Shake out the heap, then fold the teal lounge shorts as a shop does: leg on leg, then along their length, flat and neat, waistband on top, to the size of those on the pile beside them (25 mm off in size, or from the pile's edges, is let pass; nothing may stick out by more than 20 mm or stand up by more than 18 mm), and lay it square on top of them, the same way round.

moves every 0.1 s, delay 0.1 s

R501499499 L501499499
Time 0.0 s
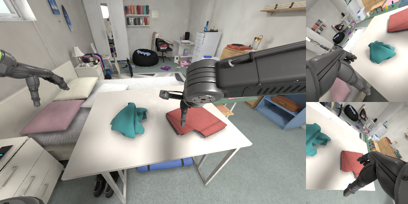C538 R528568322500600500525500597080t513490603i518589604m503590605r489590602l476588586e586502262 L416549324500600500475500403081t513510603i518411604m503410605r489410602l476412586e380526236 E515537

B501500505
B505501517
B509502533
L500500500 B514504548
B517505559
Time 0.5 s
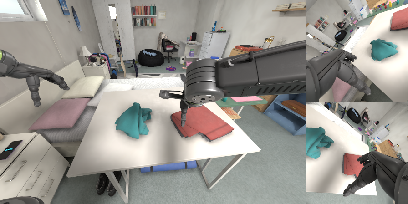C538 R528568322500600500525500597080t513490603i518589604m503590605r489590602l476588586e587502261 L416549324500600500475500403081t513510603i518411604m503410605r489410602l476412586e380526239 E515537

B519505567
B520505570
B519505569
B517505563
B515504554
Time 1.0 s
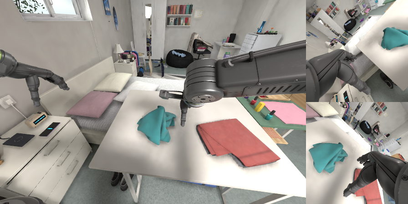C538 R528568322500600500525500597080t513490603i518589604m503590605r489590602l476588586e587502259 L416549324500600500475500403081t513510603i518411604m503410605r489410602l476412586e381526238 E515537

B512503540
R501500498 B507502524
hold
hold
hold
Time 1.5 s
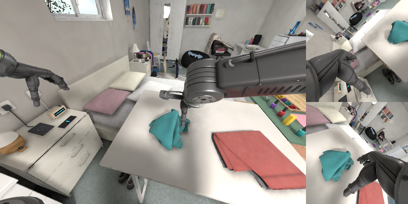C538 R529568321500600500525500597080t513490603i518589604m503590605r489590602l476588586e586502262 L417549324500600500475500403081t513510603i518411604m503410605r489410602l476412586e381526236 E515537

hold
hold
hold
hold
hold
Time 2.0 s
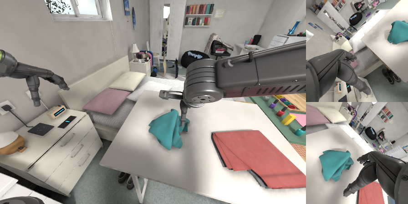C538 R528568322500600500525500597080t513490603i518589604m503590605r489590602l476588586e586502262 L416549324500600500475500403081t513510603i518411604m503410605r489410602l476412586e380526236 E515537

R504506503t500504501i500496501m500496500r500496500l500497502
R508513508500501500500t500510501i500490501m500490500r500490500l500493504
R513524515500502500500t500511501i500487501m500488500r500488500l500491504
R517531521t500512500i500489500m500488500r500488500l501490504
R520537524500503500500t500511500i500489500m500488500r500488500l501491502
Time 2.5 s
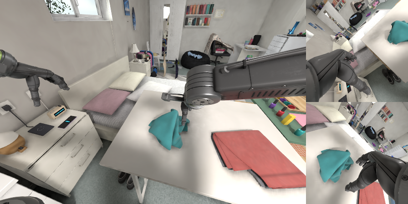C538 R531573325500600500527500596065t513500605i518577606m503579605r490579602l476579590e587504264 L416549324500600500475500403081t513510603i518411604m503410605r489410602l476412586e380526237 E515537

R522541527t500501500i500501500m500499500r500494500l500495501e503522519
R523543528501503500500t500511500i500495500m500497500r500494500l500494500e502524520
R523544529501503500500t500502500i500498500m500497500r500498500l500497500e501526520
R523544529501504500500t500503500m500495500r500498500l500497500e501528520
R524544529t500504500i500498500m500498500r500499500l500499500e505536521
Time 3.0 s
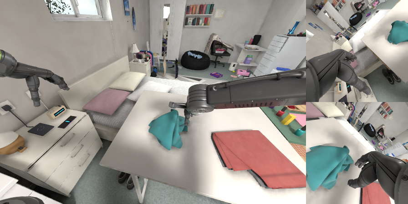C538 R539590337500600499530501595046t513511605i518569606m503570605r490568602l477570591e588513272 L416549324500600500475500403081t513510603i518411604m503410605r489410602l476412586e380526236 E515537

R524545529501503500500t501520496i500490499m500495499e508541520
R524545529501503500500t500502500i500499500m500499500e507543519
R523543528501503500500t500495500i500501500m500499500e508545516
R521539526501503500500e506544514
R518533521501503500500t500495500e503535511
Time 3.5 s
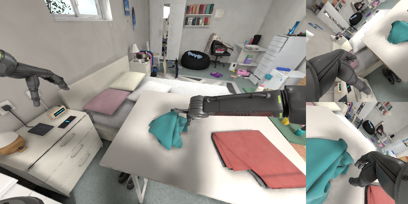C538 R548608349500600499534501594039t513515604i518566606m503567605r490567602l477569591e590529280 L416549324500600500475500403081t513510603i518411604m503410605r489410602l476412586e380526236 E515537

R514526516
R509516510
hold
hold
hold
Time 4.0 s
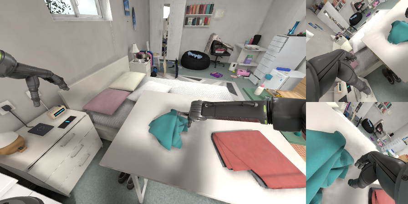C538 R553617355500600500536500593042t513512604i518567606m503567605r490567602l477569591e591539283 L416549324500600500475500403081t513510603i518411604m503410605r489410602l476412586e380526236 E515537

hold
hold
hold
R501498498
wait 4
R500509500500501500500
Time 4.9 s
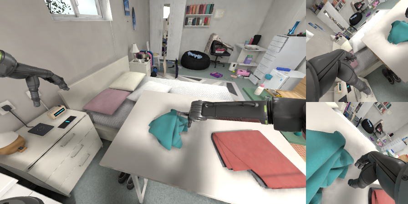C538 R553617355500600500536500593042t513512604i518567606m503567605r490567602l477569591e591539283 L416549324500600500475500403081t513510603i518411604m503410605r489410602l476412586e380526236 E515537

R499518502500502500500
R498526503
R498529503501502500500
R498530503e496527506
R498528502e497528505
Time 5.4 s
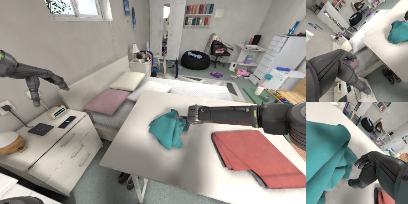C538 R552625356500600500538500592042t513512604i518567606m503567605r490567602l477569591e589544285 L416549324500600500475500403081t513510603i518411604m503410605r489410602l476412586e380526236 E515537

R499520501
hold
hold
hold
hold
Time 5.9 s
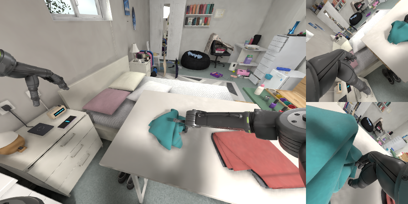C538 R552631357500600500539500592042t513512604i518567606m503567605r490567602l477569591e589550286 L416548324500600500475500403081t513510603i518411604m503410605r489410602l476412586e380526236 E515537

hold
R500500499
R500501499
R500503499
R501504498
R501505498
R501506499
R501506499
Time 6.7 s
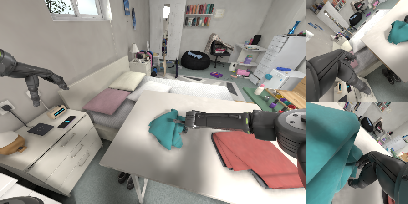C538 R552632357500600500539500592042t513512604i518567606m503567605r490567602l477569591e589551286 L416549324500600500475500403081t513510603i518411604m503410605r489410602l476412586e380526236 E515537

R500507499
R500507499
R501499499
R501499499
hold
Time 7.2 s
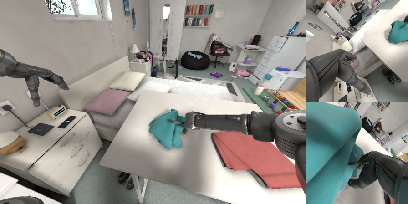C538 R552634357500600501539499592042t513512604i517567605m503567605r490567602l477569591e588553287 L416549324500600500475500403081t513510603i518411604m503410605r489410602l476412586e380526237 E515537

hold
hold
hold
Rt500502500i500499500m500498500r500498500l500498500
Rt500505500i500495500m500495500r500495500l500494500
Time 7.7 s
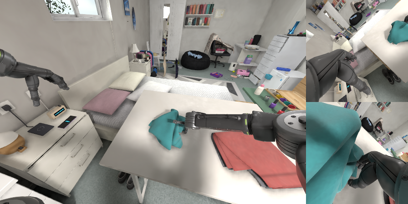C538 R552633357500600501539499592042t513512604i517566605m503567605r490567602l477569591e589552286 L416548324500600500475500403081t513510603i518411604m503410605r489410602l476412586e380526236 E515537

Rr500495500
Rt500504500i500495500m500495500r500495500l500494500
Rt500504500i500494500m500495500r500495500l500495500
Rm500495500r500495500l500495500
R500501498t500504500i500494500m500495500r500495500l500495500
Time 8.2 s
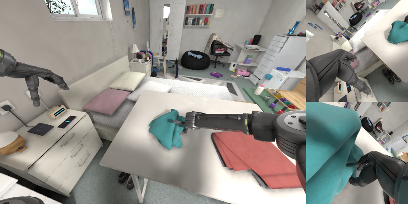C538 R552633357500600501539499592029t513518604i517560606m503559605r490559602l477560592e589552286 L416549324500600500475500403081t513510603i518411604m503410605r489410602l476412586e380526236 E515537

Rt500504500i500494500m500495500r500495500l500495500
R500502498t500504500i500494500m500495500r500494500l500495500
Rt500504500i500493500m500495500r500494500l500495500
R501502499499499500500t500505500i500493500m500495500r500494500l500495500
Rt500505500i500493499m500495500r500494500l500495500
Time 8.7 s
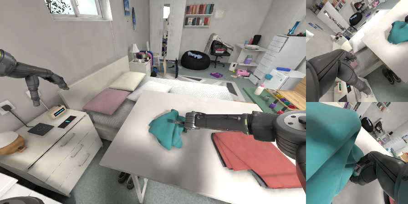C538 R552633357500600501539499592016t513523605i517552606m503552605r490551602l477552592e589552286 L416549324500600500475500403081t513510603i518411604m503410605r489410602l476412586e380526236 E515537

Rt500505500i500492499m500495500r500494500l500495500
Rt499506500i500493500m500495500r500494500l500495500
Rt499506500i500494500m500494500r500494500l500495500
Rt499507499i500492498m500494499r500494499l500495500
Rt500508499m500494499l501495500
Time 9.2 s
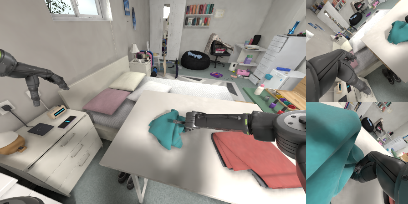C538 R552633357500600500538500592004t513528605i518545606m503544606r489541603l476544592e589552287 L416549324500600500475500403081t513510603i518411604m503410605r489410602l476412586e380526236 E515537

R500501499t500506499i500496499
Rt501516495i499492497m501496498r500499500
R501501499t503530486i498484493m501493496
R501502499t506540476i497478488m501489494
Rm501489494
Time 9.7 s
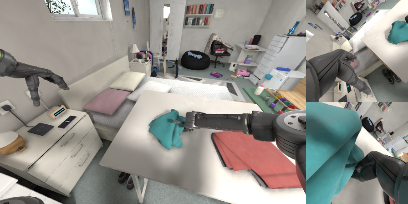C538 R552633357500600500538500593000t513530605i518540605m504541605r489538602l477540592e588552287 L416548324500600500475500403081t513510603i518411604m503410605r489410602l476412586e380526236 E515537

hold
hold
Rt505539477
hold
hold
hold
R501502499
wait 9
R501498498
R502494498
R503491497
R504489497
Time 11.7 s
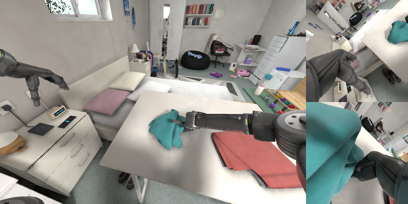C538 R552633357500600500538500593000t513532605i518541605m503540605r489538602l477540592e589552286 L416549324500600500475500403081t513510603i518411604m503410605r489410602l476412586e380526236 E515537

R504488497
R504487497501501501500i496478487
R503487497
R503489497m502490494
R502492498500500500500
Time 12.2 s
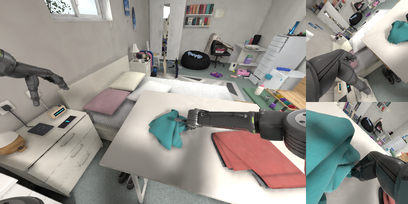C538 R553628356500600500539500592000t513533605i519541605m503540605r489538602l477540592e591550285 L416548324500600500475500403081t513510603i518411604m503410605r489410602l476412586e380526236 E515537

hold
hold
hold
hold
R503493497
R504487495501499500500
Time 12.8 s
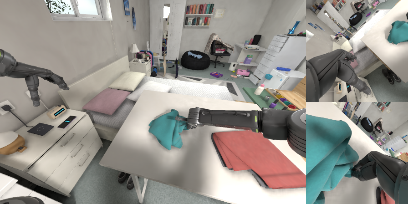C538 R553627355500600500539500592000t513533605i519541605m503540605r489538602l477540592e592548284 L416548324500600500475500403081t513510603i518411604m503410605r489410602l476412586e380526236 E515537

R506478493502498499500e509484492
R508471491503498499500e511481490
R509465491504498498500e513478487
R508462490504498498500e513478486
R506460491505498498500e511477486
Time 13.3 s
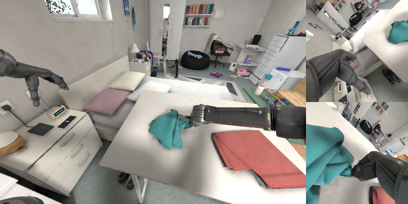C538 R556618353501600504537496593000t513533605i519541605m503540605r489538602l477540592e596543281 L416549324500600500475500403081t513510603i518411604m503410605r489410602l476412586e380526236 E515537

R503459493506498498500e509476486
R501459494507498498500
R499459495508497497500
R498459494509498497500
R497459494510498497500
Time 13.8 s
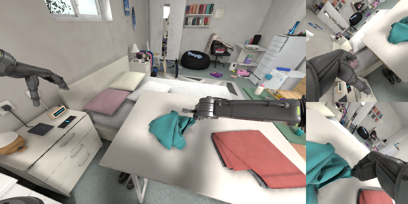C538 R557602351504599512534487593000t513533605i519541605m503540605r489538602l477540592e600533275 L416548324500600500475500403081t513510603i518411604m503410605r489410602l476412586e380526236 E515537

R496459493510498497500e503481488
R496459493510498497500e502481488
R495459492510498497500e502481488
R494459492510498497500e502483489
R494459492511498497500e501483489
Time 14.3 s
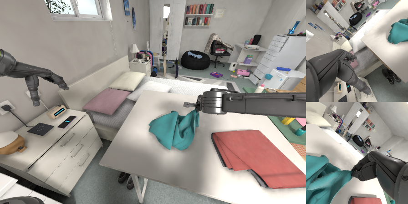C538 R555585349508596526530472591000t513533605i519541605m503540605r489538602l477540592e601526270 L416548324500600500475500403081t513510603i518411604m503410605r489410602l476412586e380526236 E515537

R493460492510498496500e500484489
R492460491510498496500e499484489
R491459491510498497500e498484490
R490459491510498497500e498484490
R489459491510498497500e496483490
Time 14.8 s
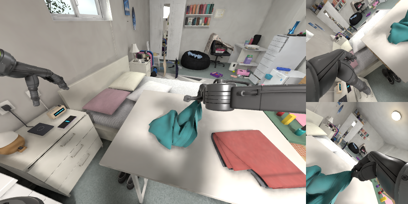C538 R552568347511591540526458587000t513533605i519541605m503540605r489538602l477540592e601519265 L416548324500600500475500403081t513510603i518411604m503410605r489410602l476412586e380526236 E515537

R489461491510498497500e492479489
R489463492510498497500e489475488
R491469493508498498500e490478489
R493476494506499498500
R496485496504499499500
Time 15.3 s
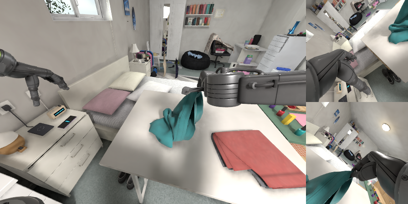C538 R548553344514584553521446581000t513533605i519542605m503540605r489538602l477540592e599511261 L416549324500600500475500403081t513510603i518411604m503410605r489410602l476412586e380526236 E515537

R498492497
hold
hold
hold
hold
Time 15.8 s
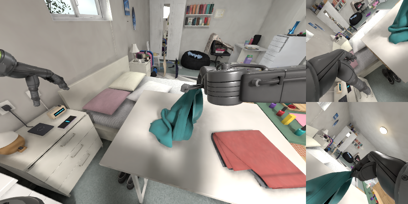C538 R546549344514582556520443579000t513533605i519542605m503540605r489538602l477540592e598509260 L416549324500600500475500403081t513510603i518411604m503410605r489410602l476412586e380526236 E515537

hold
hold
R501499498
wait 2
R501498498 L501498498
R501494498e500494500 L501494498e500495501
R501487498e500488500 L501487498e500488501
R501480498e500480500 L501480499e500480501
R501473498e500475500 L501473499e500475501
R501467498e500472499 L501467498e500472502
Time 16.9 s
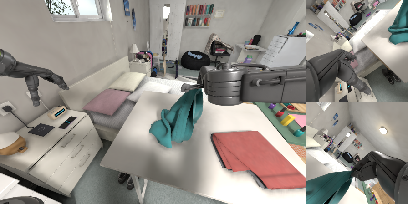C538 R546549344514582556520443579000t513533605i519542605m503540605r489538602l477540592e598508259 L416548324500600500475500403081t513510603i518411604m503410605r489410602l476412586e380526236 E515537

R501466498e500471499 L501466498e500471502
R501466498e500471499 L501467498e500471502
R501469498e499471500 L500469498e500471501
R501470499e499471500 L500470499e500471501
R501471499e499472500 L500471499e500472501
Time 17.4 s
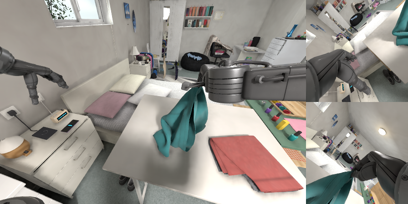C538 R546547344514582556520443579000t513533605i519542605m503540605r489538602l477540592e598508259 L416547324500600500475500403081t513510603i518411604m503410605r489410602l476412586e380526237 E515537

R501472498e500473501 L501473498e500473501
R501472498e500473501 L501472498e500472500
R501472498e500473501 L501472498e500472500
R501470498e499472500 L501471498e500472501
R501471498e499473501 L501472498e500473501
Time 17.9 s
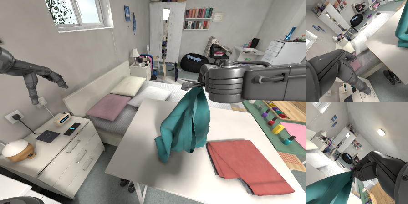C538 R546548344514582556520443579000t513533605i519542605m503540605r489538602l477540592e598508259 L416547324500600500475500403081t513510603i518411604m503410605r489410602l476412586e380526237 E515537

R500471498e499473501 L501472498e500473501
R500472498e500473501 L501472498e500473501
R501472498e500473501 L501472498e500472501
R501473498e500473501 L501473498e500472500
R501477498e500474502 L501477499e500473499
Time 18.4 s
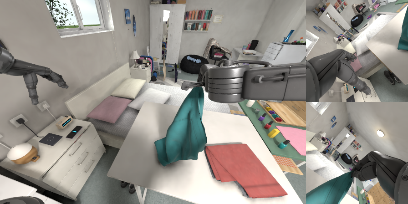C538 R546547344514582556520443579000t513533605i519542605m503540605r489538602l477540592e598508259 L416547324500600500475500403081t513510603i518411604m503410605r489410602l476412586e380526237 E515537

R501483498e499480502 L501484499e500479500
L501491498
hold
hold
hold
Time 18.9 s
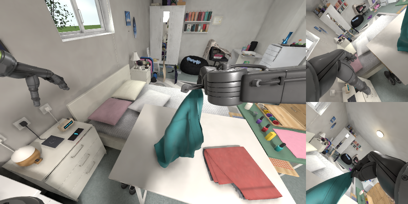C538 R546549344514582556520443579000t513533605i519542605m503540605r489538602l477540592e598509259 L416549324500600500475500403081t513510603i518411604m503410605r489410602l476412586e380526236 E515537

hold
hold
hold
hold
hold
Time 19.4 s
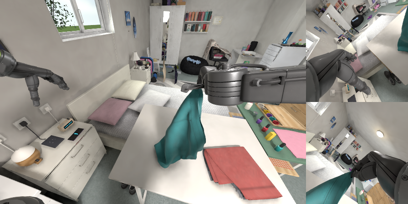C538 R546549344514582556520443579000t513533605i519542605m503540605r489538602l477540592e598508259 L416548324500600500475500403081t513510603i518411604m503410605r489410602l476412586e380526236 E515537

hold
hold
hold
hold
hold
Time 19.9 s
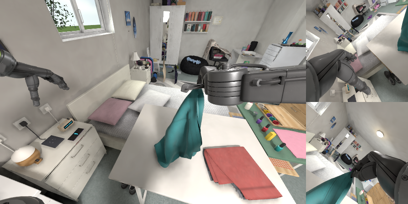C538 R546549344514582556520443579000t513533605i519542605m503540605r489538602l477540592e598508259 L416548324500600500475500403081t513510603i518411604m503410605r489410602l476412586e380526236 E515537

hold
hold
hold
hold
hold
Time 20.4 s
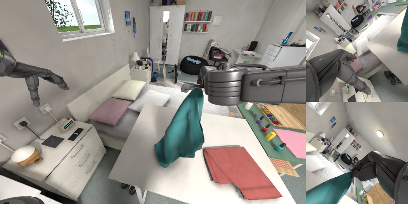C538 R546549344514582556520443579000t513533605i519542605m503540605r489538602l477540592e598508259 L416548324500600500475500403081t513510603i518411604m503410605r489410602l476412586e380526236 E515537

hold
hold
hold
hold
hold
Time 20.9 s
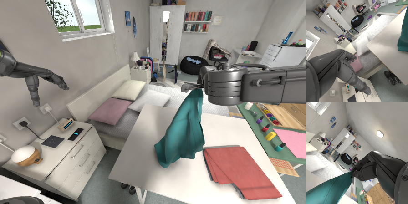C538 R546549344514582556520443579000t513533605i519542605m503540605r489538602l477540592e598508259 L416548324500600500475500403081t513510603i518411604m503410605r489410602l476412586e380526236 E515537

hold
hold
hold
hold
hold
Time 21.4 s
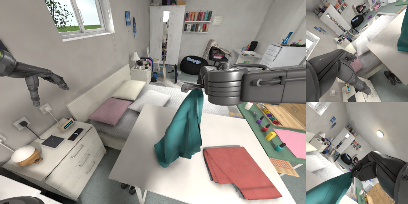C538 R546549344514582556520443579000t513533605i519542605m503540605r489538602l477540592e598508259 L416548324500600500475500403081t513510603i518411604m503410605r489410602l476412586e380526236 E515537

hold
hold
hold
hold
hold
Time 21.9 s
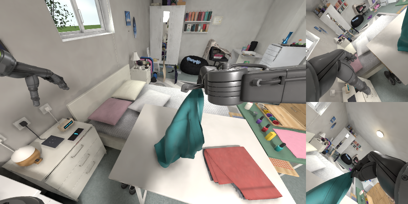C538 R546549344514582556520443579000t513533605i519542605m503540605r489538602l477540592e598508259 L416548324500600500475500403081t513510603i518411604m503410605r489410602l476412586e380526236 E515537

hold
hold
hold
hold
hold
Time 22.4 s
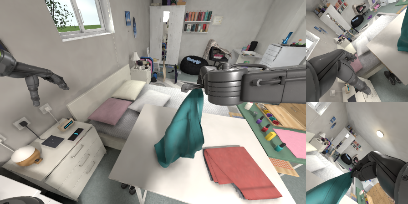C538 R546549344514582556520443579000t513533605i519542605m503540605r489538602l477540592e598508259 L416548324500600500475500403081t513510603i518411604m503410605r489410602l476412586e380526236 E515537

hold
hold
hold
hold
hold
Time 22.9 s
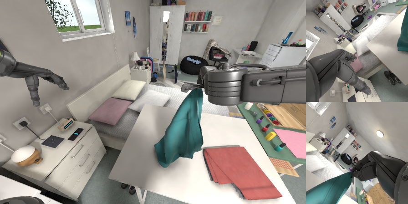C538 R546549344514582556520443579000t513533605i519542605m503540605r489538602l477540592e598508259 L416548324500600500475500403081t513510603i518411604m503410605r489410602l476412586e380526236 E515537

hold
hold
hold
hold
hold
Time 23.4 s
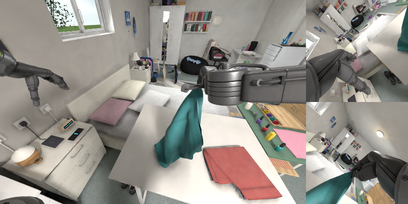C538 R546549344514582556520443579000t513533605i519542605m503540605r489538602l477540592e598508259 L416548324500600500475500403081t513510603i518411604m503410605r489410602l476412586e380526236 E515537

hold
hold
hold
hold
hold
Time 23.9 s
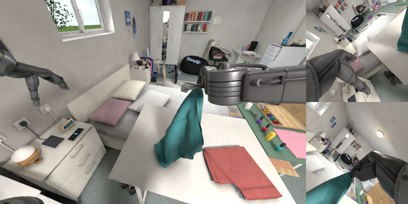C538 R546549344514582556520443579000t513533605i519541605m503540605r489538602l477540592e598508259 L416548324500600500475500403081t513510603i518411604m503410605r489410602l476412586e380526236 E515537

hold
hold
hold
hold
hold
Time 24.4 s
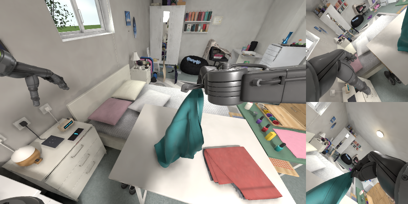C538 R546549344514582556520443579000t513533605i519542605m503540605r489538602l477540592e598508259 L416548324500600500475500403081t513510603i518411604m503410605r489410602l476412586e380526236 E515537

hold
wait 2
R501498498 L500498499
R501493498e500494501 L500493499e500494502
R501485498e500486501 L501485498e500486501
R501476498e500478501 L501476498e500478501
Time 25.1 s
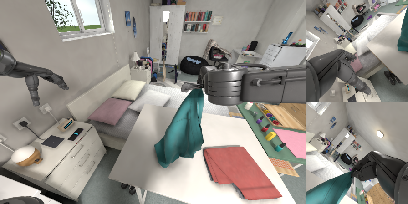C538 R546549344514582556520443579000t513533605i519542605m503540605r489538602l477540592e598508259 L416548324500600500475500403081t513510603i518411604m503410605r489410602l476412586e380526236 E515537

R501469498e499473499 L501469498e500473502
R501467498e499472499 L501467498e500472502
R501468498e499472499 L501469498e500472502
R501470498e500473500 L501471498e500473501
R501472498e500473501 L501473498e500473501
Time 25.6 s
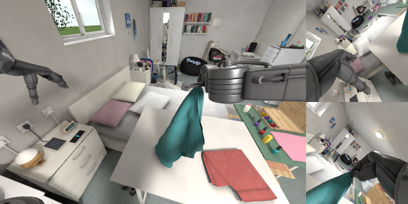C538 R546548344514582556520443579000t513533605i519541605m503540605r489538602l477540592e598508259 L416547324500600500475500403081t513510603i518411604m503410605r489410602l476412586e380526237 E515537

R501472498e500473501 L501472498e500473501
R501474498e500473502 L501475498e500473500
R501480498e499477503 L501480498e500476499
hold
L501495498
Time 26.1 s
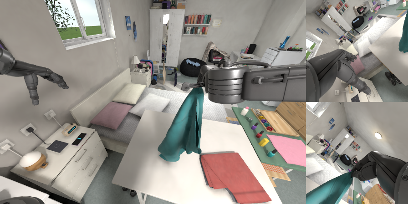C538 R546548344514582556520443579000t513533605i519541605m503540605r489538602l477540592e598508259 L416548324500600500475500403081t513510603i518411604m503410605r489410602l476412586e380526236 E515537

hold
hold
hold
R499494500500502500500
R497488504501504500500e484489503
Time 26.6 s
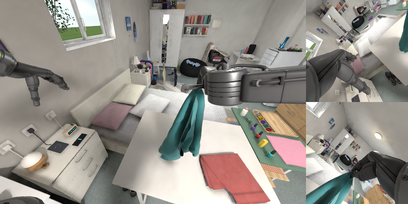C538 R546549344514582556520443579000t513533605i519541605m503540605r489538602l477540592e598509259 L416549324500600500475500403081t513510603i518411604m503410605r489410602l476412586e380526236 E515537

R493481509501507500500e473480503
R491476512502509499500e463474502
R488471515502511499500e454470501
R487468516502513499500e448471501
R487466517502514499500e450478504
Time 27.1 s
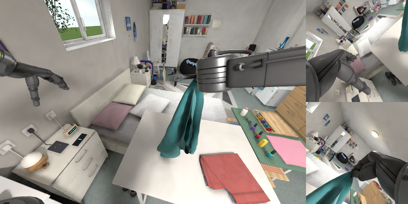C538 R544543348520581555527442577000t513533605i519542605m503540605r489538602l477540592e587501260 L416548324500600500475500403081t513510603i518411604m503410605r489410602l476412586e380526236 E515537

R488466517502514499500e455487508
R489467517503513499500e460494511
R490470516502511499500e464498512
R491474513502509499500e468499509
R493480510502508499500e472499506 L501499498
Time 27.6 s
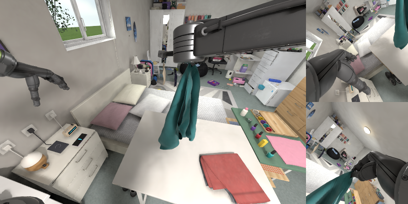C538 R539530356531580552540440569000t513533605i519542605m503540605r489538602l477540592e570495263 L417549324500600500475500403081t513510603i518411604m503410605r489410602l476412586e381526236 E515537

R496487505e480499504
R498492501
hold
hold
hold
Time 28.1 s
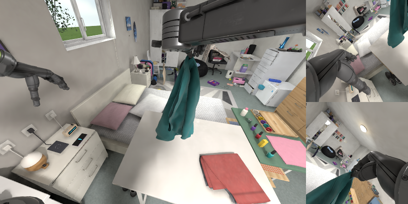C538 R537525359535579551544438565000t513533605i519542605m503540605r489538602l477540592e563495264 L417549324500600500475500403081t513510603i518411604m503410605r489410602l476412586e381526236 E515537

hold
hold
hold
hold
hold
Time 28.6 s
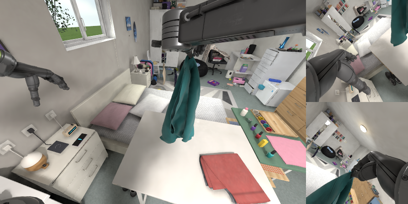C538 R537524359535579551544438565000t513533605i519542605m503540605r489538602l477540592e562495264 L416549324500600500475500403081t513510603i518411604m503410605r489410602l476412586e381526236 E515537

hold
hold
hold
hold
hold
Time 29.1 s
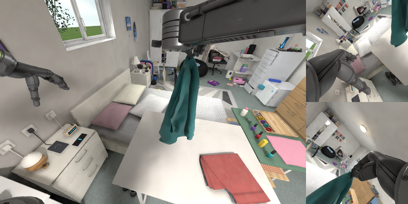C538 R537524359535579551544438565000t513533605i519542605m503540605r489538602l477540592e562495264 L417549324500600500475500403081t513510603i518411604m503410605r489410602l476412586e381526236 E515537

hold
hold
hold
hold
hold
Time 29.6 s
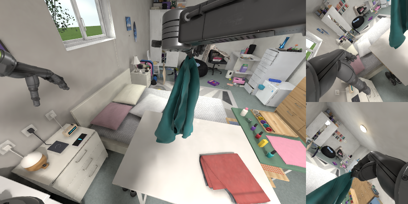C538 R537524359535579551544438565000t513533605i519542605m503540605r489538602l477540592e562495264 L417549324500600500475500403081t513510603i518411604m503410605r489410602l476412586e381526236 E515537

hold
hold
hold
hold
hold
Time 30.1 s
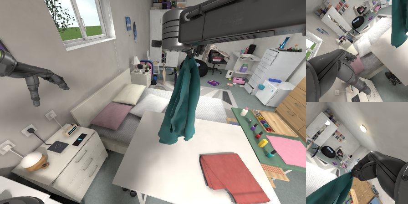C538 R537524359535579551544438565000t513533605i519542605m503540605r489538602l477540592e562495264 L417549324500600500475500403081t513510603i518411604m503410605r489410602l476412586e381526236 E515537

hold
hold
hold
hold
hold
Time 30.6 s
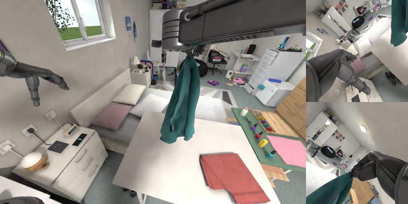C538 R537524359535579551544438565000t513533605i519542605m503540605r489538602l477540592e562495264 L417549324500600500475500403081t513510603i518411604m503410605r489410602l476412586e381526236 E515537

hold
hold
hold
hold
hold
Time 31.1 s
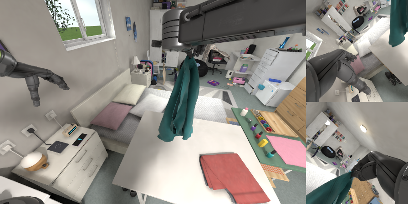C538 R537524359535579551544438565000t513533605i519542605m503540605r489538602l477540592e562495264 L417549324500600500475500403081t513510603i518411604m503410605r489410602l476412586e381526236 E515537

hold
hold
hold
hold
hold
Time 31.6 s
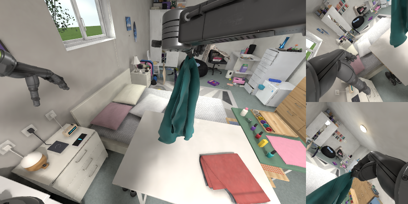C538 R537524359535579551544438565000t513533605i519542605m503540605r489538602l477540592e562495264 L417549324500600500475500403081t513510603i518411604m503410605r489410602l476412586e381526236 E515537

hold
hold
hold
hold
hold
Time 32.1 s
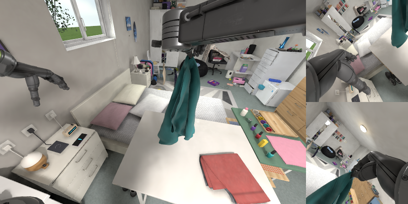C538 R537524359535579551544438565000t513533605i519542605m503540605r489538602l477540592e562495264 L417549324500600500475500403081t513510603i518411604m503410605r489410602l476412586e381526236 E515537

hold
hold
hold
hold
hold
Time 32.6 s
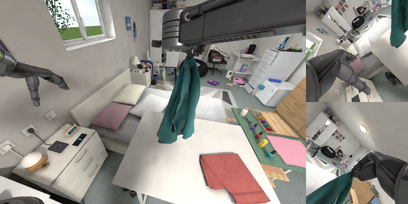C538 R537524359535579551544438565000t513533605i519542605m503540605r489538602l477540592e562495264 L417549324500600500475500403081t513510603i518411604m503410605r489410602l476412586e381526236 E515537

hold
hold
hold
hold
hold
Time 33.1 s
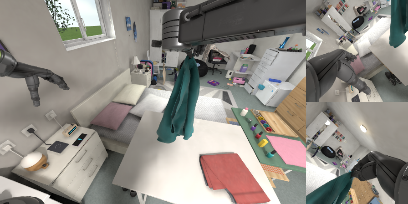C538 R537524359535579551544438565000t513533605i519542605m503540605r489538602l477540592e562495264 L417549324500600500475500403081t513510603i518411604m503410605r489410602l476412586e381526236 E515537

hold
hold
hold
hold
hold
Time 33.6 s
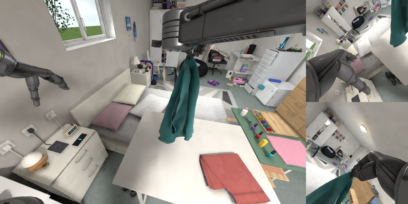C538 R537524359535579551544438565000t513533605i519542605m503540605r489538602l477540592e562495264 L417549324500600500475500403081t513510603i518411604m503410605r489410602l476412586e381526236 E515537

hold
hold
hold
hold
hold
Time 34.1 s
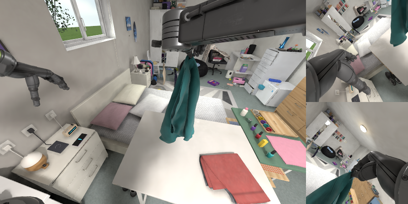C538 R537524359535579551544438565000t513533605i519542605m503540605r489538602l477540592e562495264 L417549324500600500475500403081t513510603i518411604m503410605r489410602l476412586e381526236 E515537

hold
hold
hold
hold
hold
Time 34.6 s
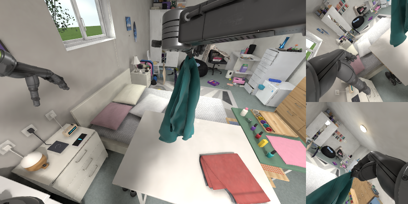C538 R537524359535579551544438565000t513533605i519542605m503540605r489538602l477540592e562495264 L417549324500600500475500403081t513510603i518411604m503410605r489410602l476412586e381526236 E515537

hold
hold
hold
hold
hold
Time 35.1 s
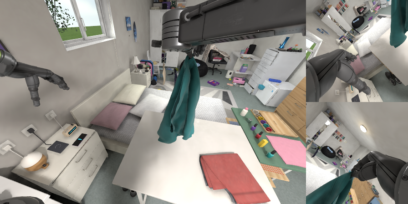C538 R537524359535579551544438565000t513533605i519542605m503540605r489538602l477540592e562495264 L417549324500600500475500403081t513510603i518411604m503410605r489410602l476412586e381526236 E515537

hold
hold
hold
hold
hold
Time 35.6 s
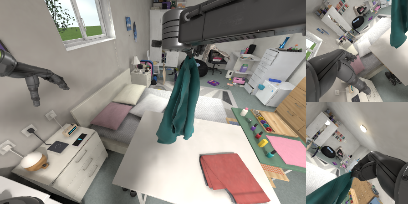C538 R537524359535579551544438565000t513533605i519542605m503540605r489538602l477540592e562495264 L417549324500600500475500403081t513510603i518411604m503410605r489410602l476412586e381526236 E515537

hold
hold
hold
hold
hold
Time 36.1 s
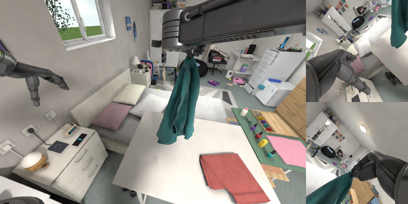C538 R537524359535579551544438565000t513533605i519542605m503540605r489538602l477540592e562495264 L417549324500600500475500403081t513510603i518411604m503410605r489410602l476412586e381526236 E515537

hold
hold
hold
hold
hold
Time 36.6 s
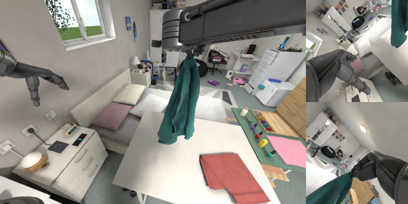C538 R537524359535579551544438565000t513533605i519542605m503540605r489538602l477540592e562495264 L417549324500600500475500403081t513510603i518411604m503410605r489410602l476412586e381526236 E515537

hold
hold
hold
hold
hold
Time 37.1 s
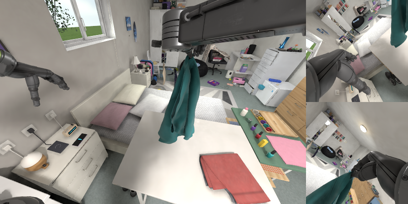C538 R537524359535579551544438565000t513533605i519542605m503540605r489538602l477540592e562495264 L417549324500600500475500403081t513510603i518411604m503410605r489410602l476412586e381526236 E515537

hold
hold
hold
hold
hold
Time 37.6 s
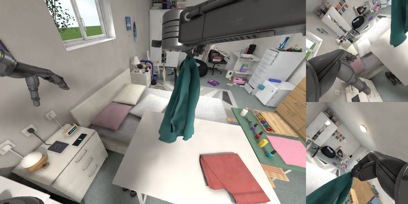C538 R537524359535579551544438565000t513533605i519542605m503540605r489538602l477540592e562495264 L417549324500600500475500403081t513510603i518411604m503410605r489410602l476412586e381526236 E515537

hold
hold
hold
hold
hold
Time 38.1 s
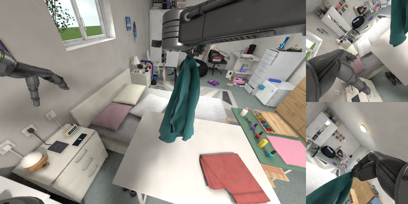C538 R537524359535579551544438565000t513533605i519542605m503540605r489538602l477540592e562495264 L417549324500600500475500403081t513510603i518411604m503410605r489410602l476412586e381526236 E515537

hold
hold
hold
hold
hold
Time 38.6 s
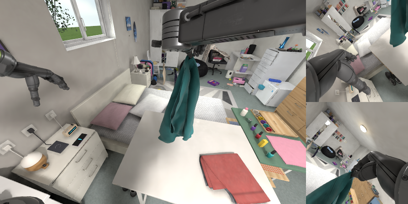C538 R537524359535579551544438565000t513533605i519542605m503540605r489538602l477540592e562495264 L417549324500600500475500403081t513510603i518411604m503410605r489410602l476412586e381526236 E515537

hold
hold
hold
hold
hold
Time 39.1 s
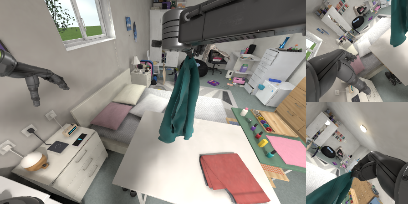C538 R537524359535579551544438565000t513533605i519542605m503540605r489538602l477540592e562495264 L417549324500600500475500403081t513510603i518411604m503410605r489410602l476412586e381526236 E515537

hold
hold
hold
hold
hold
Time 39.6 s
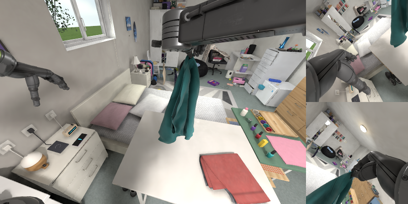C538 R537524359535579551544438565000t513533605i519542605m503540605r489538602l477540592e562495264 L417549324500600500475500403081t513510603i518411604m503410605r489410602l476412586e381526236 E515537

hold
hold
hold
hold
hold
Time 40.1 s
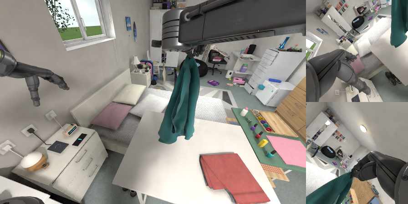C538 R537524359535579551544438565000t513533605i519542605m503540605r489538602l477540592e562495264 L417549324500600500475500403081t513510603i518411604m503410605r489410602l476412586e381526236 E515537

hold
hold
hold
hold
hold
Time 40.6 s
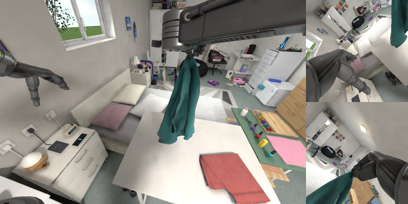C538 R537524359535579551544438565000t513533605i519542605m503540605r489538602l477540592e562495264 L417549324500600500475500403081t513510603i518411604m503410605r489410602l476412586e381526236 E515537

hold
hold
hold
hold
hold
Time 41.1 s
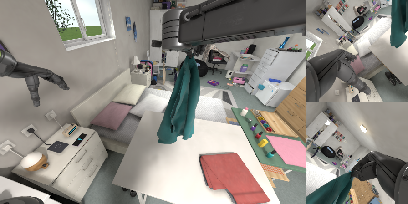C538 R537524359535579551544438565000t513533605i519542605m503540605r489538602l477540592e562495264 L417549324500600500475500403081t513510603i518411604m503410605r489410602l476412586e381526236 E515537

L505503503502500498500
L509507509503499496500
L515513516505498493500
R501499498 L520517521507498491500
L524521526509498489500
L527523528510497487500
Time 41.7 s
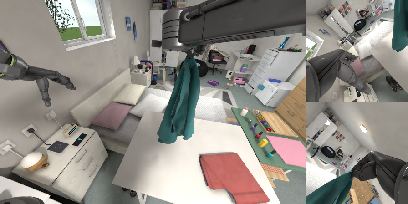C538 R537524359535579551544438565000t513533605i519542605m503540605r489538602l477540592e562495264 L420552329507600504477506403081t513510603i518411604m503410605r489410602l476412586e380528239 E515537

L528524528511497486500
L528524527511497486500
L528524526511497486500
L528524525511497486500
L527523524511497486500
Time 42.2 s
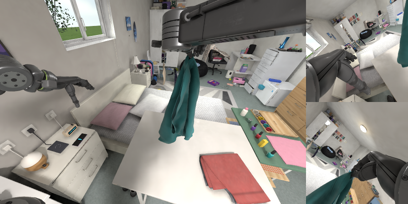C538 R537524359535579551544438565000t513533605i519542605m503540605r489538602l477540592e562495264 L431562341524595519484523404081t513510603i518411604m503410605r489410602l476412586e378532247 E515537

L526523522511497486500
L525522521511497486500
L525522519511497486500
L524522517510497486500
L524521515510497486500
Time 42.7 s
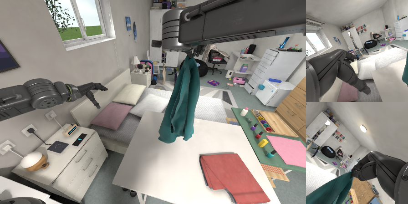C538 R537525359535579551544438565000t513533605i519542605m503540605r489538602l477540592e562495264 L442571352540585533494539408081t513510603i518411604m503410605r489410602l476412586e377541256 E515537

L523520513510497486500
L522520511511497487500
L520520509511497487500
L519519507511497487500
L517518504511497486500
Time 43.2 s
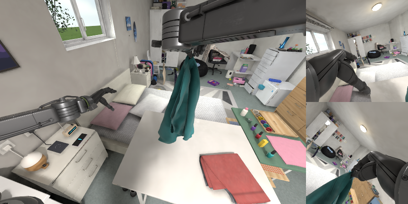C538 R537524359535579551544438565000t513533605i519542605m503540605r489538602l477540592e562495264 L451580359554570547507552415081t513510603i518411604m503410605r489410602l476412586e377552265 E515537

L516517502510497486500
L515517499508496486500
L514516496505496486500
L515516493501495486500
L517515491498495486500
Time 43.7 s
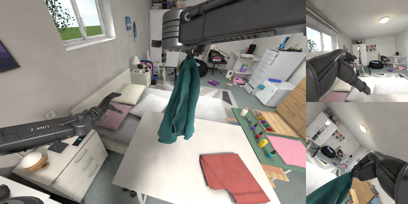C538 R537524359535579551544438565000t513533605i519542605m503540605r489538602l477540592e562495264 L457587361563553557522559422081t513510603i518411604m503410605r489410602l476412586e379559271 E515537

L521515487495495486500
L524515484494495486500
L528514481493494486500
L531514479493494486500
L534513476493494486500
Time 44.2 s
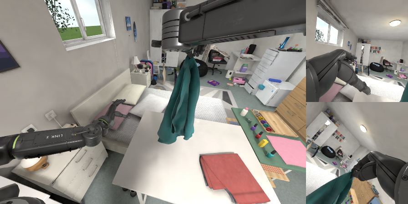C538 R537524359535579551544438565000t513533605i519542605m503540605r489538602l477540592e562495264 L466593356568543559538548421081t513510603i518411604m503410605r489410602l476412586e382567277 E515537

L537513473493494486500
L540513470493495485500
L542513468493495486500
L544513466494495486500e535557510
L546512465494495486500e542569500
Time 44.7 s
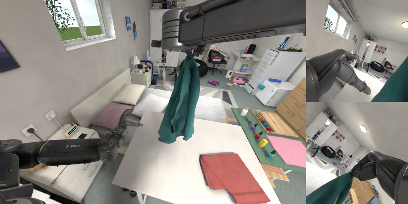C538 R537524359535579551544438565000t513533605i519542605m503540605r489538602l477540592e562495264 L481599346571534561553531421081t513510603i518411604m503410605r489410602l476412586e391580284 E515537

L547512463493494485500e549578488
L547511462493494485500e557582473
L546509463494494486500e562579459
L543509465494495487500e562568451
L536507470495495489500e555551453
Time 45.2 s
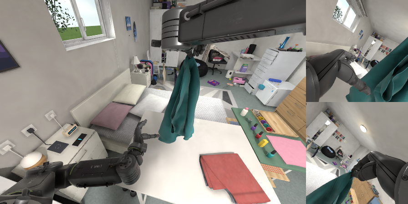C538 R537524359535579551544438565000t513533605i519542605m503540605r489538602l477540592e562494264 L500603332572526564563511424081t513510603i518411604m503410605r489410602l476412586e411611279 E515537

L528505476496496492500e544535460
L517503484498498495500e528520474
hold
hold
hold
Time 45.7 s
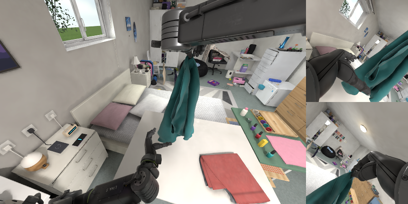C538 R537525359535579551544438565000t513533605i519542605m503540605r489538602l477540592e561495264 L510606324572521566568500427081t513510603i518411604m503410605r489410602l476412586e427626265 E515537

L500499499
hold
hold
L501499498
L501499497
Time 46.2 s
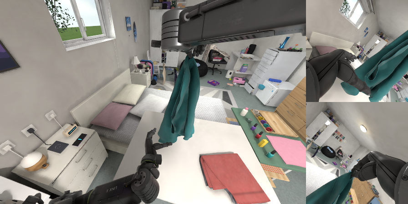C538 R537524359535579551544438565000t513533605i519542605m503540605r489538602l477540592e562495264 L510606323572521566568500426081t513510603i518411604m503410605r489410602l476412586e427626264 E515537

hold
hold
hold
hold
hold
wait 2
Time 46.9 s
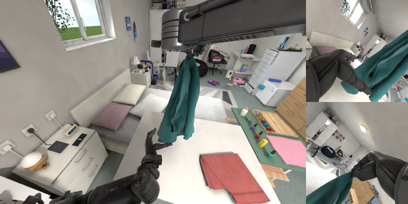C538 R537524359535579551544438565000t513533605i519542605m503540605r489538602l477540592e562495264 L511606323572521566568500426081t513510603i518411604m503410605r489410602l476412586e427626264 E515537

hold
hold
hold
hold
hold
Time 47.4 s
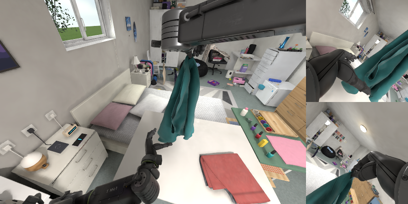C538 R537524359535579551544438565000t513533605i519542605m503540605r489538602l477540592e562495264 L511606323572521566568500426081t513510603i518411604m503410605r489410602l476412586e427626264 E515537

hold
hold
hold
hold
hold
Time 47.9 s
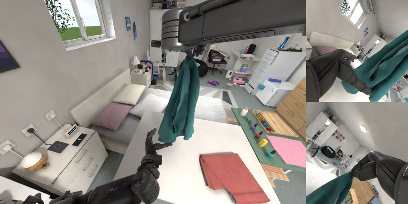C538 R537524359535579551544438565000t513533605i519542605m503540605r489538602l477540592e562495264 L511606323572521566568500426081t513510603i518411604m503410605r489410602l476412586e427626264 E515537

hold
hold
hold
hold
hold
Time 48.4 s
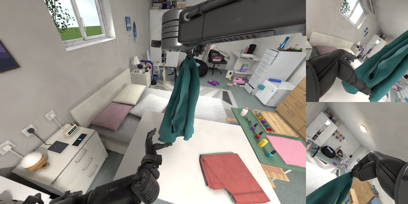C538 R537524359535579551544438565000t513533605i519542605m503540605r489538602l477540592e562495264 L511606323572521566568500426081t513510603i518411604m503410605r489410602l476412586e427626264 E515537

hold
hold
hold
hold
hold
L508501506t500496501i500504501m500504500r500505500l500503502e511504498
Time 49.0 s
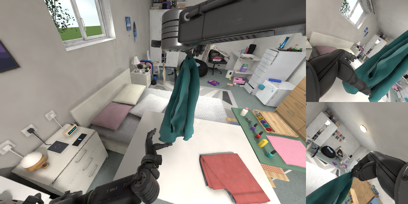C538 R537524359535579551544438565000t513533605i519542605m503540605r489538602l477540592e562495264 L511606323572521566568500426081t513510603i518411604m503410605r489410602l476412586e427626264 E515537

L515503513i500505501m500505500e521507495
L521505519t500496501i500506501m500505500r500505500l500503502e529510493
L523506521t500495500i500504500m500505500r500505500l500504502e532509493
L523506521t500493501i500502500m500501500e533508493
L523506521t500481501i500508501m500504500r500502500e534506494
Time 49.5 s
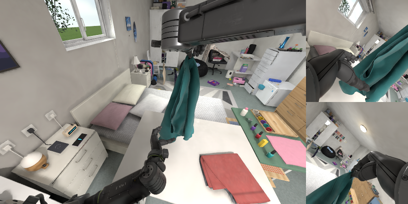C538 R537524359535579551544438565000t513533605i519542605m503540605r489538602l477540592e562495264 L517607330572521566568500426073t513504605i518419605m503417605r490418602l476417589e435629262 E515537

L522506521500499500500t500496500i500502500m500502500
L521505521t500505499i500499499
L515503515i500496499
hold
hold
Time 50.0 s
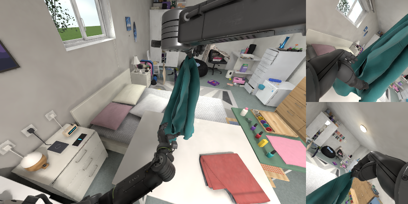C538 R537525359535579551544438565000t513533605i519542605m503540605r489538602l477540592e561495264 L525609338571521567568500427069t513501605i518420605m503419605r490419602l476418589e447630263 E515537

hold
hold
hold
hold
Lt500498500i500503500m500502500r500502500l500499500
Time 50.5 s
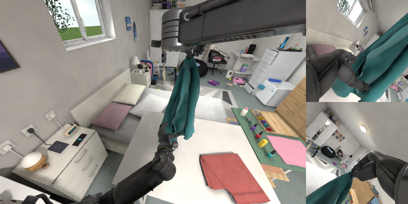C538 R537524359535579551544438565000t513533605i519542605m503540605r489538602l477540592e562495264 L525609339571521567568500427070t513502604i518419605m503419605r490419602l476418589e448630263 E515537

Lt500495500i500506500m500505500r500505500l500502501
Lt500495500i500506500m500505500r500505500l501503501
Lt500495500i500506500m500505500r500505500l501504502
Lt500495500i500506500m500505500r500505500l500503501
Lt500495500i500506500m500505500r500505500l500506502
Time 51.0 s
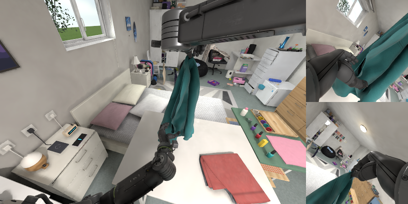C538 R537525359535579551544438565000t513533605i519542605m503540605r489538602l477540592e561495264 L525609338571521567568500427057t513496604i518427605m504426605r490425602l477422590e447630263 E515537

Lt500495500i500505500m500505500r500505500l500508501
Lt500496500i500505500m500505500r500505500
Lt500496500i500505500m500505500r500505500l500504500
Lt500496500i500505500m500505500r500505500l500504500
Lt500496500i500505500m500505500r500505500l500505500
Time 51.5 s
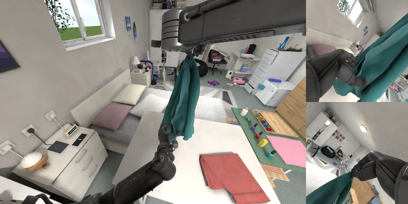C538 R537525359535579551544438565000t513533605i519542605m503540605r489538602l477540592e561495264 L525610338571521567568500427042t513489604i518436605m504433605r490433602l477431592e447630263 E515537

Lt500496500i500505500m500505500r500505500l500504500
Lt500496500i500504500m500505500r500505500l500504500
Lt500496500i500504500m500505500r500505500l500505500
Lt500496500i500504500m500505500r500505500
Lt500495500i500504500m500505500r500505500l500505500
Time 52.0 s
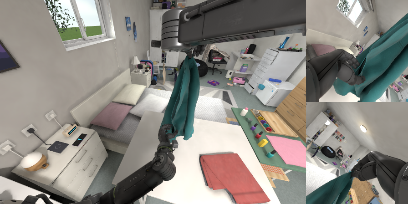C538 R537524359535579551544438565000t513533605i519542605m503540605r489538602l477540592e561495264 L525610339571521567568500427029t513483605i517443605m504441605r490441602l477439592e447630263 E515537

Lt500495500i500504500m500505500r500505500l500505500
Lt500495500i500504500m500505500r500505500l500505500
Lt500495500i500505500m500505500r500505500l500505500
Lt500495500i500505500m500505500r500505500l500505500
Lt500495500i500505500m500505500r500505500l500505500
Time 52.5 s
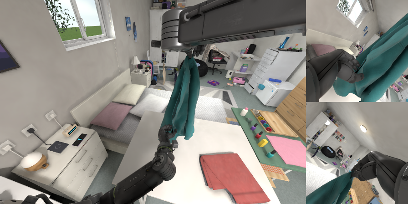C538 R537524359535579551544438565000t513533605i519542605m503540605r489538602l477540592e561495264 L525610338571521567568500427014t513476605i517449605m504449605r490449602l477446592e447630263 E515537

Lt500495500i500505500m500505500r500505500l500505500
Lt500495500i500505500m500505500r500505500l500506500
Lt500495500i500506500m500506500r500505500l500506500
Lt500494500i500506499m500506500r500505500l500506500
Lt500494499i500506498m500506499r500505500l501506500
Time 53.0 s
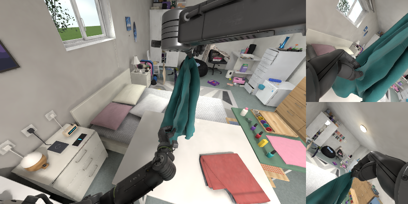C538 R537524359535579551544438565000t513533605i519542605m503540605r489538602l477540592e561495264 L525610338571521567568500427001t513470605i518456606m504457606r490457602l476455592e447630263 E515537

Lt500492499i500506498r500504500
Lt501485495i499507497m500505497
Lt503471487i498515494m501509495
Lt505460476i497522488m501513492
Li497523488
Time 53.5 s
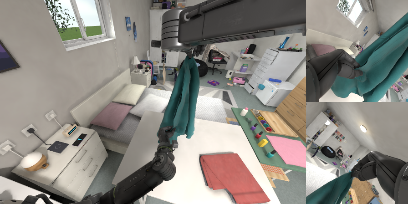C538 R537524359535579551544438565000t513533605i519542605m503540605r489538602l477540592e561495264 L525610338571521567568500427000t513468605i518457606m504458606r490461603l477460592e447630263 E515537

Lt505461476
hold
hold
hold
hold
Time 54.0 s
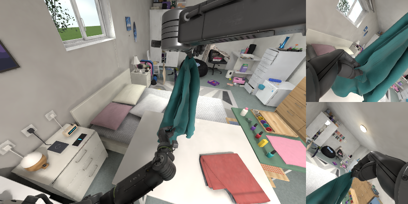C538 R537524359535579551544438565000t513533605i519542605m503540605r489538602l477540592e561495264 L525610338571521567568500427000t513468605i519457606m504458606r490461603l477460592e447630263 E515537

hold
hold
hold
hold
hold
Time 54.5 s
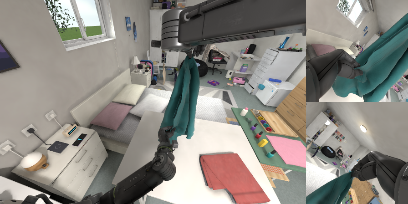C538 R537524359535579551544438565000t513533605i519542605m503540605r489538602l477540592e561495264 L525610338571521567568500427000t513468605i519457606m504458606r490461603l477460592e447630263 E515537

hold
hold
hold
hold
hold
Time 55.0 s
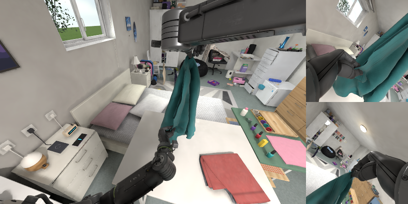C538 R537524359535579551544438565000t513533605i519542605m503540605r489538602l477540592e561495264 L525610338571521567568500427000t513468605i519457606m504458606r490461603l477460592e447630263 E515537

hold
hold
hold
hold
hold
hold
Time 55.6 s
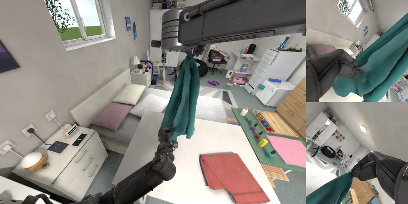C538 R537524359535579551544438565000t513533605i519542605m503540605r489538602l477540592e561495264 L525610339571521567568500427000t513468605i519457606m504458606r490461603l477460592e447630263 E515537

hold
hold
hold
hold
hold
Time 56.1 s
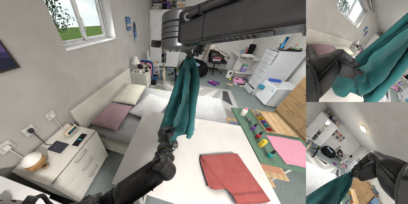C538 R537524359535579551544438565000t513533605i519542605m503540605r489538602l477540592e561495264 L525610338571521567568500427000t513468605i519457606m504458606r490461602l477460592e447630263 E515537

hold
hold
hold
hold
hold
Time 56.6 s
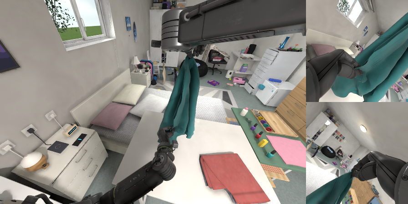C538 R537524359535579551544438565000t513533605i519542605m503540605r489538602l477540592e561495264 L525610338571521567568500427000t513468605i519457606m504458606r490461602l477460592e447630263 E515537

hold
hold
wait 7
R502499497 L497498500501501501500
R505499497500499500500 L493497501501501504500
R509499496501498500500 L488495503502502507500
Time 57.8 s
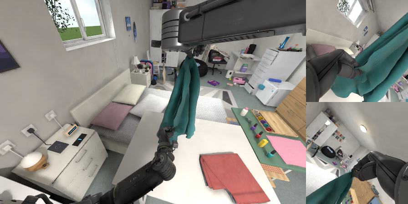C538 R537525359535579551544438565000t513533605i519542605m503540605r489538602l477540592e562495264 L525609339572521567568500427000t513468605i519457606m504458606r490461602l477460592e447630263 E515537

R513499495 L485493505502502509500
R515500494501497500500 L482490507503502511500
R517501494501497500500 L480489508503502512500e479492516
R517501494501497500500 L479487508503503513500e478491517
R517502494501497500500 L480487508503503513500e481493512
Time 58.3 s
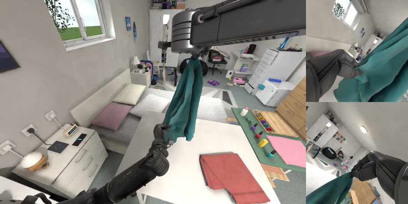C538 R542525358533578553542438566000t513533605i519542605m503540605r489538602l477540592e567494262 L519607341570528565565511425000t514468605i519457606m504458606r490461602l477460592e441628267 E515537

R516503493501497500500 L480486508503503513500e486495506
R515503493501497499500 L480485508504502513500e486495507
R515504493501497499500 L481485508504502513500
R515504493501497499500 L481484508504503513500
R515505493501497500500e515501492 L482484509503503513500
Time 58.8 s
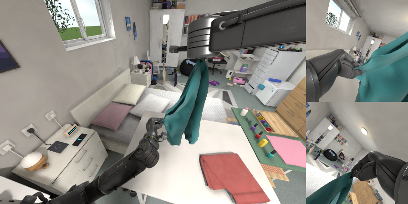C538 R548526356532577555539436567000t513533605i519542605m503540605r489538602l477540592e575494259 L511602345566538564559526424000t514468605i519457606m504459606r490461602l477460592e434626271 E515537

R514506494501496500500e515501492 L482484509503503513500
R513506494501496500500 L483483509503502513500
R513507493501497500500 L483482508503502513500
R513507493501497500500 L483481508503503513500
R513508493501497499500 L484481508503503513500
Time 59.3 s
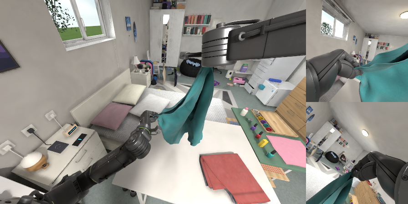C538 R554529354529576558535435568000t513533605i519542605m503540605r489538602l477540592e581494255 L503596349561547564550539423000t514468605i519457606m504459606r490461602l477460592e426620278 E515537

R512509493501497499500 L485481508503503513500
R511509493501497499500e518509498 L485481509503503513500
R510509493501497500500e521512499 L486480508503503513500
R510510493501496500500e522514500 L486480508503503513500
R510510493501496500500 L487479508504503513500
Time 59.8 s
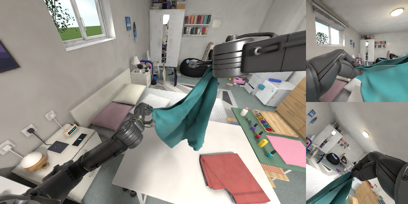C538 R559533352527575560532434568000t513533605i519542605m503540605r489538602l477540592e588497253 L497589353554556563538551423000t514468605i519457606m504459606r490461602l477460592e419613284 E515537

R510511493501497500500 L487479508504502513500
R509511493501497500500 L488478508503502513500
R508511494501497499500 L488478508503503513500e487475516
R507512494501496499500 L489477508503503513500e487475515
R506512494e515513500 L489477508503503513500e488475514
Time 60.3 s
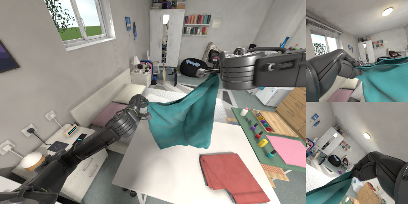C538 R563538350524574562528433569000t513533605i519542605m503540605r489538602l477540592e595501252 L491581357545562564525560424000t514468605i519457606m504459606r490461602l477460592e413604290 E515537

R505512493501497500500e517516501 L490477508503503513500e490476513
R506513493502497500500e518517501 L491477507504503513500e489473513
R506513493502496500500 L492476507504503513500e490472512
R505514494501496500500 L492476507504503513500e492474511
R504514494501496500500 L492476507503503513500e495476511
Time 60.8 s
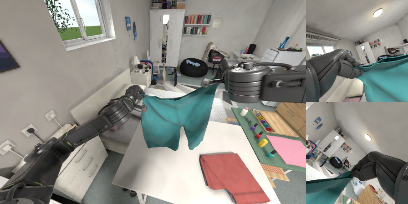C538 R565544348522573565524432569000t513533605i519542605m503540605r489538602l477540592e602507251 L487572361536567565510567426000t515468605i519457606m504459606r490461602l477460592e408593296 E515537

R503514494501497499500 L493476507503503513500e498478511
R502514494501497499500 L494475507503502513500e499479511
R502514494501497499500 L495475507503503512500
R501514494501497500500 L496476507503503512500
R501514495501497500500e510516503 L497477506503503511500
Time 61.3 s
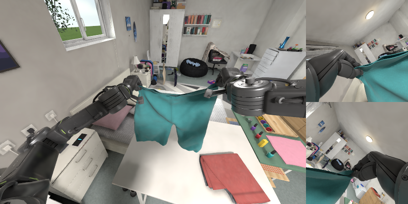C538 R566550347519572567520430569000t513533605i519542605m503540605r489538602l477540592e605510251 L484563365526570567494570429000t515468605i519457606m504459606r490461602l477460592e406584300 E515537

R500511496501497500500e511518504 L497480504503502510500
R500509496e510517504 L498484503502501508500
hold
hold
hold
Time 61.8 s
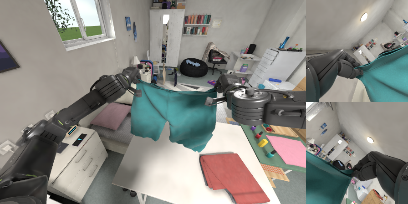C538 R566555346517571568518430569000t513533605i519542605m503540605r489538602l477540592e609516252 L483556367518571568483570431000t515468605i519457606m504460606r490461602l477460592e407578303 E515537

L499498498
hold
hold
hold
hold
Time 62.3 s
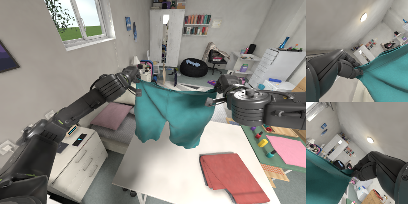C538 R566555346517571568518430569000t513533605i519542605m503540605r489538602l477540592e610517252 L483555367518571568483570431000t515468605i519457606m504460606r490461602l477460592e407578303 E515537

hold
L500499498
hold
hold
hold
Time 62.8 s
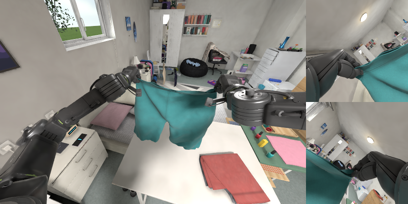C538 R566555346517571568518430569000t513533605i519542605m503540605r489538602l477540592e610517252 L483555367518571568483570431000t515468605i519457606m504460606r490461602l477460592e407578303 E515537

hold
hold
hold
hold
hold
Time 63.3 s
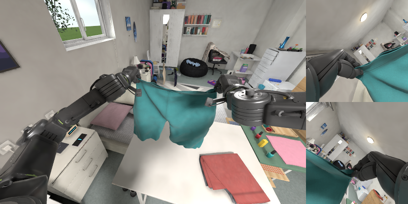C538 R566555346517571568518430569000t513533605i519542605m503540605r489538602l477540592e610517252 L483555367518571568483570431000t515468605i519457606m504460606r490461602l477460592e407578303 E515537

hold
hold
hold
hold
hold
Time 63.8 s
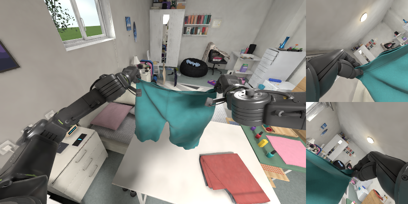C538 R566555346517571568518430569000t513533605i519542605m503540605r489538602l477540592e610517252 L483555367518571568483570431000t515468605i519457606m504460606r490461602l477460592e407578303 E515537

hold
hold
hold
hold
hold
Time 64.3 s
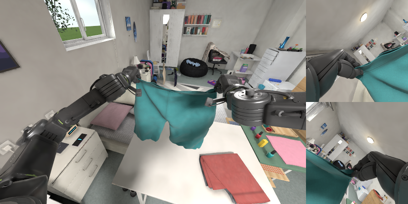C538 R566555346517571568518430569000t513533605i519542605m503540605r489538602l477540592e610517252 L483555367518571568483570431000t515468605i519457606m504460606r490461602l477460592e407578303 E515537

hold
hold
hold
hold
hold
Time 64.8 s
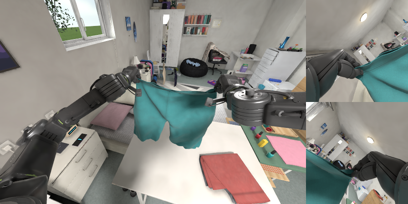C538 R566555346517571568518430569000t513533605i519542605m503540605r489538602l477540592e610517252 L483555367518571568483570431000t515468605i519457606m504460606r490461602l477460592e407578303 E515537

hold
hold
hold
hold
hold
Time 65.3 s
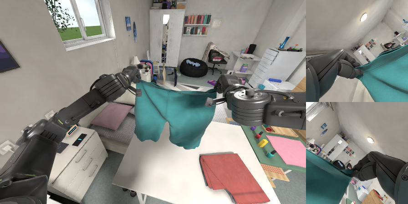C538 R566555346517571568518430569000t513533605i519542605m503540605r489538602l477540592e610517252 L483555367518571568483570431000t515468605i519457606m504460606r490461602l477460592e407578303 E515537

hold
hold
hold
hold
hold
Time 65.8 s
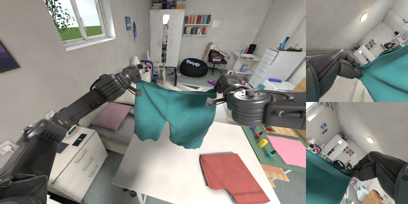C538 R566555346517571568518430569000t513533605i519542605m503540605r489538602l477540592e610517252 L483555367518571568483570431000t515468605i519457606m504460606r490461602l477460592e407578303 E515537

hold
hold
hold
hold
hold
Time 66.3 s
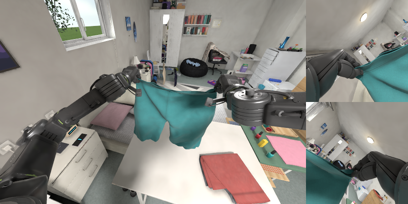C538 R566555346517571568518430569000t513533605i519542605m503540605r489538602l477540592e610517252 L483555367518571568483570431000t515468605i519457606m504460606r490461602l477460592e407578303 E515537

hold
hold
hold
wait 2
R502475503501500499500 L501474503501500500500
R503452509e493483490 L502450508e514472518
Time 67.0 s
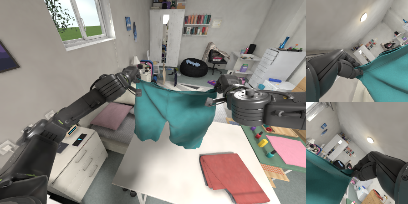C538 R566555346517571568518430569000t513533605i519542605m503540605r489538602l477540592e610517252 L483555367518571568483570431000t515468605i519457606m504460606r490461602l477460592e407578303 E515537

R505436514e489477488 L504434513501500501500e514453522
R504447512e489481492 L504445511e505448514
R499514493e502506504 L498512493e479480490
R494571475e511528516 L492571476e463514470
R497538488e506515509 L496538488e481510485
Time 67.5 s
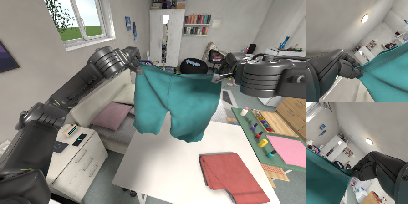C538 R567539350518571568518429569000t513533605i519542605m503540605r489538602l477540592e607511248 L483539371517571569482571432000t515468605i519456606m504460606r490461602l477460592e409564308 E515537

R501470509e494491498 L502472508e511486509
R501484504e497494499 L502485503e506494506
R497536484e505514508 L498536484e487515486
R499517491e503507503 L500517491e494508494
R503461510e493487495 L503462509e515485513
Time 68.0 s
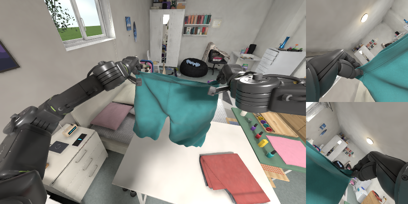C538 R567550347518571568518429569000t513533605i519542605m503540605r489538602l477540592e609514250 L483549368517571569482571432000t515468605i519456606m504460606r490461602l477460592e404567304 E515537

R501479504e497493497 L501481503e507493507
R496541483e505517510 L496542483e485517484
R495555480e508523513 L496555480
R497522492e503510507 L498523492
R500494502e499498501 L501494501
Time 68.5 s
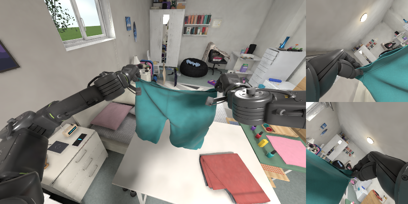C538 R566556345518571568517429569000t513533605i519542605m503540605r489538602l477540592e610517252 L482556366517570569482571432000t515468605i519456606m504460606r490461602l477460592e401569301 E515537

R502490503e498496499 L502489503
hold
hold
R500498498
L499499498
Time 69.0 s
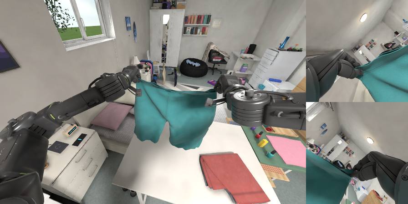C538 R566555346518571569517429568000t513533605i519542605m503540605r489538602l477540592e609516252 L483555367517571569482571432000t515468605i519456606m504460606r490461602l477460592e402569302 E515537

hold
hold
hold
hold
hold
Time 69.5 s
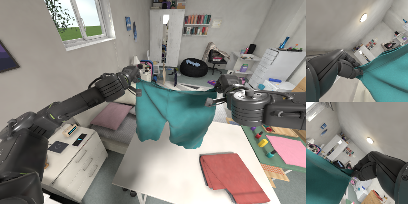C538 R566555346518571569517429568000t513533605i519542605m503540605r489538602l477540592e609516252 L483555367517571569482571432000t515468605i519456606m504460606r490461602l477460592e402569302 E515537

hold
hold
hold
hold
hold
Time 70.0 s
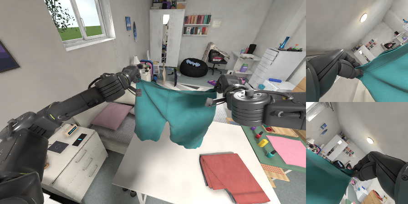C538 R566555346518571569517429568000t513533605i519542605m503540605r489538602l477540592e609516252 L482555367517571569482571432000t515468605i519456606m504460606r490461602l477460592e402569302 E515537

hold
hold
hold
hold
hold
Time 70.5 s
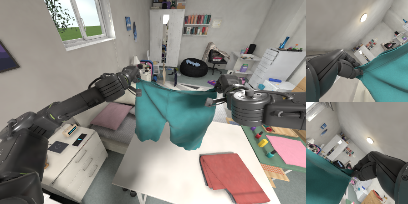C538 R566555346518571569517429568000t513533605i519542605m503540605r489538602l477540592e609516252 L482555367517571569482571432000t515468605i519456606m504460606r490461602l477460592e402569302 E515537

hold
hold
hold
hold
hold
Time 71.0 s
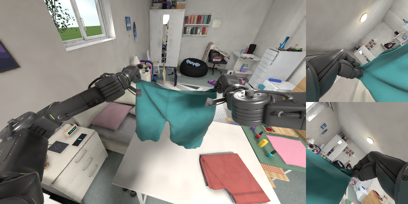C538 R566555346518571569517429568000t513533605i519542605m503540605r489538602l477540592e609516252 L482555367517571569482571432000t515468605i519456606m504460606r490461602l477460592e402569302 E515537

hold
hold
hold
hold
hold
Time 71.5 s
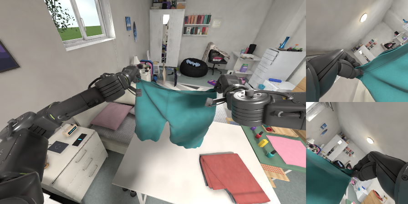C538 R566555346518571569517429568000t513533605i519542605m503540605r489538602l477540592e609516252 L482555367517571569482571432000t515468605i519456606m504460606r490461602l477460592e402569302 E515537

hold
hold
hold
hold
hold
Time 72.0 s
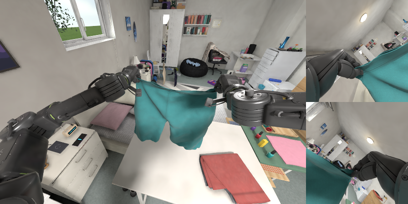C538 R566555346518571569517429568000t513533605i519542605m503540605r489538602l477540592e609516252 L482555367517571569482571432000t515468605i519456606m504460606r490461602l477460592e402569302 E515537

hold
hold
hold
hold
hold
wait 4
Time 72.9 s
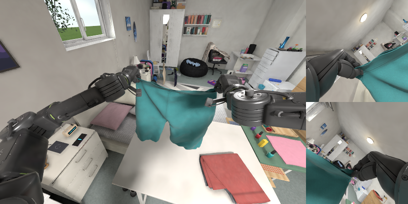C538 R566555346518571569517429568000t513533605i519542605m503540605r489538602l477540592e609516252 L482555367517571569482571432000t515468605i519456606m504460606r490461602l477460592e402569302 E515537

hold
hold
R504501508501500500500 L503501508501500499500
R508504518503500499500e502514512 L507503519503500499500
R514507533504500499500e502523519 L513507533504500499500
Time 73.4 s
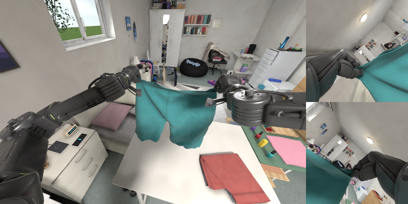C538 R567555346518570569517429568000t513533605i519542605m503540605r489538602l477540592e609517252 L483555368517570569482571432000t515468605i519456606m504460606r490461602l477460592e403569303 E515537

R518510543506500499500e500526524 L517510543506500499500
R521513551507500498500e495525527 L519513550507500498500
R522515553508500498500e491524529 L520515553508500498500
R520515551508499498500e489526530 L518516552508500498500
R518516549509499498500e487527530 L517516550508500498500
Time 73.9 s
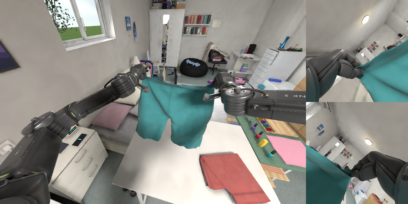C538 R573559364519565573516424563000t513533605i519542605m503540605r489538602l477540592e608525261 L489559385519565574484576437000t515468605i519456606m504460606r490461602l477460592e412574307 E515537

R516516546508500498500e485528530 L516517546508500498500
R515517544508500498500e482529531 L514518544507500498500
R514519543507500499500e480530530 L513519543506500498500
R513520543506500499500e477532530 L512519543506500498500
R512520542505500499500e473532530 L512520542505500499500
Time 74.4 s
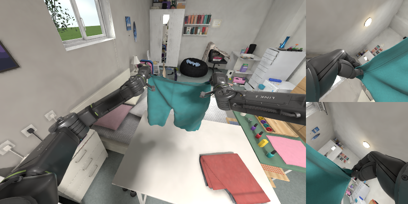C538 R580566384520557580514418555000t513533605i519542605m503540605r489538602l477540592e602536273 L495566406520557579486582444000t515467605i519456606m504460606r490461602l477460592e425579312 E515537

R510521539505500499500 L510521539505500499500
R508521532505500499500 L509522532505500499500
R506522524504500499500 L507523524504500499500
R504522512 L504523511
R501522501 L501523500500500500500
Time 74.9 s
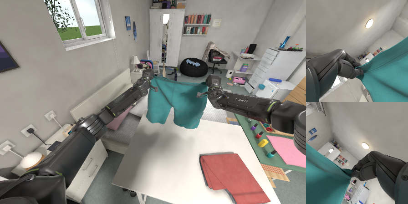C538 R584575400520552583513415550000t513533605i519542605m503540605r489538602l477540592e592549282 L500575422522552583487586450000t515467605i519456606m504460606r490461602l477460592e441583314 E515537

R498521487499501500500 L497522487498500500500
R494522477497500500500e509503494 L493522477497500501500
R492522468496500501500e515499491 L491522468497500501500
R490524462496500501500e517498489 L490524462496500501500
R490526460495500501500 L490526459496500501500
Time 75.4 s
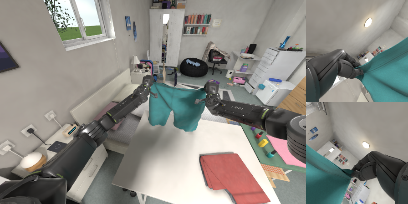C538 R583585396521553582513415552000t513533605i519542605m503540605r489538602l477540592e594552282 L499585418521554582487584448000t515467605i519456606m504460606r490461602l477460592e438590311 E515537

R490530459495500501500 L490529459495500501500e470515483
R490534458495500501500e520516485 L489533457495500502500
R489537456495500502500 L489537456495500502500
R489540454494500502500 L488541453494500502500
R488544451494500502500 L488544451494500501500
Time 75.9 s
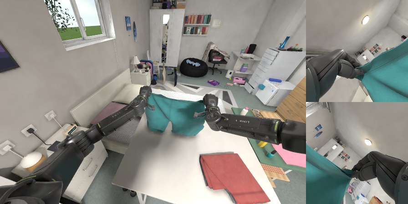C538 R579597380520559578515419557000t513533605i519542605m503540605r489538602l477540592e603555276 L494597402520559578486581443000t515467605i519456606m504460606r490461602l477460592e425597303 E515537

R488546450494500501500e513527485 L487546450494500501500
R487547450495500501500e512530484 L487547451495500501500
R488547452495500501500e511537481 L487547453495500502500
R488547453494499502500e509539480 L489547454494500502500
R489547455494499502500e508541477 L489546456494500502500
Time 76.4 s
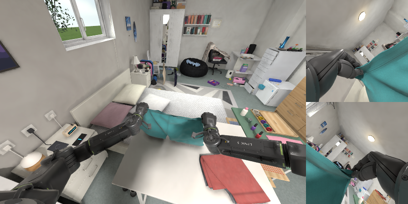C538 R574617361519565573516424563000t513533605i519542605m503540605r489538602l477540592e609566269 L490617382519565573484576437000t515467605i519456606m504460606r490461602l477460592e415605291 E515537

R489547456494500502500e505541477 L489546457494500502500
R489546456495500501500e503542475 L489546458494500502500
R490546457495500501500e501544472 L489547459494500501500
R489546458494500501500e499545468 L490547460494500501500
R490547459494500502500e497545465 L490547460494500501500
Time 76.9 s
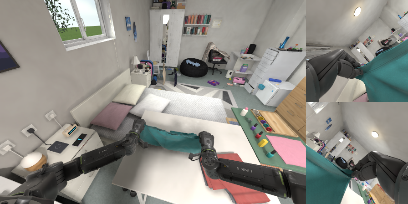C538 R570636343517571568518430569000t513533605i519542605m503540605r489538602l477540592e611583259 L485636365517572568483570431000t515467605i519456606m504460606r490461602l477460592e409610280 E515537

R490546459494500502500e494541466 L490545461494500502500
R491545460495500501500e492537467 L490545462495500502500
R491544461495500501500e491531472 L490544463495500502500
R491544462495500501500e490529472 L490544463494500502500
R491543463494500502500 L491543463494500502500
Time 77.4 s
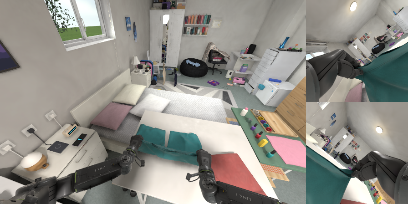C538 R566656327516577562519436575000t513534605i519542605m503540605r489538602l477540592e609600246 L481656350516577562481564425000t515467605i519456606m504460606r490461602l477460592e407613270 E515537

R491543463494500502500 L491543463494500502500e498505484
R491543464494500502500 L491543464494500501500
R491542464494500501500e488519483 L491542465493500501500
R491540466493500501500e487519481 L491540466493500501500
R492537468493500501500 L491537468493500502500
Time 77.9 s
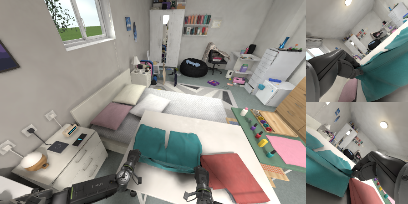C538 R562674313514582555521443580000t513534605i519542605m503540605r489538602l477540592e605608238 L478674335515582555480557420000t515467605i519456606m504460605r490461602l477460592e406616263 E515537

R492533471494500502500 L492533471494500502500
R493529474495500502500 L493529473494500502500
R494526476495500501500 L494526476495500502500
R495524478495500501500 L494524478496500501500
R495522480495500501500 L495521480496500501500
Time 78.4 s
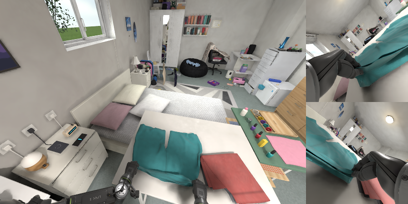C538 R559688301512587548522450584000t513534604i519542605m503540605r489538602l477540592e601614232 L475688323513587548478549416000t515467605i519456606m504460605r490461602l477460592e407618258 E515537

R495520481496500501500 L495520481496500501500
R496517483496500501500 L496517483496500501500
R496513485 L496514486496500501500
R498509489497500501500 L497509489497500501500
R498506493 L498506492497500501500
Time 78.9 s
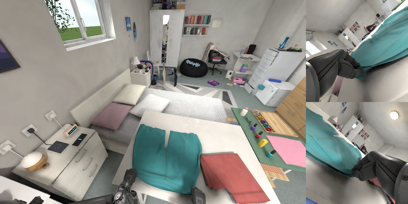C538 R557696293511590543522455587000t513534604i519542605m503540605r489538602l477540592e598617230 L473696316512590543478545413000t515467605i519456606m504460605r490461602l477460592e409619254 E515537

R499504495498500500500
hold
hold
hold
L499500499
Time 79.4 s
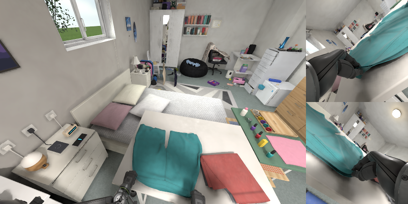C538 R557698292511591541522457588000t513534604i519542605m503540605r489538602l477540592e597617229 L472697314511591541477542412000t515467605i519456606m504460605r490461602l477460592e408619254 E515537

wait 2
R500501499495500502500 L499501499499500501500
R500503499491500503500e505495507 L499503498498500501500
R500505499487500504500 L498504498497500501500
R500505499487500504500 L498505498497500501500
R500504499490499503500 L499503499497500501500
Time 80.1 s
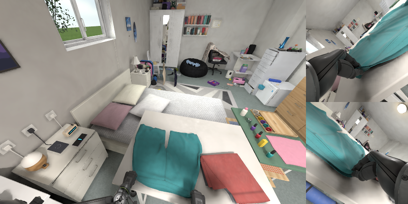C538 R557699291508594534523465591000t513534604i519542605m503540605r489538602l477540592e599616230 L472699314510592539477540411000t515467605i519456606m504460605r490461602l477460592e409619254 E515537

hold
hold
R500500499499500500500
hold
hold
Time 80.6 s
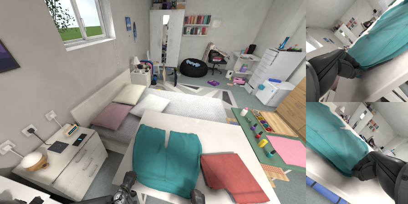C538 R557700291506597526524474594000t513534604i519542605m503540605r489538602l477540592e600615232 L472699314509593536477538410000t515467605i519456606m504460605r490461602l477460592e409619254 E515537

hold
hold
hold
L499500499
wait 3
R500500499t504532482i496480490m501493496r500502501l499502500 Lt502467481i497520490m500508495r499498500l499498500
Rt501513493i498497497m500505499r500507500l497510501 Lt500485492i499502498m499496498r499488501l498492501
Rt500490500i499514500m500515501r499520501l498519501 Lt498508499i499486500m499484501r499480501l498479501
Rt500481501i500519500m501521501r500521501l501522500 Lt498518500i499484500m500482501r500482500l500478500
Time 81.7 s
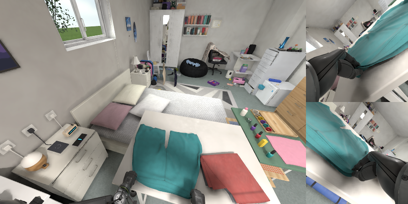C538 R557700291506597525524474594000t513534604i518544606m502544605r489543602l475546592e600615232 L471700314509593536477538410000t515466604i518453606m503457604r489454603l476455593e409619254 E515537

Rt500478501i499519499m501518500r501513500l503512499 Lt497522501i499483498m501485500r501490499l501486499
Rt500488500i499511499r501508499l502507499 Lt499513501i500491499m500489500r501493499l502494499
Ri500503500m501503500l500504499 Lt500504500i500497500m500494500l501497499
Rl500503500
Rt500501500 Li500501500
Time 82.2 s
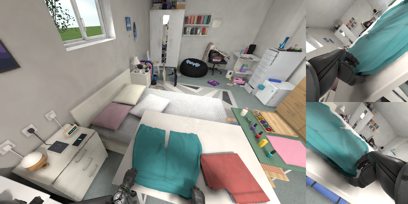C538 R557700291506597525524474594036t513515604i518564605m503563605r490563602l477565592e600615232 L471700314509593536477538410036t513485604i518436606m503437605r489437602l477436592e409619254 E515537

Rt500501500 Lr500499500
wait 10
R500500500
hold
hold
hold
R500492498499500500500 L498494497
R501484496498500500500 L497489494499499500500
R503474495496500500500 L495481491498499501500
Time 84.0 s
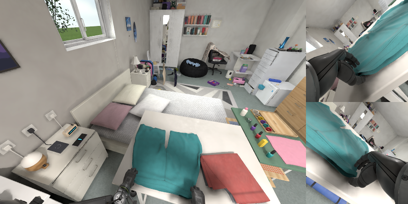C538 R557700291506597525524474594035t513516604i518563605m504563606r490563602l477565592e600615232 L471699314509593536477538410035t513485604i518437605m503437605r489436602l477435592e408619254 E515537

R506467494495499501500 L495475489496500501500e480485502
R511462493494497501500 L492470489495503501500e474478506
R515460493495495501500 L491467489494507502500e471473510
R520459494495494501500 L489466490494509502500e469469512
R525460496496493501500 L488465490494511503500e470466513
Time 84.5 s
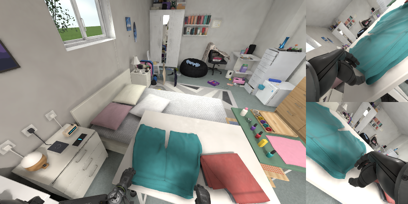C538 R560687289505598518522481596035t513516604i518563605m504563606r490563602l477565592e609607230 L469689310509595531474532409035t513485604i518437605m503437605r489436602l477435592e400612255 E515537

R531461497496493501500 L487464491494511502500e471462515
R535463498496493501500 L487464492494511502500
R538466499495494501500 L486466494494510502500
R538470500496494500500 L486468495494509502500
R535476501497495500500 L488473497495508502500
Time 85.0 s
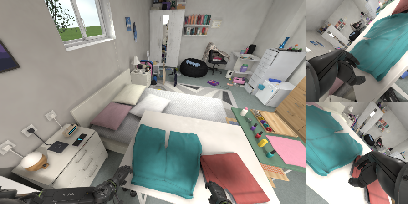C538 R572672288502599512513487598035t513516604i518563605m504563606r490563602l477565592e621590224 L464675306509597522460523411035t513485604i518437605m503437605r489436602l477435592e388597261 E515537

R529482501498496500500 L490479498496506502500
R519489500 L494487498497504501500
R509494500499499500500
R503497499
hold
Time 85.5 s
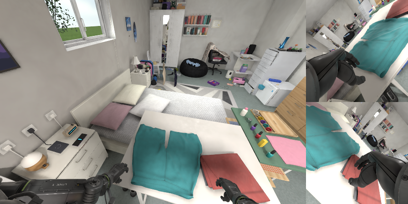C538 R583665288501600509507491599035t513516604i518563605m504563606r490563602l477565592e626579219 L460667305508598515452517414035t513485604i518437605m503437605r489436602l477435592e383587264 E515537

hold
hold
E493508
E476530
E455556
E443570
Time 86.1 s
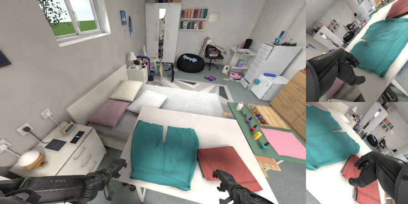C541 R580663293501600509502491600035t513516604i518563605m504563606r490563602l477565592e626578226 L456666304508599515457517412035t513485604i518437605m503437605r489436602l477435592e381585259 E512541

E449562
hold
hold
hold
hold
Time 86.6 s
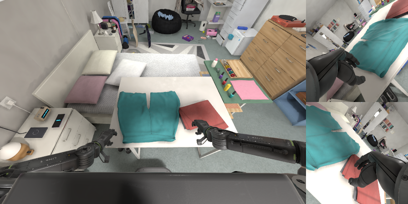C555 R565658311499600509482491598035t513516604i518563605m504563606r490563602l477565592e624573254 L442661297504598517475517405035t513485604i518437605m503437605r489436602l477435592e377580238 E500555

hold
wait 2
R502496503501499501500t500499500i500501500m500501500r500501500l500501500 L504494502500503501500t500501500i500499500m500499500r500499500l500499500
R504493508502498501500 L509488505499507501500
R507487514503497502500 L516481510498512502500
R509484519504496502500 L522475512497516502500
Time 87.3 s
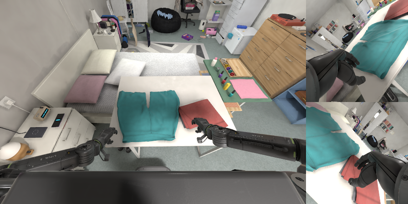C556 R566657313498599510481490598036t513515604i518564605m504564606r490564602l477566592e624572255 L443658298504599516471516406037t513485604i518436605m503436605r489435602l477434592e377580238 E500555

R510480523505494502500 L527471514496519503500
R511478525505493502500 L530468515496521503500
R512476526506493502500 L532467513495523503500
R512476526506494503500 L533467511495524503500
R513476526506494503500 L534467509495524503500
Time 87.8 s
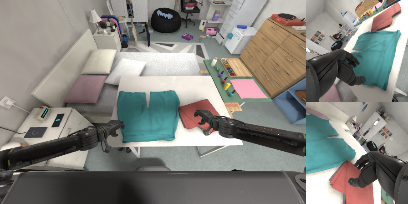C556 R570648323494599516473483595037t513515604i518564605m504564606r490564602l477566592e626567254 L454647303503600509446509416037t513486604i518436605m503436605r489435602l477434592e377578246 E500555

R512476527506494503500 L534468507495523502500
R512476527506493503500 L534470503495523502500
R512476527506493503500 L533472500496523503500
R512476527506493502500 L533474497497523503500
R513476527506494502500 L533475494498523504500
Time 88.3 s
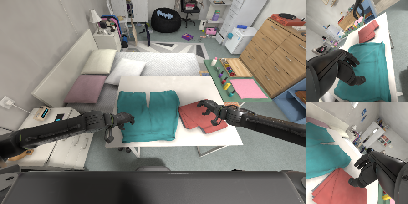C556 R574639334488597523465474590037t513515604i518564605m504564606r490564602l477566592e627563253 L468634306500600502421501438037t513486604i518436605m503436605r489435602l477434592e381579259 E500555

R512476527506494503500 L534476492498523504500e520503537
R512476527506494503500 L534476491499524504500e523501539
R512476527506493503500 L535477491499524504500
R512476527506493502500 L536477490499523504500
R512475527506494502500 L538478488499523504500
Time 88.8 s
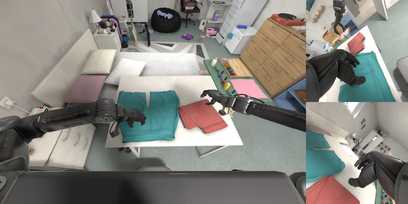C556 R579630346482594529458466584037t513515604i518564605m504564606r490564602l477566592e626558257 L482625303494600501406495467037t513486604i518436605m503436605r489435602l477434592e389580274 E500555

R512475527506494502500 L539479487499523504500
R513476526506494502500 L540480486500523504500
R512476526505493502500 L540480485500523504500e543491541
R512476526505493502500e492492519 L541481484499523504500e547479543
R512476527505494502500e492495518 L541482483499523504500e549469543
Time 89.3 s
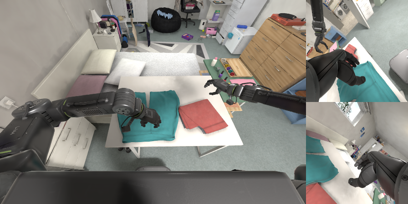C556 R584620357476591535452458577037t513515604i518564605m504564606r490564602l477566592e624551264 L498617298489599503401489500037t513486604i518436605m503436605r489435602l477434592e405580291 E500555

R511477526505494503500e492498518 L540484483499522504500e550469538
R510479523505494502500 L538485483500520503500e548467532
R508482519505495502500 L532488485500517503500
R505485514504496501500 L524491487500513502500
R502490508 L514494491499508501500
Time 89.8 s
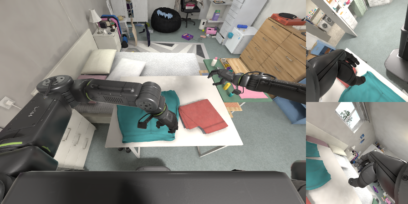C556 R588612368470587538447451569037t513515604i518564605m504564606r490564602l477566592e621549271 L514611292484599506406483528037t513486604i518436605m503436605r489435602l477434592e424568306 E500555

L506497494
hold
hold
R499499499
hold
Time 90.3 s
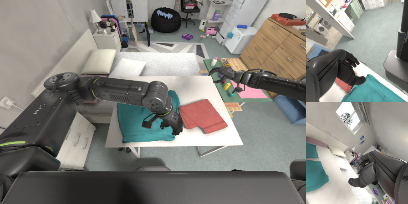C556 R589610369469587539446450568037t513515604i518564605m504564606r490564602l477566592e620549273 L517610290484598506407483533037t513486604i518436605m503436605r489435602l477434592e430567308 E500555

B500498503
B500491511
B500481522
B501472534
B502463545
B502456554
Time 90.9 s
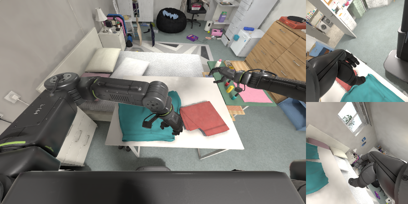C556 R590610370469587539446450568037t513515604i518564605m504564606r490564602l477566592e621549273 L517610290484599506407483533037t513486604i518436605m503436605r489435602l477434592e431567308 E500555

L502500500 B502450560
B503446565
B504443568
B504443569
B503445568
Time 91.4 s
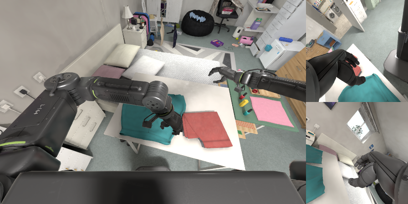C556 R589610370469587539446450568037t513515604i518564605m504564606r490564602l477566592e620549273 L517610290484598506407483533037t513486604i518436605m503436605r489435602l477434592e430567308 E500555

B503448564
B503453557
B502460549
B501468539
B501476529
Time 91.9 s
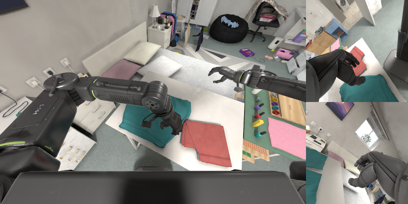C556 R588610370469587539446450568037t513515604i518564605m504564606r490564602l477566592e619549273 L516610290484598506407483533037t513486604i518436605m503436605r489435602l477434592e428567308 E500555

B501486517
hold
hold
hold
hold
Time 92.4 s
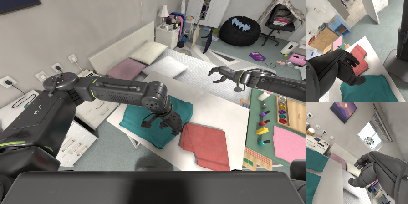C556 R588610369469587539446450568037t513515604i518564605m504564606r490564602l477566592e619549272 L516610290484598506407483533037t513486604i518436605m503436605r489435602l477434592e428567307 E500555

hold
hold
hold
hold
hold
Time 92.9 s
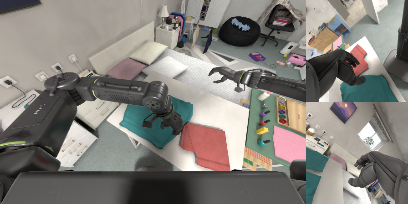C556 R589610369469587539446450568037t513515604i518564605m504564606r490564602l477566592e619549273 L517610290483598506407482533037t513486604i518436605m503436605r489435602l477434592e429567308 E500555

R498499498 L498500498
R499502498e499504502 L499503499e501504500
R500507499e499509502 L500508499e501508500
R500513499e499515502 L500513499e501514500
R499518499e499520502 L499518499e500519500
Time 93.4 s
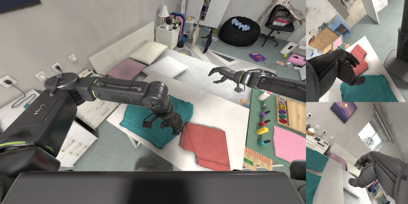C556 R589610369469587539446450568037t513515604i518564605m504564606r490564602l477566592e620549273 L517610290484598506407483533037t513486604i518436605m503436605r489435602l477434592e430567308 E500555

R498524499e499524503 L498524499e500524500
R498528499e498529503 L498529499e500528500
R499533499e498532503 L499534499e500532499
R499530499e498530503 L499531499e500530499
R499528498e499528502 L499528498e500528499
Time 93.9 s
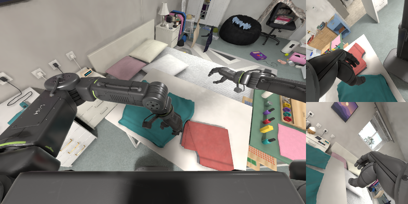C556 R589611370469587539446450568037t513515604i518564605m504564606r490564602l477566592e620549273 L517611290484598506407483533037t513486604i518436605m503436605r489435602l477434592e430567307 E500555

R499524498e499525502 L499524498e500525500
R499522498e499525501 L499523498e500524500
R499520499e499523502 L499521499e500522501
R499522499e499525502 L499523499e500524501
R498527499e499528502 L499527499e500528500
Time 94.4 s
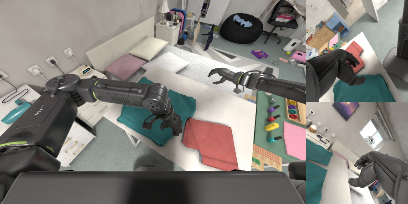C556 R589612369469587539446450568037t513515604i518564605m504564606r490564602l477566592e620550273 L517612290484598506407483533037t513486604i518436605m503436605r489435602l477434592e429568307 E500555

R498528499e499529502 L499528499e500529500
R499528499e499530502 L499529499e500529500
R499526499e499528502 L499527499e500528500
R499525499e499527502 L499526499e500527500
R499524498e499526502 L499525499e500526500
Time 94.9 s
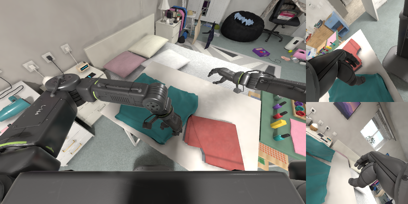C556 R589612370469587539446450568037t513515604i518564605m504564606r490564602l477566592e619550273 L517612290484598506407483533037t513486604i518436605m503436605r489435602l477434592e430568307 E500555

R499524498e499526502 L499525499e500526500
R499525499e499527502 L499526499e500526500
R499525499e499527502 L499525499e500526500
R499525499e499527502 L499525499e500526500
R499523499e499526502 L499524499e500525500
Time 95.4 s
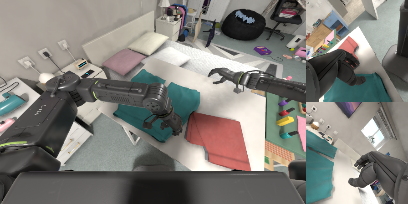C556 R589612370469587539446450568037t513515604i518564605m504564606r490564602l477566592e620550273 L517612290484598506407483533037t513486604i518436605m503436605r489435602l477434592e430568307 E500555

R499523499e499525502 L499524498e500525500
R499523499e499525502 L499524498e500525500
R499523499e499525502 L499524499e500525500
R499523499e499525502 L499524499e500524500
R499522499e499524502 L499523499e500524500
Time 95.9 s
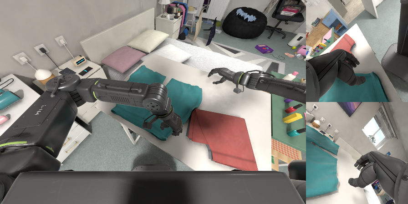C556 R589612370469587539446450568037t513515604i518564605m504564606r490564602l477566592e620550273 L517612290484598506407483533037t513486604i518436605m503436605r489435602l477434592e430568307 E500555

R499523498e499524502 L499523499e500524500
R499523498e499524502 L499523499e500524500
R499521499e499523501 L499521499e500523501
R499516499e500521500 L499517499e500520501
R499510499e500515500 L499511499e500514501
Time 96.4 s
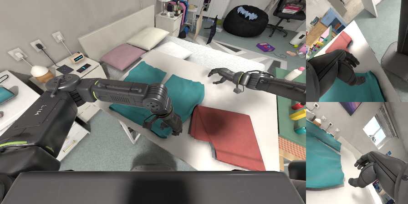C556 R589612370469587539446450568037t513515604i518564605m504564606r490564602l477566592e620550273 L517612290484598506407483533037t513486604i518436605m503436605r489435602l477434592e430568307 E500555

hold
hold
R499500499
hold
hold
hold
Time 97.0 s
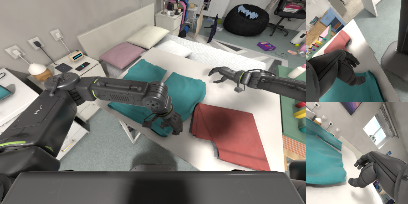C556 R589610370469587539446450568037t513515604i518564605m504564606r490564602l477566592e620549273 L517610290484598506407483533037t513486604i518436605m503436605r489435602l477434592e430567308 E500555

R499503499500499500500 L499504499500501500500
R500507499500497500500 L500508498500503501500
R501513500500495500500 L500514498501505501500
R501517500500493500500 L501518498501506501500
R501519501500492500500 L501520498501507501500
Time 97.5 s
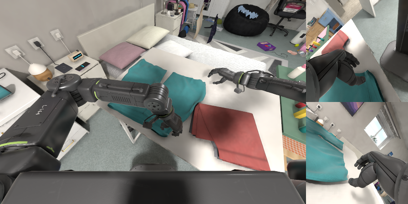C556 R589613370467587538444450566037t513515604i518564605m504564606r490564602l477566592e619550274 L517613290483598507409482536037t513486604i518436605m503436605r489435602l477434592e430568308 E500555

R501518500500491500500 L501520497501508502500
R500517500501492499500 L500519497501507502500
R499516500501494499500 L500517498501506501500
R497515501 L499515499
R495513502500498500500 L499513499
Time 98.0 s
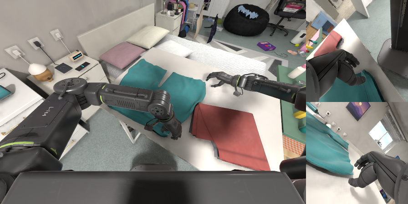C556 R590621370464587534437450559037t513515604i518564605m504564606r490564602l477566592e615556280 L517621290482598510413479545037t513486604i518436605m503436605r489435602l477434592e433572307 E500555

R494511504 L499512499
R493510505 L499512499
R493508505 L499510500
R492505505 L498508500
R492502506 L498506500
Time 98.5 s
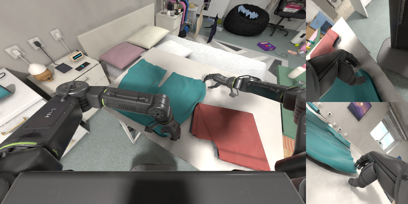C556 R588626372463587534436450559037t513515604i518564605m504564606r490564602l477566592e611560284 L517626290482598510413479545037t513486604i518436605m503436605r489435602l477434592e433574306 E500555

R491501506 L498504500
R490501507 L497503500
R490501507 L496501501
R489501507 L495501502
R489500507t499498501 L494500503
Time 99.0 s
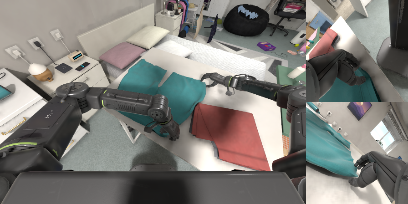C556 R584626376463587534436450559035t513516604i518564605m504564606r490564602l477566592e609561287 L516627290482598510413479545037t513486604i518436605m503436605r489435602l477434592e432575306 E500555

R490500506 L494500503
R492500505t499497501 L495500502
R494501503
Rt500497500 L498500500
Rt500497500
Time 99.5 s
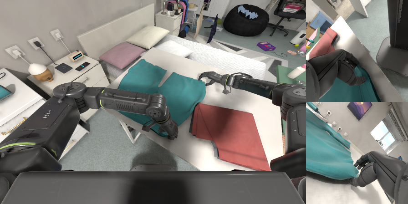C556 R582626378463587534436450559036t512516605i518564605m504564606r490564602l477566592e607561289 L515628291482598510413479545037t513486604i518436605m503436605r489435602l477434592e430575306 E500555

Rt500496500
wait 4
Rt500496500 L499501500
Li500501500
hold
Rt501496501
hold
hold
Rt500503500i500495500m500494500r500495500l500496500 Lt500495500i500505500m500505500r500505500l500505500
Rt500504500
Rt500505500i500495500m500494500r500495500l500496500 L498500500t500495500i500505500m500505500r500505500l500505500
Rt500504500i500494500m500494500r500495500l500496500 Lt500496500i500505500m500505500r500505500l500505500
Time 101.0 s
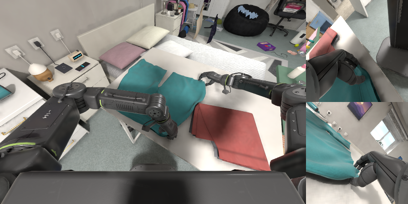C556 R581626378463587534436450559029t512518604i518560605m504560606r490560602l477563592e607562289 L515628292482598510413479545030t513482604i518440605m503439605r489439602l477438592e430575305 E500555

Rt500504500i500494500m500494500r500495500l500496500 Lt500496500i500505500m500506500r500505500l500505500
Rt500504500i500494500m500494500r500495500l500495500 Lt500496500i500505500m500506500r500505500l500505500
Rt500504500i500494500m500494500r500495500l500495500 Lt500496500i500505500m500506500r500505500l500505500
Rt500504500i500494500m500494500r500495500l500495500 Lt500496500i500505500m500506500r500505500l500505500
Rt500504500i500494500m500494500r500495500l500495500 Lt500496500i500505500m500506500r500506500l500505500
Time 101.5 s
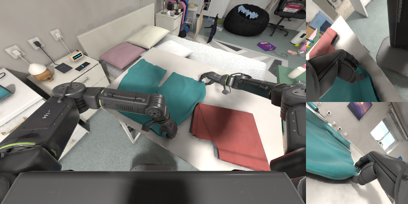C556 R581626378463587534436450559014t513524605i518552606m504551606r490553602l477556592e607562289 L514628291482598510413479545017t513477605i518447605m503447606r489446602l477445592e430575305 E500555

Rt500505500i500494500m500494500r500495500l500494500 Lt500495500i500505500m500506499r500506500l500505500
Rt500505500i500493499m500494499r500495500l500494500 Lt500495500i500506500m500506499r500506500l500505500
Rt500505500i500493499m500494499r500495500l500494500 Lt500495500i500506500m500506500r500506500l501505500
Rt500506499i500494498m500494499r500495500l500494500 Lt500494500i500506499m500505500r500506500l501505500
Rt500508499i499495498r500494500l500494500 Lt500494499i500507498m500506499r500506499l500505500
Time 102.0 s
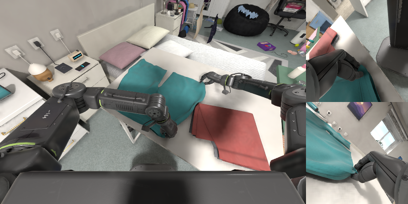C556 R581626378463587534436450559002t513528605i518543606m504543606r490545602l476548592e607562289 L514628291482598510413479545004t513471605i518455606m503456606r489455603l476453592e430575305 E500555

Rt501511497m500497498r500495500l501494500 Lt500492499m500506499r500505499l500505500
Rt502525490i498488495m501493496 Lt500489497m500504498l500504500
Rt505537480i497480490m501489493 Lt502474490i498512495m501507496
Rt506539476i497478488m501487492 Lt505462479i497520490m502511493
Rt505539477i497479489 Lt506460476i498522488m502513492
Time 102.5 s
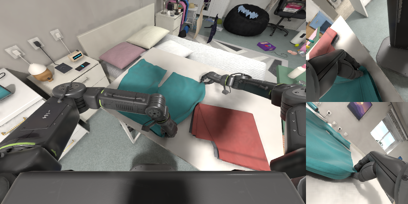C556 R581626378463587534436450559000t513530605i518542605m504543607r490539603l477540592e607562289 L514628291482598510413479545000t512470606i517457606m503457607r489462602l477460592e430575305 E500555

hold
hold
Ri497478488m502486492
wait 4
R498498498
hold
hold
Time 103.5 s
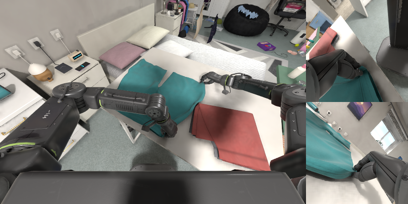C556 R581626378463587534436450559000t512531605i518542606m503543607r490539603l477540592e607562288 L514628291482598510413479545000t513468605i518457606m502458606r489462602l477460592e430575305 E500555

R499498499
hold
hold
R498494499499501499500 L499498499499500499500
R498489499 L499495499499500498500
R498482499498501498500 L498492500498500496500
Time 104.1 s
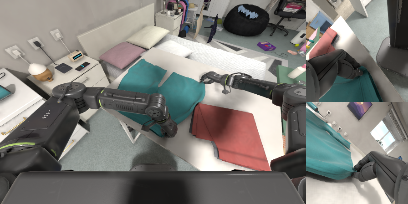C556 R581625378464587534436450559000t512531605i518542606m503543607r490539603l477540592e607561288 L514627291482598509413480545000t513468605i518457606m502458606r489462602l477460592e430575305 E500555

R497477499498502497500 L498489500498499495500
R496472500497502496500 L497487500497499494500
R495470500497502496500 L496485500497499494500
R494469501496502496500e504477497 L495484501496499493500
R493469501496503496500e503479498 L495484502496500493500
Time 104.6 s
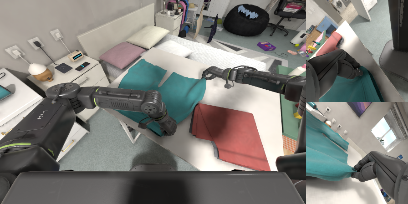C556 R580616378468589531436455562000t512531605i518542606m503543607r490539603l477540592e610553287 L514623292489599506412488545000t513468605i518457606m502458606r489462602l477460592e426574304 E500555

R493470502496503497500e502481496 L494484502496500493500
R492470502497503497500e501483499 L494483502496499493500
R491471503497502497500e498483502 L494483502496499493500
R489471504497502497500e496482503 L494483502497499493500
R487472505496502497500e494483505 L492483503497499493500
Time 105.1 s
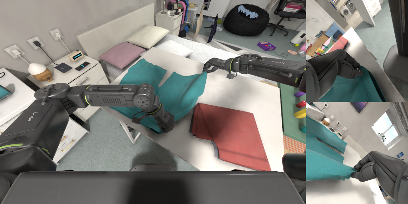C556 R577604379474592528436462567000t512531605i518542605m503543607r490539603l477540592e611544285 L512616293499600500411499545000t513468605i518457606m502458606r489462602l477460592e420574302 E500555

R486472506496502497500e492483506 L491483503497499493500
R485473507497503497500e491484508 L489483505497499493500
R484473507497503497500e490484508 L488483505497499494500
R482474508497503497500e488484509 L487482506496499494500
R481474509497502497500e485484512 L486482506496498494500
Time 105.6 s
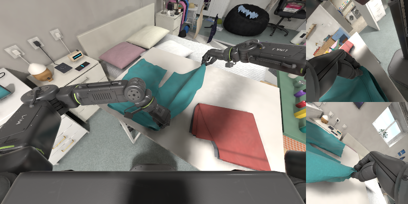C556 R572593382478595524438468571000t512531605i518542605m503543607r490539603l477540592e609537287 L509609295509600496410510543000t513468605i518457606m502458606r489462602l477460592e413573299 E500555

R480476509497502497500e484485512 L486483506497499493500
R481478509497502497500e485488510 L486484506497499494500m502512493
R483482507498502497500e487492510 L488486505498499495500
R487485506498502498500e489494508 L491489504498499496500
R492490503 L494493502
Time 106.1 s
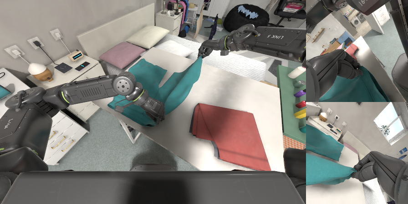C556 R565585386483596520438473574000t512531605i518542605m503543607r490539603l477540592e604531290 L504602297517598492411519541000t513467605i518457606m503458606r489462602l477460592e406572296 E500555

hold
hold
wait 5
L500499498
hold
hold
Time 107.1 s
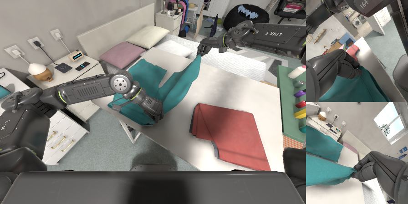C556 R564583387484597520439474575000t512531605i518542605m503543607r490539603l477540592e602530291 L503601298519598491411521541000t512467605i518457606m503458606r489462602l477460592e404571294 E500555

hold
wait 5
B504504502
B511513506
B521524511
B529533515
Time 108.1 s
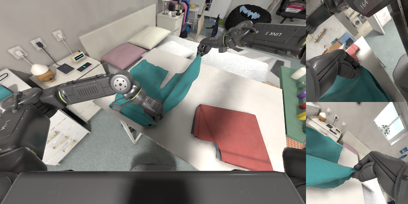C555 R563583387483596520439474575000t512531605i518542605m503543607r490538603l477540592e602530291 L503601298518598492411520541000t512467604i518457606m503458606r489462602l477460592e404572295 E500555

B535541519
R498499500500500499500 B539546521
B540547522
B539545521
B535541519
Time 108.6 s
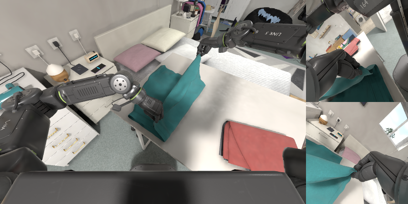C556 R564584387484597520439475575000t512531605i518542605m503543607r490539603l477540592e605530288 L503601298519598491411521541000t512467604i518457606m503458606r489462602l477460592e408571293 E500555

B529534516
B522525512
B513514507
hold
hold
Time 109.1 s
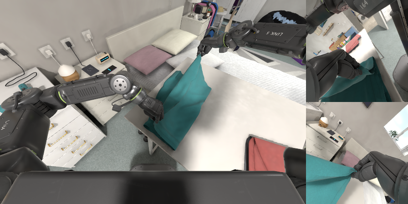C556 R564583386485597520439475575000t512531605i518542605m503543607r490539603l477540592e604529289 L504601297519598491411521541000t512467604i518457606m503458606r489462602l477460592e406571293 E500555

hold
hold
hold
hold
hold
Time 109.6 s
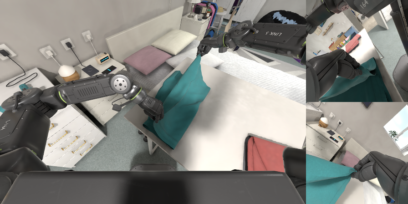C556 R564584387484597520439475575000t512531605i518542605m503543607r490539603l477540592e602530291 L503601298519598491411521541000t512467604i518457606m503458606r489462602l477460592e405571294 E500555

hold
hold
hold
hold
hold
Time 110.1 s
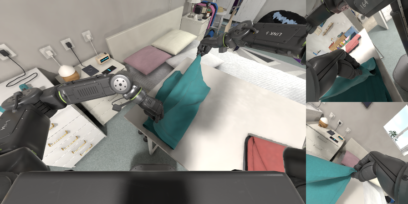C556 R564583387484597520439474575000t512531605i518542605m503543607r490539603l477540592e602530291 L503601298519598491411521541000t512467604i518457606m503458606r489462602l477460592e404571294 E500555

hold
R497501501 L498501500500501499500
R493505504499501499500 L496503501499501498500
R489509508498502499500 L494505503498502496500
R486513511498502498500 L492507504497502495500
R484516512498503498500 L491509505497503494500
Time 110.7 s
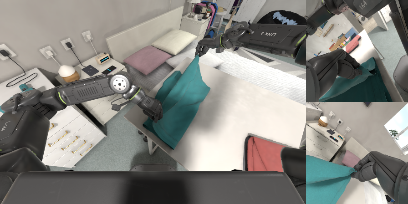C556 R562586389485597519440476576000t512531605i518542605m503543607r490539603l477540592e600530293 L502602298521597490412524542000t512466604i518457606m503458606r489462602l477460592e404573294 E500555

R482519513497503497500 L491510505496504493500
R482520513497503497500 L491511506496504493500
R483521513497503497500 L491512505496504492500
R484521512497503498500 L491513505497503493500
R485522511497503498500 L492513505497503493500
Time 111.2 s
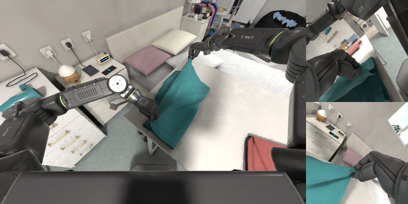C556 R555594394489598515442481579000t512531605i518542605m503543607r490539603l477540592e591533300 L499607301530594483417535545000t512466604i518457606m503458606r489462602l477460592e402578290 E500555

R487522510497504498500 L492513505497504493500
R488523510497504497500 L493514504496504492500
R489524509497504497500 L493514504496504493500
R489525508497504497500 L494515504496504493500
R490525508497504498500e477527510 L494515504496504494500
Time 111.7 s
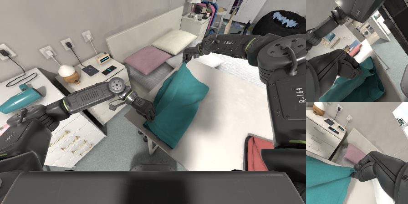C556 R550604399493599510445487583000t512531605i518542605m503543606r490539603l477540592e582539306 L497612303539589476424545547000t512466604i518456606m503458606r489462602l477460592e402583286 E500555

R490526507497504498500 L494516504496504493500
R491527507497504498500 L495516503495504493500
R492528506497504498500 L495517502495504493500
R493526505497504498500 L495516502496503494500
R494525504497504498500 L496516502496503494500e508509500
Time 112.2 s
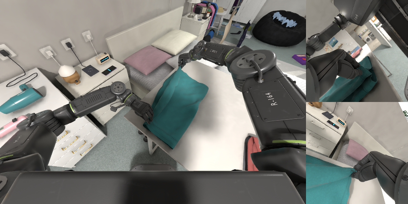C556 R547615402496600506450493586000t512531605i518542605m503543606r490539603l477540592e572550310 L495619304546583468432556547000t512466604i518456606m503458606r489462602l477460592e404589284 E500555

R496521503498504498500 L497513502497503496500e507505503
R497517500499503498500e461537499 L498511501498503497500e505502505
R498510498e470527498 L499506500499502498500e503500505
R499505496
R500501496
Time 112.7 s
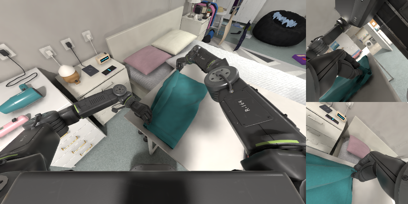C556 R545623404498600503453496588000t512531605i518542605m503543606r490539603l477540592e558564310 L494624305549579463437561548000t512466604i518456606m503458606r489462602l477460592e407591284 E500555

hold
hold
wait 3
Rt506538478i497479489 L500500499t506464478i497522488
Rt504527486i498488494m501494495r499505500l498505501e504498501 Lt504475487i498514494m501505496r500494501l499495501
Rt501505496i499505499m500509499r499513501l497516501 Lt501497497i499496499m500491499r499488501l498487501
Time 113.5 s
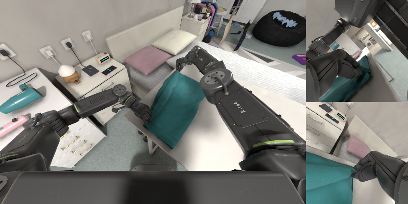C556 R545623404499600503453496588000t512531605i518542605m503543606r490538603l477540592e555566310 L494624305549579463437561548000t512466604i518456606m503458606r489462602l477460592e407590285 E500555

Rt500488500i500516501m500515500r499520500l499521500 Lt500514500i500485500m500484500r500480501l499477500
Rt500484500i499518500m500512499r500515500l501517499 Lt500518500i501484499m501487499r500486500l501483500
Rt500484501i500515499m500512499r501507499l502508499 Lt500517501i500486499m501487500r501493499l502492499
Rt500494500i500506499m500506500r501505499l501504499 Lt500507501i500494500m500494500r501494499l502497499
Ri500501500 Li500499500
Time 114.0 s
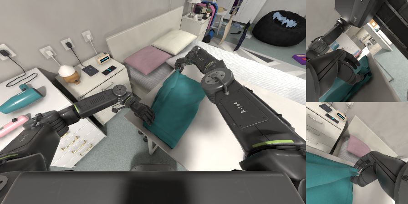C556 R545623404499600503453496588028t512518604i517560605m504558605r489558602l476562592e556566310 L494624305549579463437561548028t512481604i518440605m504442605r489443602l476439593e407590285 E500555

Rr500503500 Li500501500
Lr500499500l500499500
hold
hold
Lt501500499
hold
hold
Lt500501500
hold
hold
hold
Lt500500501
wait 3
Lt500501500
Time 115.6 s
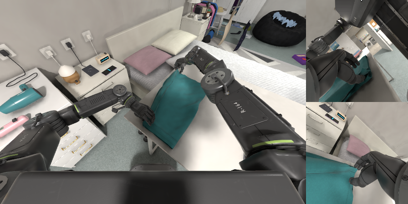C556 R545623404499600503453496588031t512517604i517561605m503562605r490562602l476563592e556566310 L494624305549579463437561548031t513482605i518439605m503439605r490438602l477437592e407590285 E500555

hold
Re500496501
R500498497
R500495498e507494500 L499499500
R500491498501500501500e519504498 L497499501
R500487498502500501500 L495498503
R502480500504501502500 L493498504501500501500t500501499
R512468506507504501500 L492497505
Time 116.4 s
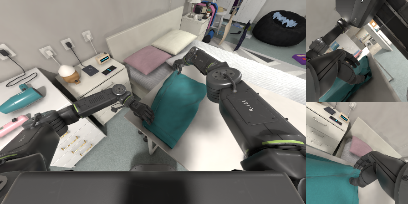C556 R541625402497600500450499586031t512517604i517561605m503562605r490562602l476563592e558564310 L493623306549579463437561548031t513482605i518439605m503439605r490438602l477437592e406590285 E500555

R520458510510506501500 L491497506501499502500e497491504
R518461507509506501500 L491496507e497489506
R507472499506503501500 L491495508501499502500t500500501e496487506
R501477494504503501500 L491494509501498502500
R498478491503503501500e521505492 L491492510502496503500
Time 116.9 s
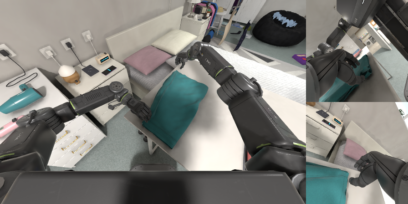C556 R545613404495599509454490588031t512517604i517561605m503562605r490562602l476563592e571568307 L489622309548580464435559548032t513483604i518439605m503439605r490438602l477437592e405587286 E500555

R497478486503503501500e515519490 L491490510502494504500
R498478484503503502500e503534488 L491488510503492505500
R502478482503504502500e493543486 L490486511503491506500
R506480481502505501500e488541486 L490485512503491506500
R509483480502506501500e487537487 L490483512503491505500
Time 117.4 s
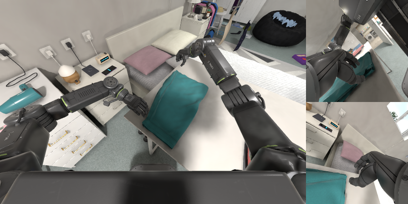C556 R544604399493599514458485590031t512517604i517561605m503562605r490562602l476563592e577576303 L485618314545585472427553543032t513483605i518439605m503439605r490438602l477437592e401582286 E500555

R509485479502505501500e487532487 L491482513503490505500
R510487478501506500500e485528488 L491482513503490505500
R511489476500506500500e484526488 L491482513503490505500
R512490474500506500500e484525488 L492483513503491505500
R512492474500506500500e487522488 L493484513503491505500
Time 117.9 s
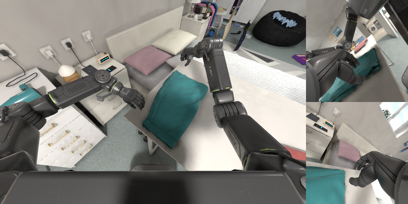C556 R548598391494598517467482593031t512517604i517561605m503562605r490562602l476563592e573590297 L481611320542589481418546534032t513483605i518439605m503439605r490438602l477437592e396576284 E500555

R509495481e491514492 L494486513502491506500
L495487512502492505500e498493501
L497491508
R499500498 L499495504501497502500
hold
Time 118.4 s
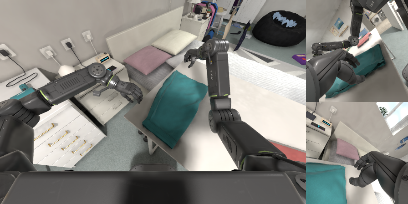C556 R551596385494598517471482594031t512517604i517561605m503562605r490562602l476563592e570596294 L479606325538592488412540527032t513483605i518439605m503439605r490438602l477437592e394572284 E500555

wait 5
R501500499
hold
hold
hold
hold
R498498499501499500500
R494493500503496500500
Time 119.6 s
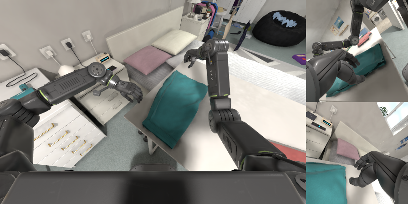C556 R551596385494598517471482594031t512517604i517561605m503562605r490562602l476563592e570596294 L479606325537592488412539526032t513483605i518439605m503439605r490438602l477437592e394572284 E500555

R487487501506492501500e504495503
R479480502509487501500e508492504
R471473501512483502500e512490504
R463468498514478503500e514488505
R455463493516474505500e516486505
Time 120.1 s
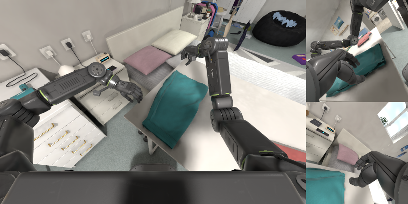C556 R545591386491597524459474588031t512517604i517561605m503562605r490562602l476563592e572595294 L479606325537592488412539526032t513483605i518439605m503439605r490438602l477437592e394572284 E500555

R449460487518471506500e519484505
R445459480519468508500e521482504
R443459473518467511500e523480503
R443462466516467514500e525478502
R447464460513468517500e527476501
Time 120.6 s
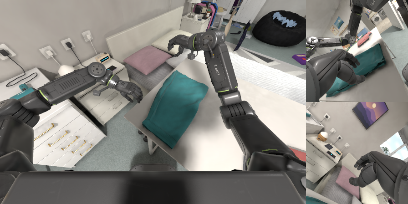C556 R523575382471587540433452556031t512517604i517561605m503562605r489562602l476563592e579588296 L479606325537592488412539526032t513483605i518439605m503439605r490438602l477437592e394572284 E500555

R454468456509471519500e528475499
R463472455504475522500e529474497
R473477459499481524500e530474495
R484482466494487525500e530473493
R495487477489495525500e529474491
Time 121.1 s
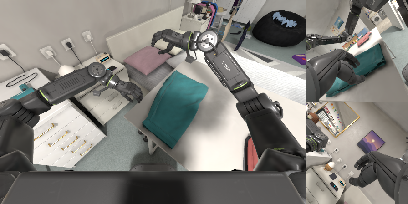C556 R504562365436570532433429522031t512517604i517561605m503561605r489562602l476563592e591578296 L479606325537592488412539526032t513483605i518439605m503439605r490438602l477437592e394572284 E500555

R503490488484503524500e527473490
R508494500480511522500e523472491
R509496509478518518500e518470494
R508499515477523513500
R505504517476527507500e507462502
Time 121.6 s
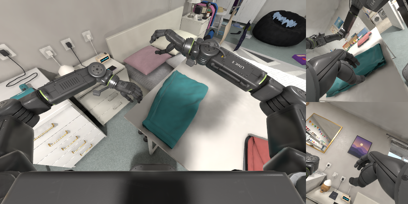C556 R503557360417551524460418540031t512517604i517561605m503561605r489562602l476563592e602566292 L479606325537592488412539526032t513483605i518439605m503439605r490438602l477437592e393572284 E500555

R503509516476529499500e501455506
R503519511475529490500e495452508 Le501501501
R507528503474528481500e493449507
R515536494474527474500
R525540486474525470500
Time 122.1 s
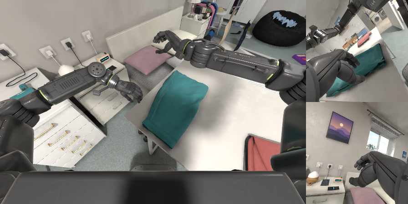C556 R505562367430562535483438576031t512517604i517561605m503561605r489562602l476564592e603548294 L479606325537592488412539526032t513483605i518439605m503439605r490438602l477437592e394572284 E500555

R534540479475522468500
R540536474477519468500e490457498
R542530471479516469500e491460496
R540523472481514472500e492465496
R535517474484511476500e491473497
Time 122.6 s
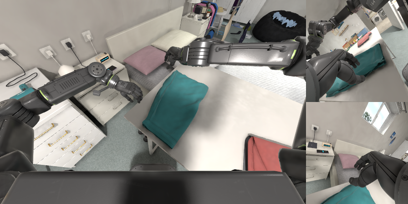C556 R520579359473593524492473596031t512517604i517561605m503561605r489562602l476564592e601531293 L479606326537592488412539526032t513483605i518439605m503439605r490438602l477437592e394572284 E500555

R528511478487508482500e493480497
R520506484491506488500
R511502491495503493500
hold
hold
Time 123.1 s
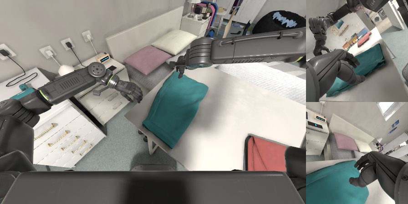C556 R532585351499600509500491600031t512517604i517561605m503561605r489562602l476564592e599523291 L479606326537592488412539526032t513483605i518439605m503439605r490438602l477437592e394572284 E500555

hold
hold
hold
B500502496
B501507486
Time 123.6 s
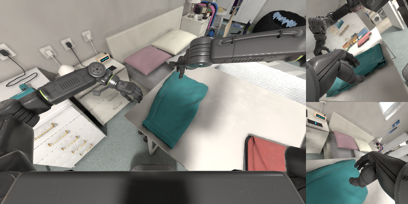C556 R532585351500600509499491600031t512517604i517561605m503561605r489562602l476564592e599523292 L479606326537592488412539526032t513483605i518439605m503439605r490438602l477437592e394572284 E500555

B501514472
B502520459
B503525448
B503530439
B504534431
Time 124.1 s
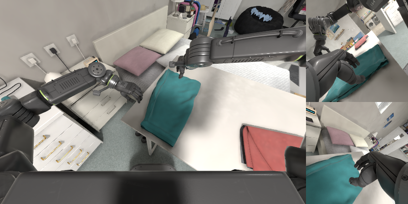C556 R532585351500600509499491600031t512517604i517561605m503561605r489562602l476564592e599523294 L478606326537592489412539526032t513483605i518439605m503439605r490438602l477437592e394572282 E500555

B504536426
B505537423
B505537423
B505536426
B504533431
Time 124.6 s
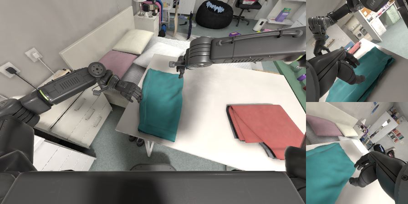C556 R532585351500600509499491600031t512517604i517561605m503561605r489562602l476564592e599523294 L479606326537592488412539526032t513483605i518439605m503439605r490438602l477437592e394572281 E500555

B503530438
B503526447
B502520458
B501514470
B501508484
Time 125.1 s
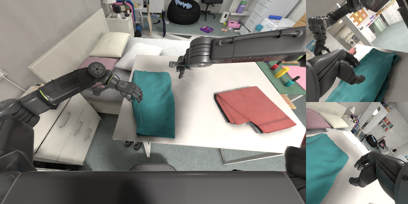C556 R532585351500600509499491600031t512517604i517561605m503561605r489562602l476564592e599523293 L479606326537592488412539526032t513483605i518439605m503439605r490438602l477437592e394572283 E500555

hold
hold
hold
hold
hold
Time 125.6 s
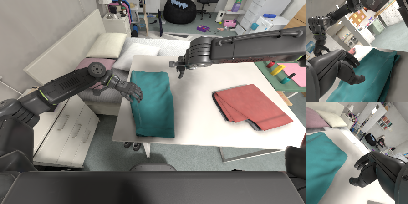C556 R532585351500600509499491600031t512517604i517561605m503561605r489562602l476564592e599523292 L479606326537592488412539526032t513483605i518439605m503439605r490438602l477437592e393572284 E500555

hold
Lt513494500i501491501m500496501r500499500
Lt534478493i502473497m500483503r499489502l499497500
Lt542461480i503454486m500454496r498468499l495485497
Lt529450467i503456479m500443482r497455489l492474491
Lt500450464i503470480m501456479r497456479l492469484
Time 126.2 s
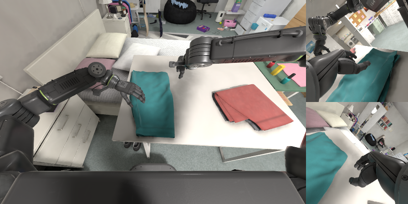C556 R532585351500600509499491600031t512517604i517561605m503561605r489562602l476564592e599523292 L479606326537592488412539526040t554455593i520401598m503404607r488415603l474427590e394572284 E500555

Lt487466475i502487489l494477484
Lt492486488i501495494m500493493r499488490
Lt496496498m500498497r499496496l499494494
L500500498t498498500
L497502491500498500500
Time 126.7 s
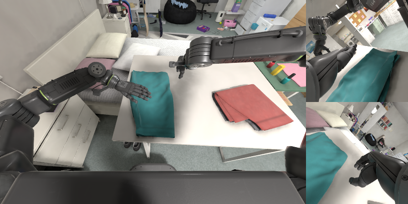C556 R532585351500600509499491600031t512517604i517561605m503561605r489562602l476564592e599523292 L479606326537592488412539526025t549414563i523380581m504372586r485379583l467397572e394572284 E500555

L494506483500496499500i500500501
L490511472500492499500i500500501
L488517465500490498500i500499500
L487523460500488498500
L487528460500487498500
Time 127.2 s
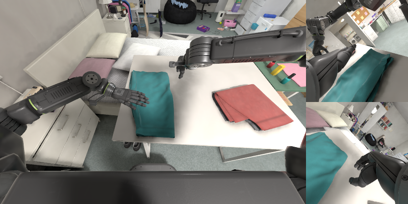C556 R532585351500600509499491600031t512517604i517561605m503561605r489562602l476564592e599523292 L476610317539592492410540518025t547413562i523379581m504371586r485379582l467397571e388573277 E500555

L489533463500486498500i500501500
L491535467500487498500
L494538472500489498500
L496538477500492498500e495504483
L498535483500494499500e499507490
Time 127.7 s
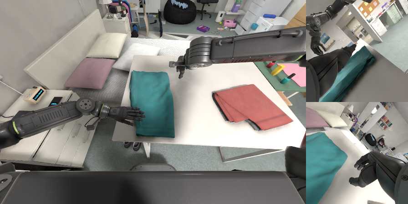C556 R532585351500600509499491600031t512517604i517561605m503561605r489562602l476564592e599523292 L472624304543590500410543502025t547413562i523380581m504371586r485379582l467397571e380573261 E500555

L500528488
L500518493500498500500
hold
hold
L501500499
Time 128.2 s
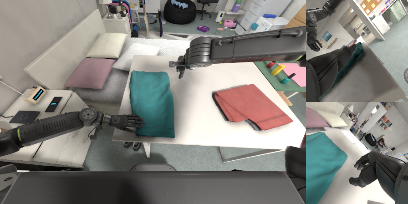C556 R532585351500600509499491600031t512517604i517561605m503561605r489562602l476564592e599523292 L471633300544590501410544498025t547413562i523380581m504371586r485379582l467397571e379575258 E500555

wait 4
L501499500
hold
hold
hold
L501500499
L501502499
L500504499
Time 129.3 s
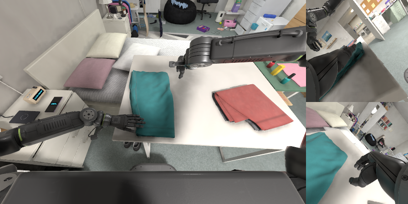C556 R532585351500600509499491600031t512517604i517561605m503561605r489562602l476564592e599523292 L472633300544590501410544498025t547413562i523380581m504371586r485379582l467397571e380576258 E500555

L500505499
L500505499
L500504499
L500504499
L500504499
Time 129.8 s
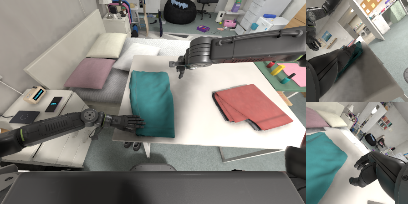C556 R532585351500600509499491600031t512517604i517561605m503561605r489562602l476564592e599523292 L472635300544590501410544498025t547413562i523380581m504371586r485379582l467397571e380577258 E500555

L500505499
L500505499
L500504499
L500504499
L500504500
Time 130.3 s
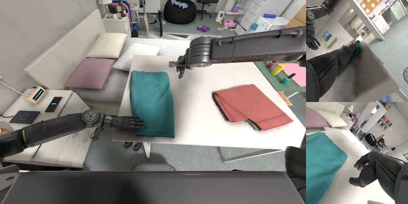C556 R532585351500600509499491600031t512517604i517561605m503561605r489562602l476564592e599523292 L472637300544590501410544498025t547413562i523380581m504371586r485379582l467397571e380578258 E500555

L500504500
L500504499
L500504499
L500505499
L500505499
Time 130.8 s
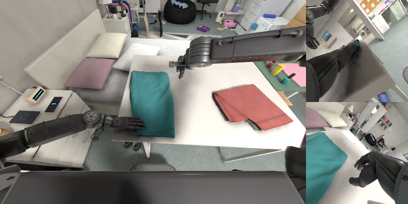C556 R532585351500600509499491600031t512517604i517561605m503561605r489562602l476564592e599523292 L471639300544590501410544498025t547413562i523380581m504371586r485379582l467397571e381579258 E500555

L500505499
L501504499
L501504499
L501504499i500500501
L500504499
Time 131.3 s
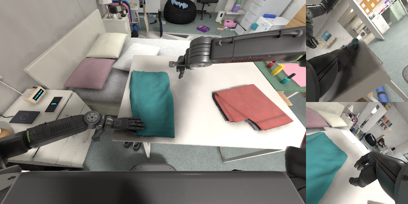C556 R532585351500600509499491600031t512517604i517561605m503561605r489562602l476564592e599523292 L471641300544590501410544498025t547413562i523379580m504371585r485379582l467396571e381580258 E500555

L500505499
L500505499
Li500502503
L500505499m500502502l500501501
Li500503504
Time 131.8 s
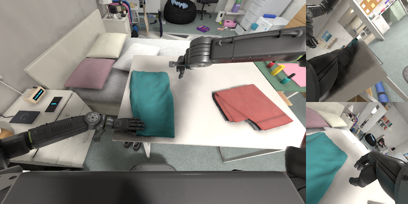C556 R532585351500600509499491600031t512517604i517561605m503561605r489562602l476564592e599523292 L471643300545590501411545498027t547413562i522377579m504370584r485378581l467396571e382581258 E500555

L500505499i500503503m500502503
Lm500503504r501501502
Ll500502502
Li500504504m500504504r501502503
Lm500504505r500502502
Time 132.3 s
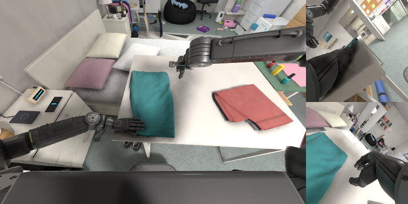C556 R532585351500600509499491600031t512517604i517561605m503561605r489562602l476564592e599523292 L471643300545589502411545498027t547413562i522377579m504370584r485377580l467396571e382582258 E500555

Li501504504r500501501
Li501504504
Li501504503
L500502499i501504503m499504504
L500496499499500503500i501503502r500500499
L500488500i501502501m499504504r500500499
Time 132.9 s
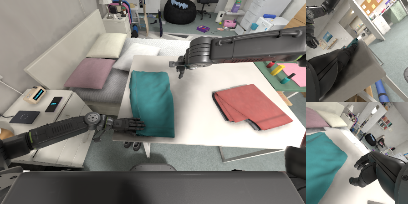C556 R532585351500600509499491600031t512517604i517561605m503561605r489562602l476564592e599523292 L472643300546589502411546498026t547413562i523378580m504371585r485378582l467397571e382582258 E500555

L500479501499501504500i501501499r500500498
L500472501i501500497m500502502r500500498l500499500
L500467502500502503500i500498496m500499498r500498498l500499499
L501467504500503502500i499499498m501497497r500498497
L502467508500505502500i499500501r500500499
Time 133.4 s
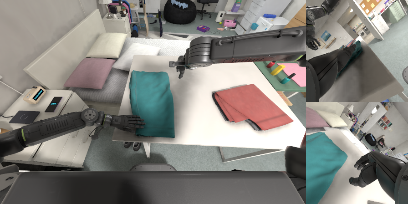C556 R532585351500600509499491600031t512517604i517561605m503561605r489562602l476564592e599523292 L471634301542591500409542498023t547413562i523380581m503374589r485379582l467397572e380577258 E500555

L502469514500506502500
L503471519499506502500r500501500
L504472525500506502500r500501500e508495523
L506473529500506502500r500497497
L506475532500506502500
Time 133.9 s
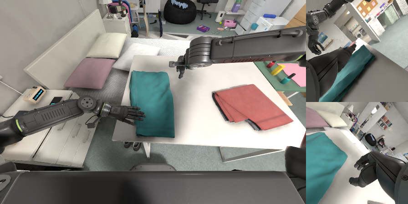C556 R532585351500600509499491600031t512517604i517561605m503561605r489562602l476564592e599523292 L472622307540592497408540505025t547413562i522380582m504371586r486382586l467397571e381573264 E500555

L506478534500505502500
L506482533500504501500r500500499
L505487528500503501500r500500499
L504491520500503501500r499500500
L503494511r499498497
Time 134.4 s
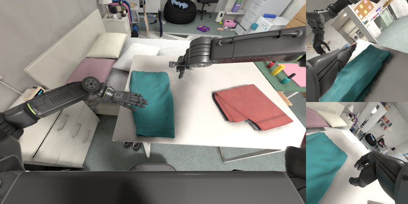C556 R532585351500600509499491600031t512517604i517561605m503561605r489562602l476564592e599523292 L474614320537593494408538512025t547413562i522380582m504371586r486381585l467397571e387574275 E500555

L501497504
Lr501500500
Lr500501500
Lr500497496
hold
Rt513507500i501509500m500504501r500501500
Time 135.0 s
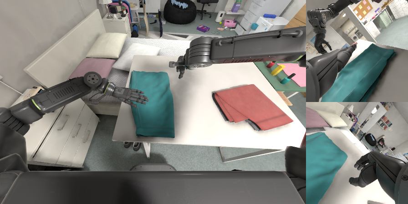C556 R532585351500600509499491600031t512517604i517561605m503561605r489562602l476564592e599523292 L475613323537593493408537513025t547413562i522380582m504371586r486382587l467397571e389574277 E500555

Rt533521494i502528497m500522503r499511502l499503500
Rt542538482i503544488m500542498r498532498l496514498
Rt530549468i504545479m500553485r497545489l493524492
Rt501551462i503528482m500541479r497544480l492529485 Lr500501500
Rt493533474i502514488m500520487r498527483l495522486 Lr500498497
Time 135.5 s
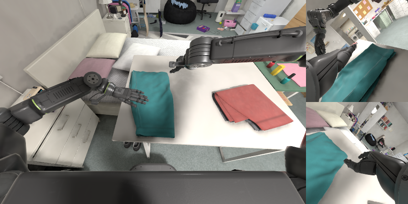C556 R532585351500600509499491600039t558553588i521606595m503605604r487593600l472578589e599523292 L475613323537593493408537513025t547413562i522380582m504371586r486381585l467397571e389574277 E500555

Rt489517487i501506494m500509492
Rt494506496m500505495r500504495l499506494
R501500499t496502500l499504495
R503503497501497500500 L500501498500499500500
R505508495502493501500t500499501 L499502497500498500500
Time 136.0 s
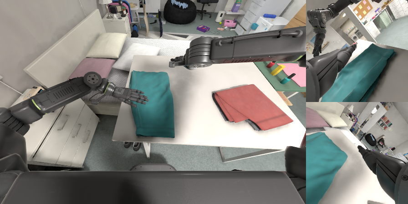C556 R532585351500600509499491600024t548587561i523620582m503629586r485621582l467601573e599523292 L475613323537593493408537513025t547413562i522380582m504371586r486381586l467397571e389574277 E500555

R508514491503488502500 L498504496500497500500
R511519488504484502500t499500500 L498506495501496500500
R512523484505481502500 L497508494501496500500
R512525481506479503500 L496508493501495500500
R511526479506478503500 L495509493500495499500
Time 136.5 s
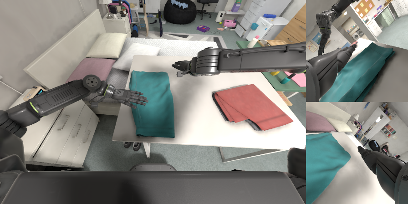C556 R535591348496599513483487598025t547587562i523620582m503629586r486621582l467603571e606528287 L474615322537593495408537510025t547413562i522380582m504371586r486381586l467397571e387574275 E500555

R509526477506477503500 L496509493500495499500
R508526476506477503500 L496509493500495499500
R507525475506477503500 L496509493500495500500
R507525474506478503500 L495509493500494500500
R506524474506478503500 L495509492500494500500
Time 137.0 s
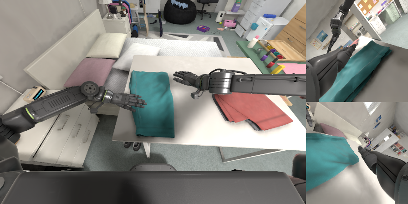C556 R538601339488597519454478586025t547587562i523620582m503629586r486621582l467603571e617539277 L472619320538592498408538503025t547413562i522380582m504371586r486381586l467397571e384574271 E500555

R505524473505478503500 L495509492500495500500
R504523472505477503500 L495509493501495500500
R503524471504477503500 L496509493501495500500
R502523471502477503500 L496509493501495500500
R500522470501478503500 L496508494500495499500
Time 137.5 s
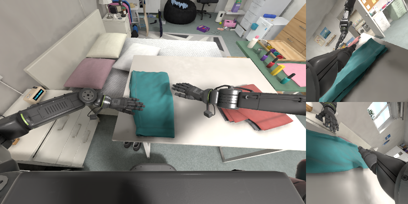C556 R540611328477595521430469564025t547587562i523620582m503629586r486621582l467603571e623545268 L470622317538592501408538496025t547413562i522380582m504371586r486381586l467397571e382574266 E500555

R498520471501479503500 L496508494500495499500
R496520468501479503500 L496507494500495499500
R495520464500478502500 L496508493500495500500
R494521460500477502500 L495508493500495500500
R493522457500477502500e501514501 L495509493500495500500
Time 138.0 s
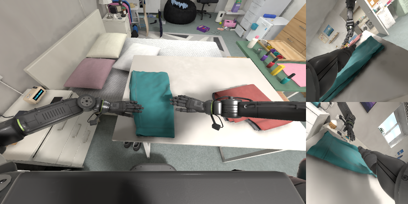C556 R539620316468593515415464539025t547587562i523620582m503629586r486621582l467603571e623544268 L468626315539592504409539489025t547413562i522380582m504371586r486381586l467397571e380574262 E500555

R492521457500477502500e501518500 L496509493500495500500
R491519458500478502500e500519500 L496508493500495500500e497497495
R491516463500481502500e499517501 L496508494500496500500
R492512469500485502500e499514501 L497506495501497500500
R494517478500490501500e498519501 L498513496
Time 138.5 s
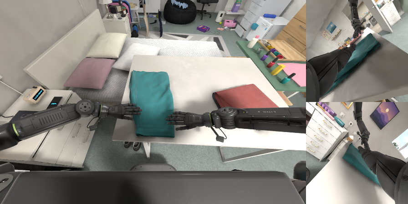C556 R535628299462592505408462511025t547587562i523620582m503629586r486621582l467603571e623550268 L467629313538592507410539483025t547413562i522380582m504371586r486381586l467397571e379573260 E500555

R496527488e496526503 L499524498
R498533495e496528503 L500531499500499500500
R500532499500499500500e495525504 L500531500
R500523499e497517502 L500523499
hold
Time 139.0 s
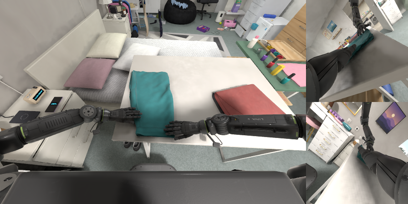C556 R534639293461592501408461502025t547587562i523620582m503629586r486621582l467603571e622560269 L466639312538592508410539481025t547413562i522380582m504371586r486381585l467397571e380577259 E500555

Lr500501500
Rm501499501l500500501 Lr500501500
Rr500499502 Lr500501500
Rm501498502 Li501500500r500500499
Rm501497503 Lm500501501r500500499
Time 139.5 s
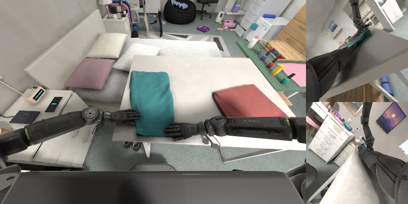C556 R534641293460592501408460502026t547587562i523621581m503631583r485623580l466603571e621562269 L466641312539592509410540481025t547413562i522379581m504371585r485379583l467397571e381579259 E500555

Ri500499501 Lr500500498
R500502500m501497504 L499502499r500500498
R501504500m501496504r500498502l500500499 L499505499499501502500r500500497
R501507500500500498500 L498507499i500501501m500502502r499500496
Ri500498501 L499506499499502502500r499499496
R500502500m501495506r500497504 L499501499499501502500i501503503r499499497
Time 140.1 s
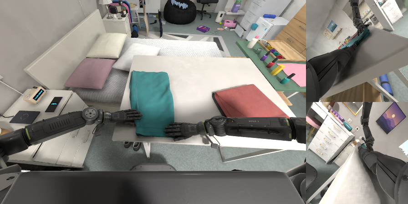C556 R534642293460592501408460502026t547587562i523622580m504631583r485623580l467603571e621563269 L466642312539592508410540481027t547413562i522378579m503369583r485377578l466396571e381579259 E500555

R500487500i500497503m501494507l500500501 L500486499i501504505m500505506r500500501
R500471503499502498500i499497504m501493508r500496505 L499471503499499502500r500501503l500501502
R501462516499507498500i499497504m501494507r499496504e506477494 L498461515500494501500i501504505m501505505r501502505
R501462531500512499500i500500501m500499502r499500500e505480495 L496462529500489501500i500500501m500501501r501502504
R501477542500516500500i500501499m499503497r500502498e500492502 L496477538500484500500i500499499m500498498l500499499
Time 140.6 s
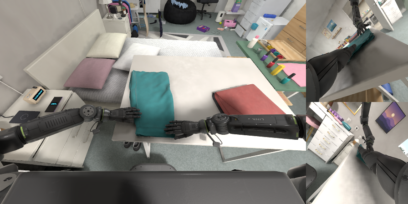C556 R534635295461592502408461504022t547587562i522619583m504625589r485620584l467604571e623558268 L466636314537592508410538480023t547413562i523381583m504374588r485376579l466397572e380576259 E500555

R501496543500516500500 L495497540500484500500i499499498
R501519531500512500500i500501499m499502497 L496520529500488500500
R501534516r500500499 L498534515i500499499
R500537505m500501499 L499537504
R500531500 L500530499
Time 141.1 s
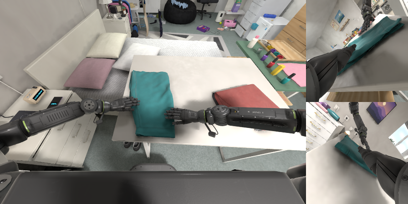C556 R534635309463592508410462521024t547587562i522621581m503628586r485621582l467604571e621560269 L464635327535593514415538464024t547413562i522380581m504372586r485378581l466396571e382576263 E500555

R500519499 L500519499
R500506499 L499506499r500501501e501500502
R500488499 L500489499500500501500
R500472503500502499500i501498502m501497503r501499503 L499473503500499501500i500503504r500503504
R499462516500508499500 L498462516500493501500i500503503m500503503r500503504
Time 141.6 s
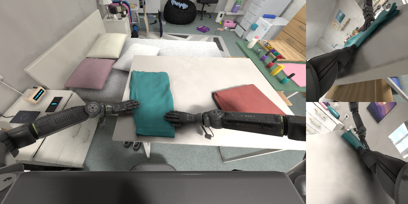C556 R534641310462592509411461522026t546587562i522622580m503630584r485622580l467604571e620565270 L464641328536592515415539464026t547413562i522378579m503370584r485377580l466395570e383580264 E500555

R497462531500515500500m500500501 L496462529500487501500i500501501m500501501r500501501
R496477542500520500500 L496477539500483501500i500500499
R496497544500520500500 L496496541500482500500i500499499m500499499r500499499
R497519532500515500500m500501499r500500499 L497519529500487500500
R499534517m500501498 L498534515
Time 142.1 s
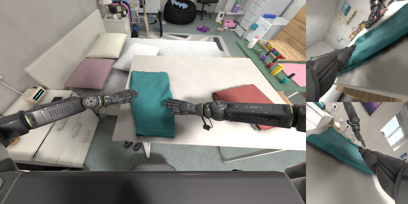C556 R533630322465592516416462538024t546587562i523620582m504629586r486622582l467604571e620558273 L463631339532593520422538450024t547413562i522380582m503372586r485379582l466396570e383572269 E500555

R500537505 L499537504
R500531499 L499531499
R501519498m500501498 L500519498
R501506499 L499507498
R500490499m500501498 L500489499m500502503e496486505
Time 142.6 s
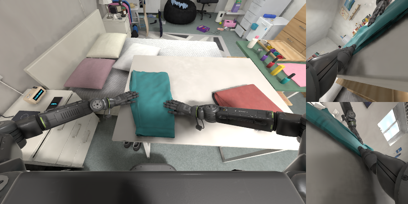C556 R533642327466592519419461544025t546588561i523621581m503630585r486622581l467604571e617570273 L462642343531592523426539445027t547413562i522378579m504369583r485376580l466395570e387580270 E500555

R499474503500501499500t500500501r499499502 L500474503499499501500i501503503m501503504r500503503e493471511
R497465514500506499500m501501498 L501465512499495501500i501503503r501503503e495466516
R495464526500512499500m500501498 L501464521500490501500i500501501m500501501r500501501e500482512
R492475538500517500500m500501499 L502474531500486500500
R490490546500520500500t501500500 L502489538501483500500r500499499
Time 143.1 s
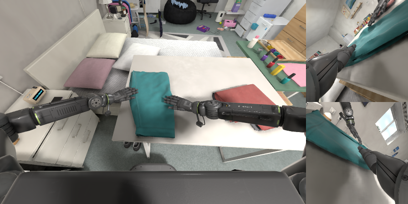C556 R532633330467592521422461549024t547587562i523620581m504628587r485622582l467604571e618563275 L462633346529593524428538442024t547413562i523380582m504372586r485379582l466396570e385572273 E500555

R492510540500517500500 L501510534501484500500m500499499
R495529524500511500500m500502498 L500529522
R498537510 L499537509
R500535501 L499535501
R501525499t499500500 L499525498500499500500
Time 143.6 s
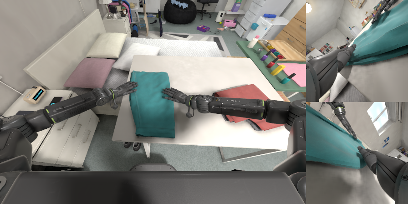C556 R530637344472592526433462563025t547587562i523620581m504630585r485622582l467604571e612568281 L463637357525593529439538431025t547413562i522380582m504371585r485378582l466396570e391582275 E500555

R500514498r501500500
R500508499 Li500501501m500502502r500501502
Rr501498502 Lm500503504
Li500503504m500504505r500504504
Ri500497503m500498501r501497503 Lm500505506r499504505
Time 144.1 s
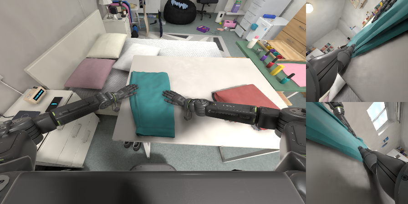C556 R530642345471592527433460563027t546587562i522622579m504631583r485624579l467604571e610575280 L462642358526592530440540431027t546412562i522377578m504368582r485376579l466396570e393585276 E500555

Rt500500501i500497504m500498502r501497504 Li500504505m500506506r499504505
Rm500498502r501496504 Lt501501502i500504505m500506507r499505505
Ri500497505m500498501r501496505 Lm500506507r499505505
Rm500498501 Li500505505m500507507r499505505
R500495499t500499501i500496505m500498500 L500495499t501501501i500505505m500507507r499505506
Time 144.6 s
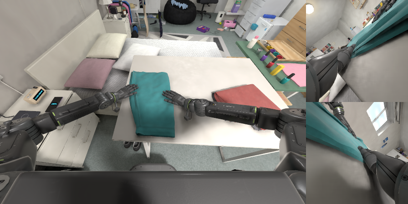C556 R530642345471592528433460563026t547587562i522622580m504631584r485623580l467604571e610575280 L463642358526592531440540431026t547412562i522378580m504369583r485377580l466396570e393585276 E500555

R499481499498500498500i500497504m500499499r500496505 L499482500497499502500i500505505m500507508r499505506
R494469512498505498500i500498503 L501470510497495502500t501501501i500504505r499505505
R488462529498512499500i500500499m500499501e486466530 L503463524498489501500
R483471544499518499500t500501499m500500501r500501499e474478536 L505472536499485501500t500500499i500498498m500499499r500498498
R482488551500521499500i500502497m500500502r500502497e465493537 L505488542500483500500t499499499i500497497m500496495r501496496
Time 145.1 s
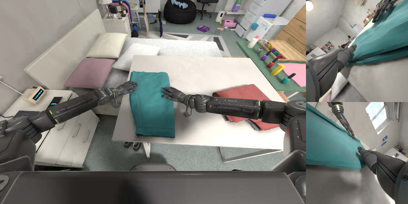C556 R528634348474592528436462567025t547587563i522619584m504629584r485619585l467604571e610568284 L463635360523593530443538427021t547413563i522383585m504376591r484382586l466396570e392584276 E500555

R485511542500517499500r500502497e466513527 L504511534500486500500i500497497m500495495
R491530525500511500500e474527513 L502530520
R496537509r500501499 L501537507
R500534500501502500500 L500534500
R501524498 L500523498
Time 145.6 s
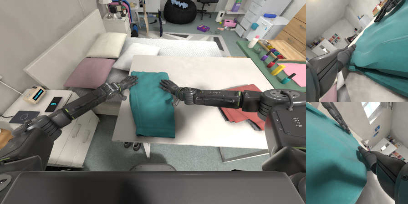C556 R523638362480593531451463579023t547588562i522618584m504629585r485621582l467604571e599571293 L464639372518593532455537419025t547413563i522379582m504371586r485379582l466396570e402591280 E500555

L499514498500499501500m500501501
R500499500t501499500i501501499m500498502 L500500499m500502502
R500482501m500497504 L500483500i501503503m500504504r499504505
R496469513499505499500t501499501i501500500m500496504r500497503 L502470511498497501500t501501501i501504504m501505506r499505506
R491461530499512499500t500500501e483471523 L504462524499492501500m500504505e509488519
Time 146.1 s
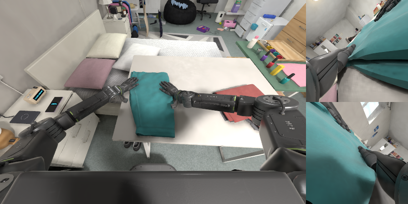C556 R523641363480592533452462579026t547587562i522622580m504630584r485623581l467604571e598575293 L464641373518592534456538419026t546412562i522378580m503369583r486377580l466396570e404594280 E500555

R486471544500518499500m500499500r499500500e466481529 L507470536500488501500m500501501r500500501
R485488553500521499500m500501499r500501499e453495530 L507487542500486500500i500499499m500499499r500499499
R488511543500518500500e455512521 L506511534500488500500
R493529526e465524509 L503530520m500499499r500500499
R498536509501505500500e477528501 L501537506r501501500
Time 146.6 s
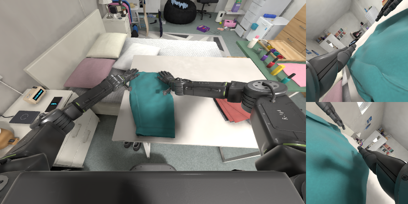C556 R519633379488593535470463588026t547587563i523622580m504628586r485621582l467604571e586569302 L466633386513593535468537413024t547413563i523380581m504371586r485380585l466396570e412592288 E500555

R500534501 L501533499r500497497
R501524498 L500523498r500497496
Rm500499501 L500516498
Ri500499501m500497504r500497504 Li500502503r501502501
Rt501500500m500495506r500496506 Li500503504m500503504r501503502
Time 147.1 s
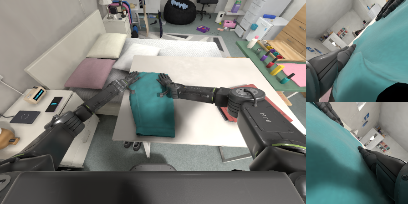C555 R518642383490592538474461588027t547588562i523623578m504632581r485625577l467604571e580577303 L466642389512592538471539413027t547412562i522377578m503369583r485376579l466396570e418596289 E500555

Ri500498502m500494507r500495507 Li500504505r501503503
Ri500498502m500494508r500494508 Li500504505m501504505r501504503
Rt501499501i500498502m500493508r500495506 Li500505506m501505505r501504503
Ri500498502m500493509r500495506 Lm501505506r501505503
Rt500499501i500498502m500493509 Lt500501502i500506507m501505506
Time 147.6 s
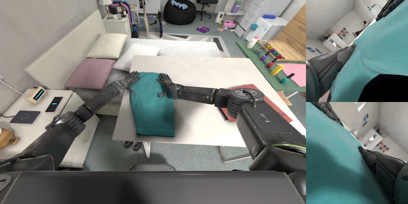C555 R518642383489591539474459588026t547588562i523622579m504632582r485624579l467604571e580578303 L466642390512591539471540413026t547412562i522377579m504369583r485376579l466396570e418597289 E500555

Rt500499501i500498501m500492509 Lm500506506r501504502
Ri500498500m500494507 Li501507508m500506507
R500504499i500499499m500494507 L499505499t501502502m501507507r500500501
R500496500495500499500i500499499m500492508r501496504 L499497499496500502500i501508508m501507508
R501485500i500498501m499491509r501496503 L500487499495500502500i501508508r500501502
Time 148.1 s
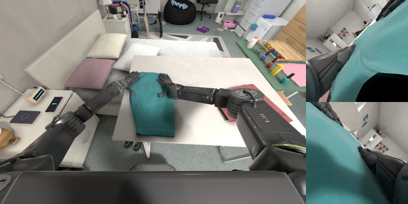C555 R518642383489591539474459587026t546587562i523622579m504631583r485623581l467604571e580578303 L466642389513591538471540413026t546412562i522378579m504370584r485377578l466396570e418597289 E500555

R501475499494501499500i500498502r500497502 L500476498495500502500i500507508r501503504
R502466494494502500500i500499502r500499499e509467507 L499466494494499502500t499500500i500506506m500505505r500501503
R504460488494504499500t500501500i500500502r500501497 L498459489495498502500t499499499i500503503m499502502
R507457482494504499500i500499502m500503497r500503496 L497457482495498502500i500497497m499496496
R509458478494505499500i500500501m500506494 L496458478495497502500t500499499i500494494m500495495
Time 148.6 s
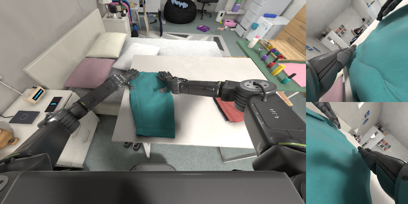C556 R519632381491594534475465590022t547587563i523620581m503622592r485618587l467604571e584568303 L466633387510594533472534410020t547414563i523386588m504376591r485378582l466396570e414592288 E500555

R511460475493505498500i500501500 L495459476494497502500m500496496
R511461474493506498500 L494460475493496502500
R511461472492507498500e516468495 L495460472491496502500r500500499e483481501
R511461470490507498500i500501499e514467494 L495461470490495502500e485480502
R512461468489508498500e514468493 L496461466489495502500e491487502
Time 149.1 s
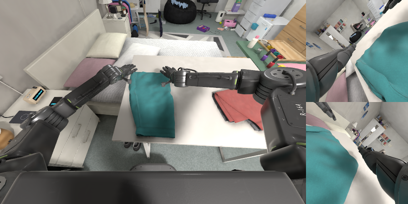C556 R523616371495596526482473595025t547587563i523621581m503628586r486619586l467604571e592556301 L464616377506597525475526407025t547413562i523380582m504371586r485378582l466396570e406587287 E500555

R513462466489508499500e514471491 L496461464489495502500e488481502
R513464464490507499500 L497463462490495502500e486475503
R513466464490507499500 L497466462490495503500r500500501e483466504
R511471468491506498500 L498471465491496502500e485467503
R509477474493505498500 L498477471493497502500e488469503
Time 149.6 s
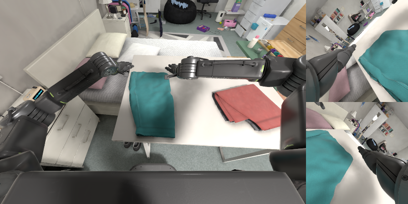C556 R528601358499599513493487599025t547587563i523622580m503628586r486619586l467604571e598544297 L462601363502599512482512402025t547413562i523380582m504371586r485378581l466396570e400577288 E500555

R507485483495503499500 L499485480495498501500e492478502
R504492490 Lr500500499e497488502
hold
Lr500500499
hold
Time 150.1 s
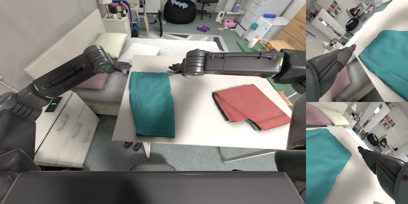C556 R531595351500600506497494600025t547587563i523622580m503628586r486619586l467604571e601539295 L462595355500600506485506401025t547413562i523380582m504371586r485378582l466396570e396569288 E500555

hold
Lt501501501
Lt513512507i498506506m500504503r500501502
Lt519535522i497515515m500515512r501507508l501502502
Lt505559534i496523518m500528516r503515513l504505507
Lt471574535i497522515m500528513r503519514l507511511
Lt454564520i498516509m500520507r503522512l508512511
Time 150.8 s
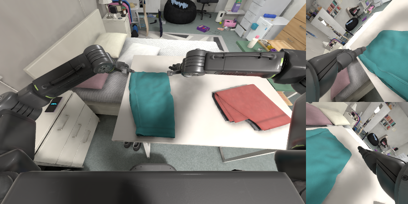C556 R531595351500600506497494600025t547587563i523622580m503628586r486619586l467604571e601539295 L462595355500600505485505401041t564445584i520394595m504387598r486386589l468398573e396569288 E500555

Lt462540505m500512503r502516508l505508507
Lt481520497r501510504
Lt493508498l501503502
Rt501499500 Lt494503499
Rt513488507i499494507m500497503r500502498 Ll501500500
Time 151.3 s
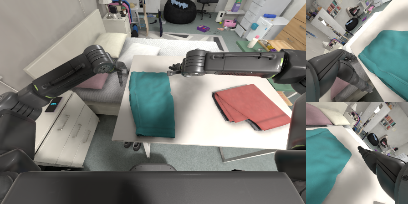C556 R531595351500600506497494600025t547587563i523622580m503628586r486619586l467604571e601539295 L462595355500600505485505401081t518510603i518411604m504410605r489409602l475412585e396569288 E500555

Rt519465522i497486514m500486512r501497503l501498502
Rt505441534i496473520m500477515r502485511l504494507
Rt471426535i496474517m500469514r503479514l507489511
Rt454436520m500478508r503479511l508487511
Rm500486503r502485506l505491507
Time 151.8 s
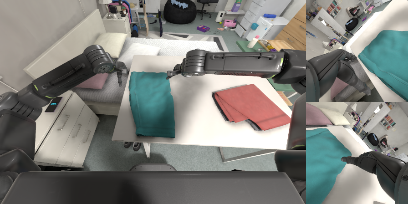C556 R531595351500600506497494600057t555530598i519597601m503604602r488605596l471598578e601539295 L462595355500600505485505401081t513511603i518412604m504410605r489410602l477413586e396569288 E500555

Rt481480498l503495503
Rt490492498
R497500498t493497499 L501501497500499500500
R491504494499499500500l501499501 L506504492500496500500e502496503
R483509488 L511509486499493500500e503491506
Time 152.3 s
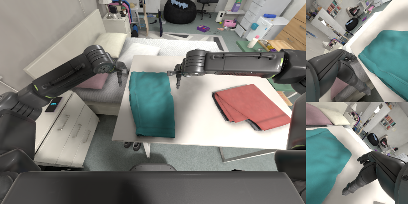C556 R531595351500600506497494600080t514490603i518589604m503590605r490590602l476588585e601539295 L462595355500600506485505401081t513511603i518412604m504410605r489410602l477413586e396569288 E500555

R475516482498498500500l500499501e482501513 L517515480498490500500e504479510
R470522479498497500500l500501500e477499516 L521521475497487499500e507469515
R468528478497496500500e474502517 L522527472497484499500e512460519
R470533479497495500500 L521531471497482499500e520459523
R476537482497495500500 L518534473497481500500e526459525
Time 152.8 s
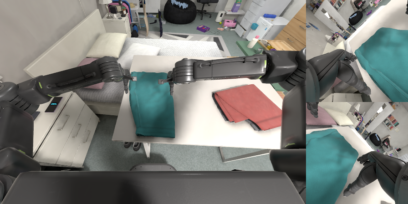C556 R521602344500600504494496600080t512490603i518589604m503590605r490590602l477587586e594540300 L469602347500600503500503400081t513511603i518412604m504410605r489410602l477413586e398561292 E500555

R482539485497496500500 L516536475497483500500e531467525
R487540489 L512537478e529475520
R492539492 L509535481499494500500e524485515
R495534494 L506531486e521490512
R497526496 L504524490e517494509
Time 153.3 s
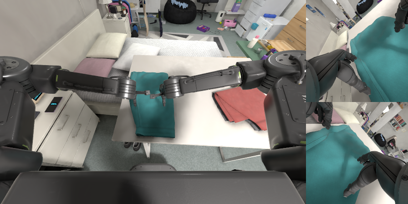C556 R513618339501600500489500599080t512490603i518589604m503590605r490590602l477587586e587548304 L475617338500600500520500402081t513511603i518412604m504410605r489410602l477413586e408548301 E500555

R498515498 L503514493
L502506496
hold
hold
hold
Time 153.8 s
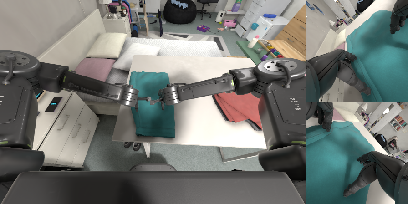C556 R513625338499600501488499599080t512490603i518589604m503590605r490590602l477587586e586552305 L476623335501600499520499402081t513511603i518412604m504410605r489410602l477413586e412546303 E500555

R505500499 L502500499501500502500
R509501499 L502501499e508495504
R513501499499502498500 L502503499502501502500e511493505
R513501499 L501503499502501502500e509494504
R510501498 L501502499e507496503
hold
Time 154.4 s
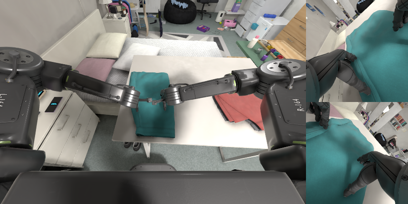C556 R516626338501600500489500599080t512490603i518589604m503590605r490590602l477587586e588552304 L476625335500600501520501402081t513511603i518412604m504410605r489410602l477413586e415545304 E500555

hold
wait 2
L500500499
R500500500500499501500 L500500499499499499500
R500501499 L500501499
R501502499
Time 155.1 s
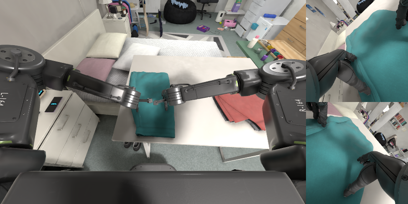C556 R517626338501600500489500599080t512490603i518589604m503590605r490590602l477587586e589552303 L476625335499600501520501402081t513511603i518412604m504410605r489410602l477413586e415544305 E500555

R500502499
R500502499 L500500499
R500502499 L500501499
R500502499 L500502499
R500502499
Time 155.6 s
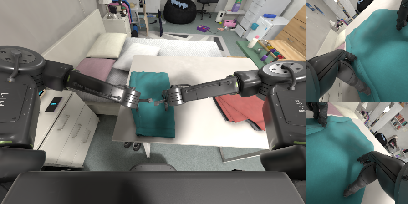C556 R517627338500600500489500599080t512490603i518589604m503590605r490590602l477587586e589553303 L477625335500600500520500402081t513511603i518412604m504410605r489410602l477413586e415545305 E500555

R500503499 L500502499
L499502499
R500503499 L496502499
L494501498
L492501498
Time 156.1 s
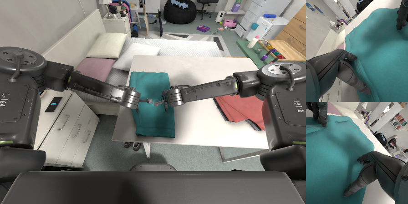C556 R517628338500600500489500599080t512490603i518589604m503590605r490590602l477587586e589554303 L476626335500600500520500402081t513511603i518412604m504410605r489410602l477413586e415545305 E500555

R500501499t501500500 L491501498
L491501498
L491501497m499500500
Rm501499501 L491501497
L491501497
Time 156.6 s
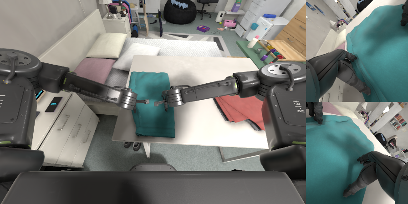C556 R517628338500600500489500599080t513489603i518589604m503590605r490590602l477587586e589554303 L473627335500600500520500402081t513511603i518412604m504410605r489410602l477413586e412546303 E500555

R500502499 L491501497m499501500
L491501498
R500501499 L491501498
L493501498
Rm500498501
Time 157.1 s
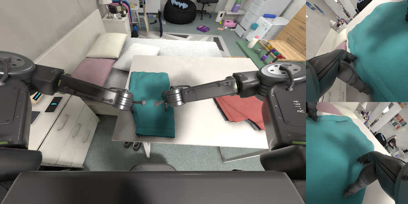C556 R517628338500600500489500599080t513489603i518589604m503590605r490590602l477587586e589554303 L469627334500600500520500402081t513511603i518412604m503411605r489410602l477413586e409546301 E500555

R500502499 Lm501500500
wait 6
Rt501501500 Li499498499
hold
Rt501501500
hold
Rt500502500m501498500
R500501499 Li500497499
R500498499t500502500 L500496500
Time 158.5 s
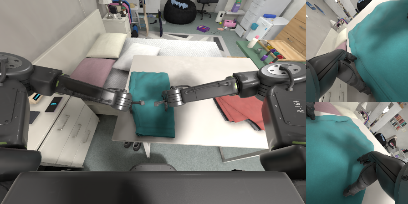C556 R517628338500600501489499599080t513490603i518589604m503590605r490590602l477587586e589554303 L468628334500600500520500402081t513511603i517412605m504411605r489410602l477413586e408546301 E500555

R500493499t500502500 L500491500
R500488499 L499486500
R500484499t500498500 L499483501500501500500i501501500
R499483503499501500500m500501500 L499483505500502500500
R498485510500502500500 L499484513500503500500
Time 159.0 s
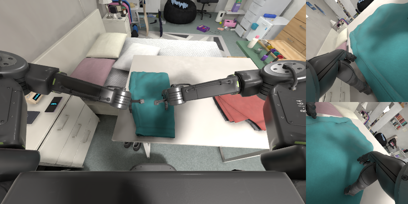C556 R517625338500600500489500599080t513492603i518589604m504588605r490590602l477587586e590552303 L468624334500600500520500402081t513511603i517410604m504411605r489410602l477413586e407544300 E500555

R497488524500504500500t500499500m499501500 L499487530500504500500e502489500
R496491538500505500500m499501500e485494509 L499489546500505500500e506490503
R496493548500506500500e480495510 L500492558500506500500e513492507
R495495552500505500500e476497511 L501494564500505499500i500500501
R495497553e476500510 L502497565501504499500
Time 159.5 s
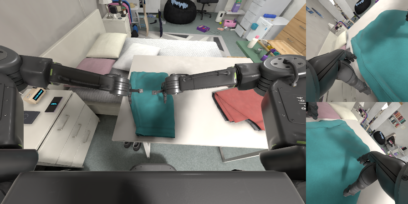C556 R516620349500600499494501600080t513490603i518589604m503590605r490590602l477587586e586549305 L468619347500600499515499401081t513511603i518410604m504411605r489410602l477413586e408540300 E500555

R495500552501502500500 L503499564
R495502550 L504501561
R495505547 L504503557501500500500
R496506537 L503506545
R497508526 L503508532
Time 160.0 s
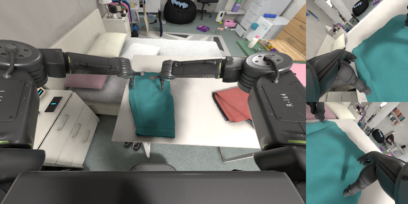C556 R514620370500600498497502600080t513490603i518589604m503590605r490590602l477587586e576551309 L469619373500600499511499401081t513511603i518411604m504411605r489410602l477413586e418542305 E500555

R499510514 L502511518e518511507
R500512507 L501512509
R500512502 L501512503
R500511500 L500511500
L500507499
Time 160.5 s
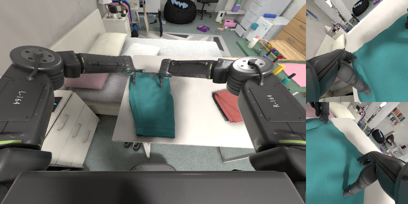C556 R513625377500600499497501600080t513490603i518589604m503590605r490590602l477587586e571555310 L469624382500600499511499401081t513511603i518411604m504411605r489410602l477413586e425547308 E500555

L500504499
hold
hold
hold
hold
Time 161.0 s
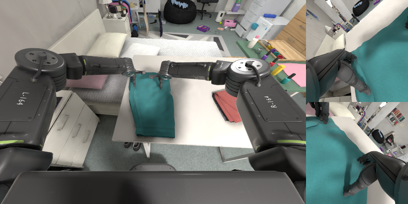C556 R513627377500600499497501600080t513490603i518589604m503590605r490590602l477587586e570556310 L469626382500600499511499401081t513511603i518411604m504411605r489410602l477413586e425548308 E500555

R500500499
R500501499 L500500498501500500500
R500501499501500501500 L500501498
R501502499 L500502499r500501500
R501502499 L500502499
R500502499
R500502499m501500500
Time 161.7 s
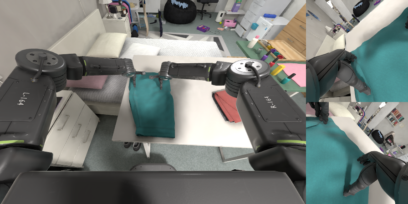C556 R513628377500600500497500600080t513490603i518589604m503590605r490590602l477587586e571557310 L469626382500600500511500401081t513511603i518411604m504411605r489410602l477413586e425549308 E500555

hold
hold
L500501499
Rt499500500
Rm501499500 L498501499
R500502499 L496501498
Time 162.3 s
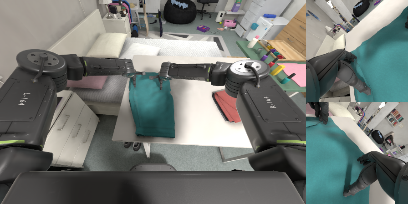C556 R513628377500600501497499600080t513490603i518589604m503590605r490590602l477587586e570557310 L469627382500600500511500401081t513511603i518411604m504411605r489410602l477413586e425549308 E500555

L494501498
R500501498 L493500498
L492500499
Rt500500499 L492501499
Rt500501499m501499501 L492501498t499500500
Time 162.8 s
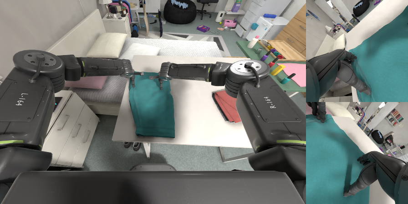C556 R513628377500600501497499600080t513490603i518589604m503590605r490590602l477587586e570557310 L467627382500600500511500401081t513511603i518411604m504411605r489410602l477413586e423549308 E500555

R500502499 L492501498
R500501499t500502500 L492500498
Rt500503501 L492500499
Rt500503501 L493501499t499499500m499500500
R500502499t500503501 L494501499
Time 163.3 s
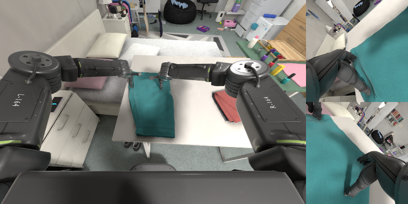C556 R513628377500600501497499600080t513491602i518589604m503590605r490590602l477587586e570557310 L463627382500600500511500401081t513511603i518411604m504411605r489410602l477413586e421549307 E500555

hold
L498501498
R500501499m500498501 Li499500500
hold
Li499501500
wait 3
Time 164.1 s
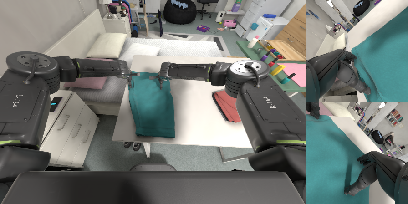C556 R513628377500600501497499600080t513493603i518589604m503590605r490590602l477587586e570557310 L462628381500600500511500401081t513510603i518411604m503411605r489410602l477413586e420549307 E500555

hold
Rt501500500m501498501 Lt498499500
Li500501500
Li500502501
Lt499498500i500503501
Li500504501
Lt499497500i500505501
Li500505501
Rt500505503i500495501m500497500r500498500l500498501 Lt500494502i500506502m500502500r500502500l500502501
R500496499t499509502i500492501m500492500r500493500l500496502 L500495499t501491502i500509501m500507500r500507500l500506503
R501488498i500493501m500488500r500488500l500496502 L500488499500501500500i500507501m500512500r500511500l500504502
R502479497499500499500t500505500i500494500r500495500l500496502 L500480498i500504500m500505500r500505500l500504502
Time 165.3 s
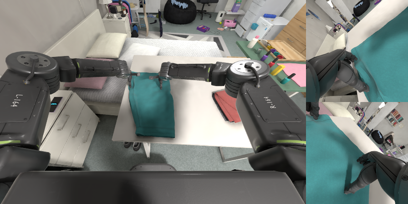C556 R513628377500600501497499600078t513495605i517584605m503588605r490587602l477583588e571557310 L462627381500600500511500401076t512504604i518417606m503413605r489414602l477417588e420549307 E500555

R503470496499501499500t500502500i500495500m500495500r500495500 L499472497500502500500t500498500i500502500m500505500r500505500
R505466492t500509501i500494501m500498500r500495500l500496502 L499467493500503500500t500490500i500505500r500505500l500503501
R507464488499502500500t501526498i500487500m500494499r500493500l500496502 L499466490500505500500t501475498i500513500m500507500r500505500l500503501
R511466482499503500500t500499500i500499500m500499500r500499500l500499500e518478495 L499467484499506500500t500501500i500499500m500501500r500501500l500501500e487478492
R515466478499503500500t500490499i500505499m500501500r500502500l500502499e521477493 L499468479499506500500t500511500r500498500l500498499
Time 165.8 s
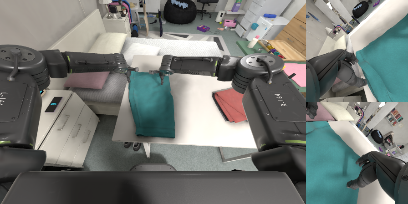C556 R515617375500600500498500600050t513511606i517573606m503576605r490575602l477577591e575551309 L462617379500600500508500400050t513488605i518428606m503424605r489424602l477423591e416543304 E500555

R518468471500503500500 L499469472500506500500t499515500l500498500
R521471465500503500500i500503500 L499471466500506500500l500498500
R523475461500503500500r500501500 L500474462500506500500
R524479459499503500500l499503499 L500477461499506500500
R522484462499503500500 L500482464499505500500
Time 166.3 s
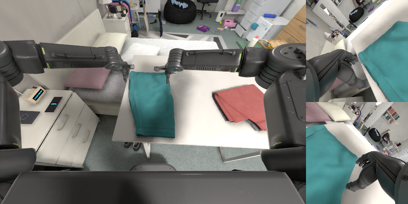C556 R522604364500600500503500600063t513502605i517578605m503577605r490577602l478576591e586542304 L461605369500600501499501400063t512499605i518423606m503423605r489422602l477421590e407535298 E500555

R519489468e523491485 L500487469499504500500
R513494478 L500493478
R507497488499501499500
hold
R501500498
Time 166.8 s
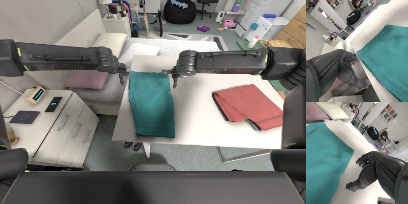C556 R528600353500600500506500600063t513502605i517577606m503577605r490578602l477578591e595539299 L461600358500600500494500400063t512499605i518423606m503423605r489422602l477421590e400532293 E500555

L500499499
hold
hold
R494511501 L506511500e508503507
R488523504 L512523502e514509513
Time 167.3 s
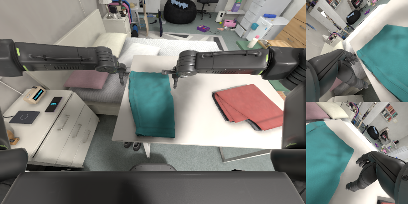C556 R529600352501600499506501600063t513502605i517577606m503577605r490578602l477578591e595539299 L461600357500600500494500400063t512499605i518423606m503423605r489422602l477421590e400532293 E500555

R484533506500500501500 L515534503500501500500e518515517
R484536506501500501500 L515537503
R486537504 L513538501
R489538502 L511538500
R492539501 L509539499501500500500
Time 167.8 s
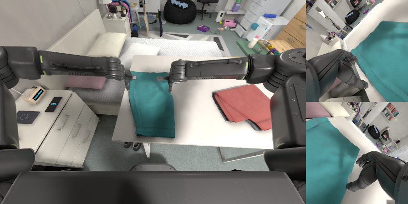C556 R523612354500600499506501600063t513502605i517577606m503577605r490578602l477578591e590545303 L466612359500600499493499400063t512499605i518423606m503423605r489422602l477421590e406537298 E500555

R494538500e487520506 L506537500
R497527500e491513504 L504527499
R498514499e495507502
hold
L500500499
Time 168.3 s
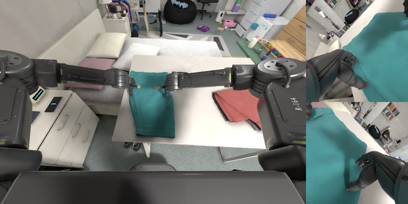C556 R521625355500600499506501600063t513502605i517577606m503577605r490578602l477578591e585552305 L469625359500600500494500400063t512499605i518423606m503423605r489422602l477421590e409545301 E500555

hold
hold
R500500499 L500500499
R500501499 L500501499
R501502499 L500502499
R501503499 L500503499
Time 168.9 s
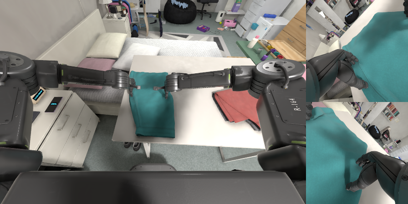C556 R521626355500600500506500600063t513502605i517577606m503577605r490578602l477578591e585553305 L469626359500600500493500400063t512499605i518423606m503423605r489422602l477421590e409546301 E500555

R500504499 L500503499
R500504499 L500503499
R500504499 L500502499
R500503499 L500502499
R500503499 L500502499
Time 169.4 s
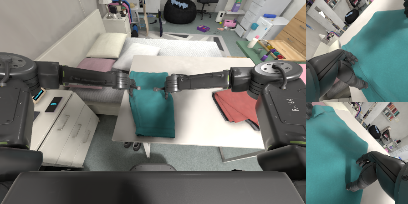C556 R521627355500600500506500600063t513502605i517577606m503577605r490578602l477578591e585554305 L469627359500600500493500400063t512499605i518423606m503423605r489422602l477421590e409547302 E500555

R500503499m500501500 L500502499i500500499
Lt500500499
L500502499
Li500501500
Rt500499500 L500502499t501500500m501500500
Rm500501501
Ri501499500 Lt501499500
Li499502501
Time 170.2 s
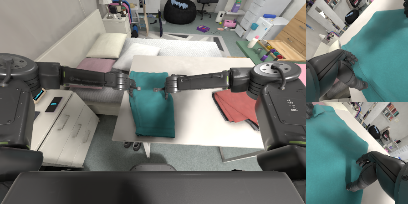C556 R521628355500600500506500600063t512501605i518577605m503577605r490578602l477578591e585555306 L469628359500600501493501400064t513499604i518422605m504423605r489422602l477421590e410547302 E500555

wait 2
Rt500505500i500495500m500495500r500495500l500495501 Lt500492500i500505500m500505500r500505500l500509502
L500503499
Ri500495500m500495500r500495500l500495500 Li500505500m500505500r500505500l500507501
Rt500505500i500495500m500495500r500495500l499499499 L500502499t500494500i500505500m500505500r500505500l500504500
Ri500495500m500495500r500495500l499501499 Lt500494500i500506500m500505500r500505500l500503500
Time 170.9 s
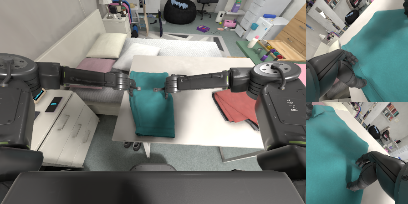C556 R521628355500600500506500600057t512504604i518574605m503573605r490572602l478569593e585555306 L469628359500600501493501400055t513493604i518425605m503426605r489428602l477430592e410548302 E500555

R501503499t500505500i500495500m500495500r500495500l499502498 Lm500505500r500505500l500503500
Rt500505500i500495500m500495500r500495500 L500503499t500495500i500506500m500505500r500505500l500504500
Rt501505500i500495500m500495500r500495500 Lt500495500m500505500r500505500
Rt500506500i500495500m500495500r500495500l500497499 Li500506500m500505500r500505500l500503500
R500502499i500495500m500495500r500495500l500494500 Lt500495500m500505500r500505500l500503500
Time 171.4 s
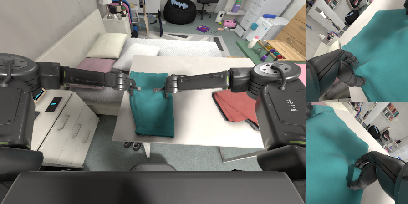C556 R521628355500600500506500600048t512507604i518569605m503568605r490564602l477570591e585555306 L469628360500600501493501400045t513489604i518430605m503432605r490436602l477436592e410548302 E500555

Rt500506500i500495500r500495500l500494500 Li500505500r500505500l500504500
Ri500495500m500495500r500495500l500494500 Lt500495500i500505500m500504500r500505500l500504500
R501503500t500505500i500495500r500495500l500494500 Li500505500m500504500r500505500l500504500
Rt500505500i500495500m500496500r500495500l500494500 L499502499t500496500i500505500m500504500r500505500l500505500
Rt500506500i500495500m500496500r500495500l500495500 Lt500495500i500505500m500504500r500505500l500505500
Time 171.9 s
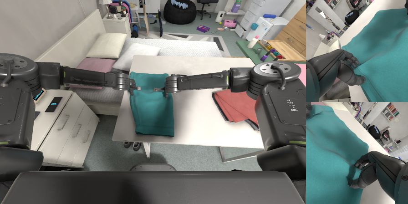C556 R521628356500600500506500600039t512511604i518564605m503562605r490557602l477560591e585555306 L469627360500600501493501400037t513485604i518435605m503437605r490444602l477442592e410548302 E500555

R501502499i500495500m500496500r500494500l500495500 Lm500504500r500505500l500506500
Rt500506500i500495500m500496500r500494500l500495500 L500503499t500495500i500505500m500504500r500505500l500506500
R500503499t500506500i500495500m500496500r500494500l500495500 Lt500495500m500504500r500505500l500506500
Rt500507500i500495500m500496500r500493499l500495500 Lt500494500i500505500m500505500r500505500l500506500
Rt500507500i500495500m500496501r500493499l500495500 Lt500494500i500505500m500505500r500506500l501506500
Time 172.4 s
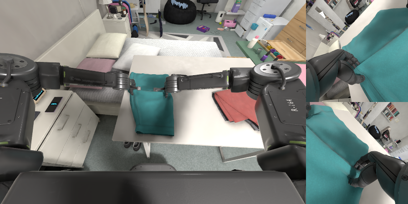C556 R521628356500600500506500600030t512514605i518558605m504556605r490549603l476552591e585555306 L469627360500600501493501400029t513482605i518439605m504442605r489451602l476451592e410548302 E500555

R501503499t501508500i500494500m500496501r500493499l500495500 Lt500493500i500505500m500505500r500506500l501506500
Rt501506500i500494500m500495500r500494499l501495500 Lt500492499i500505500m500505500r500506499l500506499
R501502499t500503500i500494500m500495500r500493499l501495500 L499503499t500496499i500506500m500505500r500507499
Rt500503499i500493500m500495500l500495500 Li500506500m500506500
R501503500i500493499m500495500l500495500 L499503499i500507499m500506499
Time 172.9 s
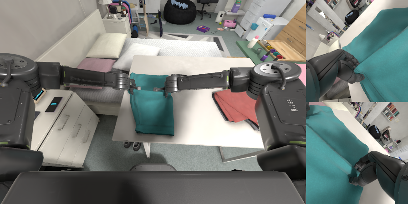C556 R521628355500600500506500600020t512517605i518551606m504549605r489542603l477544592e585555306 L469627360500600501493501400021t512480605i518444606m504448606r489459603l476460591e410548302 E500555

Ri500493499m500495500 Li500507499m500506499
Ri500493500m500495500 L500502498i500507500m500506500
Rm500495500 Li500506500m500505500
R501502499i500495499m500495500 L500503499i500507499m500506499
Ri500495499m500496500 Li500508499m500507499
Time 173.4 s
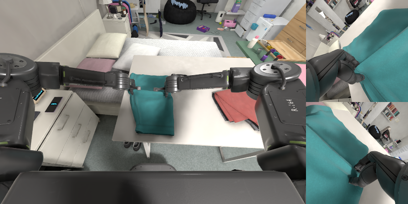C556 R521628356500600500506500600013t512516605i518543605m504541606r489539602l477540592e585555306 L469627360500600501493501400015t512480605i518451606m503454606r489461603l476460591e410547302 E500555

Rt500508500i500498500m500499500 Li500507499m500507499
R500503499t501522495i499494497m500496497 L500502498i500507498m500502499
Rt503536487i498487493m501492495 Lt500493499i500503499m500502499
Rt505542480i497481490m501490494 Lt502479495i499509497m501506497
R501502500 L499503499t504466487i498516493m501510495
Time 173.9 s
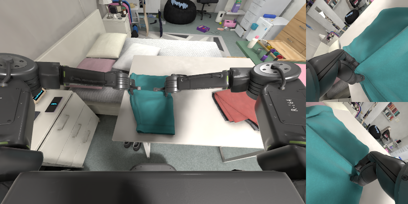C556 R521628355500600500506500600004t512523604i518539604m502539605r489539602l477540592e585555306 L469627360500600501493501400011t512481605i518457606m503457606r489461602l476460591e410547302 E500555

Rt505539481i498481490m503489494 Lt505459480i497521489m501512493
Rt505540480i497480489 Li497520489m501512493
L499502499t505462480i498520489
Rt506540479i497480488 Lt505462480m502513493
Rt506541479 Lt505461480i497521488
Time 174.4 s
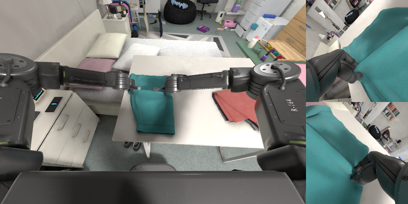C556 R521628355500600500506500600003t512524605i518539604m502539605r489540602l477540592e585555306 L469627359500600500493500400003t512475604i518459605m502459605r489460603l476460591e410547302 E500555

hold
hold
L500503500i497522488
hold
Lt506461480
L499502499
hold
Lt506460479
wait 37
R501500499 L500500500
R501497499 L500497500
R501493500 L500493499
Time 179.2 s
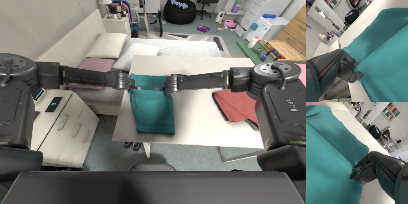C556 R521628355500600500506500600003t512524605i518540605m502539606r489540603l477540592e585555306 L469627359500600500493500400003t512475604i518459605m502459606r489460603l476460591e410547302 E500555

R501488500 L500489499
R501484499 L500485499
R501482498 L499483499
R501482498 L499482499
R501481499 L499482499
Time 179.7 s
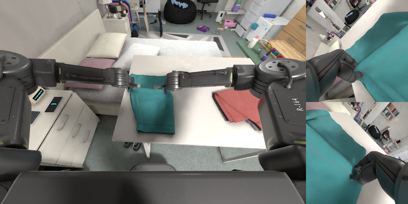C556 R521623355500600500506500600003t512524605i518540605m502539606r489540603l477540592e586552305 L469622359500600500493500400003t512475604i518459605m502459606r489460603l476460591e409545301 E500555

R501481499 L500482499
R501482499 L500483499
R501482499 L500483499
R501483499e500489500 L500484499e501489499
R500486499 L500486499
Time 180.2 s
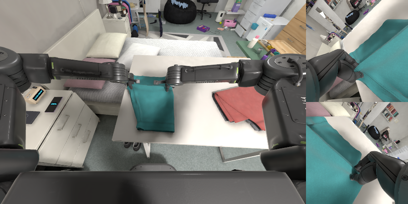C556 R521615355500600500506500600003t512524605i518540605m502539606r489540603l477540592e587549304 L469615359500600500493500400003t512475604i518459605m502459606r489461603l476460591e407541300 E500555

R500489499 L500489499
R500493499
hold
L500498499
hold
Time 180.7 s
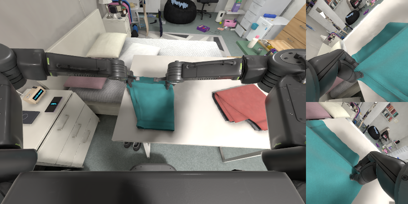C556 R521612355500600500506500600003t512524605i518540605m502539606r489540603l477540592e588546304 L469612359500600500493500400003t512475604i518459605m502459606r489461603l476460591e407538299 E500555

hold
R501490499 L500490499
R501480499 L500480499
R501472499 L500472499
R500470498e500479498 L500470498
R500469499e497473498 L499470499
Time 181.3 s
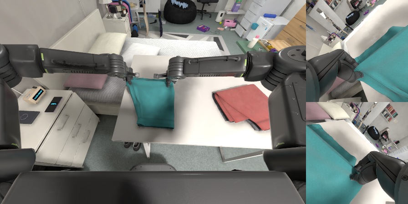C556 R521606355500600500506500600003t512524605i518540605m502539606r489540603l477540592e588543303 L469606359500600500493500400003t512474604i518459605m502459606r489461603l476460591e407536298 E500555

R500469499e498473497 L499469499
R500469499e499476496 L500469499
R500471499e498478496 L500470499
R501479499 L500479499
L500488499
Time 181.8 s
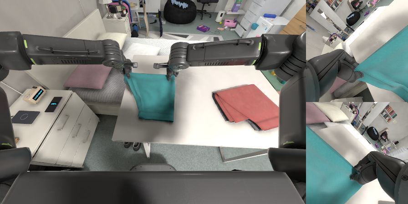C556 R521594355500600500506500600003t512524605i518540605m502539606r489540603l477540592e588533302 L469594359500600500494500400003t513474604i518459605m502459606r489461603l476460591e405530296 E500555

R501495499
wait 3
R500499498
hold
R500498498 L500498499
R501494499e499495501 L500494499e503493501
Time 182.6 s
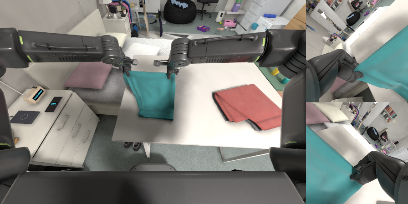C556 R521592355500600500506500600003t512524605i518540605m502539606r489540603l477540592e588531301 L469592359500600500493500400003t513474604i518459605m502459606r489461603l476460591e405529296 E500555

R501488499e499488501 L500488499e503486501
R501480499e499481501 L500480498e502479501
R500472498e499475501 L500473498e501475501
R500465498e499471500 L500466498e501471500
R500466499e499471500 L500466499e501472501
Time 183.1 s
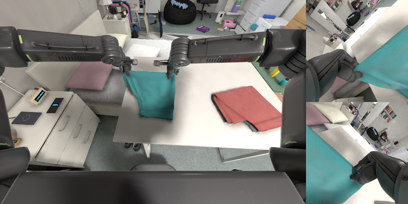C556 R521592355500600500506500600003t512524605i518540605m502539606r489540603l477540592e588531301 L469592359500600500493500400003t513474604i518459605m502459606r489461603l476460591e405528295 E500555

R501469499e499472500 L500469499e501472501
R501472499e499473501 L500471499e502473501
R501472499e499474501 L500472499e502474501
R500473499e499475501 L500473499e501475501
R500473498e499475501 L500473499e501475501
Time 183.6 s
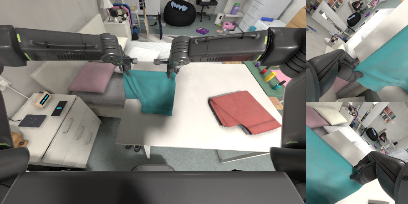C556 R521590355500600500506500600003t512524605i518540605m502539606r489540603l477540592e588530301 L469590359500600500494500400003t513474604i518459605m502459606r489461603l476460591e405527295 E500555

R500472498e499474501 L499472498e501474501
R500471498e499473501 L499471498e501473501
R501471499e499472501 L500471498e502472501
R501471499e499473501 L500471499e502473502
R501473499e499473501 L500473499e502473502
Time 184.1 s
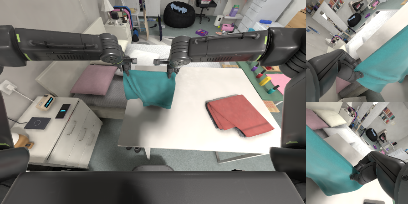C556 R521590355500600500506500600003t512524605i518540605m502539606r489540603l477540592e588530301 L469590359500600500494500400003t513474604i518459605m502459606r489461603l476460591e405527295 E500555

R501477499e498475502 L500477499e502475503
R500484498 L500485499
L500492498
hold
R501498499
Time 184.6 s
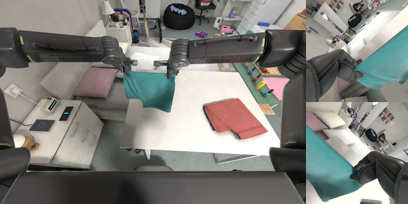C556 R521592355500600500506500600003t512524605i518540605m502539606r489540603l477540592e588531301 L469592359500600500493500400003t513474604i518459605m502459606r489461603l476460591e405528296 E500555

hold
hold
hold
hold
hold
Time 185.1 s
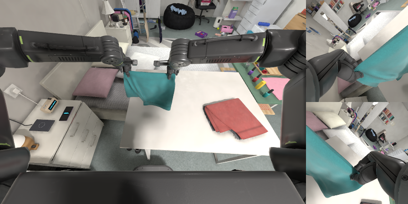C556 R521592355500600500506500600003t512524605i518540605m502539606r489540603l477540592e588531301 L469592359500600500493500400003t513474604i518459605m502459606r489461603l476460591e405528295 E500555

hold
hold
hold
hold
hold
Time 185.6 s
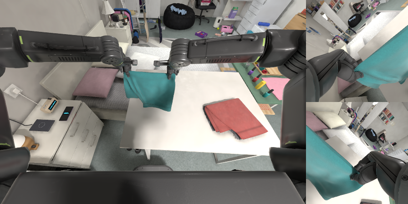C556 R521592355500600500506500600003t512524605i518540605m502539606r489540603l477540592e588531301 L469592359500600500493500400003t513474604i518458605m502459606r489461603l476460591e405528295 E500555

hold
hold
hold
hold
hold
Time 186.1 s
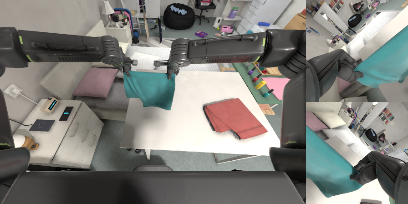C556 R521592355500600500506500600003t512524605i518540605m502539606r489540603l477540592e588531301 L469592359500600500493500400003t513474604i518458605m502459606r489461603l476460591e405528295 E500555

hold
hold
hold
hold
hold
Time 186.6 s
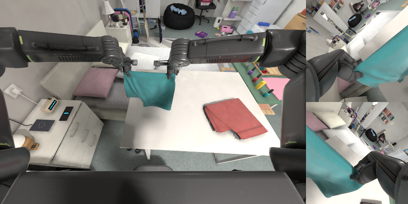C556 R521592355500600500506500600003t512524605i518540605m502539606r489540603l477540592e588531301 L469592359500600500493500400003t513474604i518458605m502459606r489461603l476460591e405528295 E500555

hold
hold
hold
hold
hold
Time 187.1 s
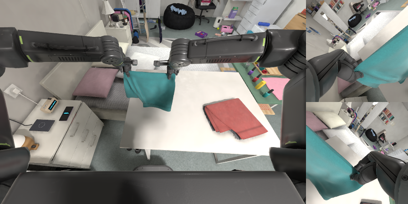C556 R521592355500600500506500600003t512524605i518540605m502539606r489540603l477540592e588531301 L469592359500600500493500400003t513474604i518458605m502459606r489461603l476460591e405528295 E500555

hold
hold
hold
hold
hold
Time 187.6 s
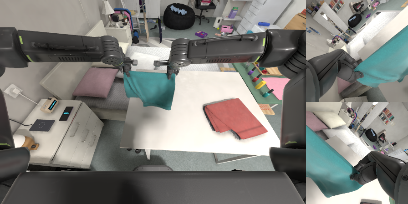C556 R521592355500600500506500600003t512524605i518540605m502539606r489540603l477540592e588531301 L469592359500600500493500400003t513474604i518458605m502459606r489461603l476460591e405528295 E500555

hold
hold
hold
hold
hold
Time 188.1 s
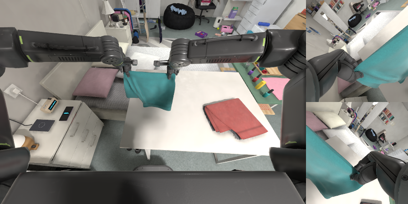C556 R521592355500600500506500600003t512524605i518540605m502539606r489540603l477540592e588531301 L469592359500600500493500400003t513474604i518458605m502459606r489461603l476460591e405528295 E500555

hold
hold
hold
hold
hold
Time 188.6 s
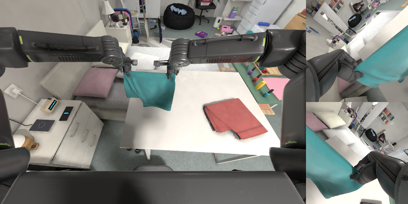C556 R521592355500600500506500600003t512524605i518540605m502539606r489540603l477540592e588531301 L469592359500600500493500400003t513474604i518458605m502459606r489461603l476460591e405528295 E500555

hold
B500499500
B499494501
B498487503
B497479505
B495473506
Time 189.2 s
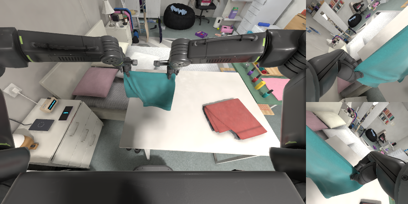C556 R521592355500600500506500600003t512524605i518540605m502539606r489540603l477540592e590531301 L470592359500600500493500400003t513474604i518458605m502459606r489461603l476460591e407528295 E500555

B494466508
B493460509
B493455510
B492450512
B491444513
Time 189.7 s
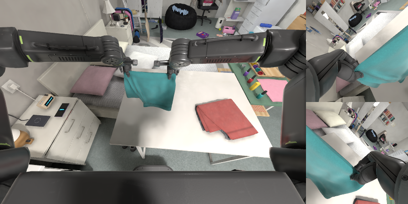C556 R521592355500600500506500600003t513524605i518540605m502539606r489540603l477540592e589531301 L469592359500600500493500400003t512474604i518458605m502459606r489461603l476460591e406528295 E500555

B491440514
B490437514
B490434515
B489431516
L500499499 B489430516
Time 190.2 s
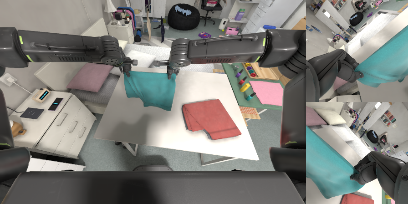C556 R521592355500600500506500600003t513524605i518540605m502539606r489540603l477540592e588531301 L469592359500600500493500400003t512474604i518458605m502459606r489461603l476460591e406528295 E500555

B489430516
B489429516
B489429516
B489431516
B490434515
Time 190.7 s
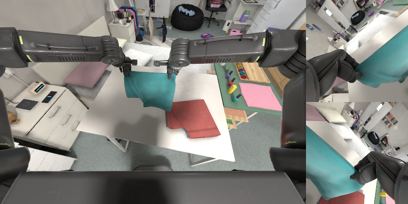C556 R521592355500600500506500600002t513525605i518540605m502539606r489540603l477540592e588531301 L469592359500600500493500400003t512475604i518458605m502459606r489460603l476460591e405528295 E500555

B490436515
B490439514
B491443513
B492448512
B492453511
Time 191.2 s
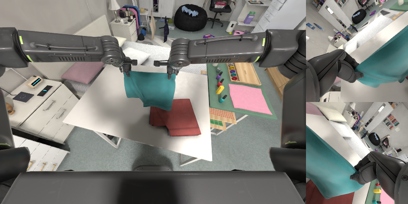C556 R521592355500600500506500600002t513525605i518540605m502539606r489540603l477540592e588531301 L469592359500600500493500400003t512475604i518459605m502459606r489460603l476460591e405528296 E500555

B493459509
B494465508
B496472507
B497478505
B497485503
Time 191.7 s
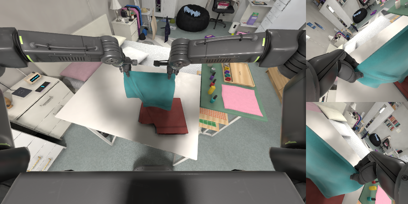C556 R521592355500600500506500600002t513525605i518540605m502539606r489540603l477540592e587531301 L469592359500600500493500400003t512474604i518459605m502459606r489460603l476460591e404528296 E500555

B498492502
hold
hold
hold
hold
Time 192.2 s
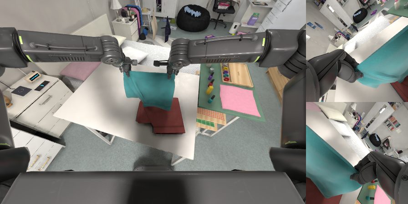C556 R521592355500600500506500600002t513525605i518540605m502539606r489540603l477540592e588531301 L469592359500600500493500400003t512474604i518458605m502459606r489460603l476460591e405528295 E500555

hold
hold
hold
hold
hold
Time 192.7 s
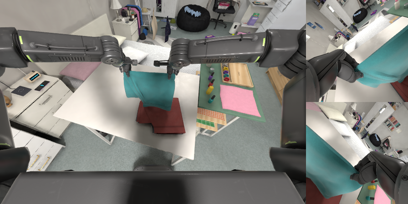C556 R521592355500600500506500600002t513525605i518540605m502539606r489540603l477540592e588531301 L469592359500600500493500400003t512474604i518458605m502459606r489460603l476460591e405528295 E500555

hold
hold
hold
hold
R502499495499500500500 L502499494499500500500
R503499490498500500500 L503499489498500500500
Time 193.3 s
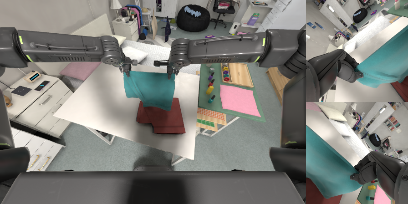C556 R521592355500600500506500600002t513525605i518540605m502539606r489540603l477540592e588531301 L469592359500600500493500400003t512474604i518458605m502459606r489460603l476460591e405528295 E500555

R506499484496499500500e506493495 L506499483496499500500
R508499479495499500500e507487492 L508499477495499500500
R510499475494499500500e509487491 L510499473494499500500
R511499473493499500500e512492490 L510499470493499500500
R511499473493498500500e514496490 L510498469493498501500
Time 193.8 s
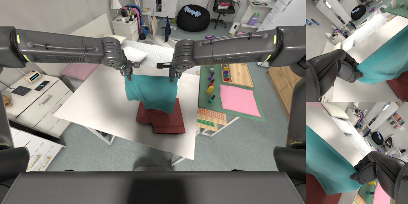C556 R524592348500600494505506600002t513525605i518540605m502539605r489540603l477540592e591528299 L472592351500600494495494400003t512474604i518459605m502459606r489460603l476460591e405527295 E500555

R511499472492498500500 L511499469492498501500
R511499472492499500500 L511499469492499500500
R511499472492499500500 L511499469492499500500
R511499472493499500500e511493489 L510499469492499500500
R511499472492498500500e511488487 L510499469493498500500
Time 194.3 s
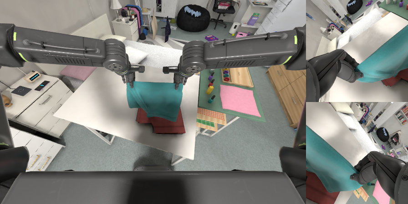C556 R528592336500599484503516599002t513525605i518540605m502539605r489540603l477540592e596527295 L476592339500599484497484401003t512475604i518459605m502459606r489460603l476460591e406525295 E500555

R511499472492498500500e511489487 L510499469493498500500
R511499472492498500500e511494488 L511499468492499500500e508493502
R511499472492499500500 L511499468492499500500e510488501
R511499472492499500500 L511500469492499501500e512484501
R511499471492499500500 L510500469492498501500e512485501
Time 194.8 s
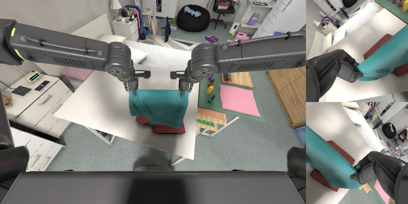C556 R533592325500597474501526597002t513525605i518540605m502539605r489540602l477540592e601523289 L481592326500597474499474403003t512475604i518459605m502459606r489461603l476460591e409523296 E500555

R511499471493499500500 L510499469492498500500e511490502
R511499472493499500500 L510499468492499500500e509494502
R510499472493498500500 L510499469493499500500e509495503
R510499473492498500500 L510499470493499500500e512492502
R509499475493498500500e509499489 L509499473493499500500e513487500
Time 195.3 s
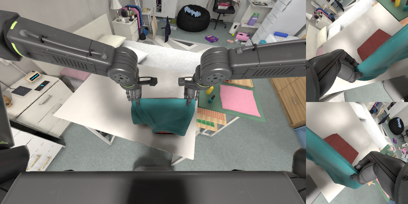C556 R537592314500594465499535594002t513525605i518540605m502539605r489540602l477540592e607524284 L485592313501593464501464407003t512475604i518459605m502459606r489461603l476460591e413518296 E500555

R508500479494499500500e506495490 L507500476494499500500e512488499
R506499483495499500500e502493492 L505499481495499500500
hold
L501499494
hold
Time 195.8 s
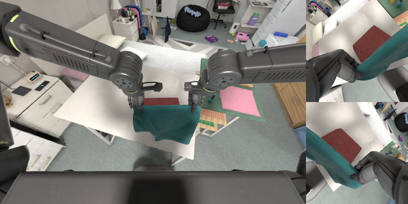C556 R540592307501591458498542591002t513525605i518540605m502539605r489540602l477540592e610523280 L488592305501591458502458409003t512475605i518459605m502459606r489461603l476460591e417514297 E500555

hold
hold
R500499498
hold
hold
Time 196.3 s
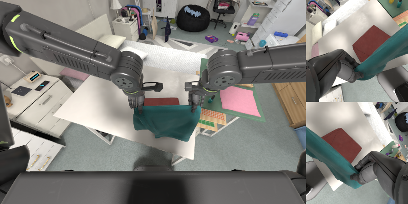C556 R540592306501591458498542591002t513525605i518540605m502539605r489540602l477540592e610522280 L488592305501591458502458409003t512475605i518459605m502459606r489461603l476460591e417514296 E500555

hold
hold
hold
hold
hold
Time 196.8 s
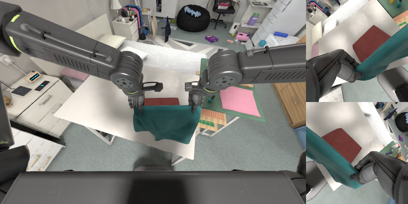C556 R540592306501591458498542591002t513525605i518540605m502539605r489540602l477540592e610523280 L488592305501591458502458409003t512475605i518459605m502460606r489461603l476460591e417514296 E500555

hold
hold
hold
hold
hold
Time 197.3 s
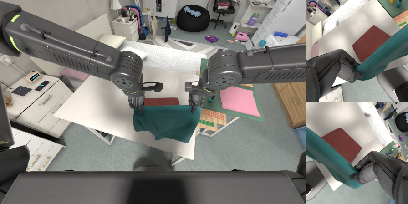C556 R540592306501591458498542591002t513525605i518540605m502539605r489540602l477540592e610523280 L488592305501591458502458409003t512475605i518459605m502459606r489461603l476460591e417514296 E500555

hold
hold
hold
hold
hold
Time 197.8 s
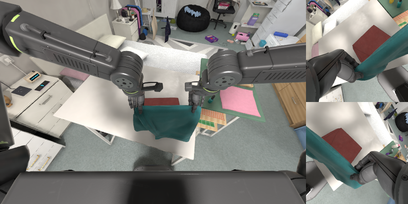C556 R540592306501591458498542591002t513525605i518540605m502539605r489540602l477540592e610523280 L488592305501591458502458409003t512475605i518459605m502459606r489461603l476460591e417514296 E500555

hold
hold
hold
hold
hold
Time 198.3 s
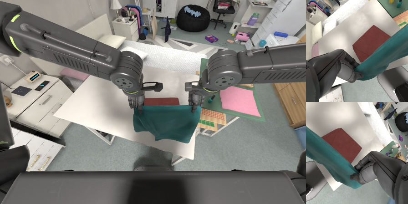C556 R540592306501591458498542591002t513525605i518540605m502539605r489540602l477540592e610523280 L488592305501591458502458409003t512475605i518459605m502459606r489461603l476460591e417514296 E500555

hold
hold
hold
hold
R500503499e499504501 L499503499e500505500
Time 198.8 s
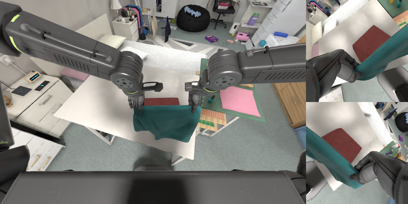C556 R540592306501591458498542591002t513525605i518540605m502539605r489540602l477540592e610523280 L488592305501591458502458409003t512475605i518459605m502459606r489461603l476460591e417514296 E500555

R499511499e499512501 L499511499e500512500
R499521499e499521501 L499521499e500521501
R499527499e499527502 L499528499e500527501
R500529499e499529501 L499529499e500530501
R500526499e500528500 L499526498e499528500
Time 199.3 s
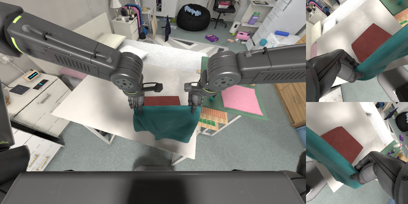C556 R540593307501591458498542591002t513525605i518540605m502539605r489540602l477540592e610522280 L488593305501591458502458409003t512475605i518459605m502459606r489461603l476460591e417513297 E500555

R500518499e500521499 L499518498e499522499
hold
hold
hold
hold
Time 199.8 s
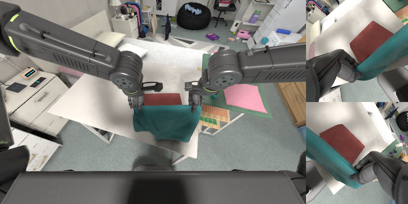C556 R540592307501591458498542591002t513525605i518540605m502539605r489540602l477540592e610522280 L488592305501591458502458409003t512475605i518459605m502459606r489461603l476460591e417514296 E500555

hold
R500502501 L499502502
R500504504 L499504505
R499507508 L499507509
R499510512 L499510512
R499512515 L499512515
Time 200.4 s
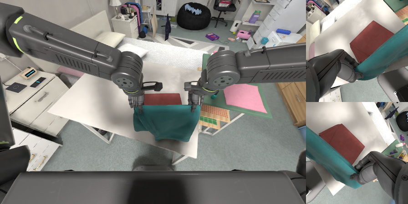C556 R540593308501591458498542591002t513525605i518540605m502539605r489540602l477540592e610523281 L488593307501591458502458409003t512475605i518459605m502459606r489461603l476460591e417515297 E500555

R500513517 L499513517
R500514517 L499514517
R499514517 L499515517
R499515517500500499500 L499515517
R499515518 L499515517500500500500
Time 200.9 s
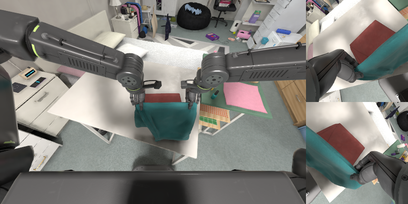C556 R540599315501591457498543590002t513525605i518540605m502539605r489540602l477540592e607526285 L488599314501590457502457410003t512475605i518459605m502459606r489461603l476460591e418519300 E500555

R500515518499501500500 L498515517499500500500
R500514517 L498515517
R500514517499500500500 L498515518499500500500
R499515517499500500500 L499515517499500500500e506510506
R499515517499500500500 L499515517
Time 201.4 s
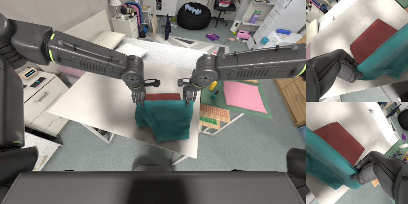C556 R540605322501590456498544590002t513525605i518540605m502539605r489540602l477540592e604529289 L488605321501590456502456410003t512475605i518459605m502459606r489461603l476460591e420524302 E500555

R499515517499500500500e488505512 L499515517499500500500
R500515517499500500500e489506511 L499515517
R500515517 L499515518499500500500
R500515517499500500500 L499515517
R499514518499500500500 L499514518499500500500
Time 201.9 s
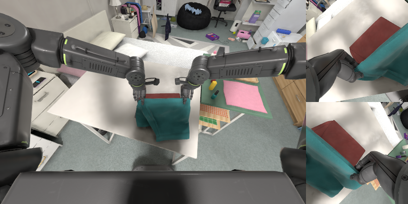C556 R540612330501589454498546589002t513525605i518540605m502539605r489540602l477540592e600531294 L487612329500589454502454411003t512475605i518459605m502459606r489461603l476460591e422529305 E500555

R499514518 L499514517
R499514517499500500500 L499514518499499500500
R500515517499500500500 L499515517
R500515517499500500500 L499515517499500499500
R500515517499500500500 L499515517499500499500
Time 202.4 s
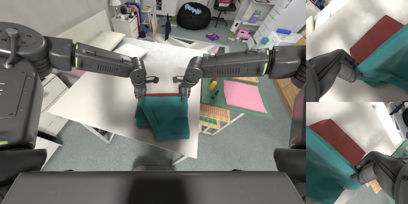C556 R539618337501588452498548588002t513525605i518540605m502539605r489539602l477540592e596536298 L487618336501588453502453412003t512475605i518459605m502459606r489461603l476460591e425535307 E500555

R499514517 L499515517
R499514517499500500500 L499515517499500500500
R499515517 L499515517499500500500e512514505
R500515517499500500500 L499515517499500500500
R500516517499500500500 L499515517499500500500
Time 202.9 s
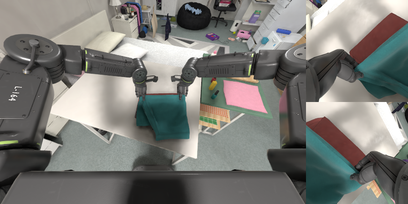C556 R539624345502587451498549587002t513525605i518540605m502539605r489539602l477540592e591541301 L487624344501587451502451413003t512475605i518459605m502459606r489461603l476460591e428541309 E500555

R500516516499500500500 L499516517499500500500
R499516516 L499516516
R499515516499500500500 L499516516499500500500
R499515517499500500500 L499515517499500500500
R499515517498500500500 L499515517
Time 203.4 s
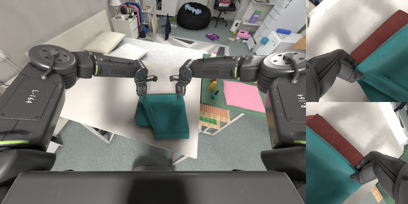C556 R539631352502586449498551586002t513525605i518540605m502539605r489539602l477540592e586547305 L487631351501586449502449414003t513475605i518459605m502459606r489461603l476460591e433548310 E500555

R500515517 L499515517498499500500
R500514517498501500500 L499514517
R500512516 L499513515498500500500
R500511512499500500500 L499511512
R500508509499500500500 L499508509499500500500
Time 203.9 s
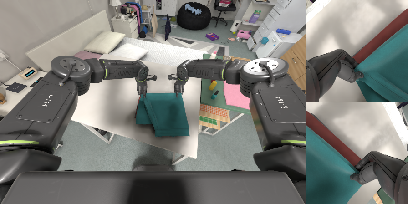C556 R539638360501584446498554584002t513525605i518540605m502539605r489539602l477540592e578555307 L487638358501584446502446416003t513475605i518459605m502459606r489461603l476460591e440556311 E500555

R499504505 L499504505
hold
L499500500
R500499499
hold
hold
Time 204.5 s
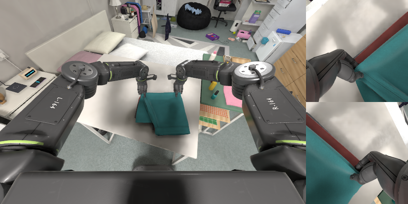C556 R539640362501584445498555584002t513525605i518540605m502539605r489539602l477540592e575558308 L487640361501584445502445416003t513475605i518459605m502459606r489461603l476460591e443559311 E500555

R499500502 L499500502
R499500505 L499501505
R498501508 L498501507500500499500
R499501508 L498501507
R499501508 L498501507
R498501508 L498501507
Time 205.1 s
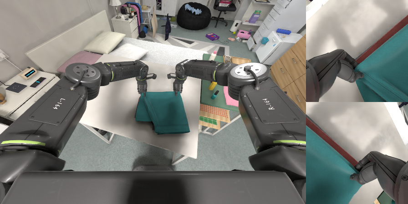C556 R539640365501584445498555584002t513525605i518540605m502539605r489539602l477540592e572559309 L486640364501584445502445416003t513475605i518459605m502459606r489461603l476460591e445561311 E500555

R498501508501500500500 L498501508
R498501508 L499501508
L499501505
hold
hold
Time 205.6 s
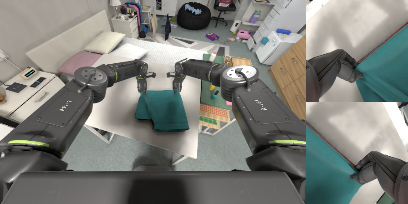C556 R538641368501584445498555584002t513525605i518540605m502539605r489539602l477540592e568562309 L486641367502584445502445416003t513475605i518459605m502459606r489461603l476460591e450564310 E500555

hold
hold
hold
L499499498
L498499497
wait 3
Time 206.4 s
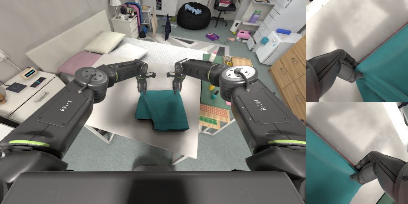C556 R538641368501584446498554584002t513525605i518540605m502539605r489539602l477540592e568562309 L486641367502584445502445416003t513475605i518459605m502459606r489461603l476460591e449564310 E500555

hold
Rt504537482i497482490m502491495r500501500l499502501 Lt505464482i497519490m502510494r500499500l500498501
Rt501521492i499497497m501503498r500509501l497509501 Lt502480492i499504497m501498498r500490501l498492502
Rt500500499i500515502m500513500r500517500l499519501 Lt500500499i500487500m500485500r500484501l499484501
Rt499492500i499515500m500519500r500516500l501520500 Lt500508500i500482500m500482500r500482499l501480499
Rt499489500i499518499m501516499r501510499l502513499 Lt500512501i500483499m501484499r501490499l502485499
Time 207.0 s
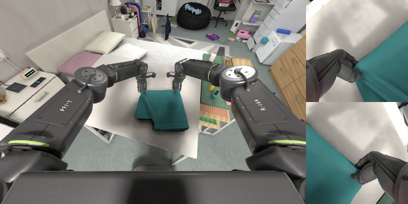C556 R538641368501584446498554584010t513526604i518550606m503549605r489552603l475553593e568562309 L486641367502584445502445416011t513473604i518450606m503449606r489449603l475448593e449564310 E500555

Rt499491500i500510499m501511499r501507499 Lm501492499r501493499l502493499
Rt500497500i500504500m500503500l501502499 Lt500503500i500497500l501498500
Rr500503500 Li500501500
Ri500499500 Lm500501500
Rt500501500
hold
Lt500496500i500501500r500504500l500504500
Lt500490499i500504500m500501500
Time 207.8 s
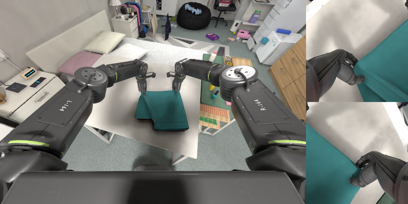C556 R538641368501584446498554584031t513517604i517561605m503561605r490561602l477563592e568562309 L486641367502584445502445416031t513483604i518439605m504439605r490439602l477437592e449564310 E500555

Lt501486497i499507499m500503499l500504500
R500499499 L499498498t501491498m500503500r500503500l500503500
R500497500 L499496500t500497500i500503500m500503500r500504500l500503500
R500494502 L499494501t499503501i500500501l500503500
R499491503 L499492503r500503500l500503500
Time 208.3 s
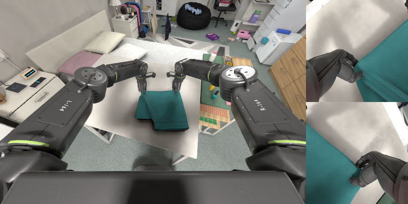C556 R538641369501584446498554584031t513518604i517561605m503561605r490561602l477563592e567562309 L485641367502584445502445416014t514471602i517445604m504442605r490445602l477443592e449564310 E500555

R500489504 L499490504m500501500r500503500l500503500
R500488505 L499488505t500502501
R500487506 L499486506
R500486507 L499485506t500506501i500497500m500498501r500493500l500493500
R499483506503500500500e495490503 L500482506503500500500t500508501i500495500m500495501r500491500l501492500
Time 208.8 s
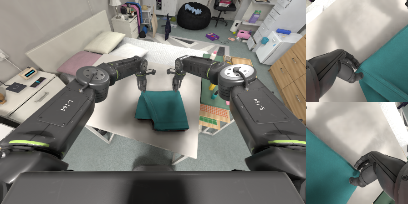C556 R538637371501584446498554584031t513518604i517561605m503561605r490562602l477563592e566561310 L485637370502584445502445416018t513475604i517444605m504444605r490449602l477447592e452563310 E500555

R499479505507500500500 L500478504508500500500r500491500l500492500e486478505
R500474502512500500500 L500474501513500501500t500504500e470468504
R500472497515500501500 L499472496516500501500r500498500
R501470493518500501500 L499471492518500501500e462466500
R500470489520500501500 L499471489519500500500e464468497
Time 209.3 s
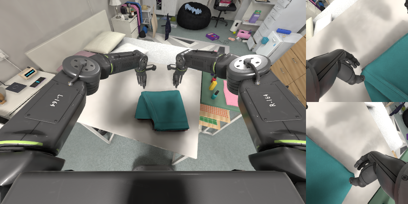C556 R538629374501589455498545589031t513518604i517561605m503561605r490562602l477563592e571552309 L486629372500590456502456410031t513482605i517439605m504439606r490438602l477437592e445554311 E500555

R500472486520500501500 L500472487520500500500
R500475483520500501500e533478485 L500474484520500500500
R499480484517499501500e529489486 L501479484517500499500
R499487489e518496491
hold
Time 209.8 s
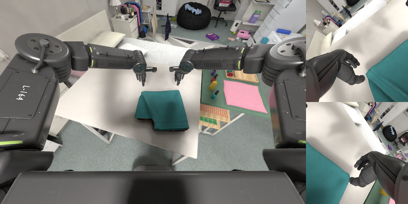C556 R538618370501598482498518598031t513518604i517561605m503561605r490562602l477563592e586539304 L485618369500598483503483402031t513483605i517439605m504439606r490438602l477437592e432539309 E500555

L499499498501500500500
hold
L499499499
hold
Rt513504501i501509501m500504501r500501500
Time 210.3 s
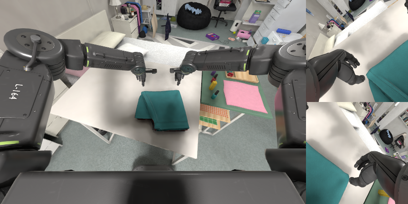C556 R538617369500599486497514599031t513518604i517561605m503561605r490562602l477563592e588539303 L486617368500599486502486401031t513483605i517439605m504439606r490438602l477437592e430538309 E500555

Rt534522494i502526498m500515503r499511502l499504500
Rt542539481i503544487m500544497r498532498l496514498
Rt529551467i504546477m500556485r497546489l493525493
Rt500551462i502527484m501545479r497544480l492530485
Ri501511492m501519487r498527483l494522486
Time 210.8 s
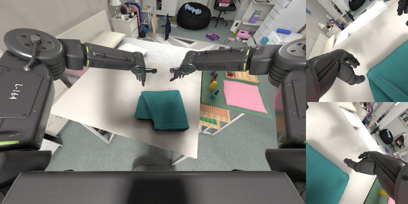C556 R538617369500599486497514599038t558554587i521605594m503605604r487594601l473578589e588539303 L486617368500599486502486401031t513483605i517439605m504439606r490438602l477437592e430538309 E500555

Rt489515488i501506494m500508493r499511490l497512490
Rt495505496i501505495m500505495r499504495l499505495
Rt498501500l499504495 Li500499500
Lt513495500i501491501m499496501
Rt499500501m500499500 Lt534478494i502472497m499478502r499490501l499496499
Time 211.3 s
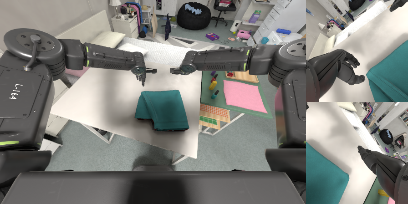C556 R538617369500599486497514599024t548587561i523621582m504628588r485619585l467601574e588539303 L486617368500599486502486401031t513483605i517439605m504439606r490438602l477437592e430538309 E500555

Lt542461481i504456488m500458498r498475500l496488498
Rm500499500 Lt529449467i504454478m500447485r496451488l492473491
Rm500504495 Lt498448463i503474484m501460481r497454481l492468483
Lt488466474i501489490r498471481l495476484
Lt489486490i500497496m500491492r499489489l498488490
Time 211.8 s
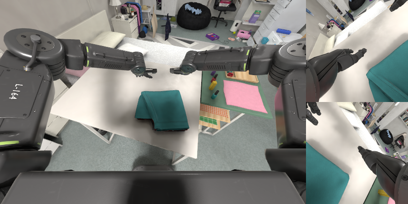C556 R538617369500599486497514599022t547587562i523621581m504624591r485619585l466603571e588539303 L486617368500599486502486401031t560428572i522385588m503382595r486391593l469411584e431538309 E500555

Lt494497499i500495495m500495495r499495495l499495495
R500500498501500500500 L499500498m500496496l499497497
R501503496502498501500m500499500 L499503496502502499500m500498498r500499499
R503507494505496502500m500503496r500502497 L498507494505505499500i500499499
R505513490507492503500 L497513490508508498500i500499498
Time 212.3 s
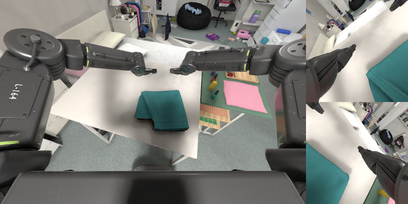C556 R538617369500599487497513599023t547587562i523621581m504625590r485619585l466603571e588539303 L486617368500599487502487401025t546413562i522379582m504371586r485378582l466397571e430538309 E500555

R507517487510489503500m500504495 L497518487510511497500
R509521484512487504500m500503496 L496522484511513496500e476521495
R510524483513486504500m500499500 L496524483512515496500i501499499e472528493
R510526482513485505500m500503496 L496525483513516496500
R510526482513484505500 L495526483514516496500
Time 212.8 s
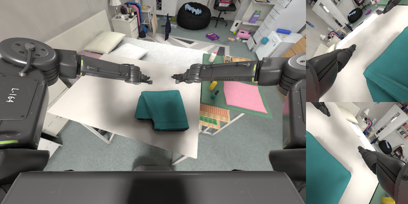C556 R541624365497600500482499598023t547587562i523621581m504625590r485619585l466603571e597545298 L484624364503600500487500401025t546413563i522380583m504371586r485378582l466396571e422543307 E500555

R510526481514484505500m500504495 L495526482514516495500i500499498
R510526481514484505500m500503496 L495526482514516495500
R510526482514485505500m500499500 L495526482514516495500
R511526483514485505500m500503496 L495527483514515495500i500499499
R511525483513485505500 L495526484514515495500i500498498
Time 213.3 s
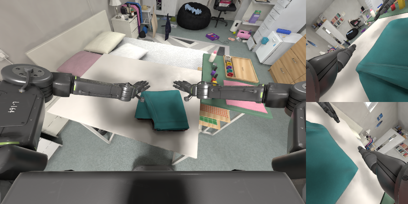C556 R545635359488598518461479590023t547587562i523621581m504625590r485619585l466603571e608559288 L483635358511598518465521409024t546413563i522380583m504371586r485378582l466396571e411557302 E500555

R511524484512486504500 L495524485513514496500i500499498e483536479
R509520487511488504500m500503496 L495520487511512497500i500499498
R508518489509491503500m500499500 L496518489508509498500
R506523493m500502497 L497523493505505498500i500499499
R503530496 L499530496i500498498
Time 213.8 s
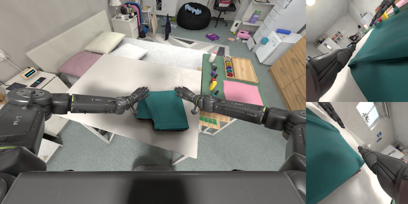C556 R548645354478593530447463576023t547587562i523621581m504625590r485619585l466603571e613575275 L482645353520593531450537422024t546413563i522381583m504371586r485378582l466396571e404572294 E500555

R500532498 L499532498i500499498
R500528499 L500527499i500498498
R500518499m500503496 L499518499i500500499
Rm500500499r500503497
Rm501500499r500503496 Li500501501
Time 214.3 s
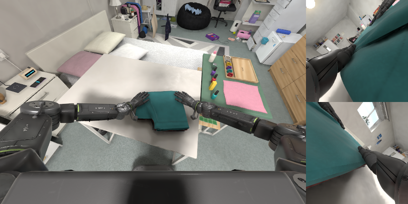C556 R549656353476592532446460574024t547587562i523621581m503628587r485620585l466603571e610586271 L481656352522592533449539423025t546413562i522379581m504371586r485378581l466396571e406582290 E500555

Rm501500499r500503496
Rm501500498r500502496
Rm501500498 Lr500501501
Rm501500497r500502496
Rr500502495 Lt501500501i500501502
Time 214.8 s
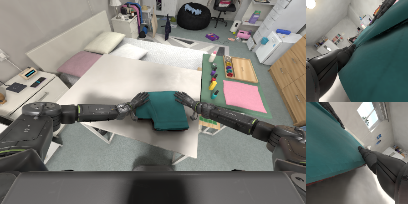C556 R549656353476592533446460574025t546587562i523621581m503629585r485621583l466603571e610587271 L481656352522592533449540423025t546413562i522379581m504371585r485378582l466396571e406583290 E500555

Rm501500497r500502495
Rm501499499r500503494 Li500502502
Ri500499501r500503493 Lt501501501i500501500
Rm500499501r500504492 Lt500500501i500501501m500501501
Rm500499502r500500498
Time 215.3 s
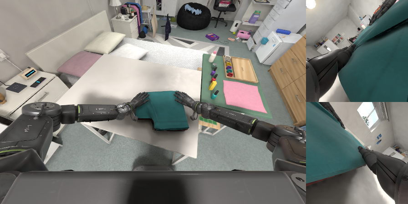C556 R549657353476592532446460574025t547588562i523621581m504630581r485625578l466603571e610587271 L481656352522592533450540423025t547413562i523379581m504371585r485378582l466396571e406583290 E500555

Rt500500501i499499501m500499503r500497505 Li500502502
Ri499498501m500498504 Lt501501501
Rm500497504r500497505 Lt500500501
Rt501499500m500497505
Rt501500500i500499501m499497505 Lt500500501
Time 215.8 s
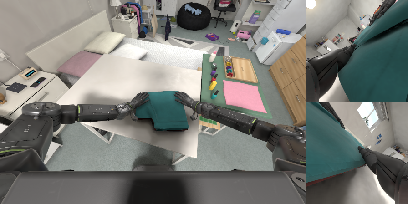C556 R549656353476592532446460574024t547587563i522620581m504629584r485622581l466603571e610587271 L481656352522592533450540423025t548413563i523380581m504371586r485378582l466396571e406583290 E500555

Rm499498504
Rm499498502 Lt501501500i500501502
Ri501500501m500498502 Lr500500501
Lt499500500
Rt499500500
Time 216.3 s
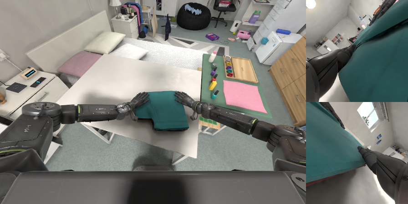C556 R549656353476592532446460574025t547587562i522620581m504629585r485622582l466603571e610587271 L481656352522592533450540423025t547413562i523379581m504371586r485378581l466396571e406583290 E500555

Lt500500501r501500500
R499502499m500498503 L500502499500501501500r500499499
R499506499499499499500 L500506499
R499508500m500497503 L500508499e505501503
R499508500498499498500m500498502 L500508499e505501503
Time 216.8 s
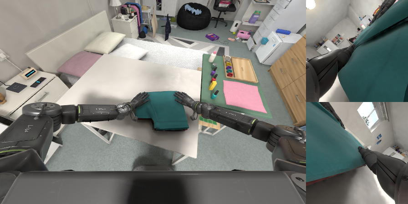C556 R549657354476592532446460574025t546587562i522621581m504630585r485622582l466603571e609588271 L481657353522592533449540424025t547412562i522379581m503371586r485377580l466396571e406583290 E500555

R499502500 L500502500t501501501i500502502e503497504
R499487500m500495505r501499501 L500487500i500503502m501501501
R494472501499499499500t501499501 L504473501499501502500r501501501
R479464503499497499500m500495505 L518464503499503501500
R465466504499495500500m500499502 L533466505500505501500
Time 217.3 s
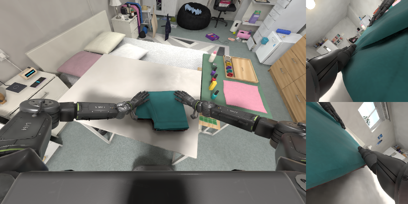C556 R548652354477592531445461574024t547587563i523620582m504627588r486621582l466603571e611584272 L482653352522592532448539424024t547413563i522382583m504372586r485377581l466396571e406580291 E500555

R455481506499493500500t500501500i500501499m500502498 L543481506500507500500t499500500i500499500r500501501e528486524
R456500506500493500500m500503497 L542499507500507500500t499499499m500499500e534501520
R469520505 L529519506500505500500i500499499
R484532502 L515531502i500499499
R494533499500499500500 L504533499
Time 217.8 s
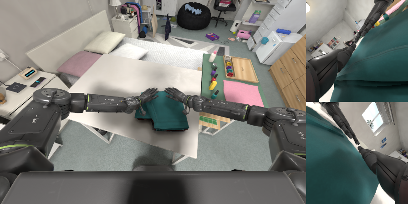C556 R533650356475592529439462569025t547587563i523621581m504629586r486621582l466603571e605579282 L497650355524592530442539428024t547413562i522380582m504371585r486378582l466396571e415576299 E500555

R499527498 L500528498
R500517498 L499517498
Ri500499501
Ri500497503 Lt501501501i501502502
Rt501499501i500496504m500498502r499500500 Li501503503m500502501r499501501
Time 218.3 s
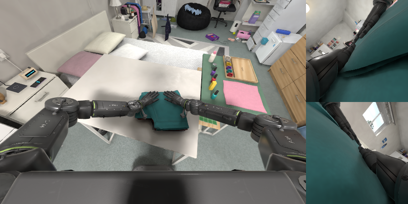C556 R532658357474592529439461569026t546588562i522623578m503630584r486622582l466604571e601588282 L498657356525592531442540429026t546412562i522378579m504369584r486378581l466396571e418585297 E500555

Ri500496505l500499501 L499505499
Ri500495506m500497503 Li501503504
Lm500502502
Rt502498502i500494507m501497504l501499501 Li501504505l500501500
Rr500499501 Lt501502502m500503503r500502502
Rl500500502 Li501505506
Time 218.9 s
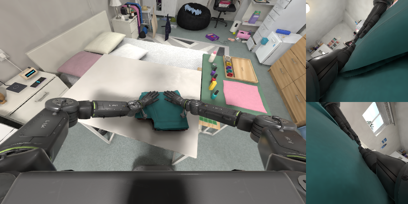C556 R532658357474592529439460569026t546588562i522623579m504630584r485622581l466603571e601589281 L498657356525592531442540429025t546412562i522378579m504370584r485378581l466396571e418585297 E500555

Ri500494507m500496504 Lm499503504
Ri500493508 Lm499503504l500501501
Lt502501501i501505506
Lm500502503l500501502
Ri501493508m500497504 Li501506506r500500501l500501502
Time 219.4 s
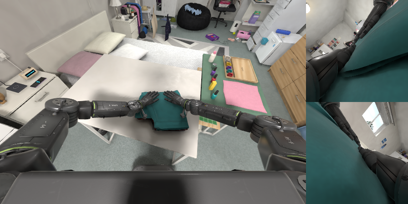C556 R532657357473592530439460569025t546587562i522622580m504629585r485622582l466603572e601589281 L498657356525592531443540429025t546413562i522378580m504371585r485379582l467397571e418585297 E500555

Rr501500501 Li501505505l500501501
Rt502498501i501492508 Li501505505
Ri500493507 Li501506506r500500499
Ri500492507m500496504r500500499 Lr500499499l500500501
Rt502499501i500492508r499501498 Lr500499498
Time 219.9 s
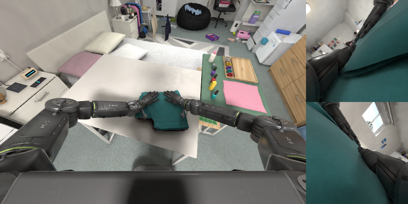C556 R532657357473592530439460569026t546587562i523621580m504629586r486622582l466603572e601589281 L498657356525591532443540429025t547413562i522379581m504371586r485378582l467397572e418585297 E500555

Rt501500501
Rt501499501 Lr500499498l500501500
Rt501499501 Lm499503503r500499498l500499499
Ri500492508 Li501506507l500500499
Rm499497503r500501497 Lr500499497
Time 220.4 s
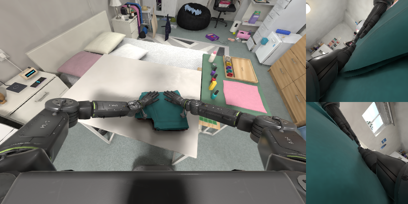C556 R532657357473592530439460569025t547587563i522621580m504629586r485622582l466603572e601589281 L498657356525591532443540429025t547413562i522379580m504371586r485378582l466396571e418585297 E500555

Ri500491509r500501497 Li501507507r500499497
Rr500501496l501500500 Lt500501501r500499496
Lm500502502r500498495
Rr500501497 Lr500499497
Rt501499500r500499502 Li501507507m500501501r500501502
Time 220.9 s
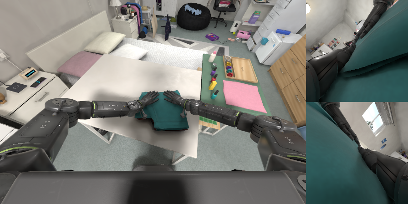C556 R532657357473592530439460569025t547587563i522621581m504629585r485622579l467603572e601589281 L498657356525592531443540429025t547413562i523379581m503372587r485377579l467397571e418585297 E500555

Rr500499503 Lr500503505l500500501
Rr500498503l500499500 Lr500502503
Rt500500501r500499501 Lm500501501r500500501
Rt498501501i501491510l499500500
Rl499500500 Li500508508
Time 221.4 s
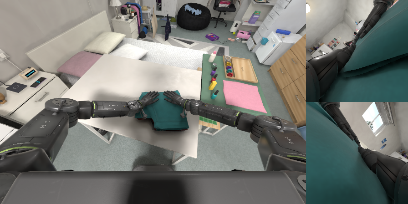C556 R532657357473592530439460569025t546587562i522621581m504629585r485621582l467603571e601589281 L498657356525592531443540429025t547413562i523379581m504372586r485378581l467396571e418585297 E500555

hold
Ri501490509 Lm500500501
hold
Rt499499500 Lr500501500l500501500
R501499499m500497504 L499499499m501500500
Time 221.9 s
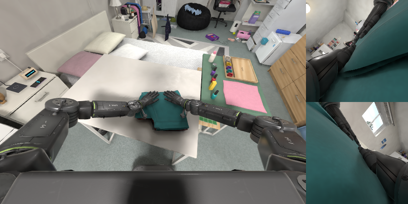C556 R532657357473592530439460569024t546588562i522621581m503629586r485622581l466603571e601589281 L498657356525592531443540429025t547413562i523379581m503371585r485378582l467397572e418585297 E500555

R501484499t500499500 L499485499498500502500m500500499
R503473493498498498500t500500501 L495473494498503502500i500508508e489469510
R505468480499493498500t501500501 L488466482499509502500m500499498e475464504
R506472466499489499500t501500500i500498502m500502498 L480467469499516501500t500499500i500502502m500499499e464467494
R506482457499486499500i499506495m500503497 L475475460499521500500t500499499i500495496m500498497e459477484
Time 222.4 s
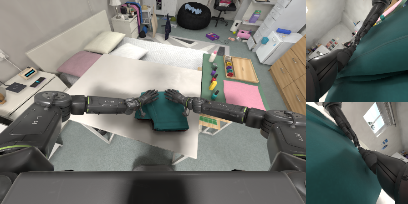C556 R533650353474592528436462567019t546587563i523612590m503626589r485621582l466603571e605581281 L496650352525592529438538431021t547414563i523387589m504373588r485379582l467398572e414578297 E500555

R506494455499485500500i499508493m500502497 L473484457499524500500i500493494e460488477
R506505457499484500500t501500500i499506493m500502497 L473493457499525500500i500495494e462497472
R506515465499486500500i500503496 L473501458499524499500e466505468
R504524477m500502497 L473508458499524499500i500500499m500498497
R503528489 L477515464500520499500i500501500
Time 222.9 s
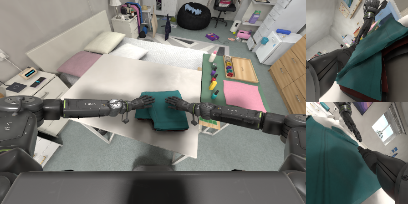C556 R536649337469593522424462553024t547587563i522620582m503627588r485621582l466603571e613576275 L486645336533592519420538454023t547413562i522381584m504373588r485379582l467398572e398573289 E500555

R501528495 L484524476i500498497
R500522498m500502497 L492528488500506500500
L497527495
Rm501501498r500500501 L499521498
R500506499i500498502l501500501
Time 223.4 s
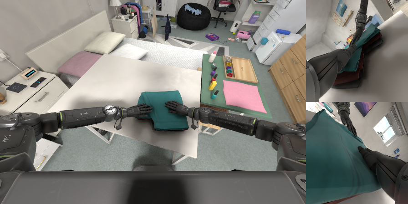C556 R536658336468592522423461551026t547588562i523622579m503631584r485623580l466603571e611584272 L481654328536592514414538467022t547413562i522382585m504373588r485379582l467398572e394582280 E500555

Ri500498503r500498503
Li500500499m500498497l500500501
Ri500497504m501499500r500497503 Li500500499m500498496
R500505499i500496504m501499500r501497504 Li500500498m500498497l500500501
Ri500496505m501498500r501496504l500498502 Li500500498m500498496r500500501
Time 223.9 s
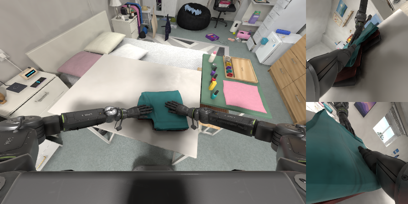C556 R536658336467592522424461551026t546588562i523622579m503631583r485623580l467604571e611585272 L481656328536592514414539467024t547413562i522381583m504372586r485378581l466397571e395585279 E500555

Rm501499499 Li501499497m500498496
Rr500496504 Li501499497m500498496
Ri499495505m500497501r500496505 Li501499496m500498495
Ri499495506m500497503 Li501498495m500497494
Rt501499501m500501500r501495505 Li501497493l500501500
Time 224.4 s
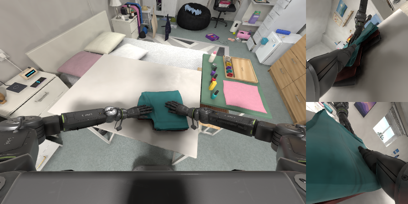C556 R536658336467592522424460551025t546588562i522622580m504630582r485623580l466603571e611585272 L481656328536592514414539467026t547413562i523379581m504370584r485378581l467396571e395585278 E500555

Ri500495506m500501500r501495505l501498502 Li500498496m500501502
Rt501498502m500499502 Li500501501m500504506l500500499
Rm500497504r501495506 Li499503505m500502504r500502502
Rm500497505 Li499503505m500501502
Ri500494506m500496505r501495506 Li499503505m500501502
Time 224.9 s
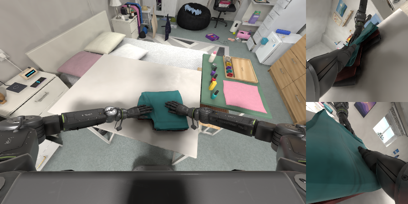C556 R536658336467592522424460551026t546587563i523622580m504630583r485622581l467603571e611585272 L481656328536592514414539467026t547413562i523379579m504370584r485378582l467397571e395585279 E500555

Rm499496506r501494506 Lm500502502l500500501
Rm499496505 Li500501502
Ri499494506m499496505 Li500500501
Rm499495505 L499501499
Rt501500500 L497501499
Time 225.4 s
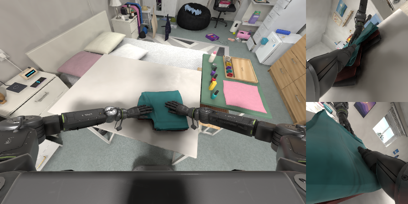C556 R536657336467592522424460551026t546587563i522621581m504630585r485621582l467603572e611585272 L481656328536592514414539467025t547413562i523379581m504371585r485378582l467396571e395585279 E500555

Rl500499501 L496501499
L495501498
Rl500500501 L494501498m500502502
L494501497
Ri500494506m500495506 L493501498
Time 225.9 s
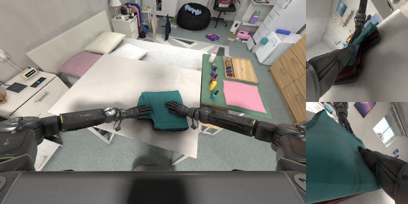C556 R536657336467592522424460551025t547587562i522621581m504629585r485621582l466603571e611585272 L479656328536592514414539467025t547413562i523379581m504371585r485378581l467396571e394585278 E500555

L493501498
Rr501496505 L493501498r499502502
L494501498m500502503
Rm499494506 Li500501501
Rl501500500
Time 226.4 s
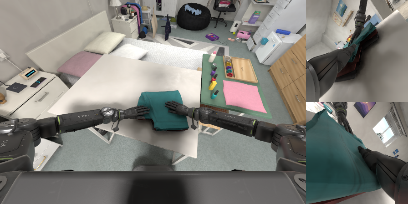C556 R536657336467592522424460551025t547587562i522620581m504629585r485622582l466603572e611585272 L477656327536592514414539467025t547413562i522379582m504371585r485378582l467396571e393585276 E500555

Li500501500r500502502
hold
Rl500499499 Lm500503503
Rt500500501 L500500499r500501502
R500497499i500495506l500499499 L499489499
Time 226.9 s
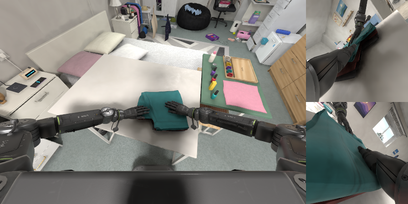C556 R536657336467592523424460551025t547587562i522620581m504629585r485622582l467602573e611585272 L477656327536592514414539467024t547413562i522380582m504371585r485379582l467396571e393585276 E500555

R500484499497500497500m499494506l500499499 L499474500499499500500
R509474505497499497500t501499500l500499498 L501465511i500499500
R523469514498498498500t500500499i500497503r500498502l499503494e511465510 L505466525m501500500r500499499
R535473522499497499500i500501499m500501499r500502498l500502497e509473506 L507479538m500498498r500499498
R542481526499497499500i500504496m501504496r499503496l500502499e506483502 L509494544
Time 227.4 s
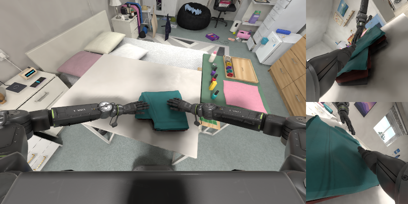C556 R540650338469593520422463551020t547587562i522616587m503624591r486618586l467603571e614577274 L477646331536592514414538466024t547413562i522379581m504373588r485379583l467396571e391577279 E500555

R544493527499497499500i500504495m501505495r499503496e500494504 L507513536
R543502527499497500500 L504531521r500501500
R533516521500498500500 L501538507r500501500
R520529511i500501499 L499535500r500497496
R508535503 L499524498
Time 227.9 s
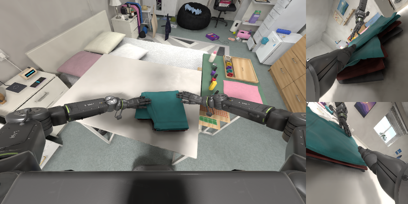C556 R556649348468593518420463548024t547587562i522620582m504629586r485621582l467604571e614575275 L479654342536592513414538466025t547413562i522379582m504371586r485383587l467396571e399583284 E500555

R503533499 Lr500497496
R501524499 L500498498500500501500
R500515499 L500481499i500502502r500500499l500501500
Rr501497504 L502467491m500503503r500500499
Rt500500501i500496505m499496506r501495506 L505461479r500500498l500501500
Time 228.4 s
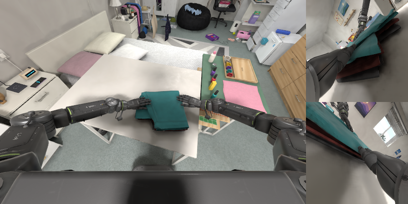C556 R558659350466592520421461547028t547587562i523624577m504633581r485626576l467604571e609583277 L479654343536592514415539466025t547413562i522379581m503371585r485379583l467397571e401586284 E500555

Ri500495506m499494507r501494508 L508470468m501500500r500501500
Ri499494507m499493508r501493509 L510487462m500499499l500500501
Ri499493508m499493508r501493509 L508511469r500501501
R499506499i499493508m499493509r500492509 L505531481r500497496
Ri499493509m499492509 L502539492
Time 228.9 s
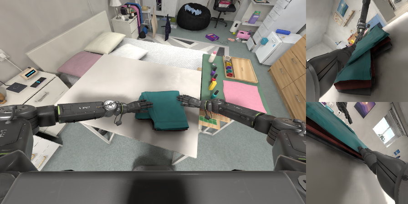C556 R558659350466592521421460547027t547587563i523623578m504632582r486624579l467604571e609584276 L482648331536592514414538466024t547413562i522380582m503371586r486383587l467397572e394576284 E500555

Ri500492509m499491509r500493508 L501536497
Ri500491510m500492509 L500525499
Rm500491509r499494506 L500513499r500501500
Ri500491509m500491510 L500497499r499501500
L501480500m501503503r499501500
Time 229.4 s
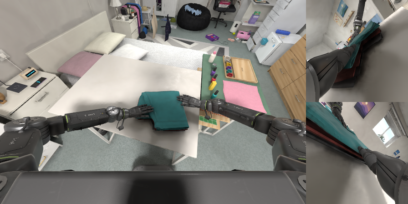C555 R558658350465591521421460547026t547587563i522622579m503630584r486621583l467604571e609584277 L483658330537592515415540466027t547413562i522378579m503369583r485377581l466396571e397588280 E500555

Ri500491509m500491510 L504466492i501502503m501503504r500501499
Ri500491510m500490510r499495505 L509459480r500500499
Ri499490510r498495504 L512469468i500501500m500500501r500501500
Rr498496504 L514487462i500500499m500500499r500498497
Ri499490510m500490510 L511512469i500499499
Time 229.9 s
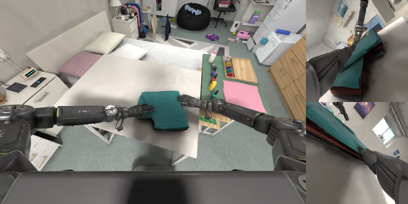C556 R557658350465591521421459546026t547587563i522622580m503630584r486620583l467604571e609584276 L486646323536592515414539466024t547413562i523381582m504371586r485382586l467397572e394576283 E500555

Ri500490510m500489510 L507534481
Ri500489511 L503541491m500501500
Rm500489511 L500538497m500501500r500501501
Rr498497503 L500525499m500497496r500498497
Lm500501500r500501500
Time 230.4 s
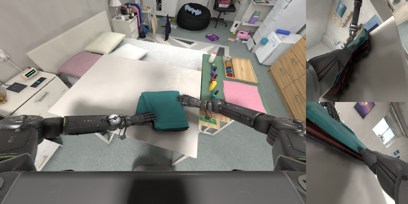C556 R558658350465591521421459546025t547587563i522621580m503629585r485620583l467604571e609584276 L488657317537592514415539466025t547413562i523379581m504372587r485379583l467397572e395585279 E500555

Ri500489511r499498502 L501497500m500501500r500501500
Rm501489511 L501477500m500501500r501501500
L503463492498501502500m500501499r501501499
Ri500488511m501488512r499498502 L505458479499502502500m500500499r501500499e492451524
Ri499488512 L506471467499503501500m500499498r500499498e495466515
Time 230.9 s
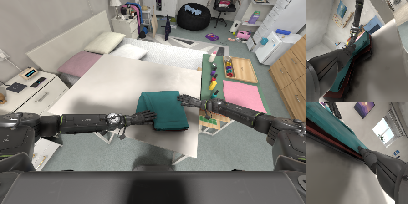C556 R557658350465591521421459546026t547587563i523622580m504630584r485621583l467604571e609584276 L488650316537592514415540466025t547413562i523379581m503372586r485379583l467397572e394582280 E500555

Ri499487512r498499502 L507490461499503501500m500499500r500499499e498486506
L506514469499503500500e502510496
Rm500487512 L504533481
Rr499500500 L501542492m500500499
Rr500500499 L500543497r500500501
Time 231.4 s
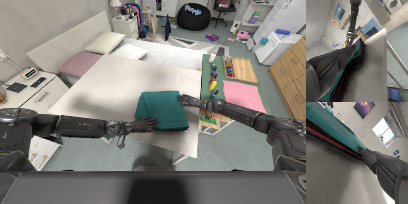C556 R557658350465591521422459547025t547587563i523621581m504629585r484621583l467604571e609584276 L491652304537592513413539469025t547413562i523379581m503371586r486378581l467397572e393578282 E500555

Rr500501499 L499532499
Ri499487512 L499519499
Rr500500499 Li500503503m501502502r500503503
Rr500501498 Li500505505
Rr500499499 Li500506506m502505506r500505505l500500499
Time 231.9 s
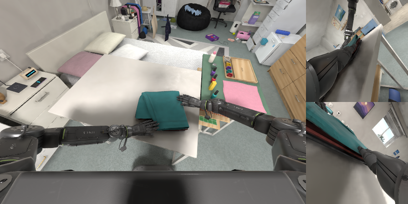C555 R558658350465591521422459547025t547587563i522621581m503629585r484622582l467604571e609584277 L491660304539591514414541470029t547413562i522375576m503366579r485375577l467397572e394590273 E500555

Rr501499500 Li500507508m502506507r500506506
Lm502506507r500506507
Rm501487512r501498502 Lm502507508r500507508
R501507499r501497503 L499506500i500507509m502508508r500507508l500500501
R500504499 L499501500i500508510r500507509
R500498499r500498503 L500493500i500509511m502507507r501508509
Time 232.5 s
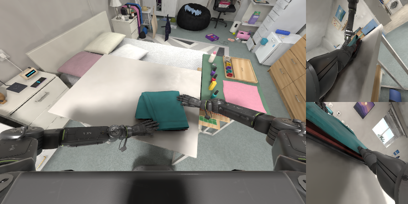C555 R557658350465591521422459547025t547587563i522621581m504629585r485621582l467604571e609584277 L491660304539591514414542470029t547413562i523376577m503367580r485376578l467397571e394590272 E500555

R500491499 L500482500i500510511m502509508r501508509
R500485499 L500474500i500509509m502508508
R500479499i499491508m500491508r500501500 L500467500
R499475499i499495504m500495504r500502498 L501464500499499502500i499502502m500500501r500499500l500500499
R499472499498500497500i499500500m500499501r500502498 L501465501498498504500i500495495m499495497r499496496e504456529
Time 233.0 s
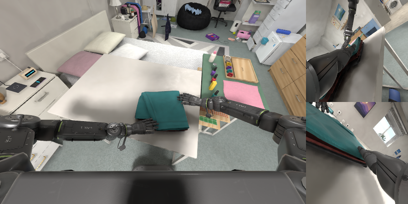C556 R557653349467592519421462547016t547587563i522611590m504620594r485619584l467604571e611579275 L491652303538592513414540469018t547413562i523386588m505377590r486384587l467397572e393581279 E500555

R498471499497501496500i501508493m500505496 L501467502497496506500i500493493m499495496r499496495e510453532
R498472500496501494500i501510491m500508493 L499470505496495508500r500500499e513450532
R496473501495502493500i501508492m500507493 L498471509495494509500m499499499r500497496e514450528
R496474501495502492500m500506494 L496472513495493509500l500500501e515450524
R495474501494502492500 L495473517495493509500e516452520
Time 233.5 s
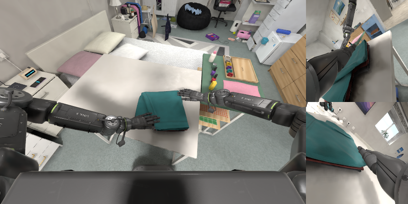C556 R557642350473595516419469550022t547587563i522619583m504626589r485621582l467604571e615568277 L491639305530595511413532463024t547413562i522380582m504371586r485382587l467397571e396562290 E500555

R495474502494503492500e497475512 L494473520495493509500e515453515
R495475502494503492500e492460517 L493474523495493509500e515455511
R495475502494503491500 L492475527495493509500e515454509
R496475503495503491500m500500499 L491476530495493509500l500500499
R496476503494503491500e484459518 L489477534496493509500
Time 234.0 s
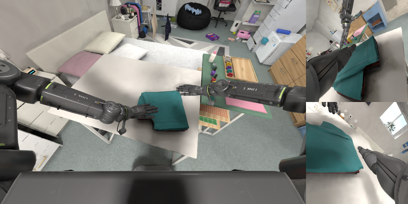C556 R555633350484598509418482555025t547587563i523620582m504629586r485621582l467604571e613553283 L488628313517598506414518452024t547413562i522380582m503371586r485381585l467397572e401543296 E500555

R494477503494502491500m499500500e484465515 L488478537496493509500
R494477503494502491500e483469514 L487480540496493509500e530452504
R493477504494502491500e483471513 L486481543495493510500e526463502
R493478504495503491500e482474512 L485483546496493509500l500500501e522475502
R492479504495503491500e482477511 L485484547496493509500e519484503
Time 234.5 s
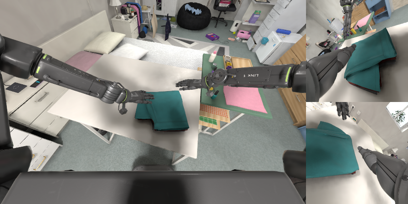C556 R553623352497600501419497558025t547587563i523620581m503629586r485621582l467604571e607537288 L482620329503600500418503443024t547413562i522380582m503371586r485381585l467397571e411524298 E500555

R492481503495503491500 L485486547496493508500e512495504
R493483503495502492500 L486488544496494507500e501511505
R494486503496502494500 L488492536496495505500e492522505
R495489502497501495500 L490495527497496504500l500500499e490524504
L493497515e494516503
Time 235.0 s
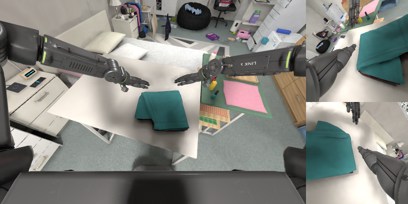C556 R551616353508599494422510561025t547587563i523620581m503629586r485621582l467604571e600528292 L476614348492600494424490436024t547413562i522380582m503371586r485381585l467397572e415523299 E500555

hold
hold
hold
Ll500500501
L500500499
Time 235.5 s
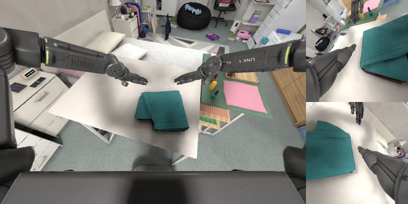C556 R551614354511599492422513561025t547587563i523620581m503629586r485621582l467604571e599526293 L475614352490599492426488434024t547413562i522380582m503371586r485381585l467397571e413527300 E500555

hold
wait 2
Ll500500499
R499499499
hold
hold
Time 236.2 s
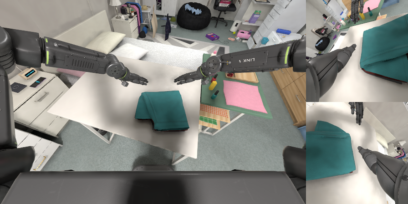C556 R550614354511599492422513561025t547587563i523620581m503629586r485621582l467604571e599526293 L475614352490599493426488434024t547413562i522380582m503371586r485381585l467397572e413527300 E500555

hold
R501506498502501502500 L499506497502501497500e493511500
R502513498504501505500 L499513496504503495500e487521499
R504522498507502508500 L498522494506504491500l500500501e480531497
R505529499509503511500 L498529492508505488500e475540494
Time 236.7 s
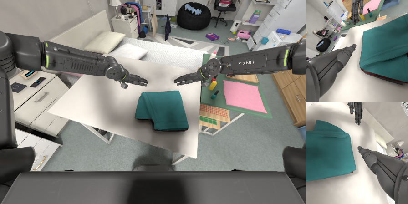C556 R551617354508600494422510562025t547587563i523620581m503629586r485621582l467604571e599527293 L475616351493600495424492436024t547413562i522380582m503371586r485381585l467397571e411529300 E500555

R506535499511503513500 L497536490509506486500e474547492
R507539499513503515500 L498540489511507485500
R507541499514503516500 L497542488511508484500
R508541499514504516500 L497542488511508483500
R509540499513504515500 L497541489511507484500l500500499
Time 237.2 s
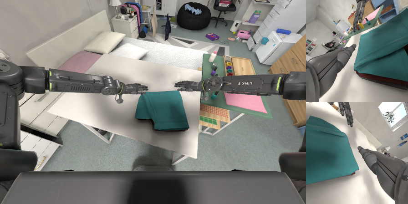C556 R552632354488599510425484564025t547587563i523620581m503629586r485621582l467604571e609546288 L475631348513599508419516444024t547413562i522380582m503371586r485381585l467397572e402546296 E500555

R511537499512505513500 L498538489510506485500
R511532499511504511500 L498532491509505488500
R510527499509504509500 L498527493507505490500e504527498
R507532499 L499532495e509527501
R503538499 L499539497e514529503
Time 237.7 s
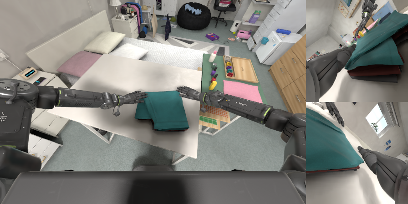C556 R555645355473593525432463564025t547587563i523620581m503629586r485621582l467604571e614576274 L474645346532593518419537454024t547413562i522380582m503371586r485381585l467397571e400561294 E500555

R501540499 L500540498e517527505
R499535498 L500534499e514526502
R499523498m501500500 L500522499e509518500
Lr500501500e505511499
Rm502496505 Lr500501500
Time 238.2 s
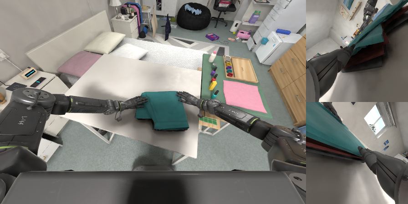C556 R555658356471592527434460564028t546587563i522623578m502633581r485621582l467604571e608590271 L474658346536591520420541456027t547413562i522377579m503369582r485377580l467397571e404571295 E500555

R499503500i500496504m502495506 L500505499m501504504r500502501l500500501
R500489500i500495505m502494507 L500491499i501504505m501505505r500502501
R500474498i500495506m503492509 L500476498m500505506r500503502
R501465489499497499500i500495506 L504466491499501502500i501505506m500505506r500503501
R502464477500495499500i500498502m502495505 L510464481499502501500m500503504r500502499
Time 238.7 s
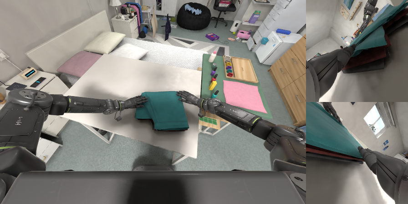C556 R555654355471592527434461564024t546587563i522619582m504628587r485621582l467604571e609588270 L474654345535592520420540455024t547413562i523380582m504372586r485379583l467397572e403571293 E500555

R504472463500492500500i500501499m500500501 L516472468500503500500i499500500m500499500r500500498
R504482454500490500500i500502498m499503497 L521482461500504500500i499498498m500498498r500500501
R505491449499489500500 L524491457500505500500
R504496448500488500500i500501499 L525496456500505500500
R505498447500488500500m499501499 L524498456500505500500i500500499m500501500r500499499
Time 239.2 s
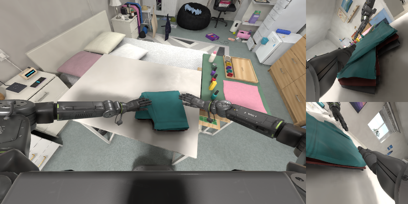C556 R557646340469592524427461556024t547587563i522620582m504628587r485621582l467604571e619578263 L482646333535592518418539459023t547413562i522380582m504373589r485380583l467397572e394573285 E500555

R505499446500488501500 L523499455500505499500m500497497
R505499446499488501500 L523499455500505499500
R504500447499488501500 L524499456500505499500
R504501448499488500500 L524500456500505500500m500500499
R504503448500488500500 L524502457500505500500m500500499
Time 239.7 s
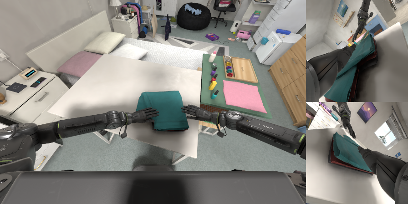C556 R559645318466592519419461543025t547587563i522620581m504629586r485621582l467604571e624573251 L492646315536592515415539465024t547413562i522380581m504372587r485379582l467397572e392588272 E500555

R504509453500490500500 L521509461500504500500m500500499
R503516461500491500500 L518517468500503499500m500501500
R501525474 L511526478500502500500m500497496
R501531487 L506531489
R500533495 L501533496500501500500
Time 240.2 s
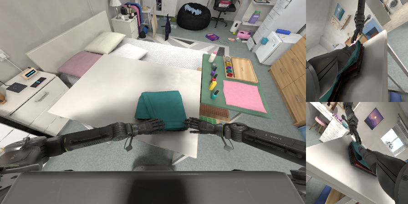C556 R560651302464592515414461533025t547587563i522620581m503629586r485621582l467604571e626570245 L499651302537592513413539469023t547413562i522380581m504375591r485379582l467397572e396598265 E500555

R500531498 L500530498
R499521498 L499521499
R499512498
Rr500497504 L500510499i500500501m501502502r500502503l500501501
Ri501498503m501495507r500495506 Lm501504503r501503505
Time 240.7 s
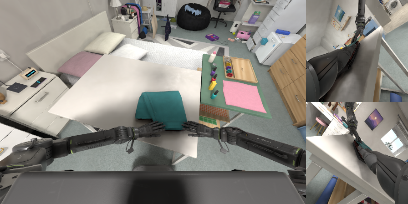C555 R560660302462591515415459532028t547587563i522623578m503633580r485625577l467604571e624578246 L500659302539591514414542470027t547413562i522379580m503368581r484376578l466395570e399601265 E500555

Ri501497504m501493508r500494508 Lm502505504r501505506l501503503
Ri501496505m502492509r501493509 Li500502502m502506505r501506507
Ri501495506m502491510r501492509 Lm502507506r501506508l501504504
Rm502490511r501492509 Li500502502m502506506r502507509l501504505
Ri501495506m501490512r500491510 Lm502509510r502508509
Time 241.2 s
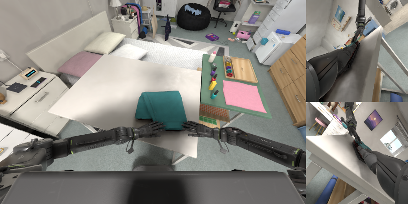C555 R560660302461591516415458532027t547587563i522622579m503632581r485625578l467604571e623579245 L500660302540591515414542470027t547413562i523379580m503368579r484375577l466395569e399601265 E500555

Ri501495506m501489512r500491510 Li500502503m502510511r502509510l501504505
R500503499i501494506m501489512r500490511 L499503499i499502503m502510512l502505506
R500499499m502488512 L499498499m502510512r502509510
R500493499m502488512r501490511 L499491499r502510510
R500486499m501488512r500490510 L500483500m502508510
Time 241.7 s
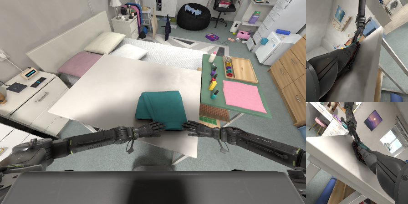C556 R560659302461591516415458532025t547587563i523620582m504630584r485622581l467604571e624578245 L500659302540591515414542470025t547413562i522380583m504370584r485377581l466397572e399601265 E500555

R500479499 L500475500i500500499
R500474499i499501500 L500469500i500499498m501505505
R499471498i499503497m500496504r500498502 L500467499499499502500m500501501r500501501l499498498
R499471499499500499500i499503497m500504497r500505496 L500468500499498502500m499496495r499496496l499497497
R499472500499502499500i500502497m499507493r500507493 L499471500499496502500m499494494r499495495l499497497
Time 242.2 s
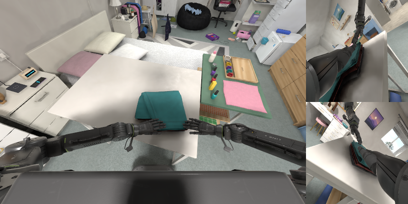C556 R560650302464592514414461533019t547587563i523619583m505620595r485614589l467604571e626571244 L500648301537592513413539469022t547413562i522380581m505377592r486385588l467399574e396598264 E500555

R499473502498504497500m499506494 L498472502498495503500m499495495r499495496
R498474503497505496500m499505494r500503496 L496473504497493504500r499497497
R498474505497506496500 L495473506497493505500r500498498
R498475507497506496500m500502498 L493474508497493505500
R498475510497507495500 L491474510498493505500
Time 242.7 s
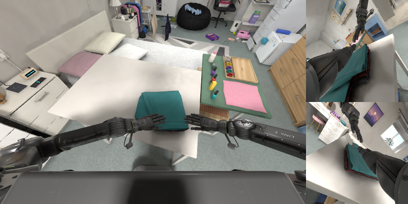C556 R559639303469594513414466539024t547587563i523620581m503628586r485621582l467604571e628562244 L499637303531594512414533461025t547413562i522380581m504371586r485379582l467397572e395597264 E500555

R498476512497506495500 L488475512498492505500
R498476514497506495500 L486475513497492505500
R498476515497506495500 L485476515497492505500
R498476518497507495500 L483476517497493505500
R499477520497507495500 L481478519497493505500
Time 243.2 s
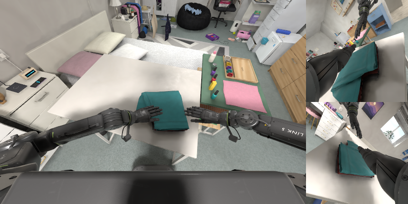C556 R559629309477597511416474548025t547587563i523620581m504629586r485622582l467604571e629557244 L494627309522597511417525450025t547413562i522380581m504371586r485378582l467397572e394594267 E500555

R499478522497507495500 L479478521497493504500
R499479524498507495500 L478479522497493504500
R499479526498507495500 L476479523498492505500
R499479527498507495500 L474481525497492505500
R499480528497507495500 L473482526497492505500
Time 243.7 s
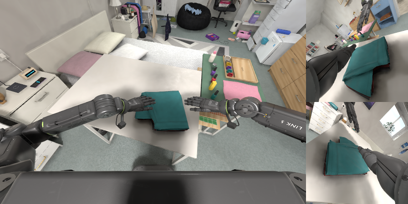C556 R559621318485598509419482557025t547587563i523620581m504629586r485622582l467604571e629558247 L485618318515598509421517441025t547413562i522380581m504371586r485378582l467397572e391587271 E500555

R500481530497507495500 L472483528497493505500
R499482531497507495500 L470484529498493505500
R499483532498507495500 L470485529498493505500
R499484531498506495500 L470487529498493505500
R500486528498505496500 L472489526498494504500
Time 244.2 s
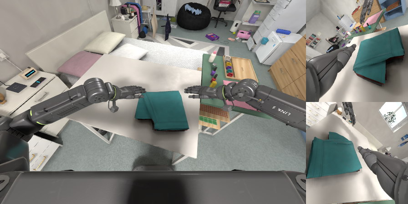C556 R559614331492600505424490565025t547587563i523620581m504629586r485622582l467604571e626562255 L473612329507600506427510432025t547413562i522380581m504371586r485378582l467397572e388580273 E500555

R500489523498504496500 L477492521498495503500
R499492516499503497500 L483495515499496502500
hold
L496498503
R500499500
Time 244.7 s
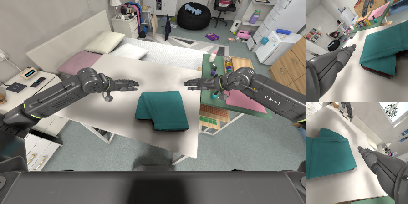C556 R560610339497600503427495568025t547587563i523620581m504629586r485622582l467604571e623566262 L465609337503600504431505428025t547413562i522380581m504371586r485378582l467397572e387576274 E500555

hold
hold
hold
hold
L500500499
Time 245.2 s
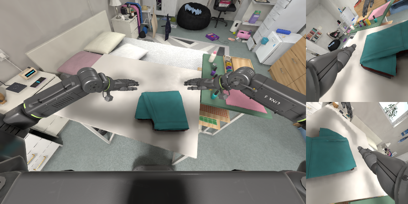C556 R560610339497600504427495568025t547587563i523620581m504629586r485622582l467604571e623566263 L465609337503600504431505428025t547413562i522380581m504371586r485378582l467397572e387576274 E500555

hold
hold
hold
hold
hold
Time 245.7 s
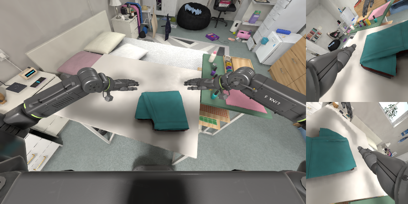C556 R560610339497600504427495568025t547587563i523620581m504629586r485622582l467604571e623566263 L465609337503600504431505428025t547413562i522380581m504371586r485378582l467397572e387576274 E500555

done
